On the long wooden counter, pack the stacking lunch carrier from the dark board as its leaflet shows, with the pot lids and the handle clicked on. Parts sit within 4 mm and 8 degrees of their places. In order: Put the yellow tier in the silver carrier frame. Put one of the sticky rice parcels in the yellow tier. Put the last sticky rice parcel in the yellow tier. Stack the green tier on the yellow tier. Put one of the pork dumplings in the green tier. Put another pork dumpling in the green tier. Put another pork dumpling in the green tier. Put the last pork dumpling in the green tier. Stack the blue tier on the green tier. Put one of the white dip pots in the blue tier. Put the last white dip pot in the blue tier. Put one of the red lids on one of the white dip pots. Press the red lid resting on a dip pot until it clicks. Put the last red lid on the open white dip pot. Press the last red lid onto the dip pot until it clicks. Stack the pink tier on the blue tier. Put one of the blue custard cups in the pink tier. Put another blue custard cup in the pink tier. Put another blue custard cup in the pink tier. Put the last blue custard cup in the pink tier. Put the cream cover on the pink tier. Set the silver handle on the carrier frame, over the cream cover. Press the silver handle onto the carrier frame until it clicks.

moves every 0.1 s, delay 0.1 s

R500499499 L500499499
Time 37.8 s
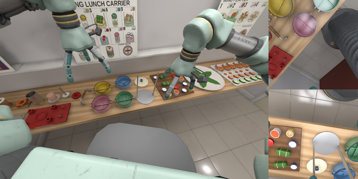C549 R550579327500600500401500513142t500418647i571541647m429541647e612537298 L454555329500600500599500486142t500582647i571459647m429459647e391517307 E508549

R500495499
R500488499
R500478499
R500467499
R500464498
R501466498
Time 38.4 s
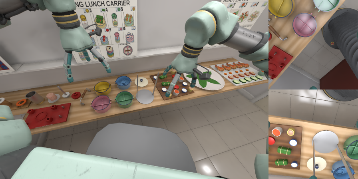C549 R550576327500600500401500513142t500418647i571541647m429541647e611534298 L454555329500600500599500486142t500582647i571459647m429459647e391517307 E508549

R501476498
hold
R500493499
R500497499
hold
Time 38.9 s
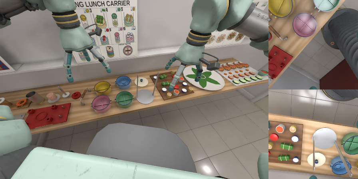C549 R550566327500600500401500513142t500418647i571541647m429541647e610527297 L454555329500600500599500486142t500582647i571459647m429459647e391517307 E508549

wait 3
R500498498
hold
hold
R501498498
hold
R501499498
hold
hold
B501497505
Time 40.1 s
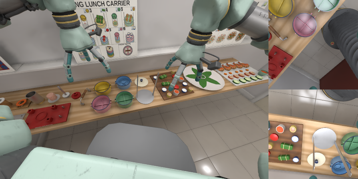C549 R550565326500600500401500513142t500418647i571541647m429541647e610527297 L454555329500600500599500486142t500582647i571459647m429459647e391517307 E508549

B505491517
B510482535
B516473551
B519467563
B522463570
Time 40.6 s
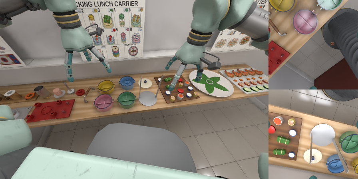C549 R550565327500600500401500513142t500418647i571541647m429541647e611527294 L455555329500600500599500486142t500582647i571459647m429459647e392517309 E508549

B523462572
B522464569
B519469561
B514475549
B509483533
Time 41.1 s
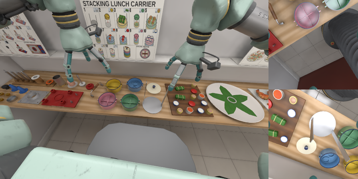C549 R550565326500600500401500513142t500418647i571541647m429541647e609527294 L454555329500600500599500486142t500582647i571459647m429459647e390517308 E508549

B504492515
hold
hold
L499499499
hold
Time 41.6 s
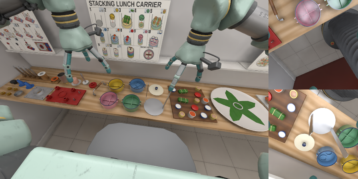C549 R550565326500600500401500513142t500418647i571541647m429541647e611527297 L454555329500600500599500486142t500582647i571459647m429459647e391517307 E508549

hold
hold
hold
hold
hold
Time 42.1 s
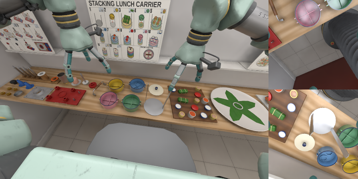C549 R550565326500600500401500513142t500418647i571541647m429541647e610527297 L454555329500600500599500486142t500582647i571459647m429459647e391517307 E508549

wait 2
E498499
E488488
E473474
E465467
E472474
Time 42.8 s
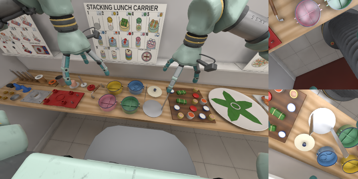C547 R546566328500600500400500510142t500418647i571541647m429541647e608528300 L451556327500600500600500490142t500582647i571459647m429459647e388517302 E506547

hold
hold
hold
hold
hold
hold
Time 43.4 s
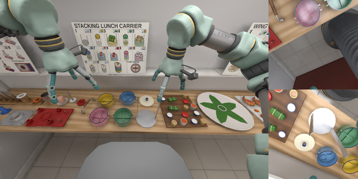C542 R537568330500600500400500500142t500418647i571541647m429541647e600529310 L441557320500600500600500500142t500582647i571459647m429459647e382519289 E500542

R505501501500497500500t500505500i496498500m504498500 L501503502502498501500t500495500i496503500m504503500
R511504503500493500500t500512500i490494500m510494500 L501508507504494502500
R520508507500487500500i490494500m510494500 L502516514506489503500t500495500i496502500m504502500
R528511510500481500500t500509499i491495499m509495499 L501524521507483504500t500493502i490506503m510505503
R534514512500478500500t500506500i491495500m509495500 L501530525506479502500t500499500i499500500m501500500
R536515514500476500500t500505500i490494500m510494500 L499533527505477500500t500494501i490505502m510506502
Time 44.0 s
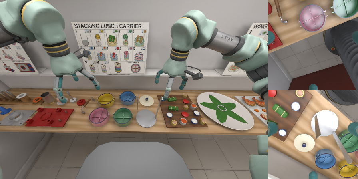C542 R542570333500600500401500486119t500432647i558534647m442534647e604530308 L441563325497600505599503512130t500574648i563464648m437464648e382521291 E500542

R537516514500475500500t500506500i490494500m510494500 L498533528503476498500t500503499i503498499m497498499
R536516514500475500500t500507500i490494500m510494500 L497533529502475497500i504498498m496498498
R536515513501475500500t500508500i490494500m510494500 L497533529501475497500t500504499i506497498
R536515513501475500500t500508500i490494500m510494500 L497533529500475497500
R536516513501475500500t500508500i490494500m510494500 L497533530500475498500m499499500
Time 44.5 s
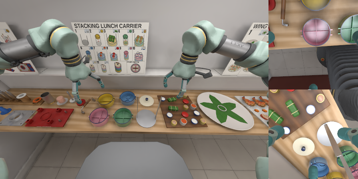C542 R555576338500600499409500457092t500441647i545526647m455526647e613532301 L441575335497600507591500541134t500576647i565463647m435463647e383530296 E500542

R536516513500475500500t500508500i490494500m510494500 L497533530499475498500
R535517514500475500500t500509500i495498500m505498500 L497533530500475497500
R535518513500475500500t500511500i495497500m505497500 L497533530500475497500
R533519513500475500500t500512500 L497533530500475497500
R532520512501475500500t500503500i495497499m505497499 L496533530500475497500
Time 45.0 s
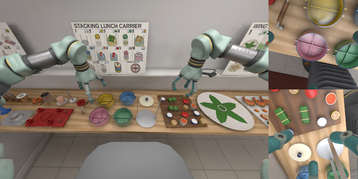C542 R569583344500600500429499430066t500455647i534520647m466520647e619535296 L440588347498600505573498569136t500576647i566462647m434462647e386539301 E500542

R530523511501475499500t500513497i481489494m519489494 L497532530500475497500
R528525510501475499500t500503499i497498499m503498499 L497532529501475497500
R524529509500475499500t500514497i488493496m512493496 L497531528501475497500
R520533507500475500500t500498502i509506503m491505503 L497530527502475498500
R513540504500475500500i508505502m492505502 L498528526502475498500
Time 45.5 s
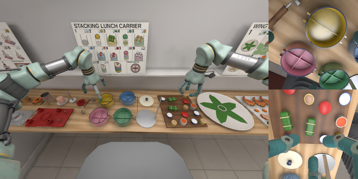C542 R580592349500600500456500410040t500467645i523513644m477513644e623538292 L438601359501600505546496589136t500576647i566462647m434462647e389549305 E500542

R507545502501476500500t500494502 L498527524502475498500
R503543500501479500500 L499524520502475498500
R501534499501484500500 L500520517503476499500
R500521498500490500500 L500515513502480500500
L501511509502484500500
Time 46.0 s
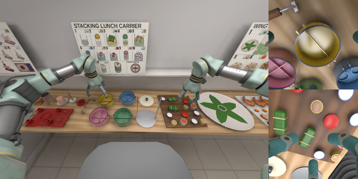C542 R584608350500600500485500401054t500464647i530518646m470518646e624546292 L438611369501600507514493599136t500576647i566462647m434462647e394556308 E500542

hold
L500502501501495500500
hold
hold
L500499499
hold
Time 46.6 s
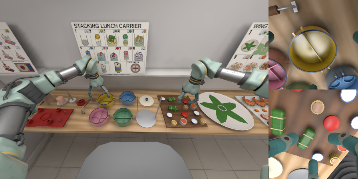C542 R584611350500600500489500401054t500464647i530518646m470518646e625547292 L438614371500600509500491600136t500576647i566462647m434462647e396559310 E500542

hold
hold
R499498499 L499498498
hold
L499497498
R499498500
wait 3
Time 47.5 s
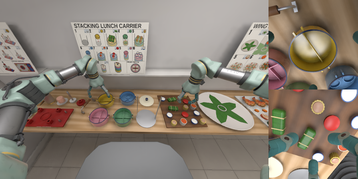C542 R584611350500600500489500401054t500464647i530518646m470518646e624547292 L438614371500600509500491600136t500576647i566462647m434462647e395559309 E500542

hold
L505506496500499500500
L511515493500498500500
L517531491
L519542491500498500500e511533502
L514545494
L508539497
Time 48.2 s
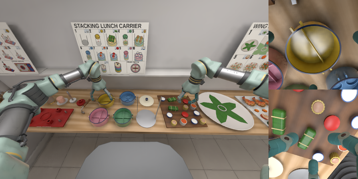C542 R583611350500600500489500401054t500464647i530518646m470518646e624547292 L442621369500600508498491600136t500576647i566462647m434462647e397564310 E500542

L502526499
hold
L500504499
Lt500495500i496502500m503502500
Lt500487500i490506500m510506500
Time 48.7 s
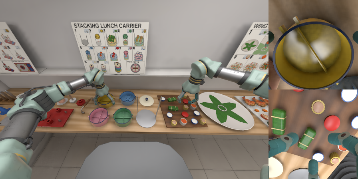C542 R583611350500600500489500401054t500464647i530518646m470518646e624547292 L444632369499600508497492600136t500576647i566462647m434462647e399571310 E500542

Li490506500
Lt500492500i491505500m509506500
Lt500505501i498501501m500500501
Lt500501502i493504502m505503502
Lt500495502i488507502m511506502
Lt500492501i487507501m512507501
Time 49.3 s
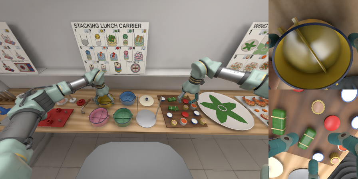C542 R583611350500600500489500401054t500464647i530518646m470518646e624547292 L444632369500600508497492600118t500568647i557467647m442467647e399571310 E500542

Lt500490500i485508500m515508500
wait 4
L501490499499501501500
L505481499497501503500
L516470496495502505500
L528462492494503505500
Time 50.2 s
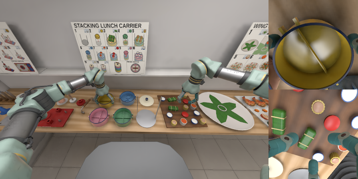C542 R583611350500600500489500401054t500464647i530518646m470518646e624547292 L445630369499600507498493600115t500567647i556468647m443468647e400569310 E500542

R500499498 L538453486496502503500
L542446481498500501500
L544442477501499498500
L544440475502498497500
L543439475502497496500
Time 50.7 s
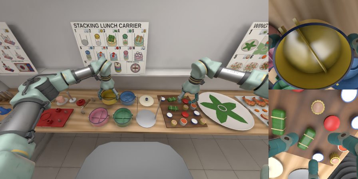C542 R583611350500600500489500401054t500464647i530518646m470518646e624547292 L457613364495600503499497600115t500567647i556468647m443468647e407558316 E500542

L543439475502497496500
L543439475502497496500
L544439475502497496500i485507501m515506501
L545440474502498496500e530470508
L546442474501498496500
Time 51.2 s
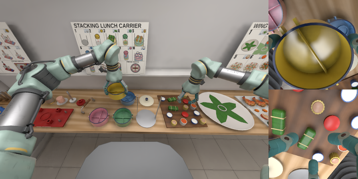C542 R583611350500600500489500401054t500464647i530518646m470518646e624547292 L475591355500600506495494600115t500567647i556468647m443468647e414546319 E500542

L550448472499500497500
L554457470496502499500
L560472469493506501500
L565486468491509503500
L567497469495510503500
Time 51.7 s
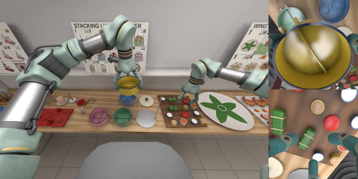C542 R583611350500600500489500401054t500464647i530518646m470518646e624547292 L492573346503600505495495600115t500567647i556468647m444467647e429534322 E500542

L565502470500509503500
L554502476507506501500e552503501
L540500481510503500500e537502499
L523498488
hold
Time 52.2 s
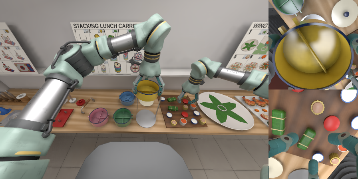C542 R583611350500600500489500401054t500464647i530518646m470518646e624547292 L518572335499600504506496600115t500567647i556468647m444467647e451532323 E500542

L503498498502500499500
L500498499i484506501
hold
hold
hold
hold
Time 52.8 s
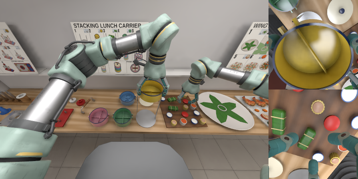C542 R583611350500600500489500401054t500464647i530518646m470518646e624547292 L521572334500600508506492599115t500566647i556468647m444467647e454532322 E500542

hold
L498498498
hold
L498498498
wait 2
L498499499
L498501500
L497503500500501500500
L498505500
L498506499
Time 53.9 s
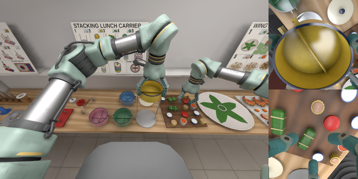C542 R583611350500600500489500401054t500464647i530518646m470518646e624547292 L521572334500600508506492599115t500566647i556468647m444467647e453532323 E500542

L499506499
L499506498
L499506498
L499506498
L499507499
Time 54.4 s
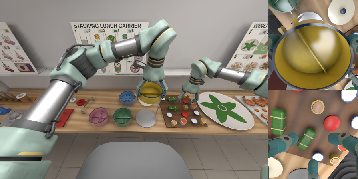C542 R583611350500600500489500401054t500464647i530518646m470518646e624547292 L521575334500600508507492599115t500566647i556468647m444467647e453534323 E500542

L499507499
L499507499
L498506499
L498506499
L499506499
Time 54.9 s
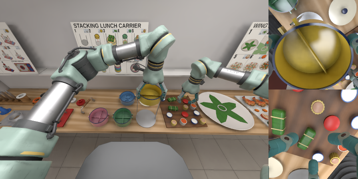C542 R583611350500600500489500401054t500464647i530518646m470518646e624547292 L521578334500600508507492599115t500566647i556468647m444467647e453537323 E500542

L499506498
L499506498
L499506498
L499507499
L499507499
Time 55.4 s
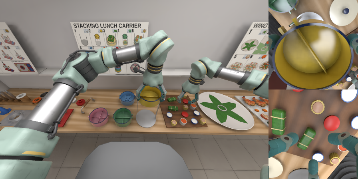C542 R583611350500600500489500401054t500464647i530518646m470518646e624547292 L521581334500600508507492599115t500566647i556468647m444467647e452539324 E500542

L499506499
L499506499
L499506498
L498506499
Li484505500m516507501
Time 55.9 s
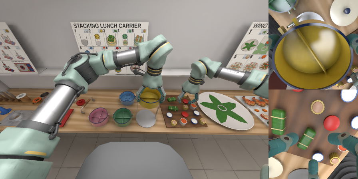C542 R583611350500600500489500401054t500464647i530518646m470518646e624547292 L521584334500600508507492599115t500566647i556468647m444467647e452541324 E500542

hold
L499499499
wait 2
L499508499
L499520499
Re498501503 L499540499e499534502
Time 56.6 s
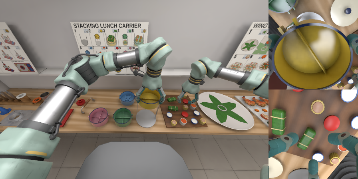C542 R583611350500600500489500401054t500464647i530518646m470518646e624547292 L521586334500600508508492599115t500566647i556467647m444466647e452542324 E500542

L499555499e498546502
Re498500503 L499566499i484505501m514508501e498555500
L499572499e498553498
L499571499e496546496
L499568499e498540495
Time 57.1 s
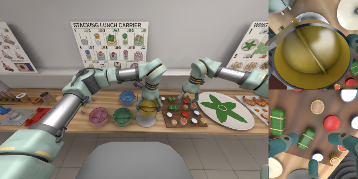C542 R583611350500600500489500401054t500464647i530518646m470518646e624547292 L521606334500600508508492599115t500565647i556467647m444466647e451558325 E500542

L499556499i483505501m515509501
L499542499
L499528499
R499498499 L499519499t500495501i487504501m511507501
L499511499t500498500i496501500m504502500e501505499
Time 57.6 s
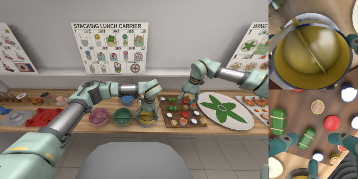C542 R583611350500600500489500401054t500464647i530518646m470518646e624547292 L521627334500600508508492599115t500565647i556467647m444466647e450571323 E500542

Lt500501500i501500500m499500500
Lt500502500i502499500m498499500
Lt500503500i503498500m497498500
Lt500504500i503498500m497498500
Lt500506500i505497500m495498500
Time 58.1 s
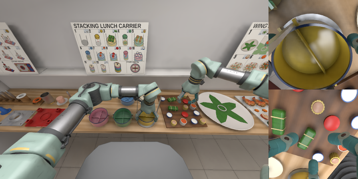C542 R583611350500600500489500401054t500464647i530518646m470518646e624547292 L521631334500600508507492599120t500568647i558466647m441464647e450572323 E500542

Lm496499500
Lt500503499i503499500
hold
Li501500500
hold
hold
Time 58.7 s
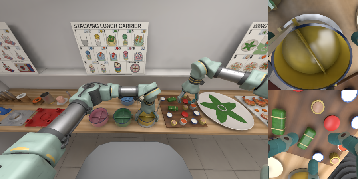C542 R583611350500600500489500401054t500464647i530518646m470518646e624547292 L521631334500600508507492599132t500574646i564463647m436463647e450572323 E500542

hold
R498501504499497502500 L499487499
R497503510498495504500 L499474499
R495507519498490504500 L499454499
R492511527499487502500 L499439499
R488520537501483499500 L499427499
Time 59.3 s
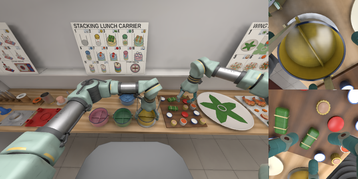C542 R582613354497600498495498400054t500464647i530518646m470518646e622548294 L521623334500600508507492599132t500574646i564463646m436463647e450568324 E500542

R484527543502481497500 L498422499
R485528542502481497500 L499420498
R489523535503484498500 L496421498
R494514522 L485429498e491453497
R497506510502495499500 L470442498499499500500t500502500i502499500m498499500
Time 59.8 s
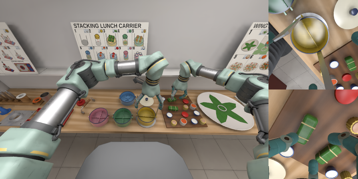C542 R578622368499600498517498401054t500464647i530518646m470518646e610552306 L520596334500600509507491599132t500574646i564463646m436463647e451547324 E500542

L450466499498498500500
L435488500498497500500
L426506501497497500500
L423514500
L423517500497498500500
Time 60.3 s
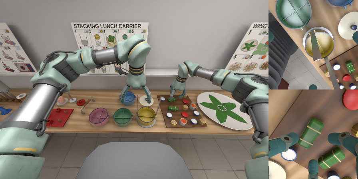C542 R577624371500600500521500402054t500464647i530518646m470518646e608553308 L500584334500600506504494600136t500576646i566462646m434462647e434539323 E500542

L423517499497497500500e428518480
L423519499497497500500e431519476
L425523499497497500500e436520473
R499498499 L432532500497498501500e442523472
L442540500497498501500e453527475
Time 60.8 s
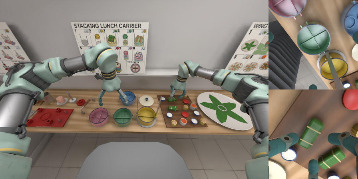C542 R578623371500600500521500402054t500464647i530518646m470518646e608553307 L471592335501600503501497600136t500576646i566462646m434462647e406545316 E500542

L461543500498498501500
L479539499499498500500
L492527499
hold
hold
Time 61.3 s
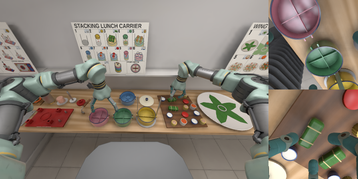C542 R578624371500600500521500402054t500464647i530518646m470518646e608553307 L459606335500600500499500600136t500576646i566462646m434462647e394555308 E500542

hold
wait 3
L501499499
hold
hold
hold
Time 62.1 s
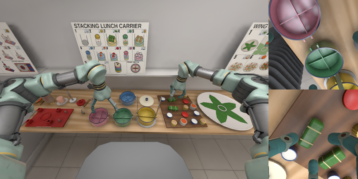C542 R578624371500600500521500402054t500464647i530518646m470518646e608553307 L459607335500600501499499600136t500576646i566462646m434462647e394556308 E500542

hold
R500507499
R500516499
R500524499
R500526499
R499519498
hold
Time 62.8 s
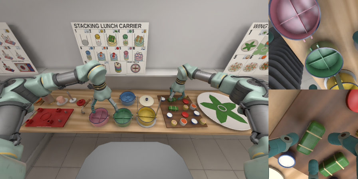C542 R578630371500600500521500402054t500464647i530518646m470518646e607556308 L459607335500600501499499600136t500576646i566462646m434462647e394556308 E500542

hold
Rt500505499i497498500m503498500
R500499499t500513499i490494500m510494500
Rt500512500
Rt500502499i497498499m503498499
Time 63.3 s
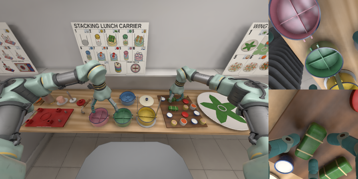C542 R578633371500600500521500402046t500470646i527516646m473516646e607558308 L459607335500600501499499600136t500576646i566462646m434462647e394556309 E500542

Rt500502498i498497498m502497498
hold
Rt500507499i496495499m504496499
hold
hold
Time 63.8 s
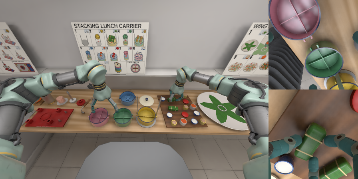C542 R578633371500600500521500402040t500471646i524515646m476514646e607558308 L459607335500600501499499600136t500576646i566462646m434462647e394556308 E500542

Ri495496498m505496498
hold
R499497498
R497489497501501500500
R493479494502502500500
R481469486504505499500
R469461478505507499500
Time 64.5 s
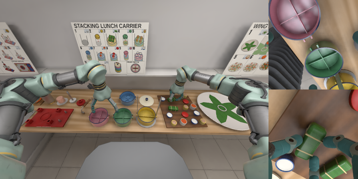C542 R577631370500600501520501402035t500473647i521514645m479514645e608557307 L459607335500600500499500600136t500576646i566462646m434462647e394556308 E500542

R460453474504507499500t500503499i498499500m502498500
R458447474502505500500t500498501i503502502m496502502
R470457481t500499501i502501502m498501502
Rt500502500i498499500m502499500
R493489495t500499501i501501501m499501501
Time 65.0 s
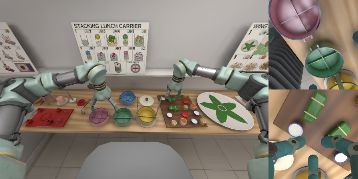C542 R564614363501600506513505401031t500477646i520512646m479512646e610548306 L459607335500600501499499600136t500576646i566462646m434462647e394556309 E500542

Rt500503499i497498499m503498499
Rt500499501i501500501m499500501
Rt500497500i502501500m498501500
R501499499502500500500t500488501i510506501m490506501
R503501499504501500500t500487500i511506500m489507500
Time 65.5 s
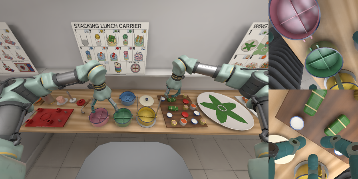C542 R563611362501600505513505401029t500477646i520511646m480511646e609546306 L459607335500600500499500600136t500576646i566462646m434462647e394556308 E500542

R513509502504500502500i509505500
R526519506501499504500
R533526514498498504500t500499500
R533529520497499502500
R528525522496500499500
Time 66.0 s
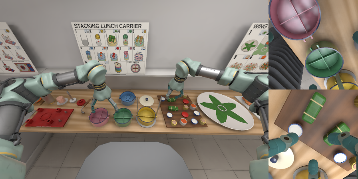C542 R567615363499600508513508401054t500464647i530517646m469518646e613550304 L459607335500600501499499600136t500576646i566462646m434462647e394556309 E500542

R522520520494501497500
R515511514
hold
hold
hold
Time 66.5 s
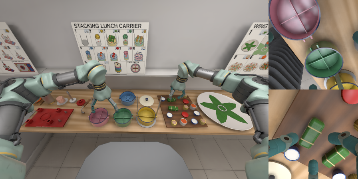C542 R577624371500600501513501401055t500464647i531518646m469518646e608553307 L459608335500600500499500600136t500576646i566462646m434462647e394556308 E500542

hold
hold
R499508498
R499517497500499500500
R499525497
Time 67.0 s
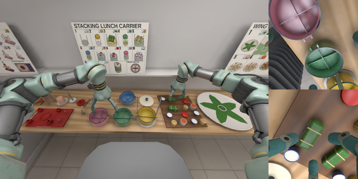C542 R577624371500600501513501401055t500464647i531518646m469518646e608553307 L459607335500600501499499600136t500576646i566462646m434462647e394556308 E500542

R499525498
R500519498
R500510499500500500500
hold
Rt500504500i497498500m503498500
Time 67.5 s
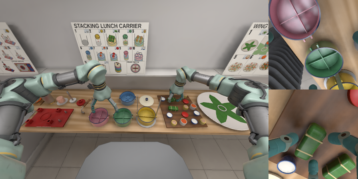C542 R577632370500600500514500401055t500464647i531518646m469518646e608558308 L459607335500600501499499600136t500576646i566462646m434462647e394556308 E500542

Rt500512500i490494500m510494500
Rt500512500
Rt500501500i498499500m501499500
Rt500503498i497498498m502498498
Ri497497498m502497498
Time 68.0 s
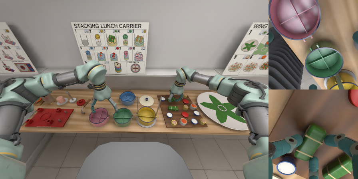C542 R577633370500600500513500401041t500471648i525515647m475515647e607559308 L459607335500600501499499600136t500576646i566462646m434462647e394556308 E500542

Rt500508498i495495498m505495498
hold
hold
Rt500506498
Ri497495499
Ri495496499m505497499
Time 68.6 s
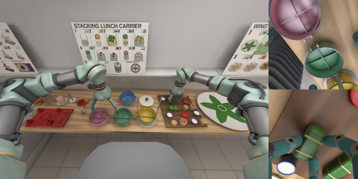C542 R577633370500600500513500401039t500471647i523514646m477514646e607559308 L459607335500600501499499600136t500576646i566462646m434462647e394556308 E500542

hold
R499497498
R498488498i496496498m502496499
R495478496501501500500
R482466490502504501500
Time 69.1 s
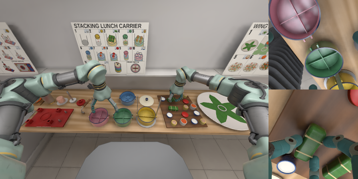C542 R577632370500600500514500401037t500471647i522514646m478515646e607558308 L459607335500600500499500600136t500576646i566462646m434462647e394556308 E500542

R467458483503507502500
R454452478504506502500i498495499m502496499
R448450477503502501500
R446448478502496499500
R447446480501491498500
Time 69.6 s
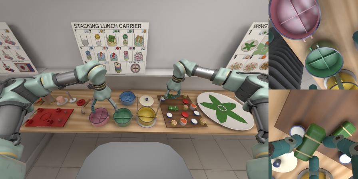C542 R563616364498600505508505400037t500471647i522514646m478514646e609551307 L459607335500600501499499600136t500576646i566462646m434462647e394556309 E500542

R448445480500490498500i497496498m503497499
R449445478499491498500
R449447473499496498500
R450449468499501499500
R451452463500508500500
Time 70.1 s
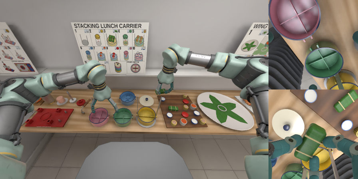C542 R543596356501600505518504402037t500471647i522514646m479515646e601538311 L459607335500600500499500600136t500576646i566462646m434462647e394556308 E500542

R452455459500513501500
R453463455500518501500
R456476455500520501500
R467505464500516501500
R479536477500510501500
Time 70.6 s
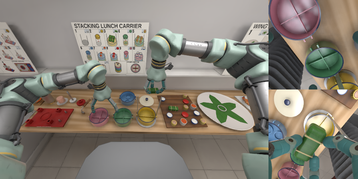C542 R525581341501600505499505400037t500471647i521514646m479515646e591529314 L459607335500600501499499600136t500576646i566462646m434462647e394556309 E500542

R491560489
R498571496i497497499m502496499
R500574498
R501572498
R500562498
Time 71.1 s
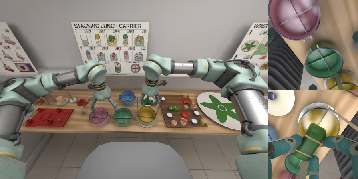C542 R521604337501600504493504400037t500471647i521514646m479514646e589542317 L459608335500600500499500600136t500576646i566462646m434462647e394556308 E500542

R501548498
R501530499
hold
hold
R500500499
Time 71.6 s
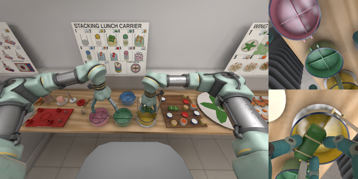C542 R521620337501600504493505400037t500471647i521515646m479514646e589554318 L459607335500600501499499600136t500576646i566462646m434462647e394556308 E500542

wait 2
R500504499503500500500
R501510498506500499500i498496499m502496498
R501521498509500499500
R501527498509500499500
R501528498
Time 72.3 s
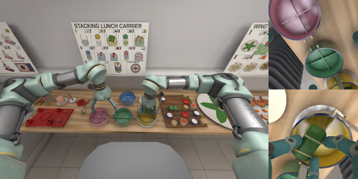C542 R521623337501600509493509401037t500471647i521514646m479514645e589556318 L459607335500600501499499600136t500576646i566462646m434462647e394556308 E500542

R500522499t500505498i499497499m502497499
R501514498t500502500i500499500m501499500
R500506499501500500500t500499500i501500500m499500500
Rt500498500i502501500m498501500
Rt500498500m498501500
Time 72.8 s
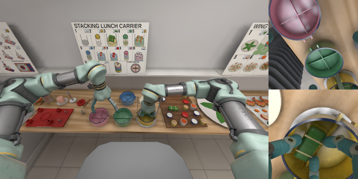C542 R522631337502599514493514401038t500470647i522515646m478515645e589562318 L459607335500600500499500600136t500576646i566462646m434462647e394556309 E500542

hold
Ri502501500m499500500
Ri503500501m498500501
Rm497500501
hold
Rt500500499i501500500
Ri501500500
hold
Rm499500500
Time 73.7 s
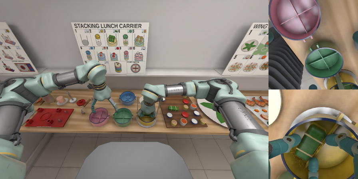C542 R521632337502599515493515401046t500468646i527516647m473515646e589562318 L459607335500600501499499600136t500576646i566462646m434462647e394556309 E500542

hold
R501499499
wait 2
R501489499
R500477499
R500457499
R500443499
R500432499
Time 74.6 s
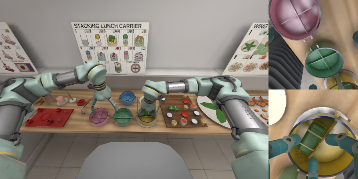C542 R522624337502599515493515401046t500468646i527516647m473515646e589558318 L459607335500600500499500600136t500576646i566462646m434462647e394556308 E500542

R500427499
R500425498
R500424498
R501424499
R504426500500499500500t500496500i504502500m496502500
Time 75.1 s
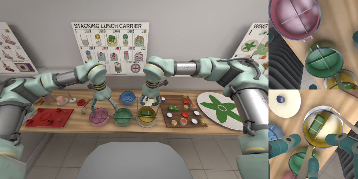C542 R522597337502599515493515401046t500468646i527516647m473515646e590540317 L459607335500600501499499600136t500576646i566462646m434462647e394556309 E500542

R519437504499493500500
R536452509498487500500
R554472514497481500500
R565488518496478500500
R570499519496476500500
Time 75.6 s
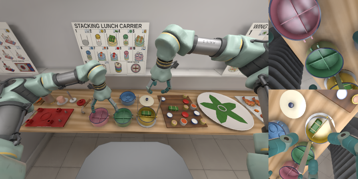C542 R530577340500599514503514401054t500465646i530517647m469517646e597526310 L459608335501600501499499600136t500576646i566462646m434462647e394556309 E500542

R571504520496475499500
R569506520497475499500
R567509519497475499500
R561517517497475498500
R555528515497475498500
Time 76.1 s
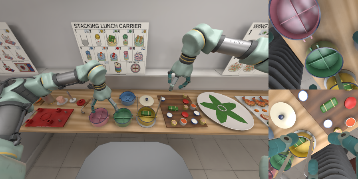C542 R558579348497600507538508408054t500464646i531518647m469517646e613527299 L459607335500600501499499600136t500576646i566462646m434462647e394556309 E500542

R543543511497475498500
R532555508497476498500
R519564505498477498500
R509570502498479498500
R503571500499481498500
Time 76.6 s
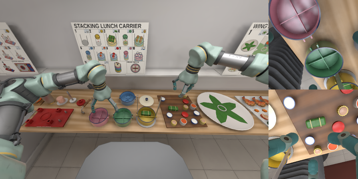C542 R573597352497600502566503425055t500464646i531518647m469517646e619535296 L459607335500600501499499600136t500576646i566462646m434462647e394556309 E500542

R500570499499483498500
R499559498499486498500
R499546498499489498500
R499528498
R499514499
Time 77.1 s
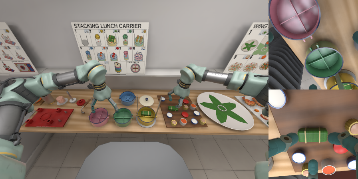C542 R574622352500600500580500439055t500464646i531518647m469517646e618548299 L459607335500600501499499600136t500576646i566462646m434462647e394556308 E500542

hold
R500500499
hold
hold
R499507499
R499516499
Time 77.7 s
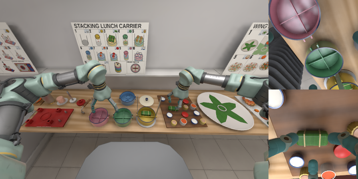C542 R574624352500600500581500441055t500464646i531518647m469517646e618550299 L459607335500600501499499600136t500576646i566462646m434462647e394556309 E500542

R499524499
R499525499
R499518499
R499510499
hold
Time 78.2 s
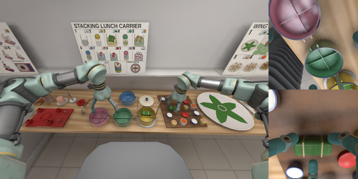C542 R573633352500600500581500441055t500464646i531518647m469517646e617554300 L459607335500600501499500600136t500576646i566462646m434462647e394556308 E500542

Rt500503500i496498500m503498500
Rt500511500i489494500m510494500
Rt500511500
Rt500501500i497498499m502499500
Rt500501498i496498497m505497497
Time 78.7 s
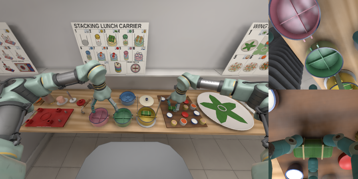C542 R573633353500600500581500441041t500472647i524513647m474515647e617555300 L459607335500600501499499600136t500576646i566462646m434462647e394556309 E500542

Rt500502498i496498497m506497497
Rt500505499i493497498m508496498
Ri494498499
Ri494499499
hold
Ri495500499m507495497
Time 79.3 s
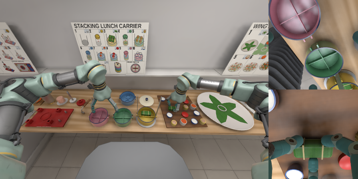C542 R573633353500600500581500441038t500473646i522511646m474515647e617555300 L459607335500600501499499600136t500576646i566462646m434462647e394556309 E500542

hold
hold
R500488499
R500476499
R500457499
R500442499
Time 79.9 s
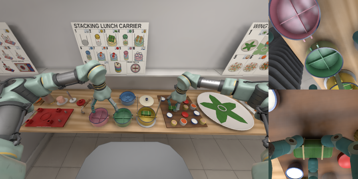C542 R573631353500600500581500441038t500473646i522511646m474515647e617553300 L459607335500600500499500600136t500576646i566462646m434462647e394556308 E500542

R500431499
R499425499499499500500
R499424498
R497423498
R491425495
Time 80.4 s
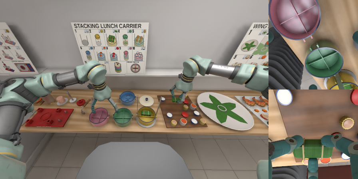C542 R574607353500600500581500441038t500473646i522511646m474515647e618540298 L459607335500600501499499600136t500576646i566462646m434462647e394556309 E500542

R482428491499499500500
R468438485
R455449480498499500500
R443464476
R435476473
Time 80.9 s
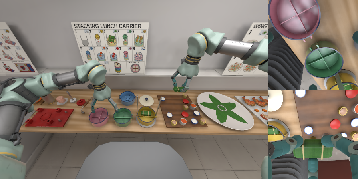C542 R568583350500600499581499442038t500473646i522511646m474515647e614526298 L459607335500600501499499600136t500576646i566462646m434462647e394556309 E500542

R432485471499499500500
R431490470
R431492470499499501500
R432495470
R438508473
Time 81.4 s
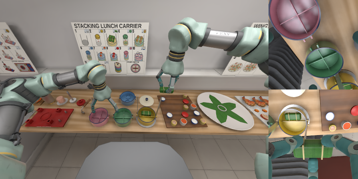C542 R540574339500600497582498443038t500473646i522511646m474514647e601521305 L459607335500600500499500600136t500576646i566462646m434462647e394556309 E500542

R447525477
R465546484
R481560491
R494569496
R499573498
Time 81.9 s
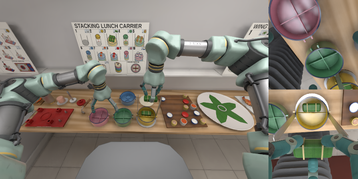C542 R522582332500600497582498443038t500473646i522511646m474514647e590527314 L459607335500600501499499600136t500576646i566462646m434462647e394556309 E500542

R501573498
R501571498
R500560498
R500547498500499500500
R500529498
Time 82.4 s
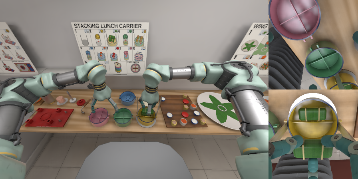C542 R521610331500600496582498443038t500473646i522511646m474514647e589545318 L459607335500600501499499600136t500576646i566462646m434462647e394556308 E500542

hold
hold
hold
hold
R501502499497500500500
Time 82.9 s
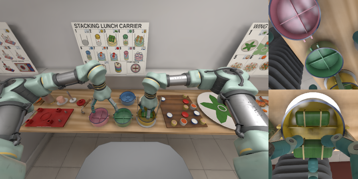C542 R521620331500600496583498444038t500473646i522511646m474514647e589550318 L459607335500600501499499600136t500576646i566462646m434462647e394556309 E500542

R500506500495500501500
R500514500493500501500
R500521500494500501500
R501522499
R501518499498500500500i495499498m508496498
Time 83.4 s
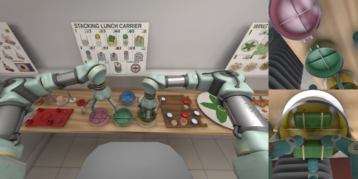C542 R521625331499599490583495444038t500473646i522511646m474514647e588553318 L459607335500600501499499600136t500576646i566462646m434462647e394556308 E500542

Rt500502499i498500499m506497498
R500504499t500498500i502503500m502499499
Rt500496501i505505501m499501500
Rt500496501i505505501
Rt500497501i504505501
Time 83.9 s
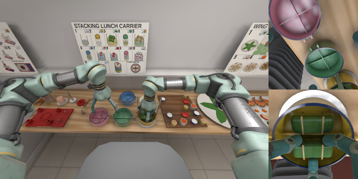C542 R521629331499599489583494444041t500471646i524512646m474515647e588556319 L459607335500600501499499600136t500576646i566462646m434462647e394556309 E500542

Ri502502500
hold
Ri500499500
hold
Rt500500499
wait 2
R501489499 L509501499
R500476499 L520503499
R500457499 L537508499
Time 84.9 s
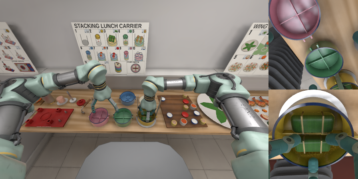C542 R521629331499599488583494444046t500469646i527515647m473516647e588556319 L459608335500600501499499600136t500576646i566462646m434462647e394556309 E500542

R500442499 L548513499
R501431499 L546517499
R501426499 L535519499
R500424498 L519514499
R500423498
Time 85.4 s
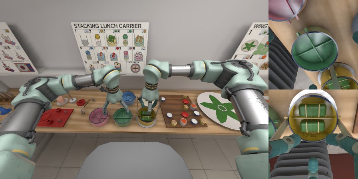C542 R521605331499599489583495444046t500469646i527515647m473516647e589542318 L475614335500600500499500600136t500576646i566462646m434462647e406560316 E500542

R500423498 L502502498
R504426498500499500500t500499501i500501500m499500500
R520441495500496500500
R539459493499492500500
R557482490499489500500
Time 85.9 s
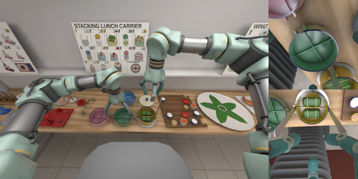C542 R524578331499599489584495446047t500468647i527516647m472516647e590524313 L476615335500600501499499600136t500576646i566462646m434462647e409562316 E500542

R568498488499487500500
R572509487499486500500
R573513487499485500500
R572515487499485499500
R571516487499485499500
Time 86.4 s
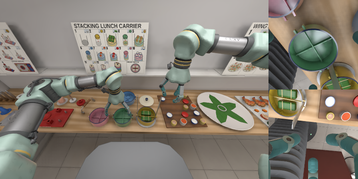C542 R549578327501599488592495461048t500468647i527516647m472516647e608522301 L476615335500600500499500600136t500576646i566462646m434462647e408562316 E500542

R570520487499485499500
R568525488499485499500
R562534489499484499500
R554544490500484499500
R537555493500485499500
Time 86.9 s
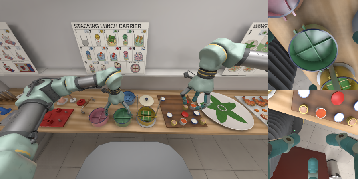C542 R576588323504599487598494481048t500468647i527516647m472516647e626528285 L476615335500600501499499600136t500576646i566462646m434462647e408562317 E500542

R522561495500487499500
R509556497500490499500
R502545498500492500500
R499528498
L499499499
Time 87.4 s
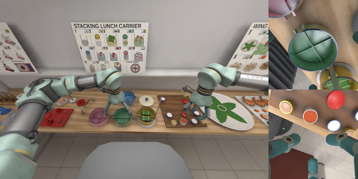C542 R584609321506599488600493496048t500468647i527516647m472516647e631539281 L476615335500600500499500600136t500576646i566462646m434462647e408562316 E500542

hold
hold
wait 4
R498498499 L498499499
hold
hold
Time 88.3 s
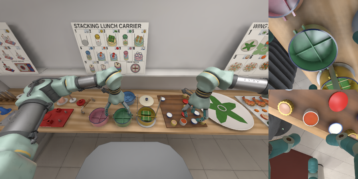C542 R584611321506599488600494497048t500468647i527516647m472516647e631541281 L476615335500600501499499600136t500576646i566462646m434462647e408562316 E500542

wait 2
L505506496500501500500
L510515493
L515530490500502500500
L515541490500502500500
L511543492500502500500
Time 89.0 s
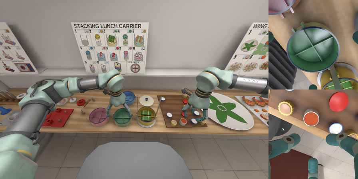C542 R583611321506599488600494497048t500468647i527516647m472516647e631540282 L478618334500600500499500600136t500576646i566462646m434462647e410565317 E500542

L506537495
L502524497
hold
L499504499
Lt500494500i496502500m503503500
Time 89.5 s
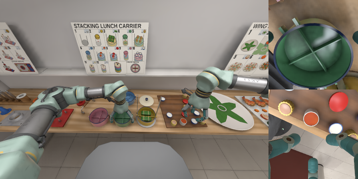C542 R583611321506599488600494497048t500468647i527516647m472516647e631540282 L481632332500600500501500600136t500576646i566462646m434462647e413573316 E500542

Lt500486500i489506500m510506500
L499499499i489506500m510506500
Li490506500m510506500
Lt500507500i499501500m501501500
Lt500503501i494504501m506503501
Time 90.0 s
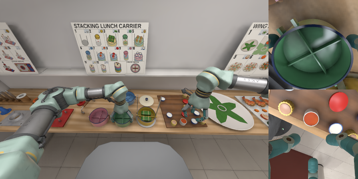C542 R583611321506599488600494497048t500468647i527516647m472516647e631540282 L481633332500600500501500600116t500565646i557467646m442467646e412574316 E500542

Lt500496502i489506502m511506502
Lt500491502i485508502m515508502
hold
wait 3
L499489499
L499477499
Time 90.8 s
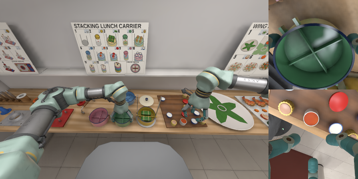C542 R583611321506599488600494497048t500468647i527516647m472516647e631540282 L481632332500600500501500600115t500567648i556469647m443469647e412574316 E500542

L498457499
L497442499
L497431499500501500500
L496426498e500454505
L496424498
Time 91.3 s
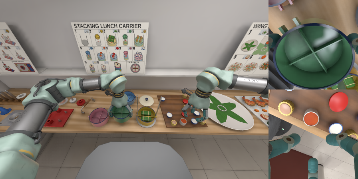C542 R583611321506599488600494497048t500468647i527516647m472516647e631540281 L481618332500600501501499600115t500567648i556469647m443469647e412564318 E500542

L496424498500501500500
L499424498
L503425498500502500500
L514428499
L527434500500502500500
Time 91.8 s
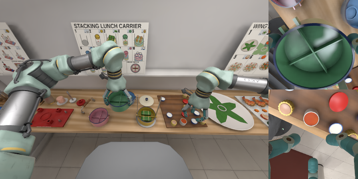C542 R583611321506599488600494497048t500468647i527516647m472516647e631540281 L480586332500600501503499600115t500567648i556469647m443469647e413544318 E500542

L543446500
L556459501500502500500m515505501
L566472501
L570482502500502500500e571487507
L571491502
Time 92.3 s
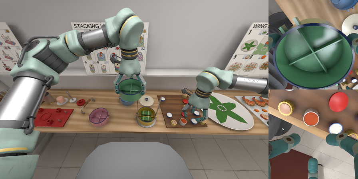C542 R583611321506599488600494497048t500468647i527516647m472516647e631540282 L499568333500600500506500600115t500567648i556469647m444468647e429528320 E500542

L567499501501502499500
L550509500
L530517499i485505501m514506501
L512517500
hold
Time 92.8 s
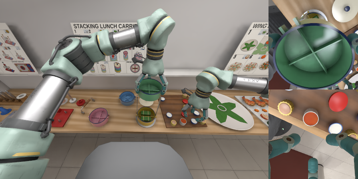C542 R583612321506599488600494497048t500468647i527516647m472516647e630540282 L520570334500600501508499600115t500567648i556469647m444468647e452527322 E500542

hold
hold
hold
hold
L499499498
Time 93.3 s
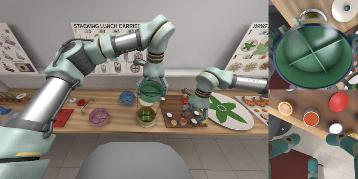C542 R583612321506599488600494497048t500468647i527516647m472516647e631540282 L521572334501600501508499600115t500567648i556469647m444468647e453530322 E500542

L499500498
L499502498
L499504498
L499506498
L499506499
L499506499
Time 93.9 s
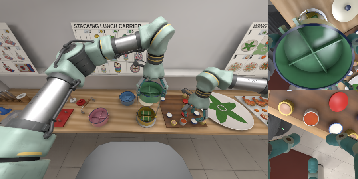C542 R583612321506599488600494497048t500468647i527516647m472516647e631540282 L521574334501600501508499600115t500567648i556469647m444468647e453531322 E500542

L499506499
L499506499
L499506499
L499506499
L499507498
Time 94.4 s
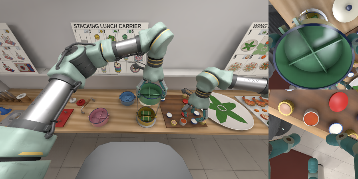C542 R583612321506599488600494497048t500468647i527516647m472516647e631540282 L521577334501600501508499600115t500567648i556469647m444468647e452533323 E500542

L499507498
L499507498
L499506499
L499506499
L498506499
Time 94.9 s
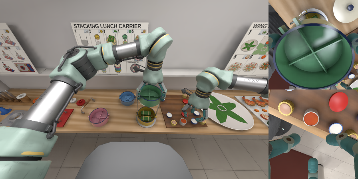C542 R583612321506599488600494497048t500468647i527516647m472516647e631540282 L521580334501600501508499600115t500567648i556469647m444468647e452535323 E500542

L498506499
L498507499
L499506499
L499506498i485504501m514507501
L499506498
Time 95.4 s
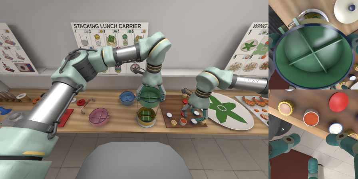C542 R583612321506599488600494497048t500468647i527516647m472516647e631540282 L521583334501600501508499600115t500567648i556469647m444468647e452538324 E500542

L499506498
L499505499
hold
hold
hold
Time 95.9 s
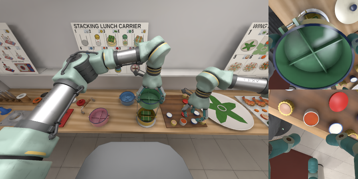C542 R583612321506599488600494497048t500468647i527516647m472516647e631540282 L521586334501600501508499600115t500567648i556469647m443468647e452540324 E500542

hold
L499508499
L499520499
L499540499e500533503
L498554499e498544503
L498564499e498552501
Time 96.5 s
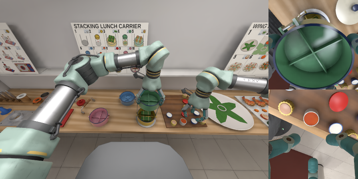C542 R583611321506599488600494497048t500468647i527516647m472516647e631540282 L521591334501600501508499600115t500567648i556468647m443468647e452543325 E500542

Re498500503 L498566499e498550500
L499555498
L498543498
L499528498
L499518499t500496501i489504501m512505501
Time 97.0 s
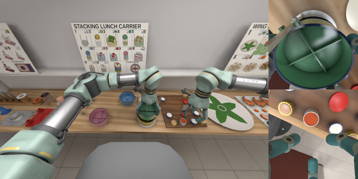C542 R583612321506599488600494497048t500468647i527516647m472516647e631540282 L521615334501600501508499600115t500566648i556468647m443468647e451561325 E500542

R499498499 Lt500499500i496501500m504502500
Lt500501500i501500500m499500500
L499500499t500502500i502499500m498499500
Lt500503500i503498500m498498500
Lt500504500i503498500m497498500
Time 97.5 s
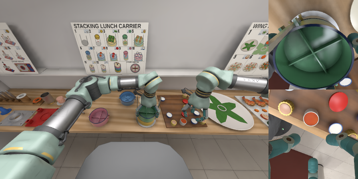C542 R583611321506599488600494497048t500468647i527516647m472516647e631540282 L521619334501600501508499600118t500568648i557468647m441467647e450564324 E500542

Lt500505499i505497500m495497500
Li504497500m496497500
Li503497500
hold
hold
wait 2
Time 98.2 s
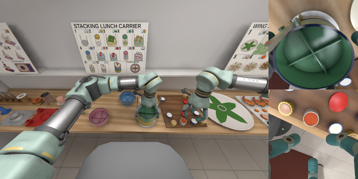C542 R583611321506599488600494497048t500468647i527516647m472516647e631540282 L521620334501600501508499600132t500574647i564463647m436463647e450564324 E500542

R492501499499500499500 L499488499
R484504499498500499500 L499476499
R471509500496500497500 L499457499
R461515500494500496500 L499443499
R455521500492500495500 L499431499
R455525499492500496500 L498427499
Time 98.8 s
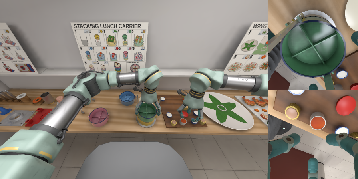C542 R577614322508598485600491498048t500468647i527516647m472516647e626541289 L520610334501600501508499600132t500574647i564463647m436463647e450557325 E500542

R467526499493500497500 L492427502500497500500e498450497
R480524499496500498500 L484434506500493500500t500502500i502499500m498499500e491456496
R492516499 L469454514500487500500e477472497
R497508499499500499500 L455477521500481500500e466490499
L445497527499477500500
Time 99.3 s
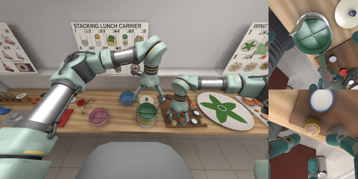C542 R565623321513596476599487499048t500468647i527516647m472516647e616546301 L517584336501600501502499600135t500576647i565462647m435462647e449539324 E500542

L440507530499475500500
R499499499 L438512531500475500500
L439513531500475501500
L439512530500475501500
L440512530500474500500
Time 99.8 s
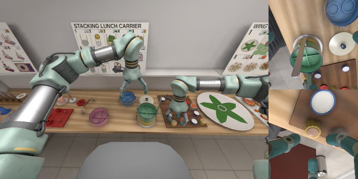C542 R565624321513596476599486499048t500468647i527516647m472516647e615546301 L496585347501600501471500596136t500576647i566462647m434462647e431541323 E500542

L439513530500474500500
L440515530500474500500
L442517529500474500500
L445520528500474500500
L453528523500475500500
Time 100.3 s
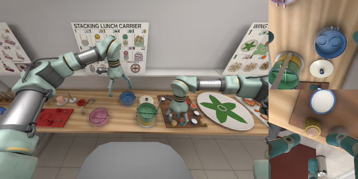C542 R565624321513596476599486499048t500468647i527516647m472516647e616546301 L473591359500600500440500580136t500576647i566462647m434462647e416545320 E500542

L462535519500476501500
L475538511500480501500e493532497
L487535506500485501500
L495524501501491500500
hold
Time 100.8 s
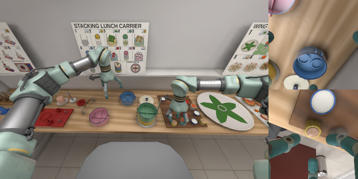C542 R565624321513596476599486499048t500468647i527516647m472516647e616546301 L459604367500600500419500558136t500576647i566462647m434462647e410555317 E500542

hold
hold
L500500498
hold
hold
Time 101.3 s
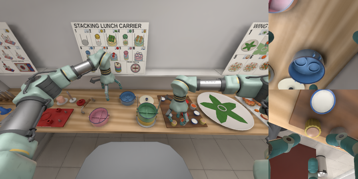C542 R565624321513596476599486499048t500468647i527516647m472516647e616546301 L459607367500600500416500555136t500576647i566462647m434462647e409558317 E500542

hold
hold
R500499498
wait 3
R500508497
R501516495
R502524493
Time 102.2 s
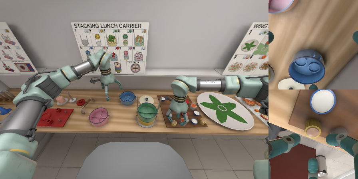C542 R566624321513596476599486499048t500468647i527516647m472516647e616546301 L459607367500600500417500555136t500576647i566462647m434462647e409558317 E500542

R503524492
R502518494
hold
hold
Rt500505500i496497500m504498500
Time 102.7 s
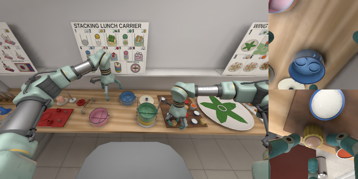C542 R566633319513596475599486499048t500468647i527516647m472516647e616551301 L459607367500600500417500555136t500576647i566462647m434462647e409558317 E500542

Rt500509500i493496500m507496500
Rt500503499i497498499m504498499
Rt500503500i498498500m503499500
hold
Rt500504499i497498499m503499499
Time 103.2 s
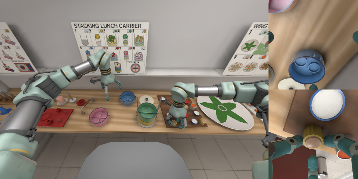C542 R566633319513596476599486499037t500473647i523514647m477513646e616551301 L459607367500600500417500555136t500576647i566462647m434462647e409558317 E500542

hold
Rt500503499
Rm501499500
Ri498497499
hold
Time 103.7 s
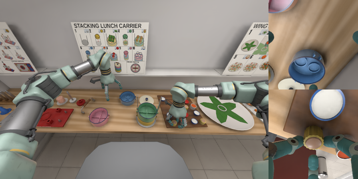C542 R566633319513596476599486499033t500475647i522514646m480512645e616551301 L459607367500600500417500555136t500576647i566462647m434462647e409558317 E500542

hold
R499488501
R498476503
R497456503500499500500
R498440501500498499500
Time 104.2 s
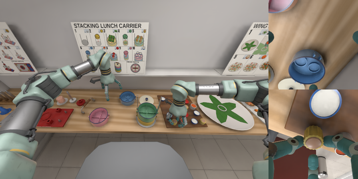C542 R566629320513596476599486499032t500475647i522513646m480511646e616550301 L459607367500600500417500555136t500576647i566462647m434462647e409558317 E500542

R499428499501497499500
R500422497501497499500
R499421496500497499500
R497421497500497499500
R488423498500496499500
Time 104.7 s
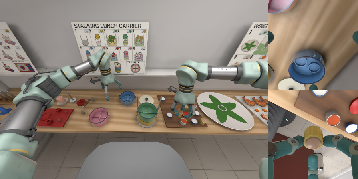C542 R566602320515596477599485502032t500476647i522513646m480511646e617535298 L459607367500600500417500555136t500576647i566462647m434462647e409558317 E500542

R477427500500495499500 L500499499
R460438502500495499500
R446451505500495498500
R434466507501495498500
R427480508501495498500
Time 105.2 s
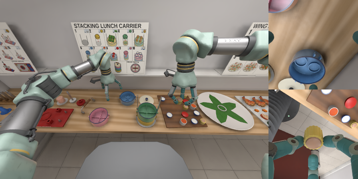C542 R554578321517596479598484508032t500476647i522513646m480511646e608518299 L459607367500600500417500555136t500576647i566462647m434462647e409558317 E500542

R429498508501495499500
R436517507501496499500
R455539504500497500500
R475558502
R491570500
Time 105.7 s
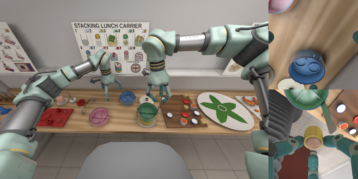C542 R532579324521596481597482514032t500476647i522513646m480511646e586516312 L459607367500600500417500555136t500576647i566462647m434462647e410558317 E500542

R498573499
R501563498
R500550498
R500530498
R500516498
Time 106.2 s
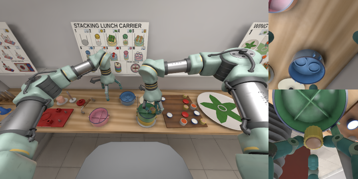C542 R529604324520596480597482514032t500476647i522513646m480511646e583533318 L459607367500600500417500555136t500576647i566462647m434462647e409558317 E500542

hold
hold
hold
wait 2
R500506500
R499515500
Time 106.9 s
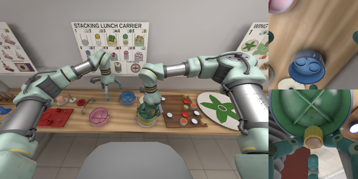C542 R529609324520596480597482514032t500476647i522513646m480511646e583536319 L459607367500600500417500555136t500576647i566462647m434462647e409558317 E500542

R499525501
R499529500501499500500
R500526500
R500520499i498499500
R500511499t500501500i499500500
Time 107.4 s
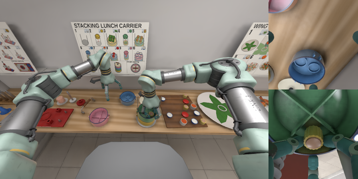C542 R528618325520596481597482515032t500476647i522513646m480511646e582542320 L459607367500600500417500555136t500576647i566462647m434462647e409558317 E500542

R500505499t500499500i501500500m499500500
Rt500497500i502501500m498501500
hold
hold
Ri500499500m498501500
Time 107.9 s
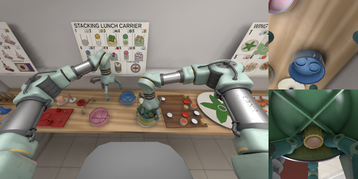C542 R528620325520596481597482515037t500473647i524514646m478513646e582544320 L459607367500600500417500555136t500576647i566462647m434462647e409558317 E500542

Ri500499500
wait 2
R501498498
R501498498500501500500t500504500i497498500m502499501
Rt500505500i496498500m503499501
Rt500502500i499499500m503498501
Rt500502499i498498499m501499499
Ri497497499m501499499
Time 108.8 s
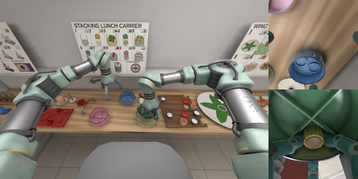C542 R529620325520596481597482514034t500475647i523514647m480512647e582544320 L459607367500600500417500555136t500576647i566462647m434462647e409558317 E500542

Rt500504499i496497499m502499499
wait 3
R500499499
R499499499t500502499i498497499
Rt500501500i499499500
Rt500499500i501500500m499500500
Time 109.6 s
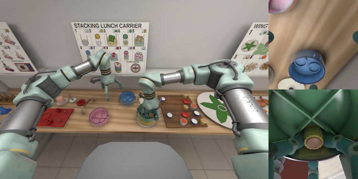C542 R528620325520596481597482514031t500476647i521514647m482510646e582544320 L459607367500600500417500555136t500576647i566462647m434462647e409558317 E500542

Rt500498500i502501500m498501500
Rt500496500i503502500m497502500
Rt500497500m497502500
Ri501500500m497502500
hold
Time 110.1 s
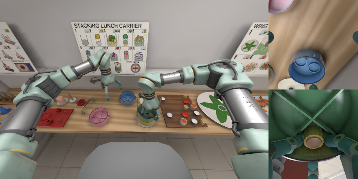C542 R528620325520596481597482514036t500473647i524515647m480512646e582544320 L459607367500600500417500555136t500576647i566462647m434462647e409558317 E500542

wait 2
R500489499t500499500
R500477499
R500458499
R500444499m499501501
R501433499i500499500
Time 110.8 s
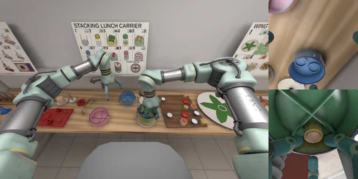C542 R528615325520596481597482514039t500472647i524515647m477513646e582540320 L459607367500600500417500555136t500576647i566462647m434462647e409558317 E500542

R501428498
R501426498
R501425498t500496500i503501499m496502500
R504426500e499455483
R510430502501501500500
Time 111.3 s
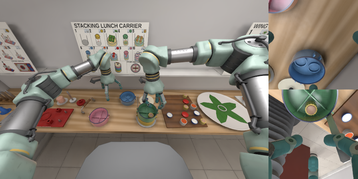C542 R528589325520596481597482514041t500471647i525514647m476514647e583522315 L459607367500600500417500555136t500576647i566462647m434462647e409558317 E500542

R526450509503503501500i502501500
R544472516506504501500
R558495521508505501500
R566507524509505501500
R567514524509505501500
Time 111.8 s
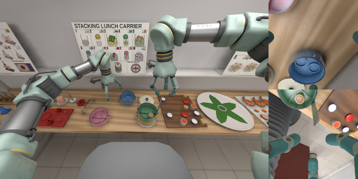C542 R539571329518597485598483510048t500468647i528516646m472516647e592511307 L459608367500600500417500555136t500576647i566462647m434462647e410558317 E500542

R567516525509506501500
R567516524509506501500
R566516525509506501500
R566518524510506500500
R565520524510506500500
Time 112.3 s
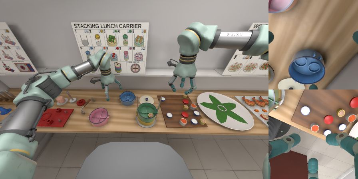C542 R564577340516599495599484500048t500468647i528516646m472516647e610517297 L459608367500600500417500555136t500576647i566462647m434462647e409558317 E500542

R563525524510506500500
R561531523510506500500
R555540520510506499500
R547548516510506499500
R534557511510506499500
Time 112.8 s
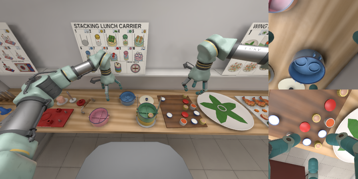C542 R586586349515599506599486491048t500468647i528516646m472516647e622526289 L459608367500600500417500555136t500576647i566462647m434462647e409558317 E500542

R521564507509506499500
R510568503509505499500
R503568500508504499500
R500558498506503499500
R499545498505502500500
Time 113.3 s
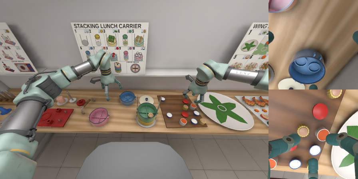C542 R598612354518597517597486481048t500468647i528516646m472516647e628541287 L459608367500600500417500555136t500576647i566462647m434462647e409558317 E500542

R499527498
hold
hold
hold
R499499499
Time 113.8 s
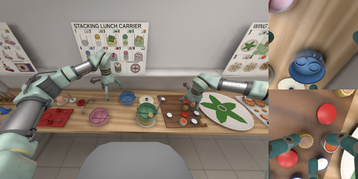C542 R598625353518596521597487479048t500468647i528516646m472516647e628547287 L459608367500600500417500555136t500576647i566462647m434462647e409558317 E500542

hold
R499500499
R500507501
R501515503
R503522505
R503524505
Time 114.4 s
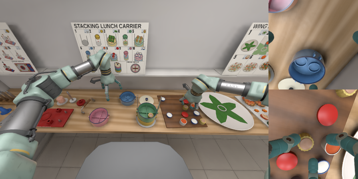C542 R599628354518596521597487479048t500468647i528516646m472516647e628548287 L459608367500600500417500555136t500576647i566462647m434462647e409558317 E500542

R502517503
R501509501
hold
Rt500505500i497498500m504498500
Rt500511500i491495500m510495500
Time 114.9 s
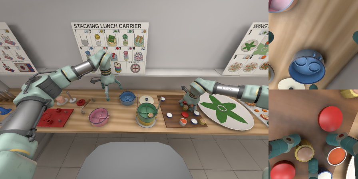C542 R599633355518596521597487479048t500468647i528516646m472516647e627552289 L459608367500600500417500555136t500576647i566462647m434462647e409558317 E500542

R499499499t500502499i497499499m503498499
Rt500502500i498499500m502499500
Ri496498501
Rt500499500i497498501
Rt500499500i496497500
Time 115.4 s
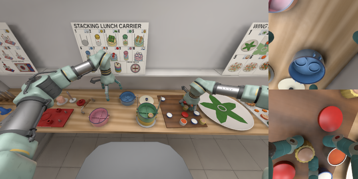C542 R599634355518596521597487479036t500474647i521513647m477514647e627552289 L459608367500600500417500555136t500576647i566462647m434462647e409558317 E500542

Rt500503499i499499499m503498499
Ri499499499
hold
hold
R498488497m503497499
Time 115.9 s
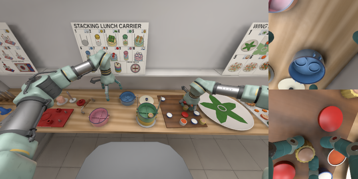C542 R599634355518596521597487479032t500475646i519511646m478513647e627552289 L459608367500600500417500555136t500576647i566462647m434462647e409558317 E500542

R497477496
R497458496500501500500
R498443497
R496432499500502499500
R493427499
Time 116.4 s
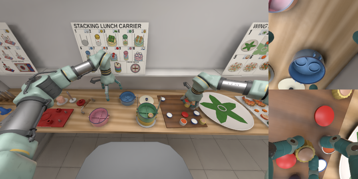C542 R599624355518596521597487478031t500475646i519511646m479513646e628547287 L459608367500600500417500555136t500576647i566462647m434462647e409558317 E500542

R481430497499502499500
R468435494499502499500
R454444491499502499500
R444452489499502499500
R437460487499502499500
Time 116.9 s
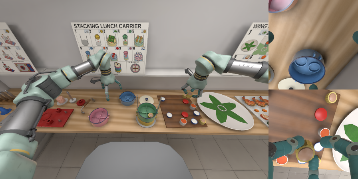C542 R591599354519596520596486476031t500475646i519511646m479513646e625534288 L459608367500600500417500555136t500576647i566462647m434462647e409558317 E500542

R433466486499502499500
R431470486499502499500
R430473485499502499500
R429474485499502499500t500502500m500498500
R429475485499502499500
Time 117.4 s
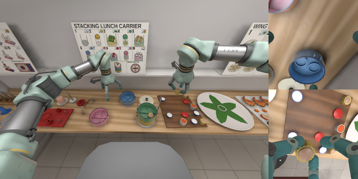C542 R564584348521596518595484473031t500475646i519511646m480513646e612524298 L459608367500600500417500555136t500576647i566462647m434462647e409558317 E500542

R429475485499502499500
R431477485
R436492486499502500500
R445511488
R462537491499501500500
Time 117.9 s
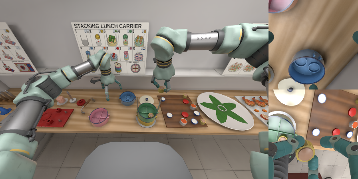C542 R538577343523596517594483471031t500475647i519511646m479512647e592516308 L459608367500600500417500555136t500576647i566462647m434462647e410558317 E500542

R480555495
R493567497
R499569498t500502499m502498499
R500560498
R500547498
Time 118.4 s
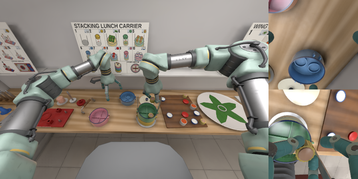C542 R530599342523596516594482470031t500475647i519511646m479512647e584528316 L459608367500600500417500555136t500576647i566462647m434462647e409558317 E500542

R500528498
R500514499
hold
hold
R501499499
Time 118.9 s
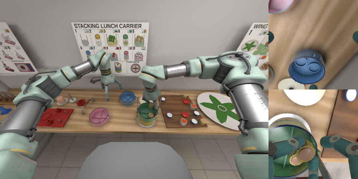C542 R530609342523596516594482471031t500476646i519511646m479512647e584536319 L459608367500600500417500555136t500576647i566462647m434462647e409558317 E500542

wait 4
R501498499
hold
hold
R500507499
R500516499
R500526499
R500530499m502499499
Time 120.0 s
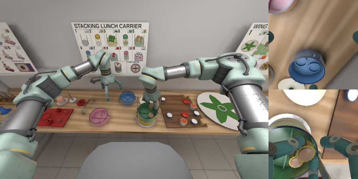C542 R530611342523596516594482471031t500476646i519511646m479512647e584537319 L459608367500600500417500555136t500576647i566462647m434462647e409558317 E500542

R500527499
R500520499t500501500
R501511499m500499500
Rt500499500i501500500m499500500
Rt500498500i502501500m497501500
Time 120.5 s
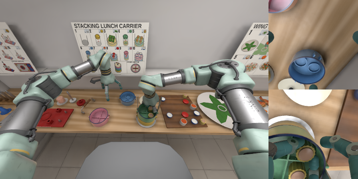C542 R530621342523596516594482471031t500475647i519511646m479513646e583544320 L459608367500600500417500555136t500576647i566462647m434462647e409558317 E500542

Rt500497500i503502500m497501500
hold
R500499499t500499500i503502500
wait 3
R500488499
R501475499
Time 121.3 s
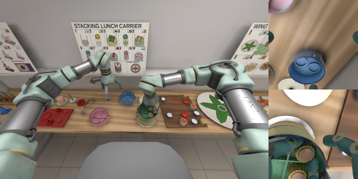C542 R530621342523596516594482471039t500472647i523513646m476514647e583544320 L459608367500600500417500555136t500576647i566462647m434462647e409558317 E500542

R501454499
R501439499
R500427499
R500423498
R500420498
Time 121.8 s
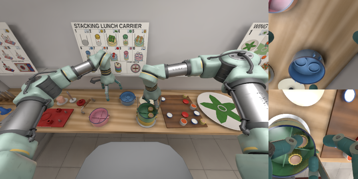C542 R531605342523596516594483471039t500472647i523513646m476514647e584533318 L459608367500600500417500555136t500576647i566462647m434462647e409558317 E500542

R503423497499501500500t500496500i504503501m496502500e501454483
R518435495498505501500e513464480
R536452491496510502500e528478478
R555476487494515503500i502501500
R567496485492518504500
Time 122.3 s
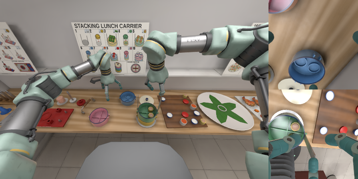C542 R534578341523596514593483467046t500469647i527516647m473516647e588516310 L459608367500600500417500555136t500576647i566462647m434462647e410558317 E500542

R573510484492520504500
R575515483492521505500
R575517482492521505500
R575517482492521505500
R575517482493520506500
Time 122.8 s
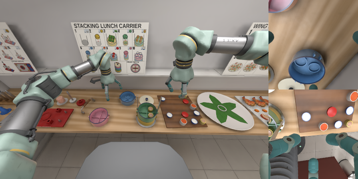C542 R561579335518598499583484446048t500468647i528516647m472516647e610520298 L459608367500600500417500555136t500576647i566462647m434462647e409558317 E500542

R575517483493521506500
R575519483494521507500
R573522483494521507500
R571528483494521508500
R566535484494522508500
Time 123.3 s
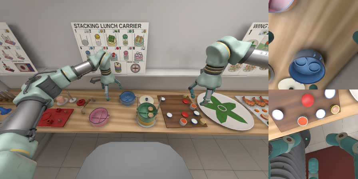C542 R587586329508599487568485429048t500468647i528516647m472516647e629530281 L459607367500600500417500555136t500576647i566462647m434462647e409558317 E500542

R556547486495522508500
R544557489496521508500
R528566492497519507500
R515569495498517506500
R506562497498514505500
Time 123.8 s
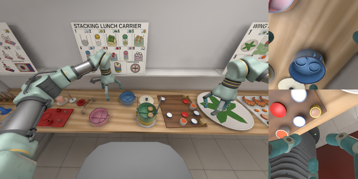C542 R610606324490597479545486412048t500468647i528516647m472516647e638543269 L459607367500600500417500555136t500576647i566462647m434462647e409558317 E500542

R501549498499511504500
R500530499
hold
R499504499
hold
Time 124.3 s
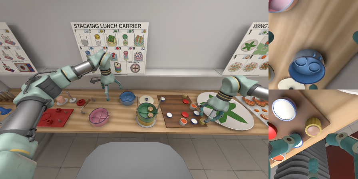C542 R612624324482596479533486407048t500468647i528516647m472516647e639551269 L459608367500600500417500555136t500576647i566462647m434462647e409558317 E500542

hold
hold
hold
hold
R498498499
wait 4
R498507498
R497515496
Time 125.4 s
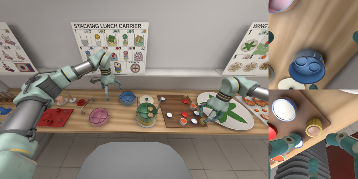C542 R612624324482596479533486407048t500468647i528516647m472516647e639551269 L459607367500600500417500555136t500576647i566462647m434462647e409558317 E500542

R496523494
R496524493
R497518495
hold
hold
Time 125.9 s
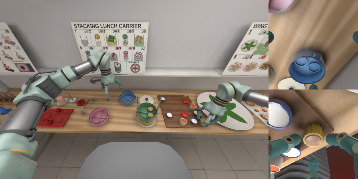C542 R611633322482596479533486407048t500468647i528516647m472516647e639554269 L459607367500600500417500555136t500576647i566462647m434462647e409558317 E500542

Rt500505500i496498500m504498500
Rt500508500i493496500m507496500
Rt500502499i497498499m503498499
Rt500503500i497498500m502498500
Rt500501500i499500500m504497500
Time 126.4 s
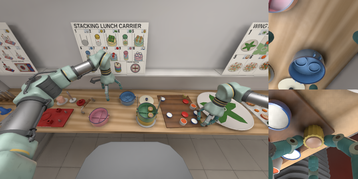C542 R611633322482596479533486407037t500474647i523514647m477514647e639554269 L459607367500600500417500555136t500576647i566462647m434462647e409558317 E500542

Rt500499500i500500501m503498500
Rm504498500
Rt500503499i496497498m501499499
Rm501500499
hold
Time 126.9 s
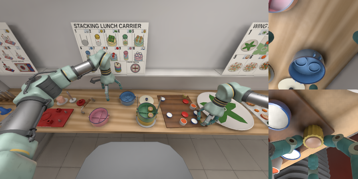C542 R611633322482596479533486407033t500474646i522513647m481511646e639554269 L459607367500600500417500555136t500576647i566462647m434462647e409558317 E500542

hold
R500488501
R501477502i499498500
R501458502
R500443500500501500500
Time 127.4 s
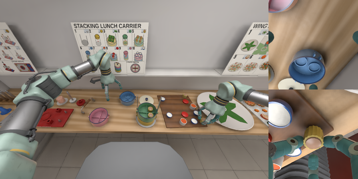C542 R611630323482596479533486407032t500475646i522513646m481511645e639553269 L459608367500600500417500555136t500576647i566462647m434462647e409558317 E500542

R498432499
R494428497500502500500e500476497
R484429497e498474500
R472433498500502501500
R458442499
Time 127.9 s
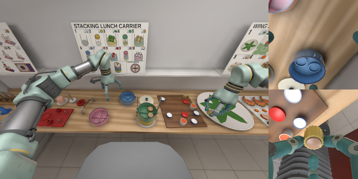C542 R610607323481596480531487406032t500475646i522513647m481511645e640546266 L459607367500600500417500555136t500576647i566462647m434462647e409558317 E500542

R446451500500501501500
R437461500500501501500
R432468500
R429474501501502501500
R428478501
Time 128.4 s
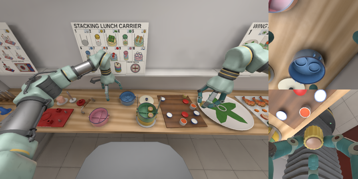C542 R588588323480596481530488405032t500475646i522513647m481511645e636538272 L459608367500600500417500555136t500576647i566462647m434462647e409558317 E500542

R427480501
R427481501500502501500
R427482501e466488543
R427482501501502501500e462487543
R426482501e458487543
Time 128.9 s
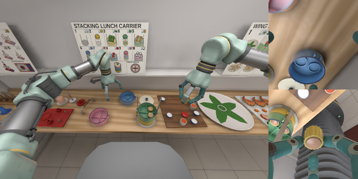C542 R560581324479596482528488405032t500475646i522513647m481511645e626534287 L459608367500600500417500555136t500576647i566462647m434462647e409558317 E500542

R426482501501502501500e454487542
R426482501
R427482501
R427483501501501501500
R429488501501502501500
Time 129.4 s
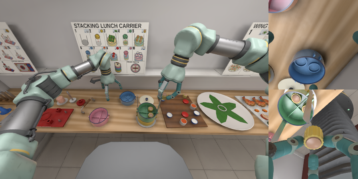C542 R532574325479596483526489404032t500475646i522513647m481511645e609528303 L459607367500600500417500555136t500576647i566462647m434462647e409558317 E500542

R440508501
R455531500
R474553499
R488565499500500501500
R497570499
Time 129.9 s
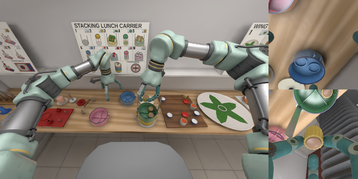C542 R513582326478596484524490404032t500475646i522513647m481511645e593531314 L459607367500600500417500555136t500576647i566462647m434462647e410558317 E500542

R500570498
R501560498
R500546498
R500528499
hold
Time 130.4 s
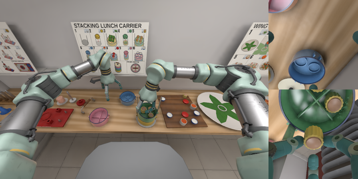C542 R512605326477596484525490404032t500475646i522513647m481511645e593547316 L459607367500600500417500555136t500576647i566462647m434462647e409558317 E500542

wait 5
R501499499
hold
hold
R501507499
R501515499
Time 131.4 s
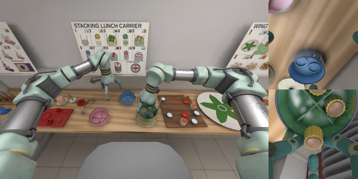C542 R512609326477596484525490404032t500475646i522513647m481511645e593549316 L459607367500600500417500555136t500576647i566462647m434462647e409558317 E500542

R501525499
R501529500
R501527500
R501521499i498499499
Rt500501500i499500500
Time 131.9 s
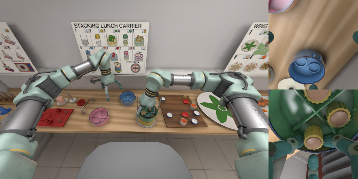C542 R512617326477596484525490404032t500475646i522513647m481511645e593554316 L459607367500600500417500555136t500576647i566462647m434462647e409558317 E500542

R500505498t500499500i501500500m499500500
Rt500498500i502501500m498501500
Rt500498500
hold
Ri501500500
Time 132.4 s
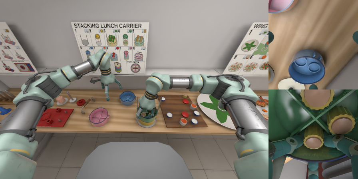C542 R512620326477596484525490404035t500474646i523514647m480512645e593556316 L459607367500600500417500555136t500576647i566462647m434462647e409558317 E500542

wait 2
R500489499
R500477499
R500457499m499501500
R500442499
R500431499m498501501
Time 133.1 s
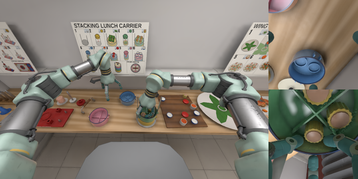C542 R512615326477596484525490404036t500473646i524514647m479512646e593553316 L459607367500600500417500555136t500576647i566462647m434462647e409558317 E500542

R500427499t500499500m498501501
R500425499
R502426499500501500500t500496500i504502500m495502500
R512432502500504500500t500496500
R526443506500509500500m496502500
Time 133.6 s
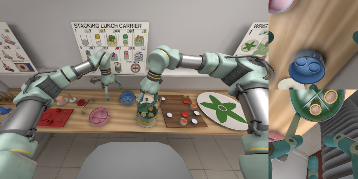C542 R512588326477596485524490403040t500472646i524514647m476514646e593536315 L459607367500600500417500555136t500576647i566462647m434462647e409558317 E500542

R544465512499515500500
R558487516499519500500t500499500
R566503519499522500500
R570511520499523500500
R570513520499523499500
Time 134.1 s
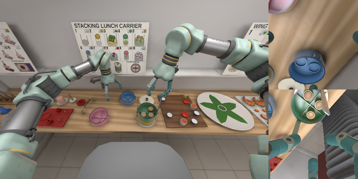C542 R525575331475596488509490401047t500468646i527516647m472516646e605530306 L459607367500600500417500555136t500576647i566462647m434462647e410558317 E500542

R570514520499524499500
R569514520500524499500
R569513520500524499500
R570513520500524499500
R570513521500524499500
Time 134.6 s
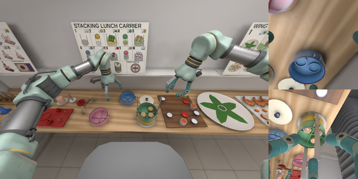C542 R555581340472596496475489404048t500468646i527516647m472516646e621536294 L459607367500600500417500555136t500576647i566462647m434462647e409558317 E500542

R570513521499524500500
R569514521499524500500
R568516522499524500500
R566518523500524499500e509507488
R562522527500524499500
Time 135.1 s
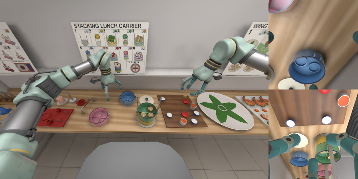C542 R582587349472596504446487417048t500468646i527516647m472516646e630540284 L459607367500600500417500555136t500576647i566462647m434462647e409558317 E500542

R557527531500525499500
R549534535500525499500
R540541539500525499500
R527547543500523499500
R515551545500521500500
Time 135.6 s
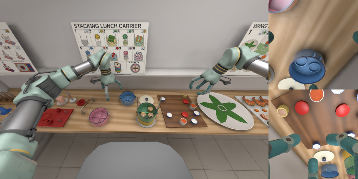C542 R604598362474596512422486439048t500468646i527516647m472516646e630545285 L459607367500600500417500555136t500576647i566462647m434462647e409558317 E500542

R506553546500519500500
R501553544500518500500
R498546538500515500500
R497536529501512499500
R497522518
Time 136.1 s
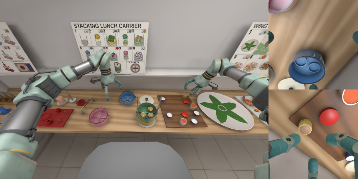C542 R609617378477596516410486460048t500468646i527516647m472516646e618555298 L459607367500600500417500555136t500576647i566462647m434462647e409558317 E500542

hold
R498502502
hold
hold
R498498498500500500500
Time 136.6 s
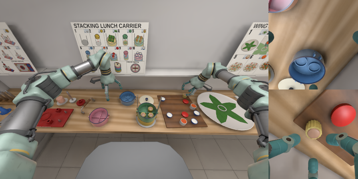C542 R608624384480596519406486467048t500468646i527516647m472516646e614558303 L459607367500600500417500555136t500576647i566462647m434462647e409558317 E500542

R498500499
R496506501
R495515502
R493521504
R493524503
R494517502
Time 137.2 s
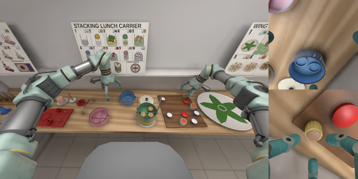C542 R608628385479596518407486467048t500468646i527516647m472516646e612561304 L459607367500600500417500555136t500576647i566462647m434462647e409558317 E500542

R496510500
hold
Rt500504500i496498500m503498500
Rt500511500i491494500m510495500
Rt500502499i497498499m503499499
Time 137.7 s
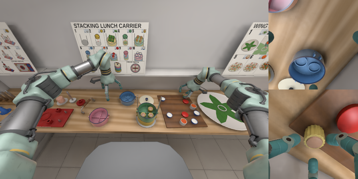C542 R606633386479596518407486467046t500469646i527516647m473516646e609564306 L459607367500600500417500555136t500576647i566462647m434462647e409558317 E500542

Rt500502500i498499500m502499500
Rt500501500i499499500m501500500
Rt500504500i496498499m503498500
hold
hold
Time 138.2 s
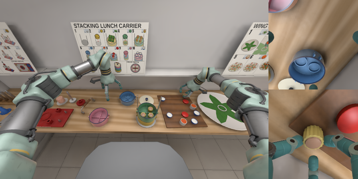C542 R606633386479596518407486467035t500474647i522513647m478513646e609564306 L459607367500600500417500555136t500576647i566462647m434462647e409558317 E500542

Ri498497499
hold
hold
hold
hold
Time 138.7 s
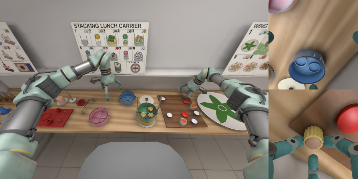C542 R606633386479596518407486467033t500475647i521513646m480511646e609564306 L459607367500600500417500555136t500576647i566462647m434462647e409558317 E500542

R497497497
hold
hold
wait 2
R500488494
R502477490
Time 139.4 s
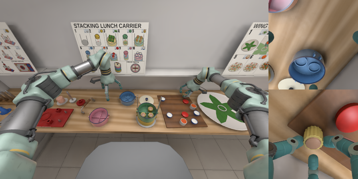C542 R606633386479596518407486467032t500475647i521513646m480511646e610563305 L459607367500600500417500555136t500576647i566462647m434462647e409558317 E500542

R502463477500501500500
R501454464500502501500
R499449452
R496446446500502501500
R488446445499503501500
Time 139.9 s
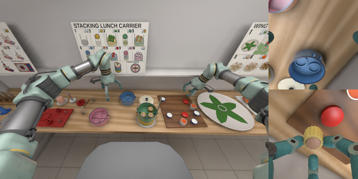C542 R607621378479596519406486469032t500475647i521513646m480511646e621556295 L459607367500600500417500555136t500576647i566462647m434462647e409558317 E500542

R479447447
R465451452499503501500
R453455459499503501500
R442461466499504501500
R435465473
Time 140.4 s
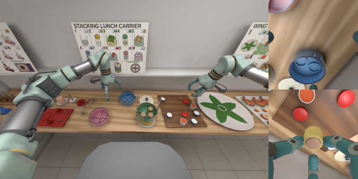C542 R600603360479596520405485472032t500475647i521513646m480511646e633548280 L459607367500600500417500555136t500576647i566462647m434462647e409558317 E500542

R430471480498503500500
R427474484499503500500e480485528
R426477487499503501500e475485533
R425478488499503501500
R425479488499503501500
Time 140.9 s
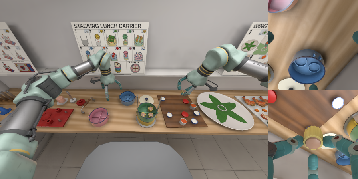C542 R575591351480596519404485477032t500475647i521513646m480511646e629542285 L459607367500600500417500555136t500576647i566462647m434462647e409558317 E500542

R425479488499503501500
R425478489500503501500
R425478489500503501500
R425479489500503501500
R425480488499503501500
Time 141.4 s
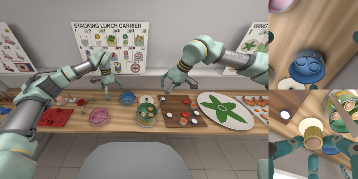C542 R547583347480596519403484481032t500475647i521513646m480511646e615537300 L459607367500600500417500555136t500576647i566462647m434462647e409558317 E500542

R427488488499503501500
R431498489499503501500
R448522492
R468546495
R486564497e492539511
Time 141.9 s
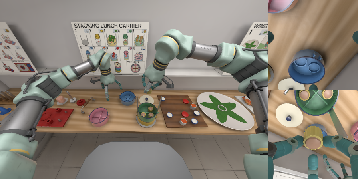C542 R517580343480596519403483485032t500475647i521513646m480511646e595533313 L459607367500600500417500555136t500576647i566462647m434462647e410558317 E500542

R496571498
R500563498
R501551498
R500532498
R500516498
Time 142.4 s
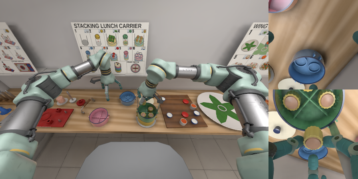C542 R513604343480596519403482486032t500475647i521513646m480511646e593548316 L459608367500600500417500555136t500576647i566462647m434462647e409558317 E500542

hold
hold
hold
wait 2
R501499500
R502499500
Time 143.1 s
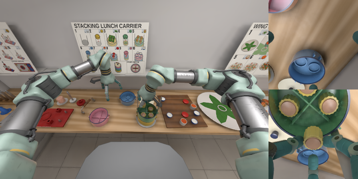C542 R513609343480596519403482486032t500475647i521513646m480511646e594551316 L459608367500600500417500555136t500576647i566462647m434462647e409558317 E500542

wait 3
R500499499
hold
hold
R501507499
R501515498
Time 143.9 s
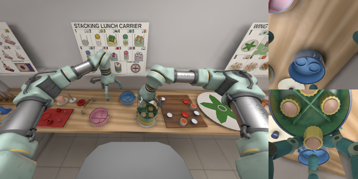C542 R513609343480596519403482486032t500475647i521513646m480511646e594551316 L459608367500600500417500555136t500576647i566462647m434462647e409558317 E500542

R502525498501501500500
R502529498
R501526498
R500520498500500500500i499498500
R500511498t500501500i500499500
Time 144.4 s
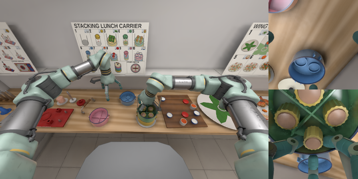C542 R514618343480596520403482486032t500475647i521513646m480511646e594557316 L459608367500600500417500555136t500576647i566462647m434462647e409558317 E500542

Rt500499500i501500500m499500500
R500501499t500498500i502501500m498501500
Rt500497500
Rt500498500m498501500
Rt500499500m498501500
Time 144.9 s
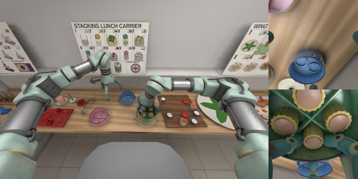C542 R514621343480596519403482486037t500472647i523514647m478512646e594559316 L459608367500600500417500555136t500576647i566462647m434462647e409558317 E500542

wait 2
R500488499 L507500500
R500476499 L516501501
R500457499 L531504504
R501442499 L543507507
R500431499m499501501 L552510509
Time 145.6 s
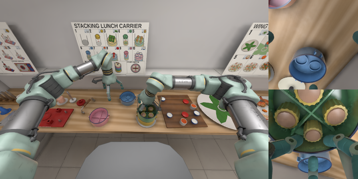C542 R514615343480596520403482486038t500472647i523514647m477513646e594556316 L463608367500600500416500555136t500576647i566462647m434462647e412558318 E500542

R501426498e497451498 L553512510
R502424498 L542514509500500500500
R507427496500497499500t500496500i504502500m497502500 L527514508
R522441492499491498500t500492500i507504500m493504500 L513510505
R538459487498484497500
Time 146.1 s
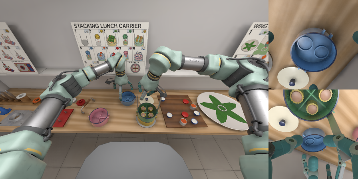C542 R514588343480596520403482486040t500471647i524514647m476514647e594538314 L480613371500600500417500555136t500576647i566462647m434462647e429561323 E500542

R552478484497480496500
R560490481496477496500i502501500 L501500499
R563498481496476495500
R564500480497475495500
R563501481498475495500
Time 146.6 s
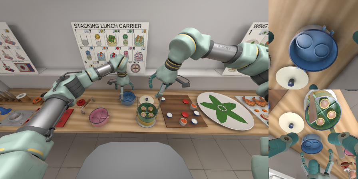C542 R533578337480597511408486463055t500464647i530518647m469518647e609532304 L481615372500600500417500555136t500576647i566462647m434462647e431562323 E500542

R562502480498474494500
R562502480498474494500
R562502480498474494500
R561503481499475494500
R559506481499475494500
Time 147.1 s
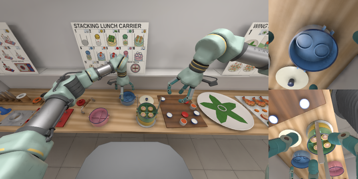C542 R558579330485599503425491434055t500464647i531518647m469518647e624532289 L481615372500600500417500555136t500576647i566462647m434462647e430562323 E500542

R554512482500475494500
R548520484500475494500
R538533487501475493500
R528546490501475493500
R516558493501476494500e506518495
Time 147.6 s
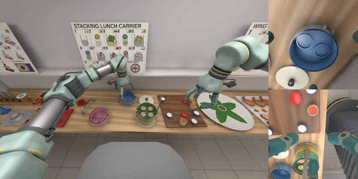C542 R579585324492600499450495413055t500464647i531518647m469518647e634535276 L481615373500600500417500555136t500576647i566462647m434462647e430562323 E500542

R508563496502478495500e502521502
R502558497502482496500
R500546498502486497500
R499528498
R499514498
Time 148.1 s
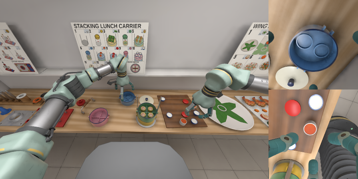C542 R583608322499600500476500403055t500464647i531518647m469518647e635543274 L481615373500600500417500555136t500576647i566462647m434462647e430562323 E500542

hold
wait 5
R498498499
hold
hold
R498498499
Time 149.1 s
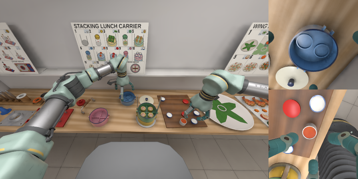C542 R583612322500600500479500402055t500464647i531518647m469518647e635544275 L481615373500600500417500555136t500576647i566462647m434462647e430562323 E500542

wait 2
L504506501
L510515504500501500500
L515530506500502500500
L516541507
L512543505
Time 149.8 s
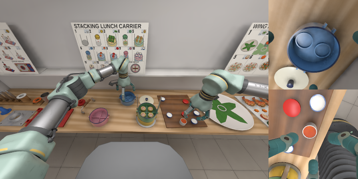C542 R583612322500600500479500402055t500464647i531518647m469518647e635544275 L484619374500600500417500556136t500576647i566462647m434462647e434564324 E500542

L506538502501501500500
L501524500
hold
hold
Lt500494500i498502500m503502500
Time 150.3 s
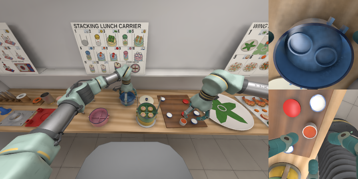C542 R583612322500600500479500402055t500464647i531518647m469518647e635544275 L487632375500600500418500557136t500576647i566462647m434462647e439572323 E500542

Lt500487500i491506500m510506500
hold
Lt500492500i491505500m509505500
Lt500504500i500499500m501500500
Lt500502501i495503501m505503501
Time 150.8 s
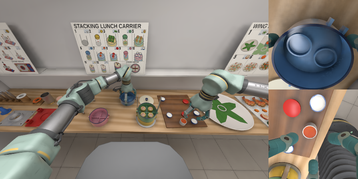C542 R583612322500600500479500402055t500464647i531518647m469518647e635544275 L487633375500600500418500557116t500565647i558467647m443467647e439572323 E500542

Lt500497502i490506502m510506502
Lt500493502i487507502m513507502
Lt500491500i485508500m516508500
Lt500490500
hold
Li485507501
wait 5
L499497498
hold
hold
hold
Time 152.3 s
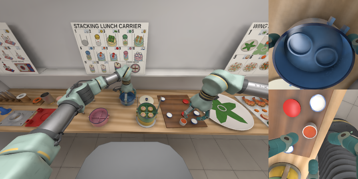C542 R583612322500600500479500402055t500464647i531518647m469518647e635544275 L487633375500600500418500557114t500566647i557468647m444469647e439572323 E500542

L499498499
hold
L499497499
L499488498
L499476497
L499457493i484506501
L499442490
L499432487
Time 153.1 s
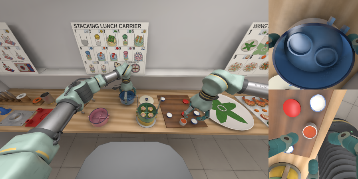C542 R583612322500600500479500402055t500464647i531518647m469518647e635544275 L487627375500600500418500557114t500566647i557468647m444469647e438569323 E500542

L499427485e493459503
L499425484
L499425484
L502426482
L507428478
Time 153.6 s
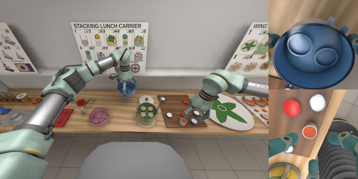C542 R583611322500600500479500402055t500464647i531518647m469518647e635544275 L487600370500600501418499557114t500566647i556468647m444469647e433552324 E500542

L516434471
L525441465
L536454458
L543466454
L549477450
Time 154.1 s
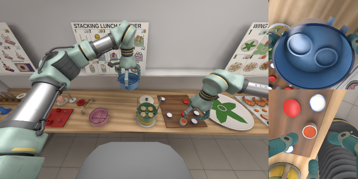C542 R583611322500600500479500402055t500464647i531518647m469518647e635544275 L492578361500600501418500557114t500566647i556468647m444469647e436536323 E500542

L551484449
L553489449
L551493451
L541500460
L528506472i485507501m516507501
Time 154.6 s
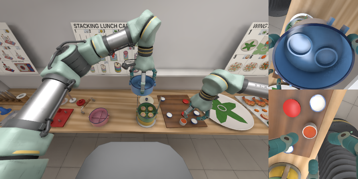C542 R583611322500600500479500402055t500464647i531518647m469518647e635544275 L511570343500600501418499557114t500566647i556468647m444469647e449532323 E500542

L514508484
hold
L501501497
hold
hold
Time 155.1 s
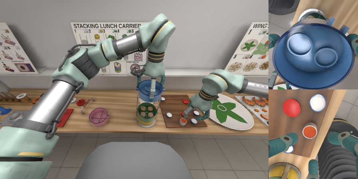C542 R583611322500600500479500402055t500464647i531518647m469518647e635544275 L520572334500600500418499557114t500566647i557468647m444468647e454535323 E500542

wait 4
L498499499
hold
hold
L498499499500501500500
L499501499500502500500
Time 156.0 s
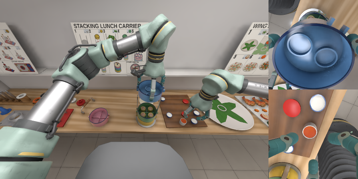C542 R583611322500600500479500402055t500464647i531518647m469518647e635544275 L521572334500600500418500557114t500566647i557468647m444468647e455535323 E500542

L499503499
L499505499
L499505498
L499506498
L498506498
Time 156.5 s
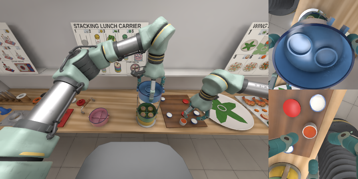C542 R583611322500600500479500402055t500464647i531518647m469518647e635544275 L521574334500600500419500558114t500566647i557468647m444468647e454536323 E500542

L498506499
L498506499
L499506499
L499507498
L499507498
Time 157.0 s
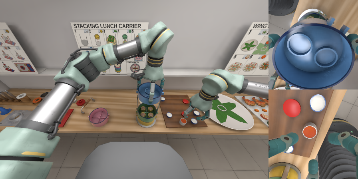C542 R583611322500600500479500402055t500464647i531518647m469518647e635544275 L521577334500600500419500559114t500566647i557468647m444468647e454538324 E500542

L499506499
L499506499m516506501
L499506499
L499507499
L499506499
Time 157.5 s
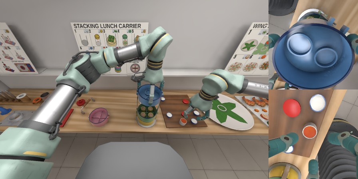C542 R583611322500600500479500402055t500464647i531518647m469518647e635544275 L521580334500600500419500558114t500566647i557468647m444468647e454541324 E500542

L499506499
L499506498
L499506498
L498507498
L498506499
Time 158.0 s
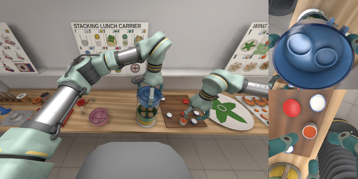C542 R583611322500600500479500402055t500464647i531518647m469518647e635544275 L521583334500600500419500558114t500566647i557468647m444468647e454543324 E500542

L499507499
L499505499
hold
hold
hold
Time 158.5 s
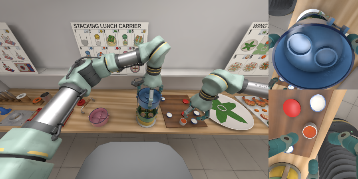C542 R583611322500600500479500402055t500464647i531518647m469518647e635544275 L521586334500600500419500558114t500566647i557468647m444468647e453545325 E500542

L499509499
L499520499
L499538499
L499549499
L499549499
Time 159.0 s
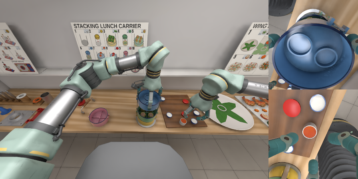C542 R583611322500600500479500402055t500464647i531518647m469518647e635544275 L521591334500600500419500558114t500566647i557468647m444468647e453549325 E500542

L499540498
L499527498
L499519498t500494501i488505501m512506501
Lt500498500i496502500m504502500
L499505499t500501500i501500500m499499500
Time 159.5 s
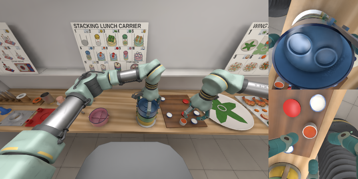C542 R583611322500600500479500402055t500464647i531518647m469518647e635544275 L521607334500600500419500559114t500566647i557468647m444468647e452560325 E500542

Lt500502500i502499500m498499500
Lt500503500i503498500m497498500
Lt500504500i503498500m497498500
Lt500506500i505497500m494497500
Lm495497500
Li502498500
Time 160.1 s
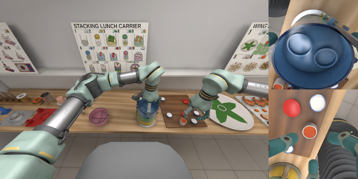C542 R583611322500600500479500402055t500464647i531518647m469518647e635544275 L521608334500600500419500558124t500570647i561465647m440465647e452561325 E500542

hold
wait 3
R494504499 L499488499
R488510499 L499475499
R480520499 L499455499
R476528499 L498440499
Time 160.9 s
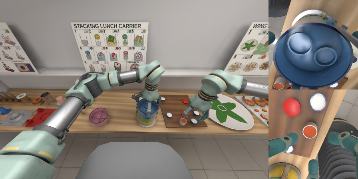C542 R582613322500600500479500402055t500464647i531518647m469518647e634545276 L521606334500600500419500558132t500574647i564463647m436463647e452560325 E500542

R481530499 L496429498
R488528499 L491427498t500502499i502499500m498499500
R495518499 L474441497
R498509499500500500500 L454461496e460476498
L436483496500499500500e441494498
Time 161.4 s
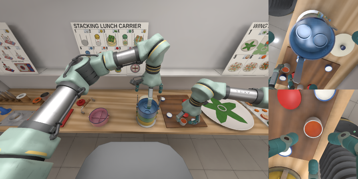C542 R576623322500600500479500402055t500464647i531518647m469518647e631549282 L519582334500600500419500559135t500575646i565462647m434462647e451541324 E500542

L427497496e432506496
R498499499 L423506496e428511492
L423509495500499500500e430513488
L423510495
L423510494499499501500
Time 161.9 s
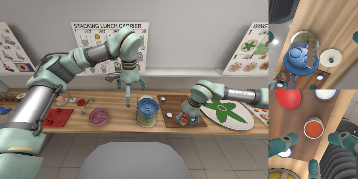C542 R576624323500600500479500402055t500464647i531518647m469518647e632550282 L493579333500600501418500558136t500576646i566462647m434462647e426542322 E500542

L422510495
L422511495499499501500
L423512495500499500500
L424514495500498500500
L425519495
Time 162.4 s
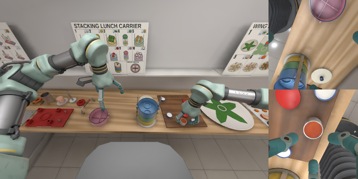C542 R576624322500600500479500402055t500464647i531518647m469518647e632550282 L463584332500600500418500557136t500576646i566462647m434462647e399545312 E500542

L429526495
L443539496
L459550497500499500500
L476552497
L488544498
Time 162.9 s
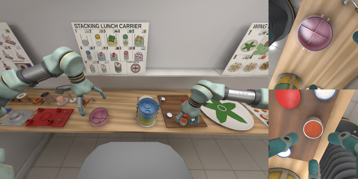C542 R576624323500600500479500402055t500464647i531518647m469518647e632550282 L440593331500600500417500555136t500576646i566462647m434462647e379552296 E500542

L496529498
hold
hold
hold
L500499499
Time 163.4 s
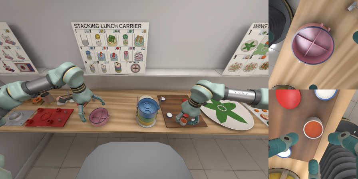C542 R576624323500600500479500402055t500464647i531518647m469518647e632550282 L435607330500600500416500555136t500576646i566462647m434462647e376559293 E500542

hold
hold
hold
L501499499
R501499499
L501499499
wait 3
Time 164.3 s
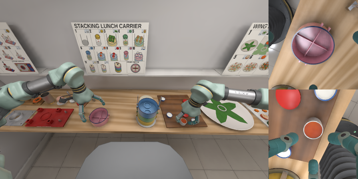C542 R576624323500600500479500402055t500464647i531518647m469518647e632550282 L436608330500600500416500555136t500576646i566462647m434462647e377559293 E500542

R500508499 L500498499
R500516499
R500524499
R500525499
R500519499
L500499499
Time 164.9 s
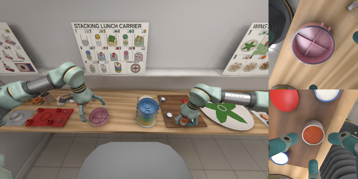C542 R576629323500600500479500402055t500464647i531518647m469518647e632553283 L436608330500600500416500555136t500576646i566462647m434462647e377559293 E500542

hold
Rt500505500i496498500m504498500
Rt500511500i495497500m505497500
Rt500505500
Rt500506500i495497500m505497500
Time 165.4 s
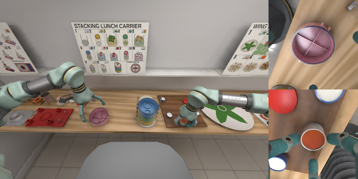C542 R576633323500600500479500402048t500469647i528516647m472516647e632554283 L436608330500600500416500555136t500576646i566462647m434462647e377559293 E500542

Rt500501500i500499500m505497500
Rt500504499i497498499m503498499
Ri497497498
Rt500505499i495496499m502499499
Ri495496499
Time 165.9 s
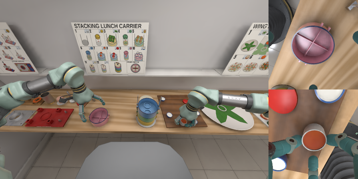C542 R576633323500600500479500402040t500473647i526516647m477513646e632554283 L436608330500600500416500555136t500576646i566462647m434462647e377559293 E500542

hold
hold
hold
R500489499500499500500e499492502
R500477499500498500500 Le501503501
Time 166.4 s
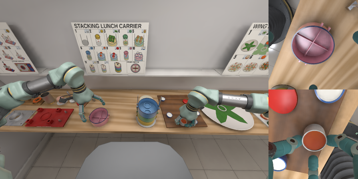C542 R576633323500600500479500402038t500474647i525516647m479512646e632554283 L436608330500600500416500555136t500576646i566462647m434462647e377559293 E500542

R499458499500493500500
R499442499500488500500
R499431499500483500500
R500426499500481500500i497495498
R499424499500479500500
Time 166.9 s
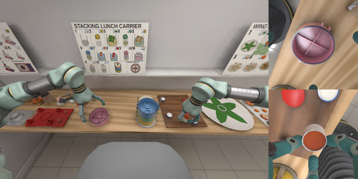C542 R576618323500600500489500401038t500474647i525516647m479512646e632547281 L436608330500600500416500555136t500576646i566462647m434462647e377560293 E500542

R498424498500478500500e495460496
R493427498500477500500
R486432498500476500500
R476442499499475499500
R466453499499475499500
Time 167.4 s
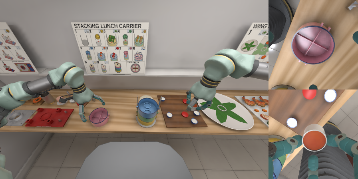C542 R575593323500600501515501401038t500474647i525516647m479512646e631532279 L436608330500600500416500555136t500576646i566462647m434462647e377560293 E500542

R456465499499475499500
R448475498500475500500
R441483498500474500500
R438489498500474501500
R435492498500474500500
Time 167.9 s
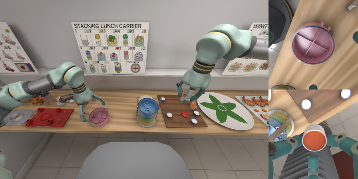C542 R559576323501600500550500414038t500474647i525516647m479512646e620521289 L436608330500600500416500555136t500576646i566462647m434462647e377560293 E500542

R435493499500475501500
R434494499500475501500
R436497498500475501500
R441510498500477500500
R451527498500480500500
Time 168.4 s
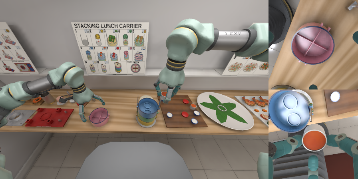C542 R534574323500600500577500436038t500474647i525516647m479512646e601516304 L436608330500600500416500555136t500576646i566462647m434462647e377560293 E500542

R467546498500487500500
R483558499
R495556498
R500546498
R501528498
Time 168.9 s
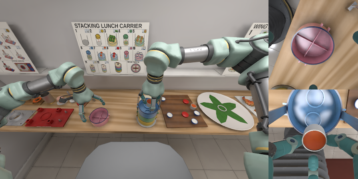C542 R521590322501600500587499450038t500474647i525516647m479512646e590524313 L436608330500600500416500555136t500576646i566462647m434462647e377560293 E500542

hold
hold
hold
hold
hold
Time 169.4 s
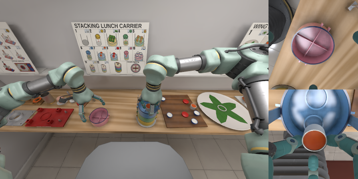C542 R520597322501600500587499451038t500474647i525516647m479512646e589529315 L436608330500600500416500555136t500576646i566462647m434462647e377560293 E500542

hold
hold
R502499499
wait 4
R500509499
R499519500
R499528500
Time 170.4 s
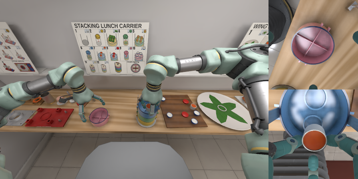C542 R521597322501600500587499450038t500474647i525516647m479512646e590529315 L436608330500600500416500555136t500576646i566462647m434462647e377560293 E500542

R499528500
R500523499
R501517499t500503499i498496500
R501510498t500501500i499499500
Rt500499500i500501500m499500500
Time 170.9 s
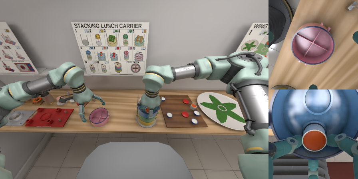C542 R520608323501600500587499450038t500473647i526516647m479512646e589536317 L436608330500600500416500555136t500576646i566462647m434462647e377560293 E500542

Rt500498500i501501499m498501500
Rt500496500i503501499m496502500
Rt500496500i504501500m496503500
Rt500496500i503501500
R501499499i500499500m498502500
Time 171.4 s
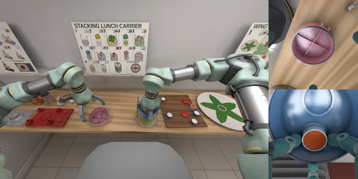C542 R520609323501600500587500450045t500470647i528518647m476514646e589537317 L436608330500600500416500555136t500576646i566462647m434462647e377560293 E500542

Ri498498500m498501501
Ri498498500
Rt500501499
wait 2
R501489499e501490498
R501477498
R501458499
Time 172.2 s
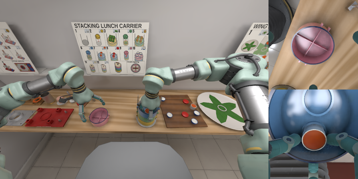C542 R520608322501600500587499450047t500468646i528516647m473516647e589537317 L436608330500600500416500555136t500576646i566462647m434462647e377560293 E500542

R500443498
R500431499
R502427499t500496500i503502500m497502500
R513432503500498500500
R526443508500496500500
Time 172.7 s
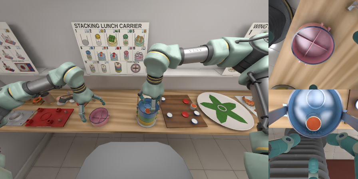C542 R520586323500600500587500450050t500466646i529517647m471517647e590523313 L436608330500600500416500555136t500576646i566462647m434462647e377560293 E500542

R544466515500493500500
R557487520500491500500
R566504524500489500500
R569511525500489500500
R569513525500489500500
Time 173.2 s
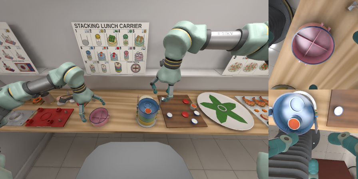C542 R538576330500600500591500460055t500464646i530518647m470518647e602516303 L436608330500600500416500555136t500576646i566462647m434462647e377560293 E500542

R569513525500489500500
R569514525500488500500
R569514525500488500500
R569514525500488499500
R569514525500489499500
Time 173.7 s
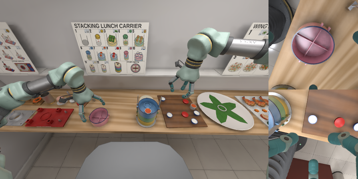C542 R562581339499600500596500473055t500464646i530518647m470518647e617521294 L436608330500600500416500555136t500576646i566462647m434462647e377560293 E500542

R569513525501489499500
R569514525501489500500
R568516524501488500500
R567520524500488500500
R565527523500487499500
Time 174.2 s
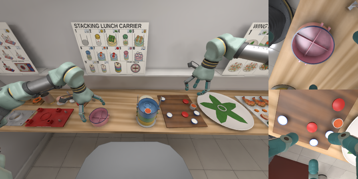C542 R591588350499600500599501489055t500464646i530518647m470518647e624526287 L436607330500600500416500555136t500576646i566462647m434462647e377560293 E500542

R560534522500487499500
R550545518501487499500
R538555513501488500500
R523563507501489500500
R511566503501491500500
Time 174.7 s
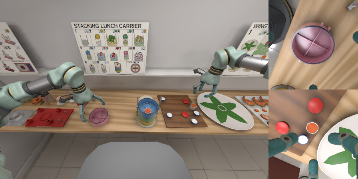C542 R612604358499600500600501506055t500464646i530518647m470518647e625534289 L436607330500600500416500555136t500576646i566462647m434462647e377560293 E500542

R504558500501493499500
R500546499501495499500
R499528499
R499514499500498500500
hold
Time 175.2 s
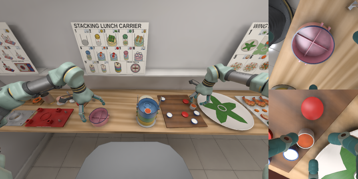C542 R614623359500600500599500514055t500464646i530518647m470518647e625545291 L436607330500600500416500555136t500576646i566462647m434462647e377560293 E500542

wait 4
R499498498
R498498498
hold
hold
R499498499
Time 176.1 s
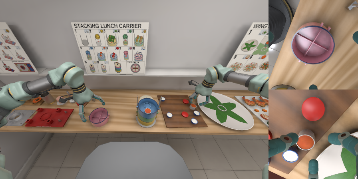C542 R613624359500600500599500515055t500464646i530518647m470518647e625546291 L436607330500600500416500555136t500576646i566462647m434462647e377560293 E500542

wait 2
R499507499
R499516499
R499524499
R499525499
R500518499
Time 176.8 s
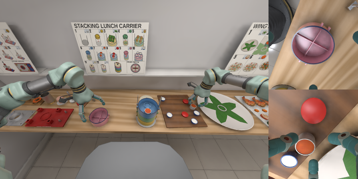C542 R613629359500600500599500515055t500464646i530518647m470518647e625548292 L436607330500600500416500555136t500576646i566462647m434462647e377560293 E500542

R500510499501500500500
hold
Rt500504500i496497500m504497500
Rt500511500i491494500m505497500
Rt500510500i496497500m505497500
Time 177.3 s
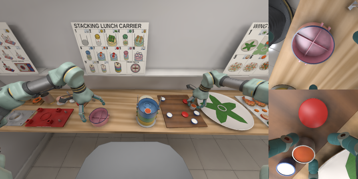C542 R613633359500600500599500515051t500467646i529517647m471517647e625551292 L436607330500600500416500555136t500576646i566462647m434462647e377560293 E500542

Rt500505500i495497500m505497500
Ri498499499m503498499
Rt500501499i496498499m504496498
Rt500503499i496498499m505496498
Rt500504499m504496499
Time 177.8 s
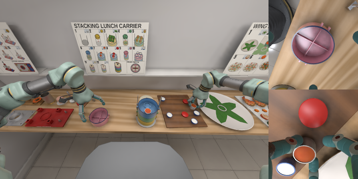C542 R613633359500600500599500515039t500472647i522513646m475515647e625551292 L436607330500600500416500555136t500576646i566462647m434462647e377560293 E500542

Rm503497499
hold
hold
R499488499
R499477499m503495499
R499458499500499500500
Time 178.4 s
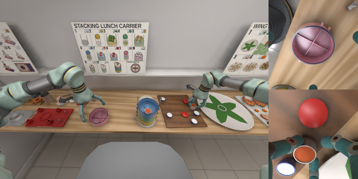C542 R613633359500600500599500515036t500473647i520511646m475516647e625551292 L436607330500600500416500555136t500576646i566462647m434462647e377560293 E500542

R498443498500498500500
R492433497500497500500e499464496
R483431496500497500500
R467438494500496500500
R453447492500496500500
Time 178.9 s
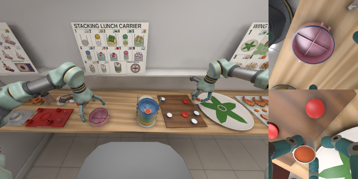C542 R611613358500600501599500517037t500473647i520511646m475516647e626540290 L436608330500600500416500555136t500576646i566462647m434462647e377560293 E500542

R441457490500496500500
R435465489499496500500
R431471489499496500500
R430475488499496500500
R429477488500496500500
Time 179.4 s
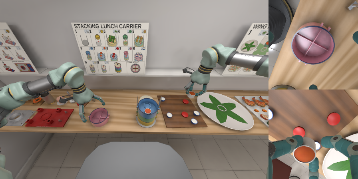C542 R593598356500600501598500522037t500473647i520511646m475515647e622530292 L436608330500600500416500555136t500576646i566462647m434462647e377560293 E500542

R429478488500496500500
R429478488500497500500
R429479488500497500500
R429479488500496500500
R429479487
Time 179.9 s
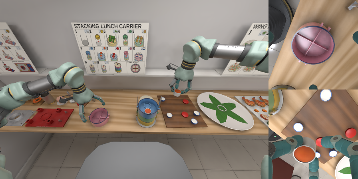C542 R563589351500600500596500527037t500473647i520511646m475515647e611524300 L436608330500600500416500555136t500576646i566462647m434462647e377560293 E500542

R429479487500496501500
R429480487500496501500
R430487488
R434497489500497500500
R450520491
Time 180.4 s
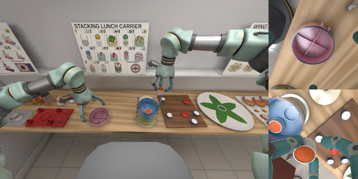C542 R536581347500600500595500532037t500473647i520511646m475515647e595519308 L436608330500600500416500555136t500576646i566462647m434462647e377560293 E500542

R469540494500498500500
R487548496
R496543498500499501500
R500528498
hold
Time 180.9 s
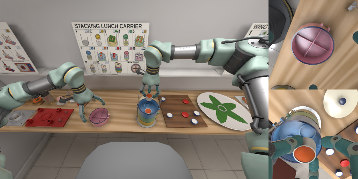C542 R523594345501600500594499534037t500473647i520511646m475515647e586525315 L436608330500600500416500555136t500576646i566462647m434462647e377560293 E500542

hold
hold
R501499499
hold
hold
hold
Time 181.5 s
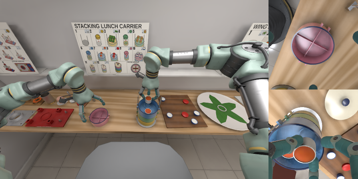C542 R522598345500600500594500534037t500473647i520511646m475515647e586528316 L436608330500600500416500555136t500576646i566462647m434462647e377560293 E500542

R502499499
R503499499
hold
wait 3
R500509498
R499520498
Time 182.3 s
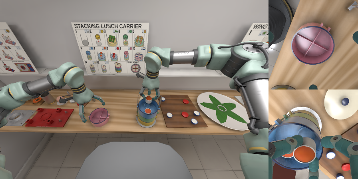C542 R523598345500600500594500534037t500473647i520511646m475515647e587528316 L436608330500600500416500555136t500576646i566462647m434462647e377560293 E500542

R500528498
R500528498
R501523498
R500517498t500503499m502496499
R501510499t500501500m501499500
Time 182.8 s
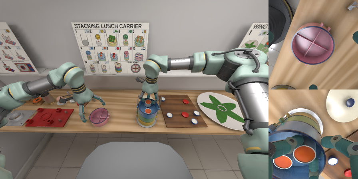C542 R523606345500600500594500534037t500473647i520511646m475515647e586534317 L436608330500600500416500555136t500576646i566462647m434462647e377560293 E500542

Rt500499500i501500500m499500500
R501501499t500498500i502501500m498501500
Rt500496500i504502500m497502500
Rt500496500i504503500m497502500
Ri505503501m498501500
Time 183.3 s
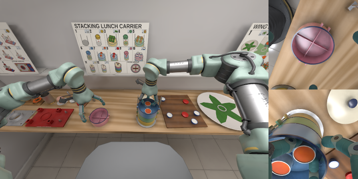C542 R522609345500600500594500534041t500470647i521512646m473517647e586535318 L436608330500600500416500555136t500576646i566462647m434462647e377560293 E500542

Rm500499500
Ri503502500m501498499
Ri502501500
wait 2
R501489499
R501476499
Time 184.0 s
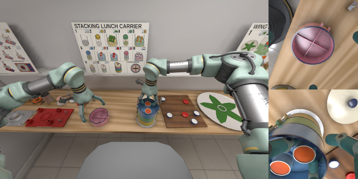C542 R522610345500600500594500534047t500468647i527516646m473516647e586535318 L436608330500600500416500555136t500576646i566462647m434462647e377560293 E500542

R501457499
R501441499
R501430498
R504428498t500497499i504502500m496502500
R520442498t500493499i507504500m493504500
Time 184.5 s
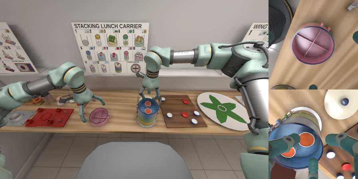C542 R523597345500600500594500534047t500468647i527516646m473516646e586526315 L436608330500600500416500555136t500576646i566462647m434462647e377560293 E500542

R539461498
R558486498500501500500t500496500
R568504497
R573516497
R573520497
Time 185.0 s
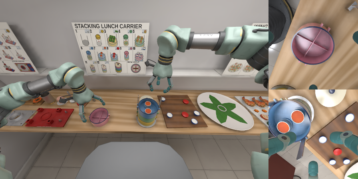C542 R534580345500600500594500534062t500461646i534519646m466520647e597518307 L436608330501600500416500555136t500576646i566462647m434462647e377560293 E500542

R572522497
R572523497
R571524497501501499500
R571527497
R568531497
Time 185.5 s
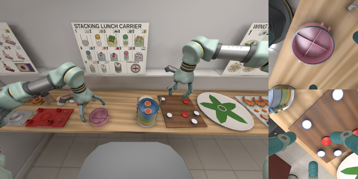C542 R562588344500600501594500533062t500461646i534520646m466520647e616525295 L436608330500600500416500555136t500576646i566462647m434462647e377560293 E500542

R564537497
R555546497500501500500
R545555497
R529563498
R516566498
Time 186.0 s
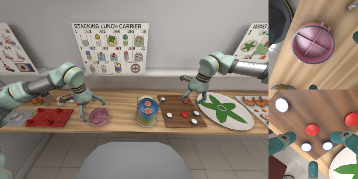C542 R588604344500600501595500532063t500461646i534520646m466520647e628535285 L436608330500600500416500555136t500576646i566462647m434462647e377560293 E500542

R506559498e499526507
R501547498
R499529499
R499514499
hold
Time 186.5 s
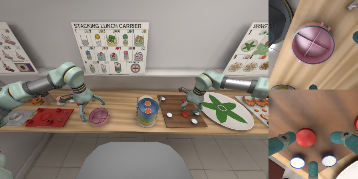C542 R592626344500600501595500532063t500461646i534520646m466520647e629544286 L436608330500600500416500555136t500576646i566462647m434462647e377560293 E500542

hold
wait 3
R499498499
R498498499
hold
hold
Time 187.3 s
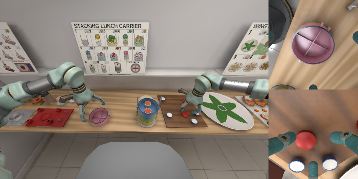C542 R592627344500600501595500532063t500461646i534520646m466520647e629545287 L436608330500600500416500555136t500576646i566462647m434462647e377560293 E500542

hold
hold
R500507499
R500516499
R500524499
R500526499501501499500
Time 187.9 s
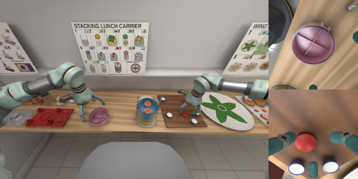C542 R592630344500600501595500532063t500461646i534520646m466520647e628546287 L436608330500600500416500555136t500576646i566462647m434462647e377560293 E500542

R500519500
hold
R499503499500500500500
Rt500504500i497498500m504498500
Rt500508500i494497500m506496500
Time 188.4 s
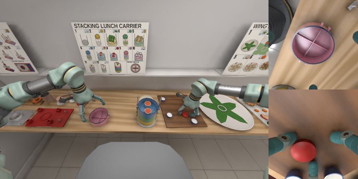C542 R592636344501600502595499531062t500461646i534520646m466520647e628549288 L436608330500600500416500555136t500576646i566462647m434462647e377560293 E500542

Rt500502500i496498500m504498500
Rt500502500m502499500
Rt500504500i496498500m504498500
Rt500504500
Rt500501500i496498500m501499500
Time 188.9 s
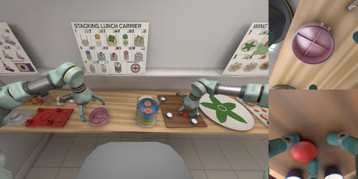C542 R592636344501600501595499531051t500466646i529517646m471517647e628549289 L436608330500600500416500555136t500576646i566462647m434462647e377560293 E500542

Rt500502499i498499499m503497498
hold
Rt500504499i499499499m504497499
Ri499499500m503497500
hold
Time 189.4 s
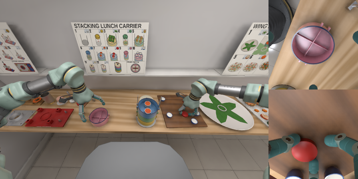C542 R592636344501600501595499531046t500468646i525515645m473517646e628549289 L436608330500600500416500555136t500576646i566462647m434462647e377560293 E500542

Rm502496499
hold
hold
R500488499
R499476499
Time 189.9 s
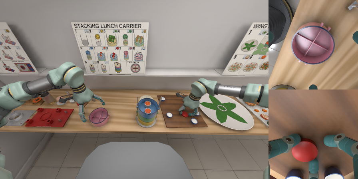C542 R592636344501600501595499531046t500468646i524514646m472517646e628549289 L436608330500600500416500555136t500576646i566462647m434462647e377560293 E500542

R499457499
R499442498
R497431499
R493427499
R482429499500499500500
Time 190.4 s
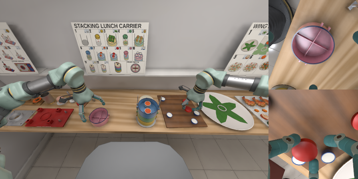C542 R591621344500600502595499531046t500468646i524514646m472517646e629542286 L436608330500600500416500555136t500576646i566462647m434462647e377560293 E500542

R470433499
R456441499
R445449500
R438458500
R433464500e461473531
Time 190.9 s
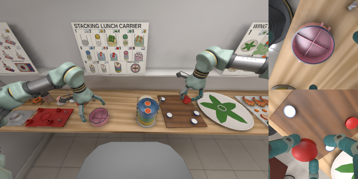C542 R578595344500600502595499532046t500468646i524514646m472517646e624530288 L436608330500600500416500555136t500576646i566462647m434462647e377560293 E500542

R431468500500499500500
R429470500
R429472500
R429473500
R429473500
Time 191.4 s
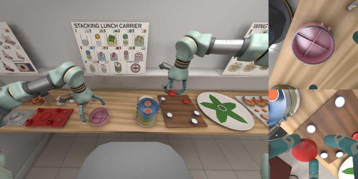C542 R554584345501600502594499533046t500468646i524514646m472517646e609520300 L436607330500600500416500555136t500576646i566462647m434462647e377560293 E500542

R430476499500499501500
R435491499
R445512499
R463537499
R481554499
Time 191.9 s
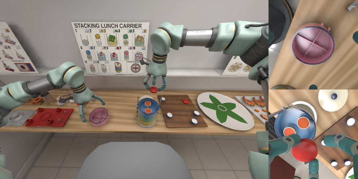C542 R526579345501600502594499534046t500468646i524514646m472517646e589515310 L436607330500600500416500555136t500576646i566462647m434462647e377560293 E500542

R494555499
R500546499
R501528499
R501514498
hold
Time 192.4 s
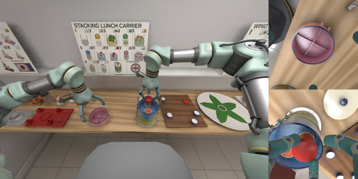C542 R522597345500600502594499534046t500468646i524514646m472517646e586526315 L436607330500600500416500555136t500576646i566462647m434462647e377560293 E500542

hold
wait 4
R502499499
hold
hold
hold
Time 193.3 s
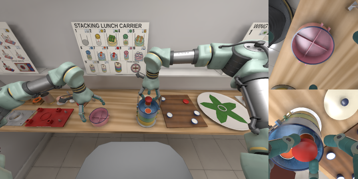C542 R523598345500600502594499534046t500468646i524514646m472517646e587527316 L436607330500600500416500555136t500576646i566462647m434462647e377560293 E500542

hold
R500507498
R500515498
R500521498
R501521498
R501517498
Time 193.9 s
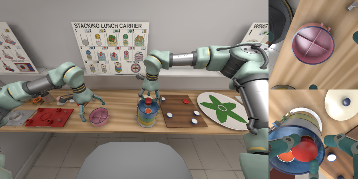C542 R523600345500600502594499534046t500468646i524514646m472517646e587529316 L436607330500600500416500555136t500576646i566462647m434462647e377560293 E500542

R501513498t500502500m501497500
R501508499t500501500m500499500
Rt500499500i501500500m499500500
Rt500498500i502501500m498501500
Rt500497500i503502500m498501500
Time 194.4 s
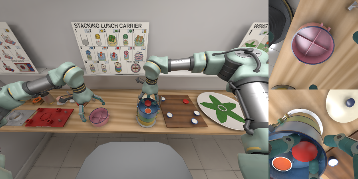C542 R523607345500600502594499534047t500467647i524514646m471518647e586533317 L436607330500600500416500555136t500576646i566462647m434462647e377560293 E500542

hold
Rt500499500i503502500
Ri503502501
Ri503502501m500499500
hold
hold
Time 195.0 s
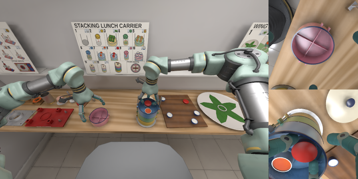C542 R523607345500600502594499534054t500465647i530517646m469518647e586533317 L436607330500600500416500555136t500576646i566462647m434462647e377560293 E500542

R501490499
R501482498t500504500i497498500m504498500
R500477497t500512500i490494500m511494500
R500479495t500512500i490494500
R500486494t500512500i490494500m511494500
R500492493499500500500t500504499i497498499m503498499
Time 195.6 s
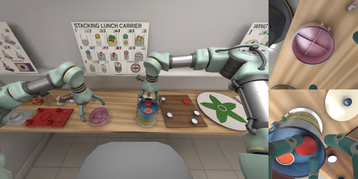C542 R522602344500600502594499534036t500474647i523513647m477513647e587529316 L436607330500600500416500555136t500576646i566462647m434462647e377560293 E500542

R500496494t500505498i494497497m506496497
R500498494t500503500i497498500m503498500
R500499494t500503501
R500500493t500502501i499499501m502499501
R500500493499500500500t500501500m501499500
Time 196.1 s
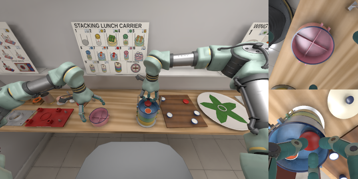C542 R522600342500600501594500534021t500482646i516510646m484509646e587528316 L436607330500600500416500555136t500576646i566462647m434462647e377560293 E500542

R500500493t500505498i494496497m507496497
Rt500501500i498499500m501499500
Rt500503499i497498499m503498499
R501505498t500505498i493497497m507496497
R501511498t500499501i501501501m499501501
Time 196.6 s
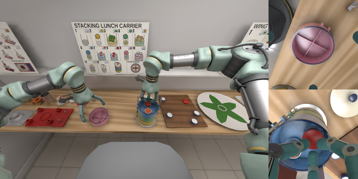C542 R522600340500600500594500534013t500485646i513507645m488507646e587529316 L436607330500600500416500555136t500576646i566462647m434462647e377560293 E500542

R501514499m497502502
R501513499
R501511499i502501501
R501510499
hold
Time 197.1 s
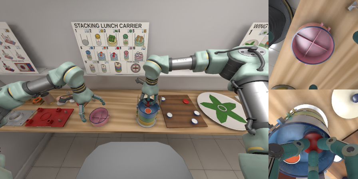C542 R522604340500600500594500534014t500485646i514508646m487508646e587531317 L436607330500600500416500555136t500576646i566462647m434462647e377560293 E500542

hold
Rm499500501
Rt500498501m498500501
hold
Ri501499501
hold
Rt500497501
R501505498m497500501
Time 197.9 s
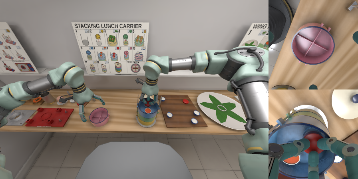C542 R522605341500600500594500534014t500485646i513508646m487508646e587532317 L436607331500600500416500555136t500576646i566462647m434462647e377560294 E500542

R501493498
R501476498500500500500i501500502m497501502
R500455498t500497502
R502437499t500500501i500501500m501500500
R512437503501504500500t500502500i499500499
R526448509501507500500t500499499i502502499m499501499
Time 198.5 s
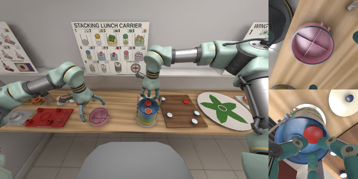C542 R522592340500600501594500534018t500482648i514508647m485508647e587525314 L436607330500600500416500555136t500576646i566462647m434462647e377560293 E500542

R542474517501512501500t500489499i510506499m491506499
R554500523501516501500t500481500i517510500m483510500
R562520526502518501500t500481500i518510500m483510500
R564530526502518500500m488507500
R564534525502517501500
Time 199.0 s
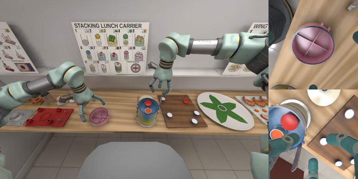C542 R539587348499600502599501517054t500464647i530517647m470517647e597521308 L436607330500600500416500555136t500576646i566462647m434462647e377560293 E500542

R563537522502515501500
R562541518502513501500
R562544515502510501500
R560547512502507502500
R559549510501506503500
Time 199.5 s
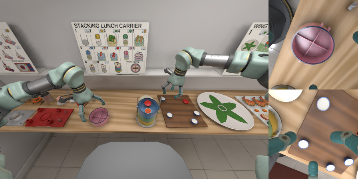C542 R563602357498600504600502498062t500461647i534520647m466520647e610532303 L436607330500600500416500555136t500576646i566462647m434462647e377560293 E500542

R558550508501505503500
R558549507501506502500
R561545508500509500500
R562538509498513499500
R560526510496518498500
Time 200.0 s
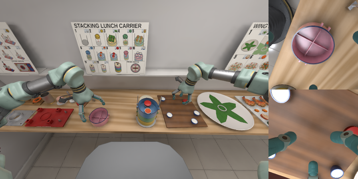C542 R585621361496600505599505489062t500461647i534520647m466520647e620544297 L436607330500600500416500555136t500576646i566462647m434462647e377560293 E500542

R555515510495520497500
R544506509495519496500
R533501507496516496500
R519499504497510497500
hold
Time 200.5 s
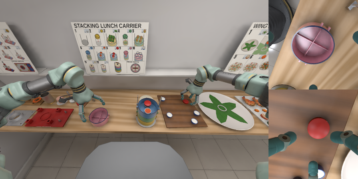C542 R604627364500600499594500466062t500461647i534520647m466520647e620549297 L436607330500600500416500555136t500576646i566462647m434462647e377560293 E500542

hold
R501498499500501500500
hold
hold
R500508498
R500516498
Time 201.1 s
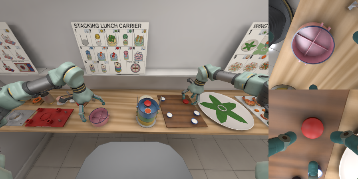C542 R606627365500600498593499463062t500461647i534520647m466520647e619549298 L436607330500600500416500555136t500576646i566462647m434462647e377560293 E500542

R500524498
R499525498
R499519499
hold
hold
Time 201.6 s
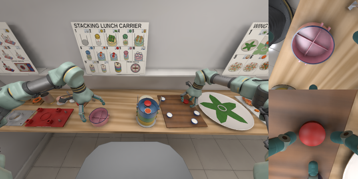C542 R606635364500600498593499463062t500461647i534520647m466520647e618553299 L436607330500600500416500555136t500576646i566462647m434462647e377560293 E500542

Rt500505500i496498500m504498500
Rt500506500i491495500m509495500
Rt500506500i494497500m504498500
Rt500506500i495497500m504497500
Rt500502499i498499499
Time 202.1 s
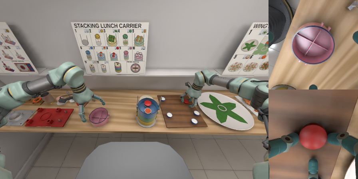C542 R606636365500600498593499463050t500466647i529517647m472516647e618554299 L436607330500600500416500555136t500576646i566462647m434462647e377560293 E500542

Rt500503499i497497499m503498499
Rt500504499i495496499m504498499
Ri496496499
hold
hold
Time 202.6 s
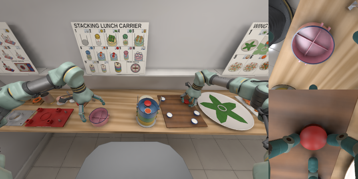C542 R606636365500600498593499463046t500468647i527517647m475514646e618554299 L436607330500600500416500555136t500576646i566462647m434462647e377560293 E500542

hold
hold
R499498498
R498498498
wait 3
R498489498
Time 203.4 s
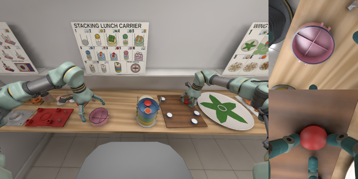C542 R606636364500600498593499463045t500468647i527517647m476514646e618554299 L436607330500600500416500555136t500576646i566462647m434462647e377560293 E500542

R494479495500501500500
R480471488500504501500
R464468480500507501500i497495499
R452463476499509501500
R447459476499509501500
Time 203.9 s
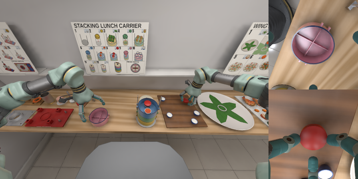C542 R599628361499600498591500459045t500468647i527517647m476514646e620550297 L436607330500600500416500555136t500576646i566462647m434462647e377560293 E500542

R446454477498509500500
R446452478498509500500
R447451478498508500500
R447451478498508500500
R447451478498508500500e482472511
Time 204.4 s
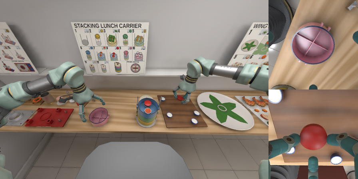C542 R579611353499600497586499449045t500468647i527517647m476514646e619540297 L436607330500600500416500555136t500576646i566462647m434462647e377560293 E500542

R447451478498508500500e479471512
R447452477498508500500
R447453476499506500500
R447454474499504500500
R447456472
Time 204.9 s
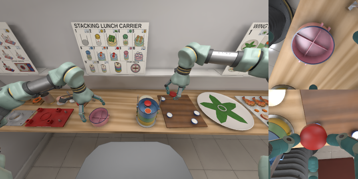C542 R558593344499600495580498440045t500468647i527517647m476514646e613529300 L436608330500600500416500555136t500576646i566462647m434462647e377560293 E500542

R446457470500499500500
R446459468501497499500
R446461465501495499500
R446464464502493500500
R446470463502492500500
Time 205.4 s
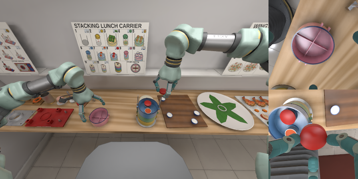C542 R537577333500600496581498442045t500468647i527517647m476514646e602519304 L436607330500600500416500555136t500576646i566462647m434462647e377560293 E500542

R448482464502491500500
R460509472
R475537482501496500500
R490559491
R498566496500499501500
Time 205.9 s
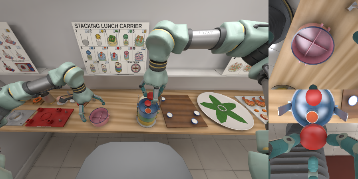C542 R521577323501600498586498449045t500468647i527517647m476514646e590515310 L436608330501600500416500555136t500576646i566462647m434462647e378560293 E500542

R501559498
R501546498
R501528498
hold
hold
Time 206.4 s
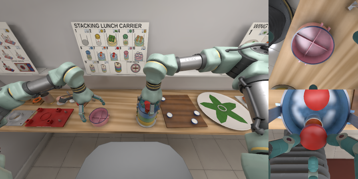C542 R520596322500600498586499450045t500468647i527517647m476514646e589529315 L436608330500600500416500555136t500576646i566462647m434462647e377560293 E500542

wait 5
R501499499
hold
hold
R502507501
R502515502
R501520502
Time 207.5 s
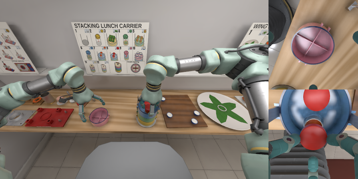C542 R520598322500600498587499450045t500468647i527517647m476514646e590530315 L436608330500600500416500555136t500576646i566462647m434462647e377560293 E500542

R501520501
R500517500
R501513499t500502499i498496499
R501508498t500501500i499499500
Rt500499500i501500500m499500500
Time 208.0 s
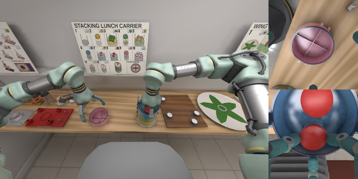C542 R521605323500600498586499450045t500468647i527517647m476514646e589535316 L436608330500600500416500555136t500576646i566462647m434462647e377560293 E500542

Rt500498500i502501500m498501500
Rt500497500i503502500m496502500
Rt500497500i503502500
Ri502501500m496502500
Ri501499500m497502501
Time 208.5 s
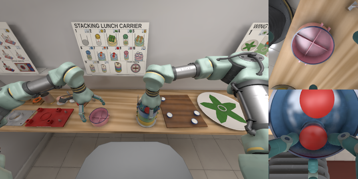C542 R521607323500600498587499450052t500465647i530519647m473515646e590535317 L436608330500600500416500555136t500576646i566462647m434462647e377560293 E500542

Rt500501500
Rm498501501
Rm499501500
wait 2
R500490499
R500482499t500505499i496497499m504498500
R500478501t500513499i489493499m510494500
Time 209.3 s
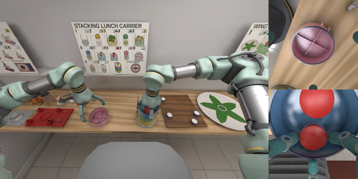C542 R521607323500600498587499450055t500465647i531518647m470517646e590535316 L436608330500600500416500555136t500576646i566462647m434462647e377560293 E500542

R501481502501500500500t500513500i489494500m510494500
R501487504t500512500i490494500m510494500
R501493504t500504500i493496500m507496500
R501497505t500504499i495497498m505497498
R501499505501500500500t500503500i497499500m503499500
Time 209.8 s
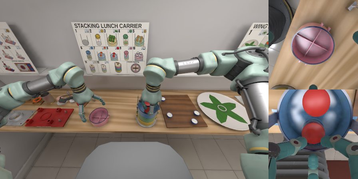C542 R521600324500600499586499450027t500480647i520511647m481511647e590531316 L436607330500600500416500555136t500576646i566462647m434462647e377560293 E500542

R501500505t500502499i497499499m503499499
R501500504t500505498i493496497m507496497
Rt500500501i500499500m500499500
R501500501t500503499i497498498m503498498
R501505500t500499501i501501502m498501502
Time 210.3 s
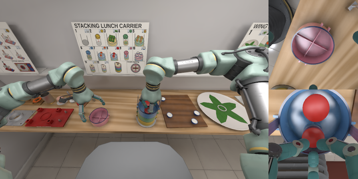C542 R521600326500600500586500450014t500484645i513508645m487508645e589531316 L436608330500600500416500555136t500576646i566462647m434462647e377560293 E500542

R501511500t500502499i498499500m502499500
R501514499t500499501i501501502m499501502
R501514499t500502499i498499499m502499499
R501512498t500498501i502501501m498501501
R500509499t500499501i501500501m499501501
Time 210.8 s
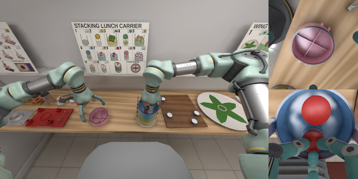C542 R521604326500600500586499450014t500485646i513508646m487507646e589534316 L436608330500600500416500555136t500576646i566462647m434462647e377560293 E500542

R501508498t500498501i501500501m499500501
Rt500502499i496497498m504497498
Rt500506497i491494495m509494495
Rt500507497i490494495m510494495
Rt500506498i492495496m508496496
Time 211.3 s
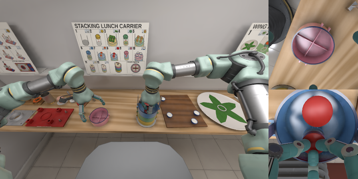C542 R520605327500600501586500450006t500488644i509505644m491505644e589535317 L436608331500600500416500555136t500576646i566462647m434462647e377560293 E500542

Rt500494504i507505504m493505504
Rt500492505m492505504
Rt500490506
Rt500490506i506504504m493504504
Rt500490505i506504503m494504503
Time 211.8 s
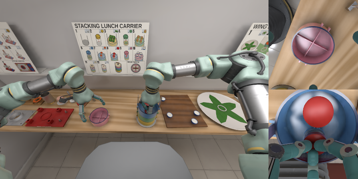C542 R520605327500600501586501450005t500489644i509505644m491505644e590535317 L436607330500600500416500555136t500576646i566462647m434462647e377560293 E500542

R501500500500500500500i506504503m494504503
Rt500489504i506504503m494505503
Rt500489505i506504504m494505504
Rt500490504i505504503m495504503
Ri505503502
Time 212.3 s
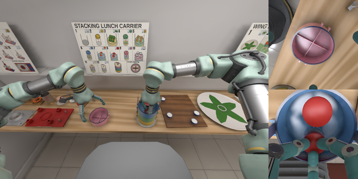C542 R520605327499600501586501450014t500485646i513508646m487508646e590534317 L436608331500600500416500555136t500576646i566462647m434462647e377560293 E500542

R501499498m496503502 L501500499
R501490498t500502499 L501504499
R501476499t500507497i504501501 L501510499
R501455499t500507497i501499500m496501501 L501518498
R503440499i497498499m501498499 L501522497
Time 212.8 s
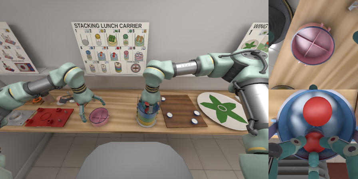C542 R520604327500600500586501450024t500478649i517510648m484510648e589533316 L436608330500600500416500555136t500576646i566462647m434462647e377560293 E500542

R512433498m503497498 L501518497
R525439498500499499500t500495500i502501499m499501498
R545457498501498499500t500486500i510506499m490506499
R561477498501497498500t500482500i515509500m485509500
R572492497501497498500i512507500
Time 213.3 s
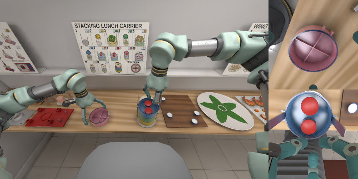C542 R526581327500600501587501451027t500478647i518510647m482511647e595519309 L436615330501600500416500555136t500576646i566462647m434462647e377564292 E500542

R576499497501497497500m493504500
R576501497501497497500
R576502497501497497500
R576502497501497497500
R576502497501497497500
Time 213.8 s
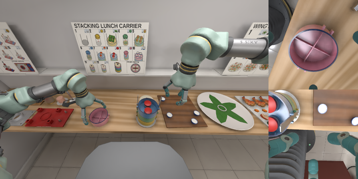C542 R551579326503600503589499454054t500465647i530517647m470518647e616520293 L436615330500600500416500555136t500576646i566462647m434462647e377564292 E500542

R576502497501497497500
R576505497502497497500
R574511497502497497500
R569522497502496497500
R557537498501496496500
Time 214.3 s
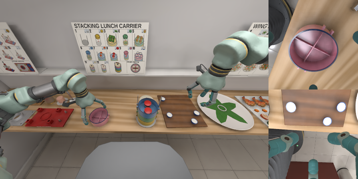C542 R584581326506600505591497458054t500465647i530517647m470518647e632526275 L436615330500600500416500555136t500576646i566462647m434462647e377564292 E500542

R542552498501497496500
R525563498501497497500
R512565498502498497500e505526500
R504557498502498498500e502518503
R500543498e500513505
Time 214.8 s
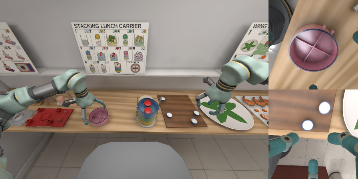C542 R600600326509599507592494462054t500465647i530517647m470518647e638537267 L436615330500600500416500555136t500576646i566462647m434462647e377564292 E500542

R499526498
hold
hold
hold
hold
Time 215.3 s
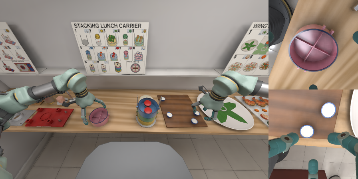C542 R600612326510599508592493463054t500465647i530517647m470518647e639540268 L436615330500600500416500555136t500576646i566462647m434462647e377564292 E500542

hold
hold
hold
R498498499
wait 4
L505506502
L510515505
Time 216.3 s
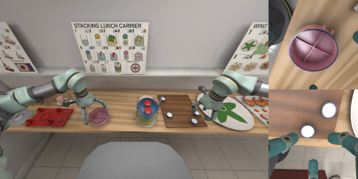C542 R600612326510599508592493462054t500465647i530517647m470518647e639540268 L436615330500600500416500555136t500576646i566462647m434462647e377564292 E500542

L515530507
R500499499 L516541508
L513544505
L507538502
L503525500
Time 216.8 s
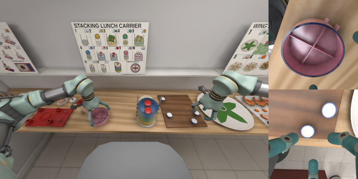C542 R600612326510599508592493463054t500465647i530517647m470518647e639540268 L440624333500600500416500555136t500576646i566462647m434462647e381571296 E500542

hold
hold
Lt500494500i496502500m504502500
Lt500486500i490506500m510506500
L499499499i490506500m510506500
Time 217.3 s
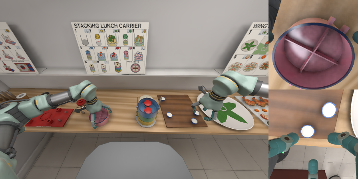C542 R600612326510599508592493462054t500465647i530517647m470518647e639540268 L441632333500600500416500555134t500575646i565462647m435462647e382574295 E500542

Lt500492500i490506500m510506500
Lt500505501i499501501m501501501
Lt500501502i493504502m506503502
Lt500495502i488507502m511506502
Li487507501m513507501
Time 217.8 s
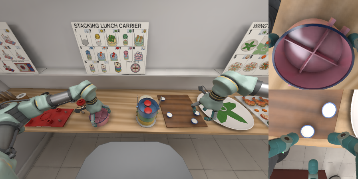C542 R600612326510599508592493462054t500465647i530517647m470518647e639540268 L441632333500600500416500555116t500568648i557468647m443468647e382574295 E500542

Lt500490500i485508500m515508500
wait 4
L500488499
L500475499
L500455499
L500439499
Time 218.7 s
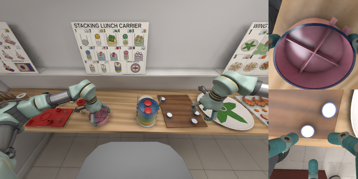C542 R600612326510599508592493463054t500465647i530517647m470518647e639540268 L441630333500600500416500555114t500567647i556468647m444468647e382573295 E500542

L501428499500501500500
L503424499
L510424499
L520427499
L534433499
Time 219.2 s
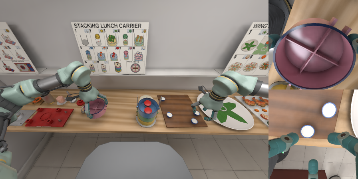C542 R600612326510599508592493462054t500465647i530517647m470518647e639540268 L442605333500600500417500555114t500567647i556468647m444468647e382559299 E500542

L546440499
L557449499500501500500
L563457499
L568464499
L570468499
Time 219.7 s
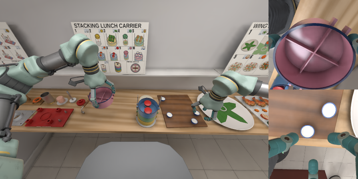C542 R600612326510599508592493462054t500465647i530517647m470518647e639540268 L457584333500600500417500556114t500567647i556468647m444468647e396544310 E500542

L572471499
L572472499
L572474499
L572474499500501499500
L572476499e573482509
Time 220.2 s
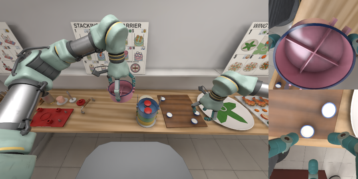C542 R600612326510599508592493462054t500465647i530517647m470518647e638540267 L487571334500600500417500556114t500567647i556468647m444468647e422535320 E500542

L572478499e573483504
L570489499e571492502
L563501499
L544515498
L524523498
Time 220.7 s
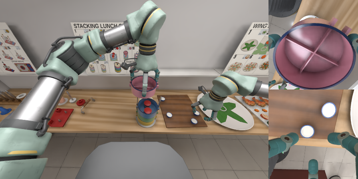C542 R600612326510599508592493462054t500465647i530517647m470518647e638540268 L512565334500600500418500557114t500567647i556468647m444468647e449529322 E500542

L508520499
hold
L499504499
L499500499501501500500
hold
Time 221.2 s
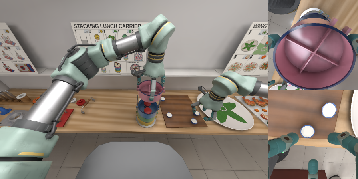C542 R599612326510599508592493462054t500465647i530517647m470518647e638540268 L521572334501600500418501557114t500567647i556468647m444468647e454534323 E500542

hold
L499498498500500500500
L499500498500499500500
L499502498
L499504498
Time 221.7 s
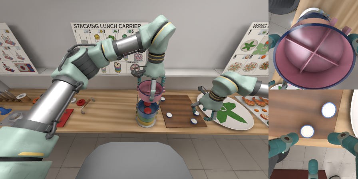C542 R600612326510599508592494462054t500465647i530517647m470518647e638540268 L521573334500600500418500557114t500567647i556468647m444468647e454534323 E500542

L499506498500499500500
L499506498
L499507499
L499506499
L498506499
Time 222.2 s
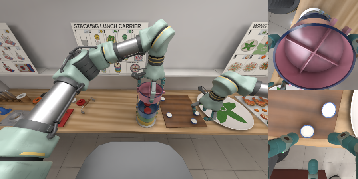C542 R600612326510599508592493463054t500465647i530517647m470518647e638540268 L521575334500600500417500556114t500567647i556468647m444468647e454536323 E500542

L498506499
L498506499
L499507498
L499507498
L499507498
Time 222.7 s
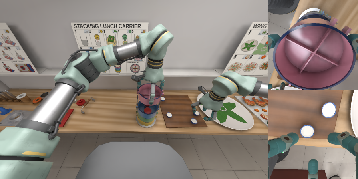C542 R600612326510599508592493462054t500465647i530517647m470518647e638540268 L521578334500600500417500556114t500567647i556468647m444468647e454539324 E500542

L499506499
L499506499
L499506499
L499506499
L499506499
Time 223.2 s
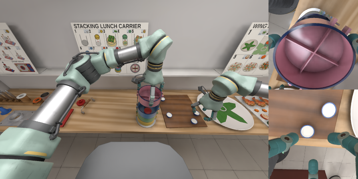C542 R600612326510599508592493462054t500465647i530517647m470518647e638540268 L521582334500600500417500556114t500567647i556468647m444468647e454541324 E500542

L499506499
L499506498
L499506498
L499506498
L499506499
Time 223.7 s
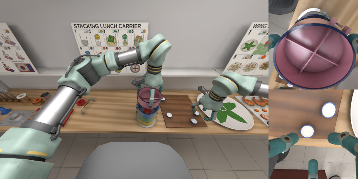C542 R600612326510599508592493462054t500465647i530517647m470518647e638540268 L521585334500600500417500556114t500567647i556468647m444468647e453543324 E500542

hold
hold
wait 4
L498498498
hold
L497498498
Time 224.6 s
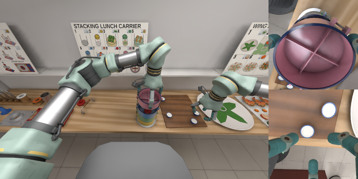C542 R600612326510599508592493462054t500465647i530517647m470518647e638540268 L521587334500600500417500556114t500567647i556468647m444468647e453545325 E500542

hold
hold
hold
L499507498
L499516498
L499523498
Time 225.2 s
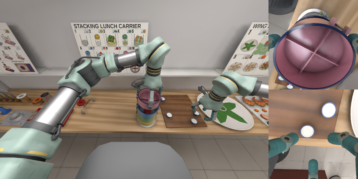C542 R600612326510599508592493462054t500465647i530517647m470518647e638540268 L521587333500600500417500556114t500567647i556468647m444468647e453545325 E500542

L499524499
L499520499
L499516499t500492501i490506501m510506501
Lt500497500i496502500m503502500
Lt500501500i501500500m499500500
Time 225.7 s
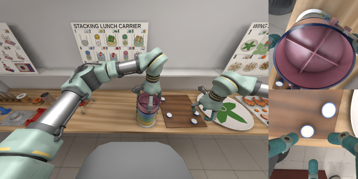C542 R600612326510599508592493462054t500465647i530517647m470518647e638540268 L521595333500600500417500556114t500567647i556468647m444468647e452552325 E500542

Lt500502500i502499500m498499500
Lt500503500i503498500m497498500
Lt500504500i503498500m497498500
Lt500506500i505496500m495496500
Lt500504500i505497500
Lm497498500
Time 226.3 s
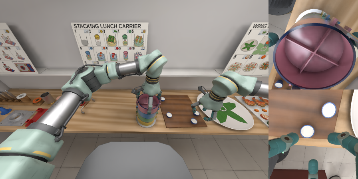C542 R600612326510599508592494462054t500465647i530517647m470518647e638540268 L521597333500600500417500556125t500573647i560465647m439466647e452552325 E500542

hold
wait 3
R499505499501500498500 L499489498
R499513498503500496500 L498477498e503488500
R498524498505500494500e498509508 L492459500500501500500
R498530498506499493500 L483450502500503500500t500495500i497501500m503502500
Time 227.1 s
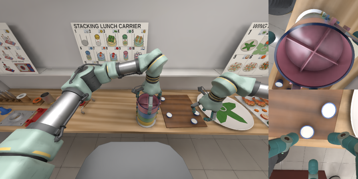C542 R600614326512599509592492462054t500465647i530517647m470518647e638541268 L521595333500600500417500556132t500575647i564463647m436463647e452551325 E500542

R498530498506499493500 L464460507500506500500t500487500i490505500m510505500
R498524498505499494500 L446476511500509500500i490505500m510505500
R498514499 L433493514500511500500t500491500i491506500m510505500
R498507499 L427503516500513500500i491506500m510506500
L426507516500513500500t500496500i490506500m510506500
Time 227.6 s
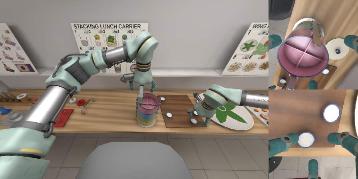C542 R599624326520597515592487462054t500465647i530517647m470518647e637545271 L507583337500600500422500563109t500562647i554469647m446469647e440542325 E500542

L426508515500513500500t500495500i490505500m510506500
L426509515500513500500t500493500i490505500m510506500
L426509515500513500500t500492500i490506500m510506500
L426509516500513500500t500491500i490506500m510506500
L425509516500513501500t500492500i489506500m510506500
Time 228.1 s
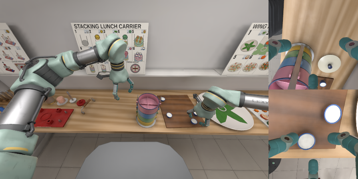C542 R600625326520597516592487462054t500465647i530517647m470518647e637545271 L482586343501600500433500574084t500555647i541476647m460477647e415543319 E500542

L425509516500513501500t500489500i489506500m511506500
L425509516500513501500t500488500i495503500m505503500e454503473
L426509515500513500500t500488500i495503500m505503500
L426509516500513500500t500491500i499501500m501501500
L426510515500513500500t500497499i493504498m507504498
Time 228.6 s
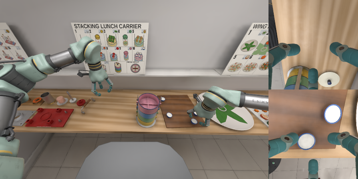C542 R600625326520597516592487462054t500465647i530517647m470518647e638545271 L451590350500600500449500586051t500537647i528484647m473484647e395543309 E500542

L426511516501513500500t500497500i498501500m501501500
L427514515501513500500t500497499i497502499m503502499
L429518515501513501500t500493499i494504498m506504498
L438529513500513501500t500499500i499500500m500500499
L450539510500513501500t500499501i502499501m497498501
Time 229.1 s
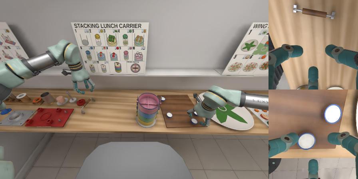C542 R600625326520597516592487462054t500465647i530517647m470518647e638545271 L426594356501600500463500593041t500531646i524486646m477487646e382544299 E500542

L468542506500511500500t500501501
L483539503501508500500
L493526500501505500500
hold
hold
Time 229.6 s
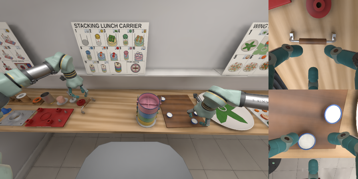C542 R600625326520597516592487462054t500465647i530517647m470518647e638545271 L410609360501600500477501597041t500529647i524486647m475486647e379551296 E500542

hold
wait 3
L501499500
hold
hold
L501499499
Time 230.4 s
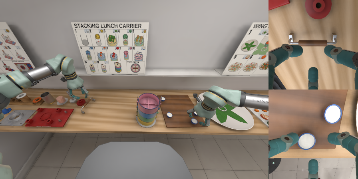C542 R600625326520597516592487462054t500465647i530517647m470518647e638545271 L410610360501600500478500598041t500529647i524486647m475486647e379551296 E500542

hold
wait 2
R502507500
R504516502
R505523503
R505524503
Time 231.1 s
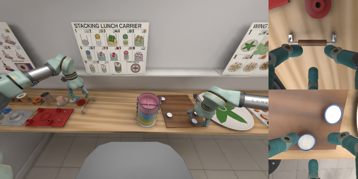C542 R601626326520597516592487462054t500465647i530517647m470518647e638546271 L410610360501600500478500598041t500529647i524486647m475486647e379551296 E500542

R504518502
hold
hold
Rt500505500i496498500m504498500
Rt500511500i495497500m509495500
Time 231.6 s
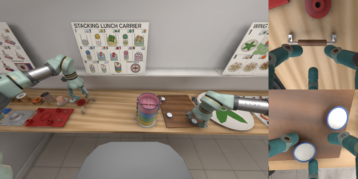C542 R602633327520597516592487462054t500465647i530517647m470518647e637549273 L410611360501600500478500598041t500529647i524486647m475486647e379551296 E500542

Rt500506500i495497500m505497500
Rt500506500i495497500m505497500
Rt500500499i495497499m500499499
Rt500504499i498499499m504497499
Rm504497498
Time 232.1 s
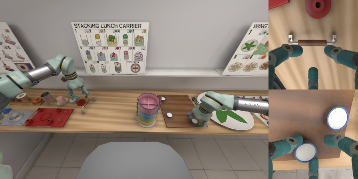C542 R602633327520597516592487462040t500472647i524514647m475515647e637549273 L410610360501600500478500598041t500529647i524486647m475486647e379551296 E500542

hold
Rm504496499
hold
hold
R498490497
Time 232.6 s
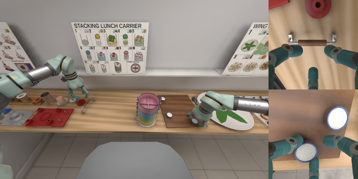C542 R602633327520597516592487462039t500473647i523513646m476516647e637549273 L410610360501600500478500598041t500529647i524486647m475486647e379551296 E500542

R496479496
R496460497
R497445498e501478493
R499433499e501473491
R498429500e499470493
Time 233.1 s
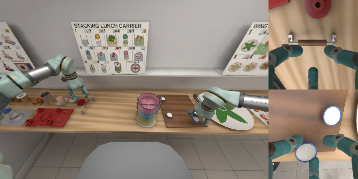C542 R601627326520597516592487462039t500473647i523513646m476516647e638545270 L410611360501600500478500598041t500529647i524486647m475486647e379551296 E500542

R490429503
R479432505
R465439508
R453446510
R444455511500499499500
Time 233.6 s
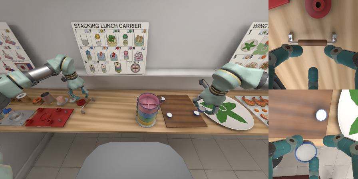C542 R598600328520597517592487462039t500473647i523513646m476516647e636533271 L410610360501600500478500598041t500529647i524486647m475486647e379551296 E500542

R438463512t500504499i499499500m502495499
R434469512500499500500
R432473512
R432475512
R431477512
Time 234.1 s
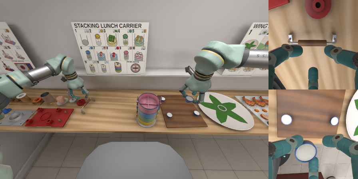C542 R573584333521596516592487463039t500473647i522513646m475515647e622521287 L410610360501600500478500598041t500529647i524486647m475486647e379551296 E500542

R431477513
R431478513
R431478513500499500500
R433483512
R444503510
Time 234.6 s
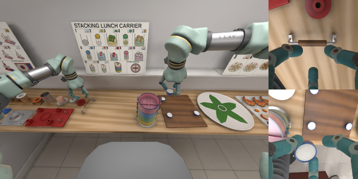C542 R547575338521597516592487463038t500473647i522513646m475515647e600512302 L410611360501600500478500598041t500529647i524486647m475486647e379551296 E500542

R459525506
R476537503
R490537501
R497525500
hold
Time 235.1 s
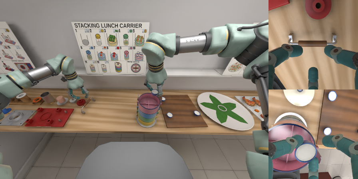C542 R531582341521596516592486464038t500473647i522513646m475515647e586516312 L411611360501600500478500598041t500529647i524486647m475486647e380551296 E500542

hold
hold
hold
hold
R502499499
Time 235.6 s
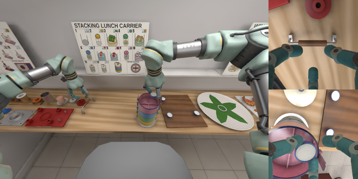C542 R530586342520597516592486464038t500473647i522513646m475515647e585518313 L411610360501600500478500598041t500529647i524486647m475486647e379551296 E500542

hold
R503499498
R503499498
hold
R503499499m504496498
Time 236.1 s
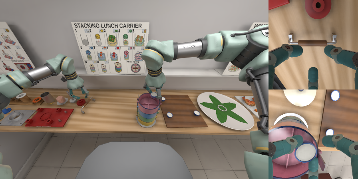C542 R531586341520597516592486464038t500473647i522513646m475515647e586518313 L411611360501600500478500598041t500529647i524486647m475486647e379551296 E500542

R502499499
hold
hold
R500508499
R500517499
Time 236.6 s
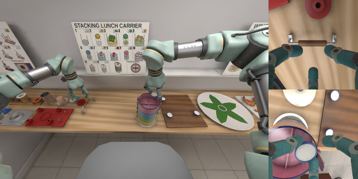C542 R531586341520597516592487464038t500473647i522513646m475515647e586518312 L411611360501600500478500598041t500529647i524486647m475486647e379551296 E500542

R499526499
R500530499
R500526499
R501520498t500503499m503497499
R500511498t500501500m501499500
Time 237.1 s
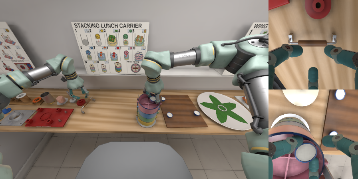C542 R531596341521597516592486464038t500473647i522513646m475515647e586524315 L411611360501600500478500598041t500529647i524486647m475486647e379551296 E500542

Rt500499500i501500500m499500500
Rt500498500i502501500m498501500
R501500499t500496500i504502500m497501500
Rt500495500m496502500
hold
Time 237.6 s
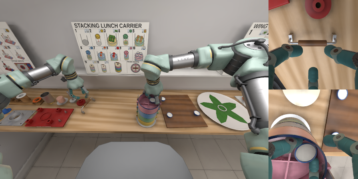C542 R530598341520597516592487464041t500472647i524513646m475516647e585526316 L411610360501600500478500598041t500529647i524486647m475486647e379551296 E500542

Rt500495500i501501500m495502500
Rt500495501
Rt500494501m494503500
Rt500494502m494503501
Rt500493502
Rm493504502
Rt500492502
Rm492505502
R500498498t500492502
R501490498t500491502m491505502
R501478499m491506502
R501459499t500492502
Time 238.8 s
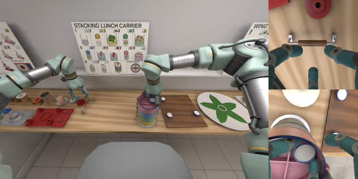C542 R530598342520597517592487464045t500470647i526515646m473516646e585525315 L410611360501600500478500598041t500529647i524486647m475486647e379551296 E500542

R502443499t500494500i504502500m493505500
R506432499500501501500t500501499m499500499
R514431498499503501500t500503498i504502500m504497498
R532450498497508502500t500504499m506496499
R550473498494512502500
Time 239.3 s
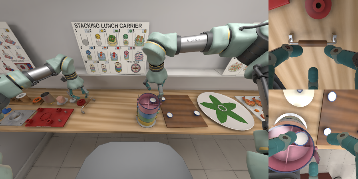C542 R532578342520597516592487463059t500462647i529517646m464521647e587513310 L411610360501600500478500598041t500529647i524486647m475486647e379551296 E500542

R566495498493516503500
R573508498492518504500
R576513497492519505500i500501501m501499500
R576515496492519505500
R575516496493518505500
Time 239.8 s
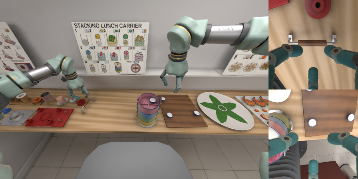C542 R554573341518598504584487447055t500464647i531517646m469518647e603513300 L411610360501600500478500598041t500529647i524486647m475486647e379551296 E500542

R575516496493518505500
R575517497493518505500
R575518497493519506500
R573523497494519507500
R570529496494520507500
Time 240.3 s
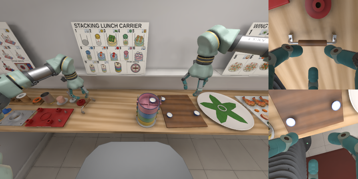C542 R583580340509599491570487429055t500464647i531518647m469518647e620521289 L410610360501600500478500598041t500529647i524486647m475486647e379551296 E500542

R564538496495520507500
R556547497495520507500
R543557497495519507500
R529565498496517507500
R516570498497515506500
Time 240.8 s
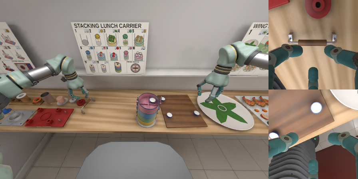C542 R606595339495598482550487414055t500464647i531518647m469518647e630533282 L410610360501600500478500598041t500529647i524486647m475486647e379551296 E500542

R507570498498514506500
R502561498499512505500
R501548498499509504500
R500529499500506502500
hold
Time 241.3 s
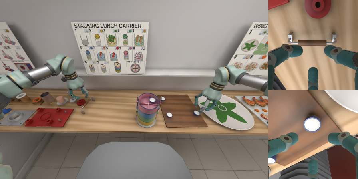C542 R610621339484597480535487407055t500464647i531518647m469518647e632547282 L410610360501600500478500598041t500529647i524486647m475486647e379551296 E500542

R499504499
hold
hold
hold
hold
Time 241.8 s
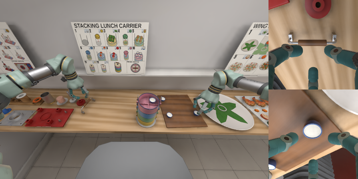C542 R610625339483597481532487406055t500464647i531518647m469518647e632549282 L410610360501600500478500598041t500529647i524486647m475486647e379551296 E500542

hold
R499498499
R498498499
hold
R498498499
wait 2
R497507497
R496516495
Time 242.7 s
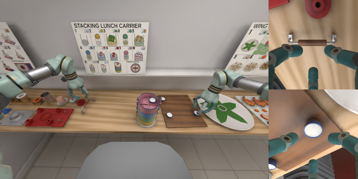C542 R610624339483597481532487406055t500464647i531518647m469518647e632549282 L410610360501600500478500598041t500529647i524486647m475486647e379551296 E500542

R495523493
R495524494
R496517495
hold
hold
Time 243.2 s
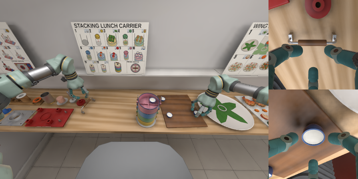C542 R608631338483597481532487406055t500464647i531518647m469518647e632553283 L410610360501600500478500598041t500529647i524486647m475486647e379551296 E500542

Rt500505500i496497500m504498500
Rt500509500i493496500m507496500
Rt500503499i496497499m504498499
Rt500503500i497498500m503499500
Rm502499500
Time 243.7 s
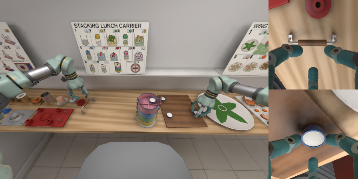C542 R608633337483597481532487406044t500470647i526516647m473515647e632553282 L410610360501600500478500598041t500529647i524486647m475486647e379551296 E500542

Rt500504499i497498499m503498499
Rt500503499
Rt500503499i496497498
Ri497497499
hold
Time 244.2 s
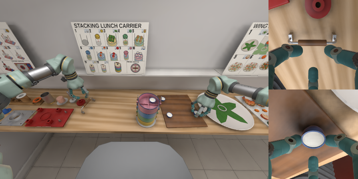C542 R608633337483597481532487406040t500471646i525515647m477513646e632553282 L410610360501600500478500598041t500529647i524486647m475486647e379551296 E500542

hold
R501490500
R502478502
R502460502500501500500
R500444501
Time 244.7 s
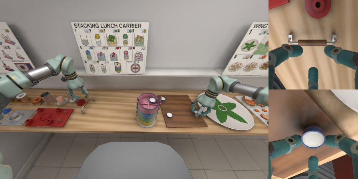C542 R608632337483597481532487406039t500471646i524515647m477513645e632552282 L410610360501600500478500598041t500529647i524486647m475486647e379551296 E500542

R498433498500502500500
R495428497
R485429495500502500500e497466499
R474433494500502500500e495468501
R459441493499503500500
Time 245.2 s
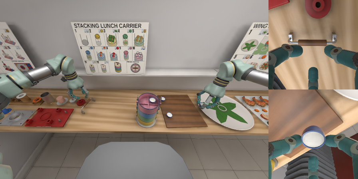C542 R607608338482597482530488406039t500471646i524515647m477513645e633542279 L410610360501600500478500598041t500529647i524486647m475486647e379551296 E500542

R448450492
R439460491499503500500
R435468491
R431474490500503500500
R430478490
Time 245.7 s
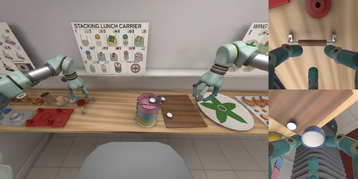C542 R588589335482597482527487405039t500471646i524515647m477513645e630533282 L410611360501600500478500598041t500529647i524486647m475486647e379552296 E500542

R429480490500503500500
R429482490
R428482490500503501500
R428482490
R428482490500502501500
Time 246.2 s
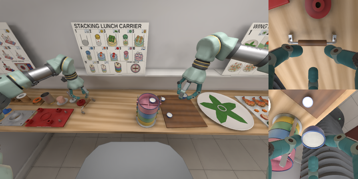C542 R561582332482597482524487404039t500471646i524515647m477513645e621530292 L410611360501600500478500598041t500529647i524486647m475486647e379552296 E500542

R429482490500502501500e458487533
R429482490500503501500
R429482490
R429483489500503500500i499496499
R431488490
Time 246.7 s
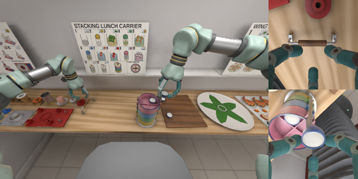C542 R533575329481597483521487403039t500471646i524515647m477513645e606525304 L410611360501600500478500598041t500529647i524486647m475486647e379552296 E500542

R443507491500502500500
R457528494
R476539495500501501500
R489538497
R498525498
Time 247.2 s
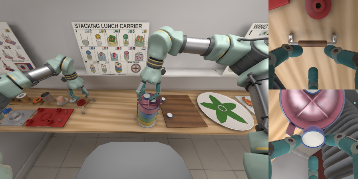C542 R512579326481597483519487403040t500471647i525514647m477513645e591526314 L411611360501600500478500598041t500529647i524486647m475486647e380552296 E500542

hold
R501504498
hold
Ri497498499
hold
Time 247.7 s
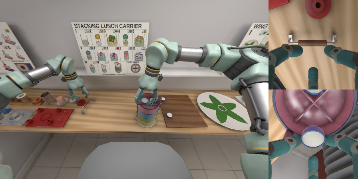C542 R511586326480597483518487403040t500471647i525514647m477513645e590531315 L411611360501600500478500598041t500529647i524486647m475486647e379552296 E500542

hold
hold
R502499499
R503499499
hold
hold
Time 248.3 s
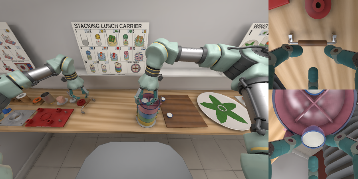C542 R511586326480597483518487403040t500471647i525515647m477513645e591531315 L411611360501600500478500598041t500529647i524486647m475486647e379552296 E500542

hold
hold
R501507498
R501516498
R501526498
R501530498
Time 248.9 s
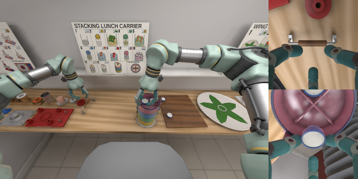C542 R512587326480597483518487403040t500471647i525515647m477513645e591532315 L411611360501600500478500598041t500529647i524486647m475486647e379552296 E500542

R501526499
R501520499i498498499
R501511499t500501500i499499500
Rt500499500i501500500m499500500
Rt500498500i502501500m498501500
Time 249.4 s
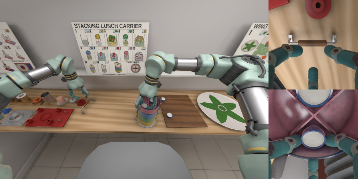C542 R512597326480597483518487403040t500471647i525515647m477513645e591538316 L411611360501600500478500598041t500529647i524486647m475486647e379552296 E500542

Rt500498500i502501500
Rm498501500
Rt500499500
Rm499501500
Rt500499500
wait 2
R501489499t500499500
R501477499
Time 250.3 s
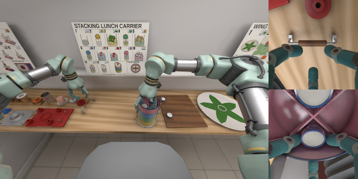C542 R512598326480597483518487403045t500469646i527516647m475515646e591538316 L411611360501600500478500598041t500529647i524486647m475486647e379552296 E500542

R503457499
R508445500500501499500t500496500i504502500m496502501
R526448503501503496500m495503501
R545462506501506493500i503501500
R562481509501507490500
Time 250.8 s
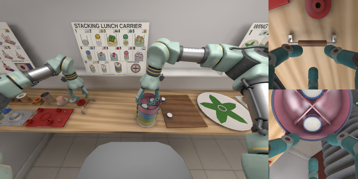C542 R514584326481597484517487402051t500465647i529518647m472516646e592529314 L411611360501600500478500598041t500529647i524486647m475486647e379552296 E500542

R571494511501509489500
R574501512501509488500
R574505512501509488500
R572512512500509487500
R568521511500510486500
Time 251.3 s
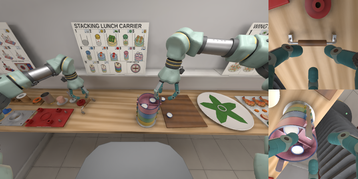C542 R537580330492599486506487401054t500464647i530518647m470518646e605523304 L410611360501600500478500598041t500529647i524486647m475486647e379552296 E500542

R558536509499510486500
R546550507499510486500
R530563504499509488500
R516570502499508489500
R506573500500506490500
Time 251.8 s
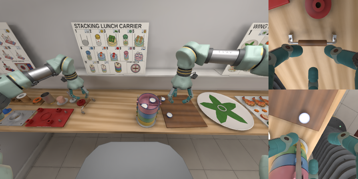C542 R560592335507599486491486401054t500464647i530518647m470518646e612528301 L410611360501600500478500598041t500529647i524486647m475486647e379552296 E500542

R501572499499506491500
R499562499500505493500
R499549499500504495500
R500530499
hold
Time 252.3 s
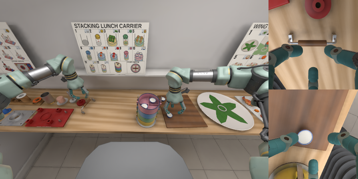C542 R563621335518597483480487403054t500464647i530518647m470518646e608542307 L410611360501600500478500598041t500529647i524486647m475486647e379552296 E500542

hold
hold
R500499499500500500500
hold
R500500499
R502508497
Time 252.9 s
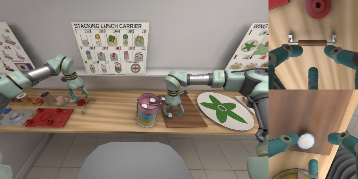C542 R563625335519597483479487403054t500464647i530518647m470518646e607544308 L410611360501600500478500598041t500529647i524486647m475486647e379552296 E500542

R504516496
R505523494
R506524494e500514501
R504518495e499509501
hold
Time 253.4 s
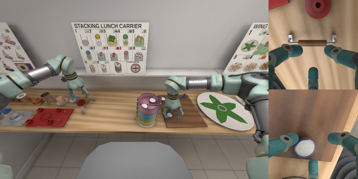C542 R564632334519597483479487403054t500464647i530518647m470518646e608548308 L410611360501600500478500598041t500529647i524486647m475486647e379552296 E500542

hold
Rt500504500i496498500m503498500
Rt500511500i491495500m509495500
Rt500502499i497498499m503498499
Rt500502500i498499500m502499500
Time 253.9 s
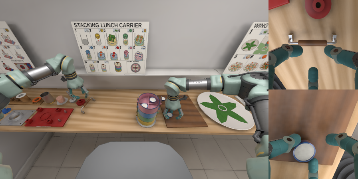C542 R565632333519597483479487403043t500471647i525515647m474515647e608548308 L410610360501600500478500598041t500529647i524486647m475486647e379551296 E500542

Rt500502499i498499499m501499499
Rt500504500i497498500m503498500
Ri497498499
hold
hold
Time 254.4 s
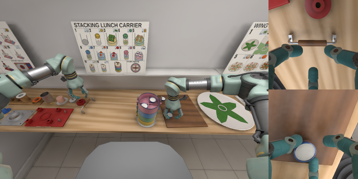C542 R565632333519597483479487403040t500471647i523513646m475515647e608548308 L410610360501600500478500598041t500529647i524486647m475486647e379551296 E500542

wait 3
R500499499
hold
hold
R498490500
R497478502
R497459502500501500500
R499444501500502500500
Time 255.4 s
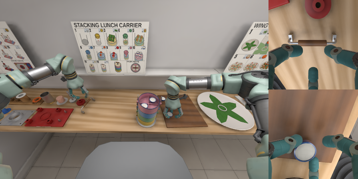C542 R564629334519597483479487403039t500471647i522513646m475515647e608547308 L410610360501600500478500598041t500529647i524486647m475486647e379551296 E500542

R500433499500503500500
R501428497500503500500
R498426496500504500500
R494427495
R485429493499504500500m502497499
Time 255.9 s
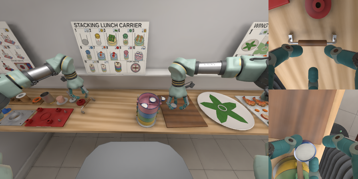C542 R563604334518597482475487404039t500471647i522513645m475515647e609532305 L410610360501600500478500598041t500529647i524486647m475486647e379551296 E500542

R475432491499504500500
R464438488500505500500
R455444486500505500500
R447451484500504500500
R443458483500504500500
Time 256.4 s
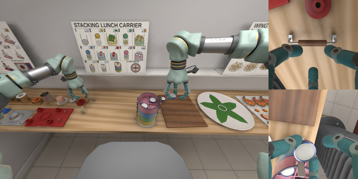C542 R552580330517597481469487406039t500471647i522513645m475515647e603518303 L410610360501600500478500598041t500529647i524486647m475486647e379551296 E500542

R440468482500504500500
R442481483500504500500
R456508486
R473534491499502500500
R489546495
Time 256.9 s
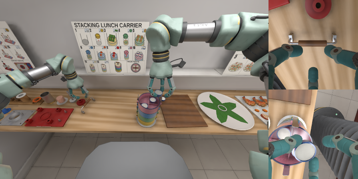C542 R531572325517597481465488407039t500471647i522513645m475515647e587511309 L411610360501600500478500598041t500529647i524486647m475486647e380551296 E500542

R497543498
R500527498
R501513498
hold
hold
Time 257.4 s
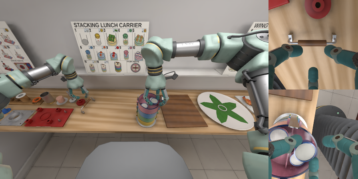C542 R529585324517596480464487408039t500471647i522513645m475515647e585521314 L411610359501600500478500598041t500529647i524486647m475486647e379551295 E500542

hold
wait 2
R501499499
R501504499
R501511500
R501521500
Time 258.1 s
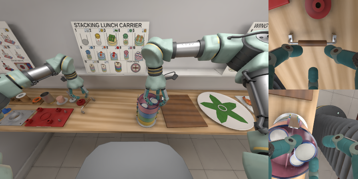C542 R529585324517596480464487408039t500471647i522513645m475515647e586521314 L411610360501600500478500598041t500529647i524486647m475486647e379551296 E500542

R501528500
R501528499
R501524499
R501516499m501498499
Rt500501500m501500500
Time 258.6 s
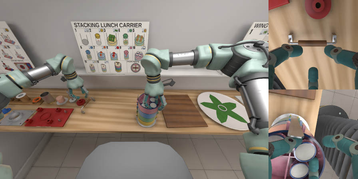C542 R529594324517596480464487408039t500471647i522513645m475515647e586527316 L411610360501600500478500598041t500529647i524486647m475486647e379551296 E500542

Rt500498500i501501500m499501500
Rt500497500i503502500m497501500
hold
Ri502501500
Rt500497500
hold
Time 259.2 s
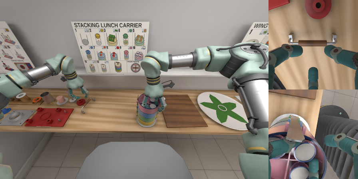C542 R529597324517596480464487408044t500469646i525514646m473516646e586529316 L411610360501600500478500598041t500529647i524486647m475486647e379551296 E500542

Rm498501500
Rt500497501
hold
Rm498501501
Rt500496501
Rm498502501
hold
R501494499
R500484499t500496501
R500467499
R500449499t500499500i501500500m501500500
R502436501500502501500t500498500i505503501m498501500
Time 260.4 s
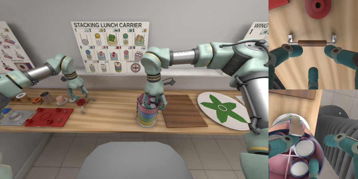C542 R529592325517596480464487408049t500465647i525514646m471518647e586526315 L411610360501600500478500598041t500529647i524486647m475486647e379551295 E500542

R506430506501503502500t500499500m498500500
R515443516502508504500i505503501
R526469531503514506500
R536495543504520508500
R541513551505523509500
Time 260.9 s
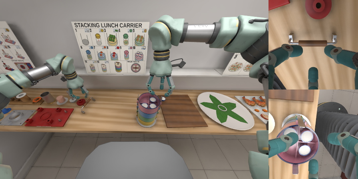C542 R533571331511598481456487411055t500464647i530518647m470518647e588513310 L411610360501600500478500598041t500529647i524486647m475486647e380551296 E500542

R543521553506524510500t500500499
R542526553507524509500
R540529551508524509500
R538533549509524508500
R534539546510524508500
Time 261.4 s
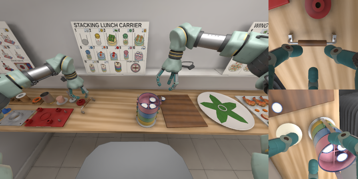C542 R548580351493599488432486428055t500464646i531518647m469518647e600523307 L410610360501600500478500598041t500529647i524486647m475486647e379551296 E500542

R530547543510524507500
R524555538510523506500
R517563531510522505500
R511567525510520505500
R505570519509519504500
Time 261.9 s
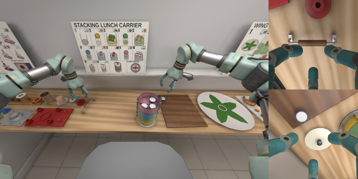C542 R557600368483598504414487450055t500464646i531518647m469518647e607539307 L410610360501600500478500598041t500529647i524486647m475486647e379551295 E500542

R502565515508516504500
R500555511507513503500
R500538507505509502500
R500521503
hold
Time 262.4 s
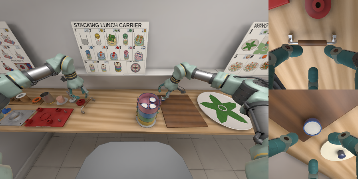C542 R558621374481597515407487466055t500464646i531518647m469518647e610555306 L410610359501600500478500598041t500529647i524486647m475486647e379551295 E500542

R500501499501501500500
hold
hold
hold
R499507501
R497516502
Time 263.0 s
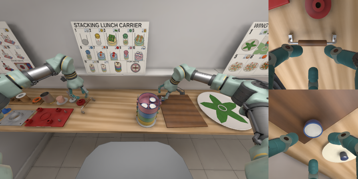C542 R558624374481597517406487468055t500464646i531518647m469518647e610557306 L410610360501600500478500598041t500529647i524486647m475486647e379551296 E500542

R495523503
R495524503
R496518502
R498510501
hold
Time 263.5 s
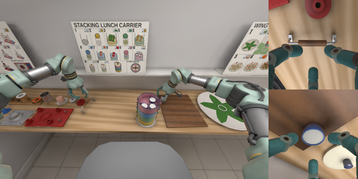C542 R557631375481597517406487468055t500464646i531518647m469518647e607561308 L410610360501600500478500598041t500529647i524486647m475486647e379551295 E500542

Rt500503500i496498500m505497499
Rt500511500i491495500
Ri491495500m505497500
Rt500504500i495497500m504497500
Rt500498500i500499499m504498500
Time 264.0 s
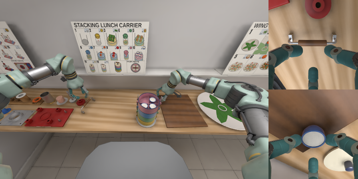C542 R556632376481597517406487468042t500472647i525515647m474515646e607562308 L410610360501600500478500598041t500529647i524486647m475486647e379551296 E500542

Rt500502500i498497499m501499500
Rt500504499i496497498m502499499
Ri496497499
hold
hold
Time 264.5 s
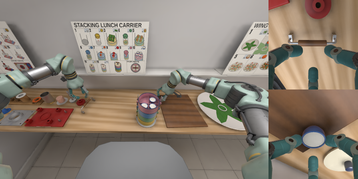C542 R556632376481597517406487468039t500472647i524516647m477513646e607562308 L410610360501600500478500598041t500529647i524486647m475486647e379551296 E500542

R502488497i497496499
R503476495
R503457491500501500500
R501442487500502500500
R496432483500503500500
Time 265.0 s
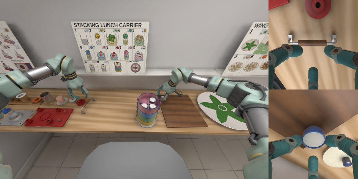C542 R557627375481597517406487468039t500472647i524516647m478513646e608559307 L410610359501600500478500598041t500529647i524486647m475486647e379551295 E500542

R490428480500504500500
R479432475500504500500e500459498
R469437472500504500500e495463501
R458445468500504500500
R451451466500504500500
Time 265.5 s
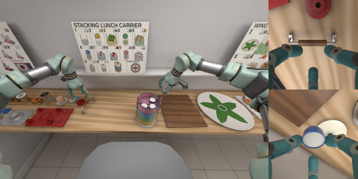C542 R553604369482596519405487472039t500472647i524516647m478513646e611544305 L410610360501600500478500598041t500529647i524486647m475486647e379551296 E500542

R447457464499504500500
R444461463499504500500
R443463462499504500500
R442466462500504500500
R444476464500504500500
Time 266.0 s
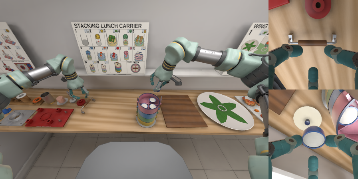C542 R534587356483597519403487477039t500472647i524516647m478513646e603534309 L410611360501600500478500598041t500529647i524486647m475486647e379551296 E500542

R449489467500504501500
R464506476
R480518486
R493519494
hold
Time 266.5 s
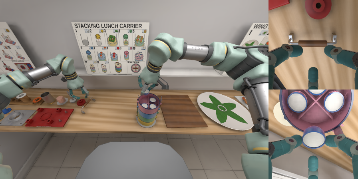C542 R514582343484597520402487482039t500472647i524516647m478513646e592531315 L411611360501600500478500598041t500529647i524486647m475486647e380551296 E500542

hold
hold
hold
hold
R501507499
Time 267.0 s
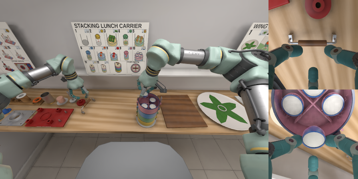C542 R513586343483597520403487482039t500472647i524516647m478513646e592533315 L411611360501600500478500598041t500529647i524486647m475486647e379551296 E500542

R502516499
R502525498
R502529498
R501526498
R501520499t500502499i498497499
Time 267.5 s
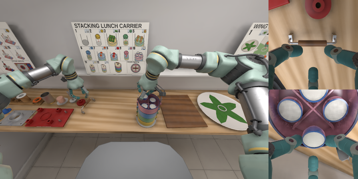C542 R513592343483597520403487482039t500472647i524516647m478513646e592538316 L411611360501600500478500598041t500529647i524486647m475486647e379551296 E500542

R501512499t500501500i499499500
R501505499t500499500i501500500m499500500
Rt500498500i502501500m498501500
Rt500497500i503501500m497502500
Ri502501500
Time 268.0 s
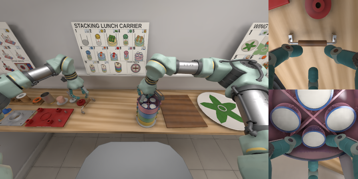C542 R514597343483597520403487482041t500470647i525516647m477513646e592541316 L411611360501600500478500598041t500529647i524486647m475486647e379551296 E500542

Rm498501500
hold
Ri501500500
Rt500499500
Ri502500500
hold
Rt500498500
Ri502501500
hold
R501498499
R501489499
R501477499e498483498
R501458499
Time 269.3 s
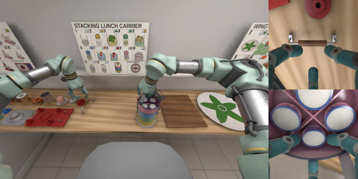C542 R514596343483597520403487482047t500467646i528517647m474515646e592541316 L411611360501600500478500598041t500529647i524486647m475486647e379551296 E500542

R502445501500498500500t500504500i497497500m502499501
R507449508499492499500t500505500i496497500m503499501
R513464516498485498500t500505500i496497500m503498501
R518488523497480496500t500505500i495497500m503498500
R521506527496477496500t500502500i497498499m503498499
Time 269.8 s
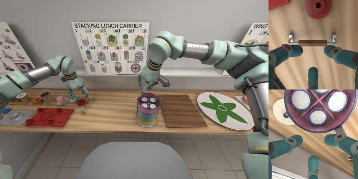C542 R516580346483597517404488474039t500472647i525515647m477513647e592530314 L411610360501600500478500598041t500529647i524486647m475486647e379551296 E500542

R522517528496476495500t500502500i497498499m503498499
R522522528497475495500
R521523527498475495500t500502499i498499499m502499499
R520525526498475495500t500501500i500500501m499501501
R519527526498475495500i500500501
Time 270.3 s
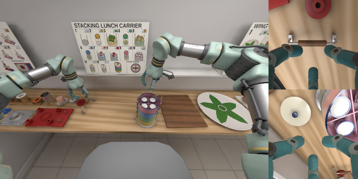C542 R523586356485599508415491448032t500475646i521513646m480511646e592531314 L410611360501600500478500598041t500529647i524486647m475486647e379551295 E500542

R518530525498475495500t500499501
R516533525499475494500
R514536523500475494500
R510541521500475494500
R507546519500475494500
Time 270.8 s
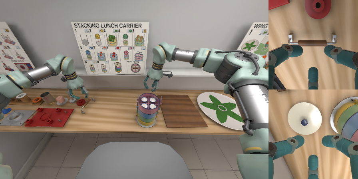C542 R530599367491600501439495421034t500475647i522513647m479512647e587536317 L410611360501600500478500598041t500529647i524486647m475486647e379551295 E500542

R504551517501475494500
R502552515501476495500
R501546512501479496500
R500537509501484496500
R500522506
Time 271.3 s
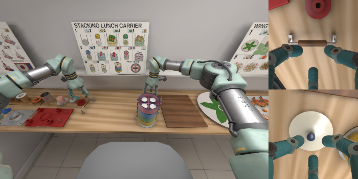C542 R531619373498600499467498406034t500475647i522513647m479512647e579545321 L411611359501600500478500598041t500529647i524486647m475486647e379551295 E500542

R501511502501495499500
R501503500501498500500
hold
hold
hold
R496502497
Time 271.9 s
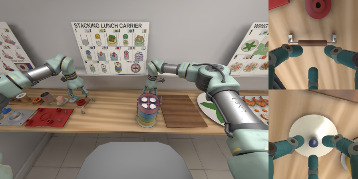C542 R531623375500600500473500404034t500475647i522513647m479512647e577549322 L411610359501600500478500598041t500529647i524486647m475486647e379551295 E500542

R491508496
R487519495
R488528495
R492530496
R497527497
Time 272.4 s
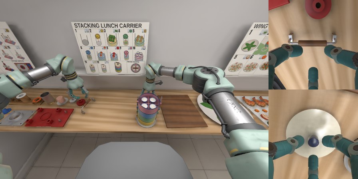C542 R527629374500600500473500404034t500475647i522513647m479512647e574552323 L411611359501600500478500598041t500529647i524486647m475486647e379551295 E500542

R499517498
hold
hold
Rt500505500i496498500m504497500
Rt500513500i489494500m511494500
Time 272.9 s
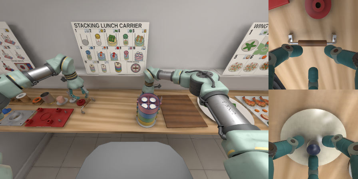C542 R526635373500600500473500404034t500475647i521513647m479512647e573556323 L411610359501600500478500598041t500529647i524486647m475486647e379551295 E500542

Ri489494500
Rt500504498i495497498m506497498
Rt500505496i492495495m508495495
Rt500506496i492494494
Ri492495496m507496496
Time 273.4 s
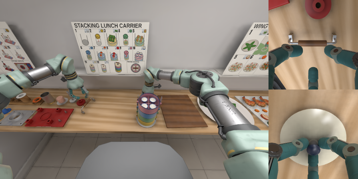C542 R526635373500600500473500404017t500483646i515509647m486508647e573557323 L411611359501600500478500598041t500529647i524486647m475486647e379551295 E500542

hold
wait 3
R502498499
hold
hold
R501487498
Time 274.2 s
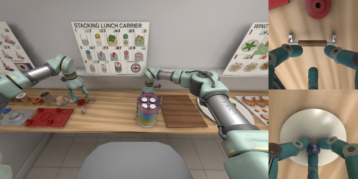C542 R527635373500600500473500404017t500483646i515509646m486508646e573557323 L411611359501600500478500598041t500529647i524486647m475486647e379551295 E500542

R501475498
R501455496
R501440495
R501429493
R501424492
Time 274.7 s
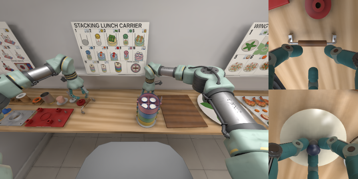C542 R527625373500600500473500404017t500483646i515509646m486508646e575550322 L411611359501600500478500598041t500529647i524486647m475486647e379551295 E500542

R501423490
R500423487
R499424481
R498426474i493494496
R497430465
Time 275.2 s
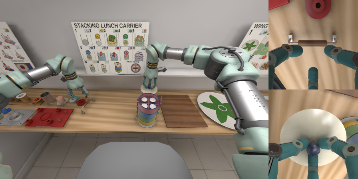C542 R526596369500600500473500404017t500483646i515509646m486508646e577531319 L411611359501600500478500598041t500529647i524486647m475486647e379551295 E500542

R496434458
R494440451
R493446445
R492453439
R492463437
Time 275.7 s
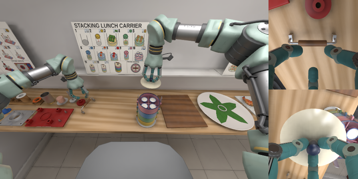C542 R524571354500600501473501404017t500483646i515508646m486508646e582515312 L411610359501600500478500598041t500529647i524486647m475486647e379551295 E500542

R493489445
R495516457
R497534473
R499537486
R500526494
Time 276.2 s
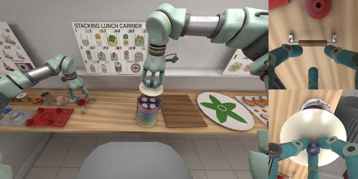C542 R521568335500600501473501404017t500483646i515508646m486508646e587512309 L411610360501600500478500598041t500529647i524486647m475486647e379551296 E500542

hold
R501504498
hold
hold
hold
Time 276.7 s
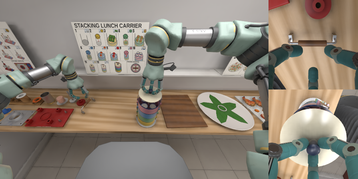C542 R521575333500600500473500404017t500483646i515508646m486508646e588516311 L411611360501600500478500598041t500529647i524486647m475486647e379551295 E500542

hold
hold
R501499499
R501500499
hold
hold
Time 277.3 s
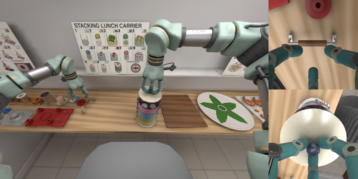C542 R521575334500600500473500404017t500483646i515508646m486508646e588516311 L411611360501600500478500598041t500529647i524486647m475486647e379551296 E500542

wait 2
R502505498
R502512498
R502520498m506496497
R501524499
R501524499
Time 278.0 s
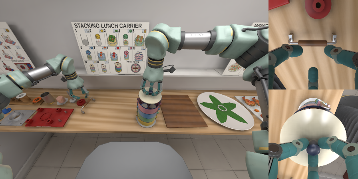C542 R521578334500600500473500404017t500483646i515508646m486508646e588518312 L411611360501600500478500598041t500529647i524486647m475486647e379551296 E500542

R501522499
R501518498
R501514498t500504498i494496497m504497498
Rt500501499i498499499m501499499
R501503499t500499500i501500500m499500500
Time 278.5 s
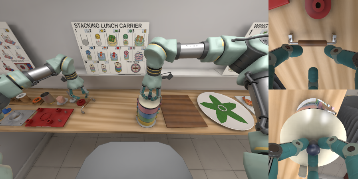C542 R521587334500600500473500404017t500483646i515508646m486507646e589523313 L411611360501600500478500598041t500529647i524486647m475486647e379551296 E500542

Rt500498500i502501500m498501500
Rt500497500i503502500m497502500
R501500499t500496500i504502500m497502500
Rm497502500
Rm497502500
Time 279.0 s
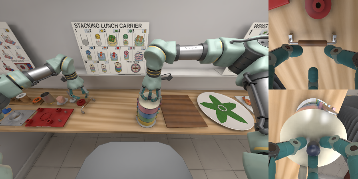C542 R521588334500600500473500404026t500478646i519510646m482509646e589524314 L410611360501600500478500598041t500529647i524486647m475486647e379551296 E500542

Ri501501500
Rm499501500
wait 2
R502490499 L501503498
R504479498t500496500i504502500m496503500 L501508498
R516468494t500487500i511507500m489507500 L501517498
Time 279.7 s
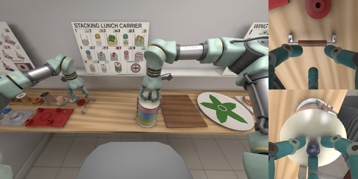C542 R521587334500600500473500404029t500477646i520511646m480511646e589524314 L411611360501600500478500598041t500529647i524486647m475486647e379551296 E500542

R530463489t500479500i518510500m482511500 L501522498
R546470483t500475500i522513500m478513500 L501519498
R559479479t500482500i517510500m483510500
R566489476t500490500
R569493476
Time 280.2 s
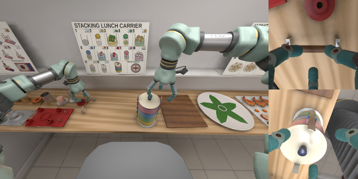C542 R535577329500600500473500404084t500449647i543525647m457525647e599518306 L411618359501600500478500598041t500529647i524486647m475486647e379555296 E500542

R569495476
R569495476
R568496475
R568496475
R568498475
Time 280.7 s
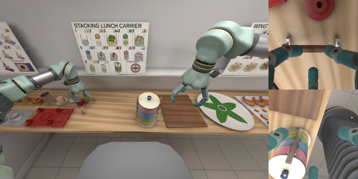C542 R561575320500600500473500404089t500447647i546526647m455526647e621520288 L410618359501600500478500598041t500529647i524486647m475486647e379555296 E500542

R565500477
R551505481
R536509487
R519508492
R508505496
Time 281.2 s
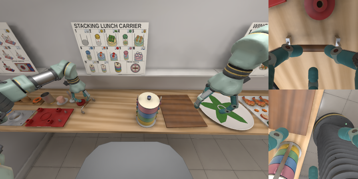C542 R581576314499600500473500404089t500447647i546526647m454526647e635527269 L410618360501600500478500598041t500529647i524486647m475486647e379556296 E500542

hold
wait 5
R499499499
hold
hold
hold
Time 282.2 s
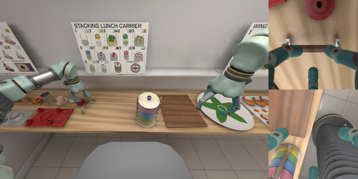C542 R584577313500600500473500404089t500447647i546526647m454526647e636529267 L410618360501600500478500598041t500529647i524486647m475486647e379556296 E500542

L500510499500500501500
L500521498
L500531498
L500532499
L500523499
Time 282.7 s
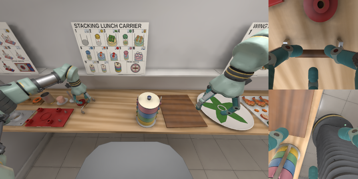C542 R584578313500600500473500404089t500447647i546526647m454526647e636529267 L410623359500600500478500598041t500529647i524486647m475486647e379558296 E500542

L500513499
hold
Lt500495500i496502500m504502500
Lt500488500i490506500m510506500
Lt500487500i489506500m511506500
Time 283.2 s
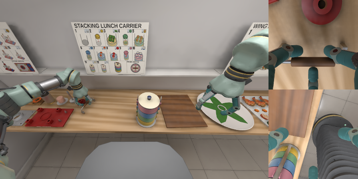C542 R584577313500600500473500404089t500447647i546526647m454526647e636529267 L410629359500600500478500598037t500526647i523487647m477486647e380561296 E500542

Lt500498499i497502499m503502499
Lt500497498i496502498m504502498
Lt500496499i496502498m505503498
hold
hold
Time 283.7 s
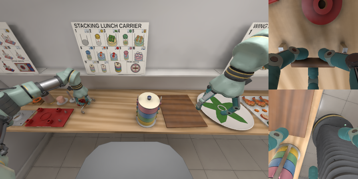C542 R584577313500600500473500404089t500447647i546526647m454526647e636529267 L410629359500600500478500598020t500517646i515492646m483490647e380561296 E500542

hold
hold
L500488499500501500500
L500477499500502500500
L500457499500506500500
L501442499500510500500
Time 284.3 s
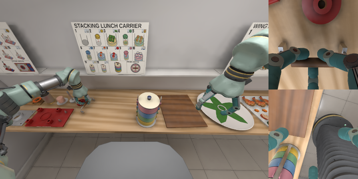C542 R584578313500600500473500404089t500447647i546526647m454526647e636529267 L410628359500600500478500598019t500516647i515492646m483490647e380560296 E500542

L504431498500514500500t500498499i497499500
L509428497500517500500
L521432494500520500500
L535438491500522500500
L549448488500523500500
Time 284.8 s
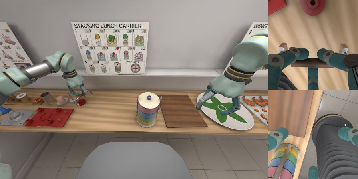C542 R584577313500600500473500404089t500447647i546526647m454526647e637529267 L413603359500600500496500600019t500516647i515492647m483490647e380547296 E500542

L559457486500522500500
L565466485500522500500
L568473484499521500500
L570477483500521500500
L570479483499520500500
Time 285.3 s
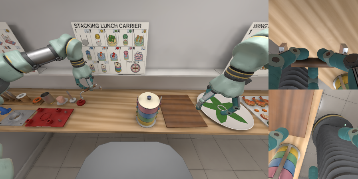C542 R584578313500600500473500404089t500447647i546526647m454526647e636529267 L431588355500600501523499597019t500516646i515492647m483490647e387537302 E500542

L571480482500520500500
L571480483500520500500
L571481483500520500500
L571481483500520499500e551490524
L571481483500520499500
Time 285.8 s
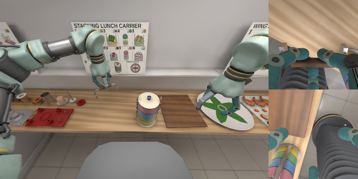C542 R583578313500600500473500404089t500447647i546526647m454526647e636529267 L462580348499600500551500586019t500516646i514492647m483490647e403530311 E500542

L571480482500520499500
L570481483500520500500
L570480483500520500500
L570481483500520500500
L570481483500520499500
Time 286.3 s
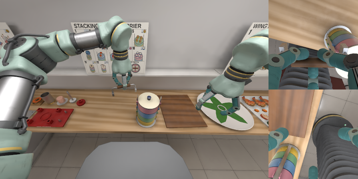C542 R583578313500600500473500404089t500447647i546526647m454526647e636529267 L489573342499600500572500569019t500516646i514492647m483490647e424525318 E500542

L570483483500520499500
L567485483500520499500
L554493486500517499500
L538501489500513500500
R498498499 L520504494500508500500
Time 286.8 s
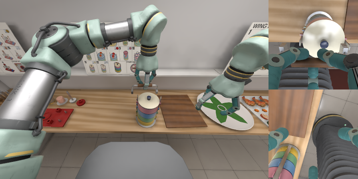C542 R583578313500600500473500404089t500447647i546526647m454526647e636529267 L514567337499600500587500550019t500516646i514492647m483490647e448519319 E500542

hold
hold
hold
L499499498
hold
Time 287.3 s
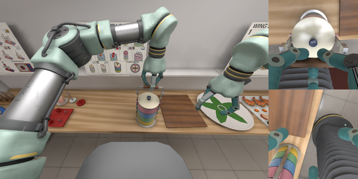C542 R583578313500600500473500404089t500447647i546526647m454526647e636529268 L521568335499600500591501542019t500516646i514492647m483490647e453519319 E500542

hold
L499502499498500500500
L499506501497500500500
L499509501496500500500
L499509500
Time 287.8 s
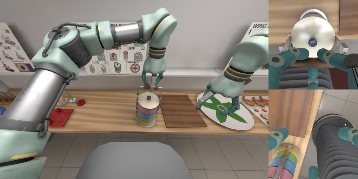C542 R583578313500600500473500404089t500447647i546526647m454526647e636529268 L521569335499600499591501542019t500516646i514492647m483490647e453520319 E500542

L499509499
L499509499e502512504
L498510499
L498510499i497502499
L499507498
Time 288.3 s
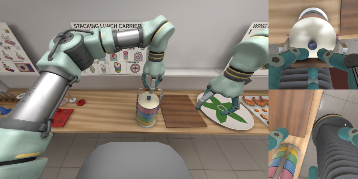C542 R583578313500600500473500404089t500447647i546526647m454526647e636529267 L521573335499600496591502541019t500516646i514492647m483490647e454524320 E500542

hold
hold
Li498499499
L499499499
hold
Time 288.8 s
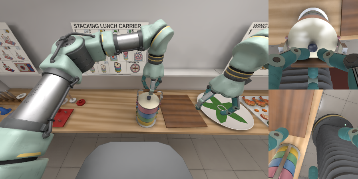C542 R583578313500600500473500404089t500447647i546526647m454526647e636529267 L521575335499600496591502542018t500516646i514493646m483490647e454525321 E500542

Lt500499499m503503498
Lt500499500i499500500m501501500
Lt500501500i501500500m499500500
Lt500502500i502499500m498499500
L499499498t500504500i503498500m497498500
Lt500505500i504497500m497498500
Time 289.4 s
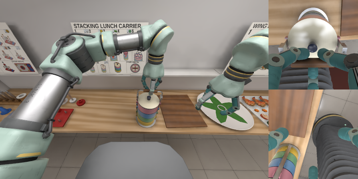C542 R583578313500600500473500404089t500447647i546526647m454526647e636529267 L521576335499600496591502541020t500517647i514493646m482489648e454525321 E500542

Lt500507500i506496500m495497499
Lm498499499
hold
hold
L498498499i501499500
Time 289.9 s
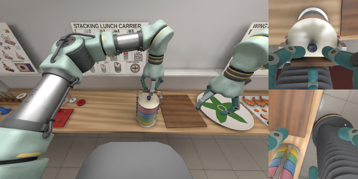C542 R583578313500600500473500404089t500447647i546526647m454526647e636529267 L521576335499600496591502541035t500525646i521488646m478487647e454525321 E500542

L499493498
L499488498501500500500t500496500i497501500m503502500
L499484496503501499500t500495500m504503500
L498485494504501499500m504503500
L498489494t500495500i496502500m504503500
L498494496t500495500m504502500
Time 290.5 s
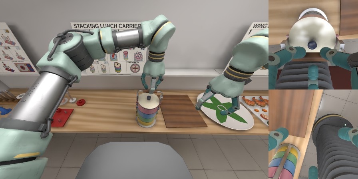C542 R583578313500600500473500404089t500447647i546526647m454526647e636529267 L521572335500600498591501541028t500521646i519489646m481489647e453523320 E500542

L499500498t500495500i497502500m504502500
L499504499t500495500i496502500m505502500
L499508499t500495500m504503500
L499509499t500495500i496502500m504503500
L498510498t500496500i496502500m505503500
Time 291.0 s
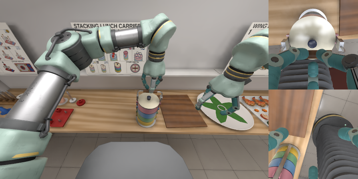C542 R583578313500600500473500404089t500447647i546526647m454526647e636529268 L521572334500600500591500541016t500514646i515491646m486492647e453523320 E500542

L498512497t500496500i496502500m505503500
L498511496t500495500i496502500m501500499
Lt500494500i495502500m501500499
Lt500493499i495502500
Li494502500m501500500
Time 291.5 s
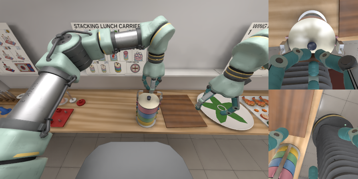C542 R583578313500600500473500404089t500447647i546526647m454526647e636529268 L521573335501600501591499541010t500512648i512494647m487493647e452524321 E500542

Lt500493498i493503499
Lt500491496i491504495m507504497
Lt500490495i491504494m508505496
hold
L497506496
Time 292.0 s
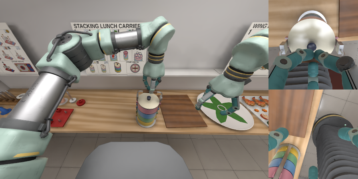C542 R583578313500600500473500404089t500447647i546526647m454526647e635529268 L521573335501600501591499541007t500510648i509498647m487492646e452524321 E500542

L498498496
L497487496
L490473492500500500500
L480461486501500499500t500492496i493501497m508505497
L465463476t500506500i505497500m494497501
L452473469t500524502i525486503m476486504
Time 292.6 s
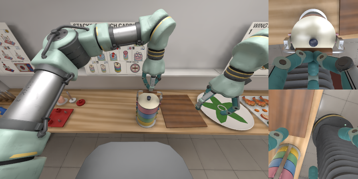C542 R583578313500600500473500404089t500447647i546526647m454526647e635529267 L519568333501600500591499541000t500506647i506496646m492495644e450520319 E500542

L443484464t500541501i537479501m464479502e446496495
L441490464t500534500i534480500m469482501e445501495
L449492468t500524498
L460494474
L475496483
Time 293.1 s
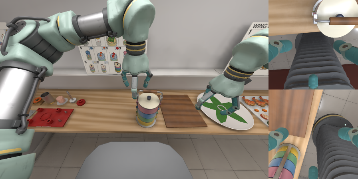C542 R583578313500600500473500404089t500447647i546526647m454526647e636529268 L502561323502600501591498541077t500545648i540477647m459476647e431517317 E500542

L487498490
Lt500501500
hold
hold
hold
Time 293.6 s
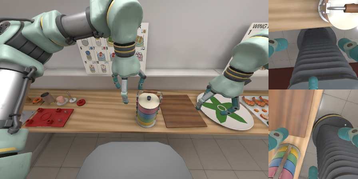C542 R583578313500600500473500404089t500447647i546526647m454526647e636529267 L494560318501600501591499541090t500553647i546473646m454474647e425517316 E500542

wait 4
L498499498
hold
hold
hold
L499499499
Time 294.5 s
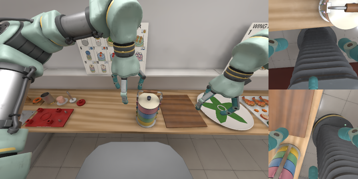C542 R583578313500600500473500404089t500447647i546526647m454526647e636529267 L494560317501600501591499541090t500553647i546473646m454474647e425517316 E500542

hold
hold
hold
hold
hold
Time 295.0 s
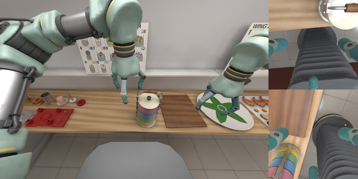C542 R583578313500600500473500404089t500447647i546526647m454526647e636529267 L494560317501600501591499541090t500553647i546473646m454474647e425517316 E500542

hold
hold
hold
hold
hold
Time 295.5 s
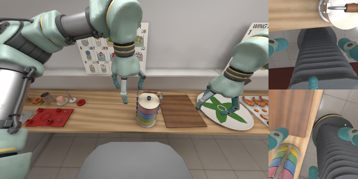C542 R583578313500600500473500404089t500447647i546526647m454526647e636529267 L494560317501600501591499541090t500553647i546473646m454474647e425517316 E500542

done
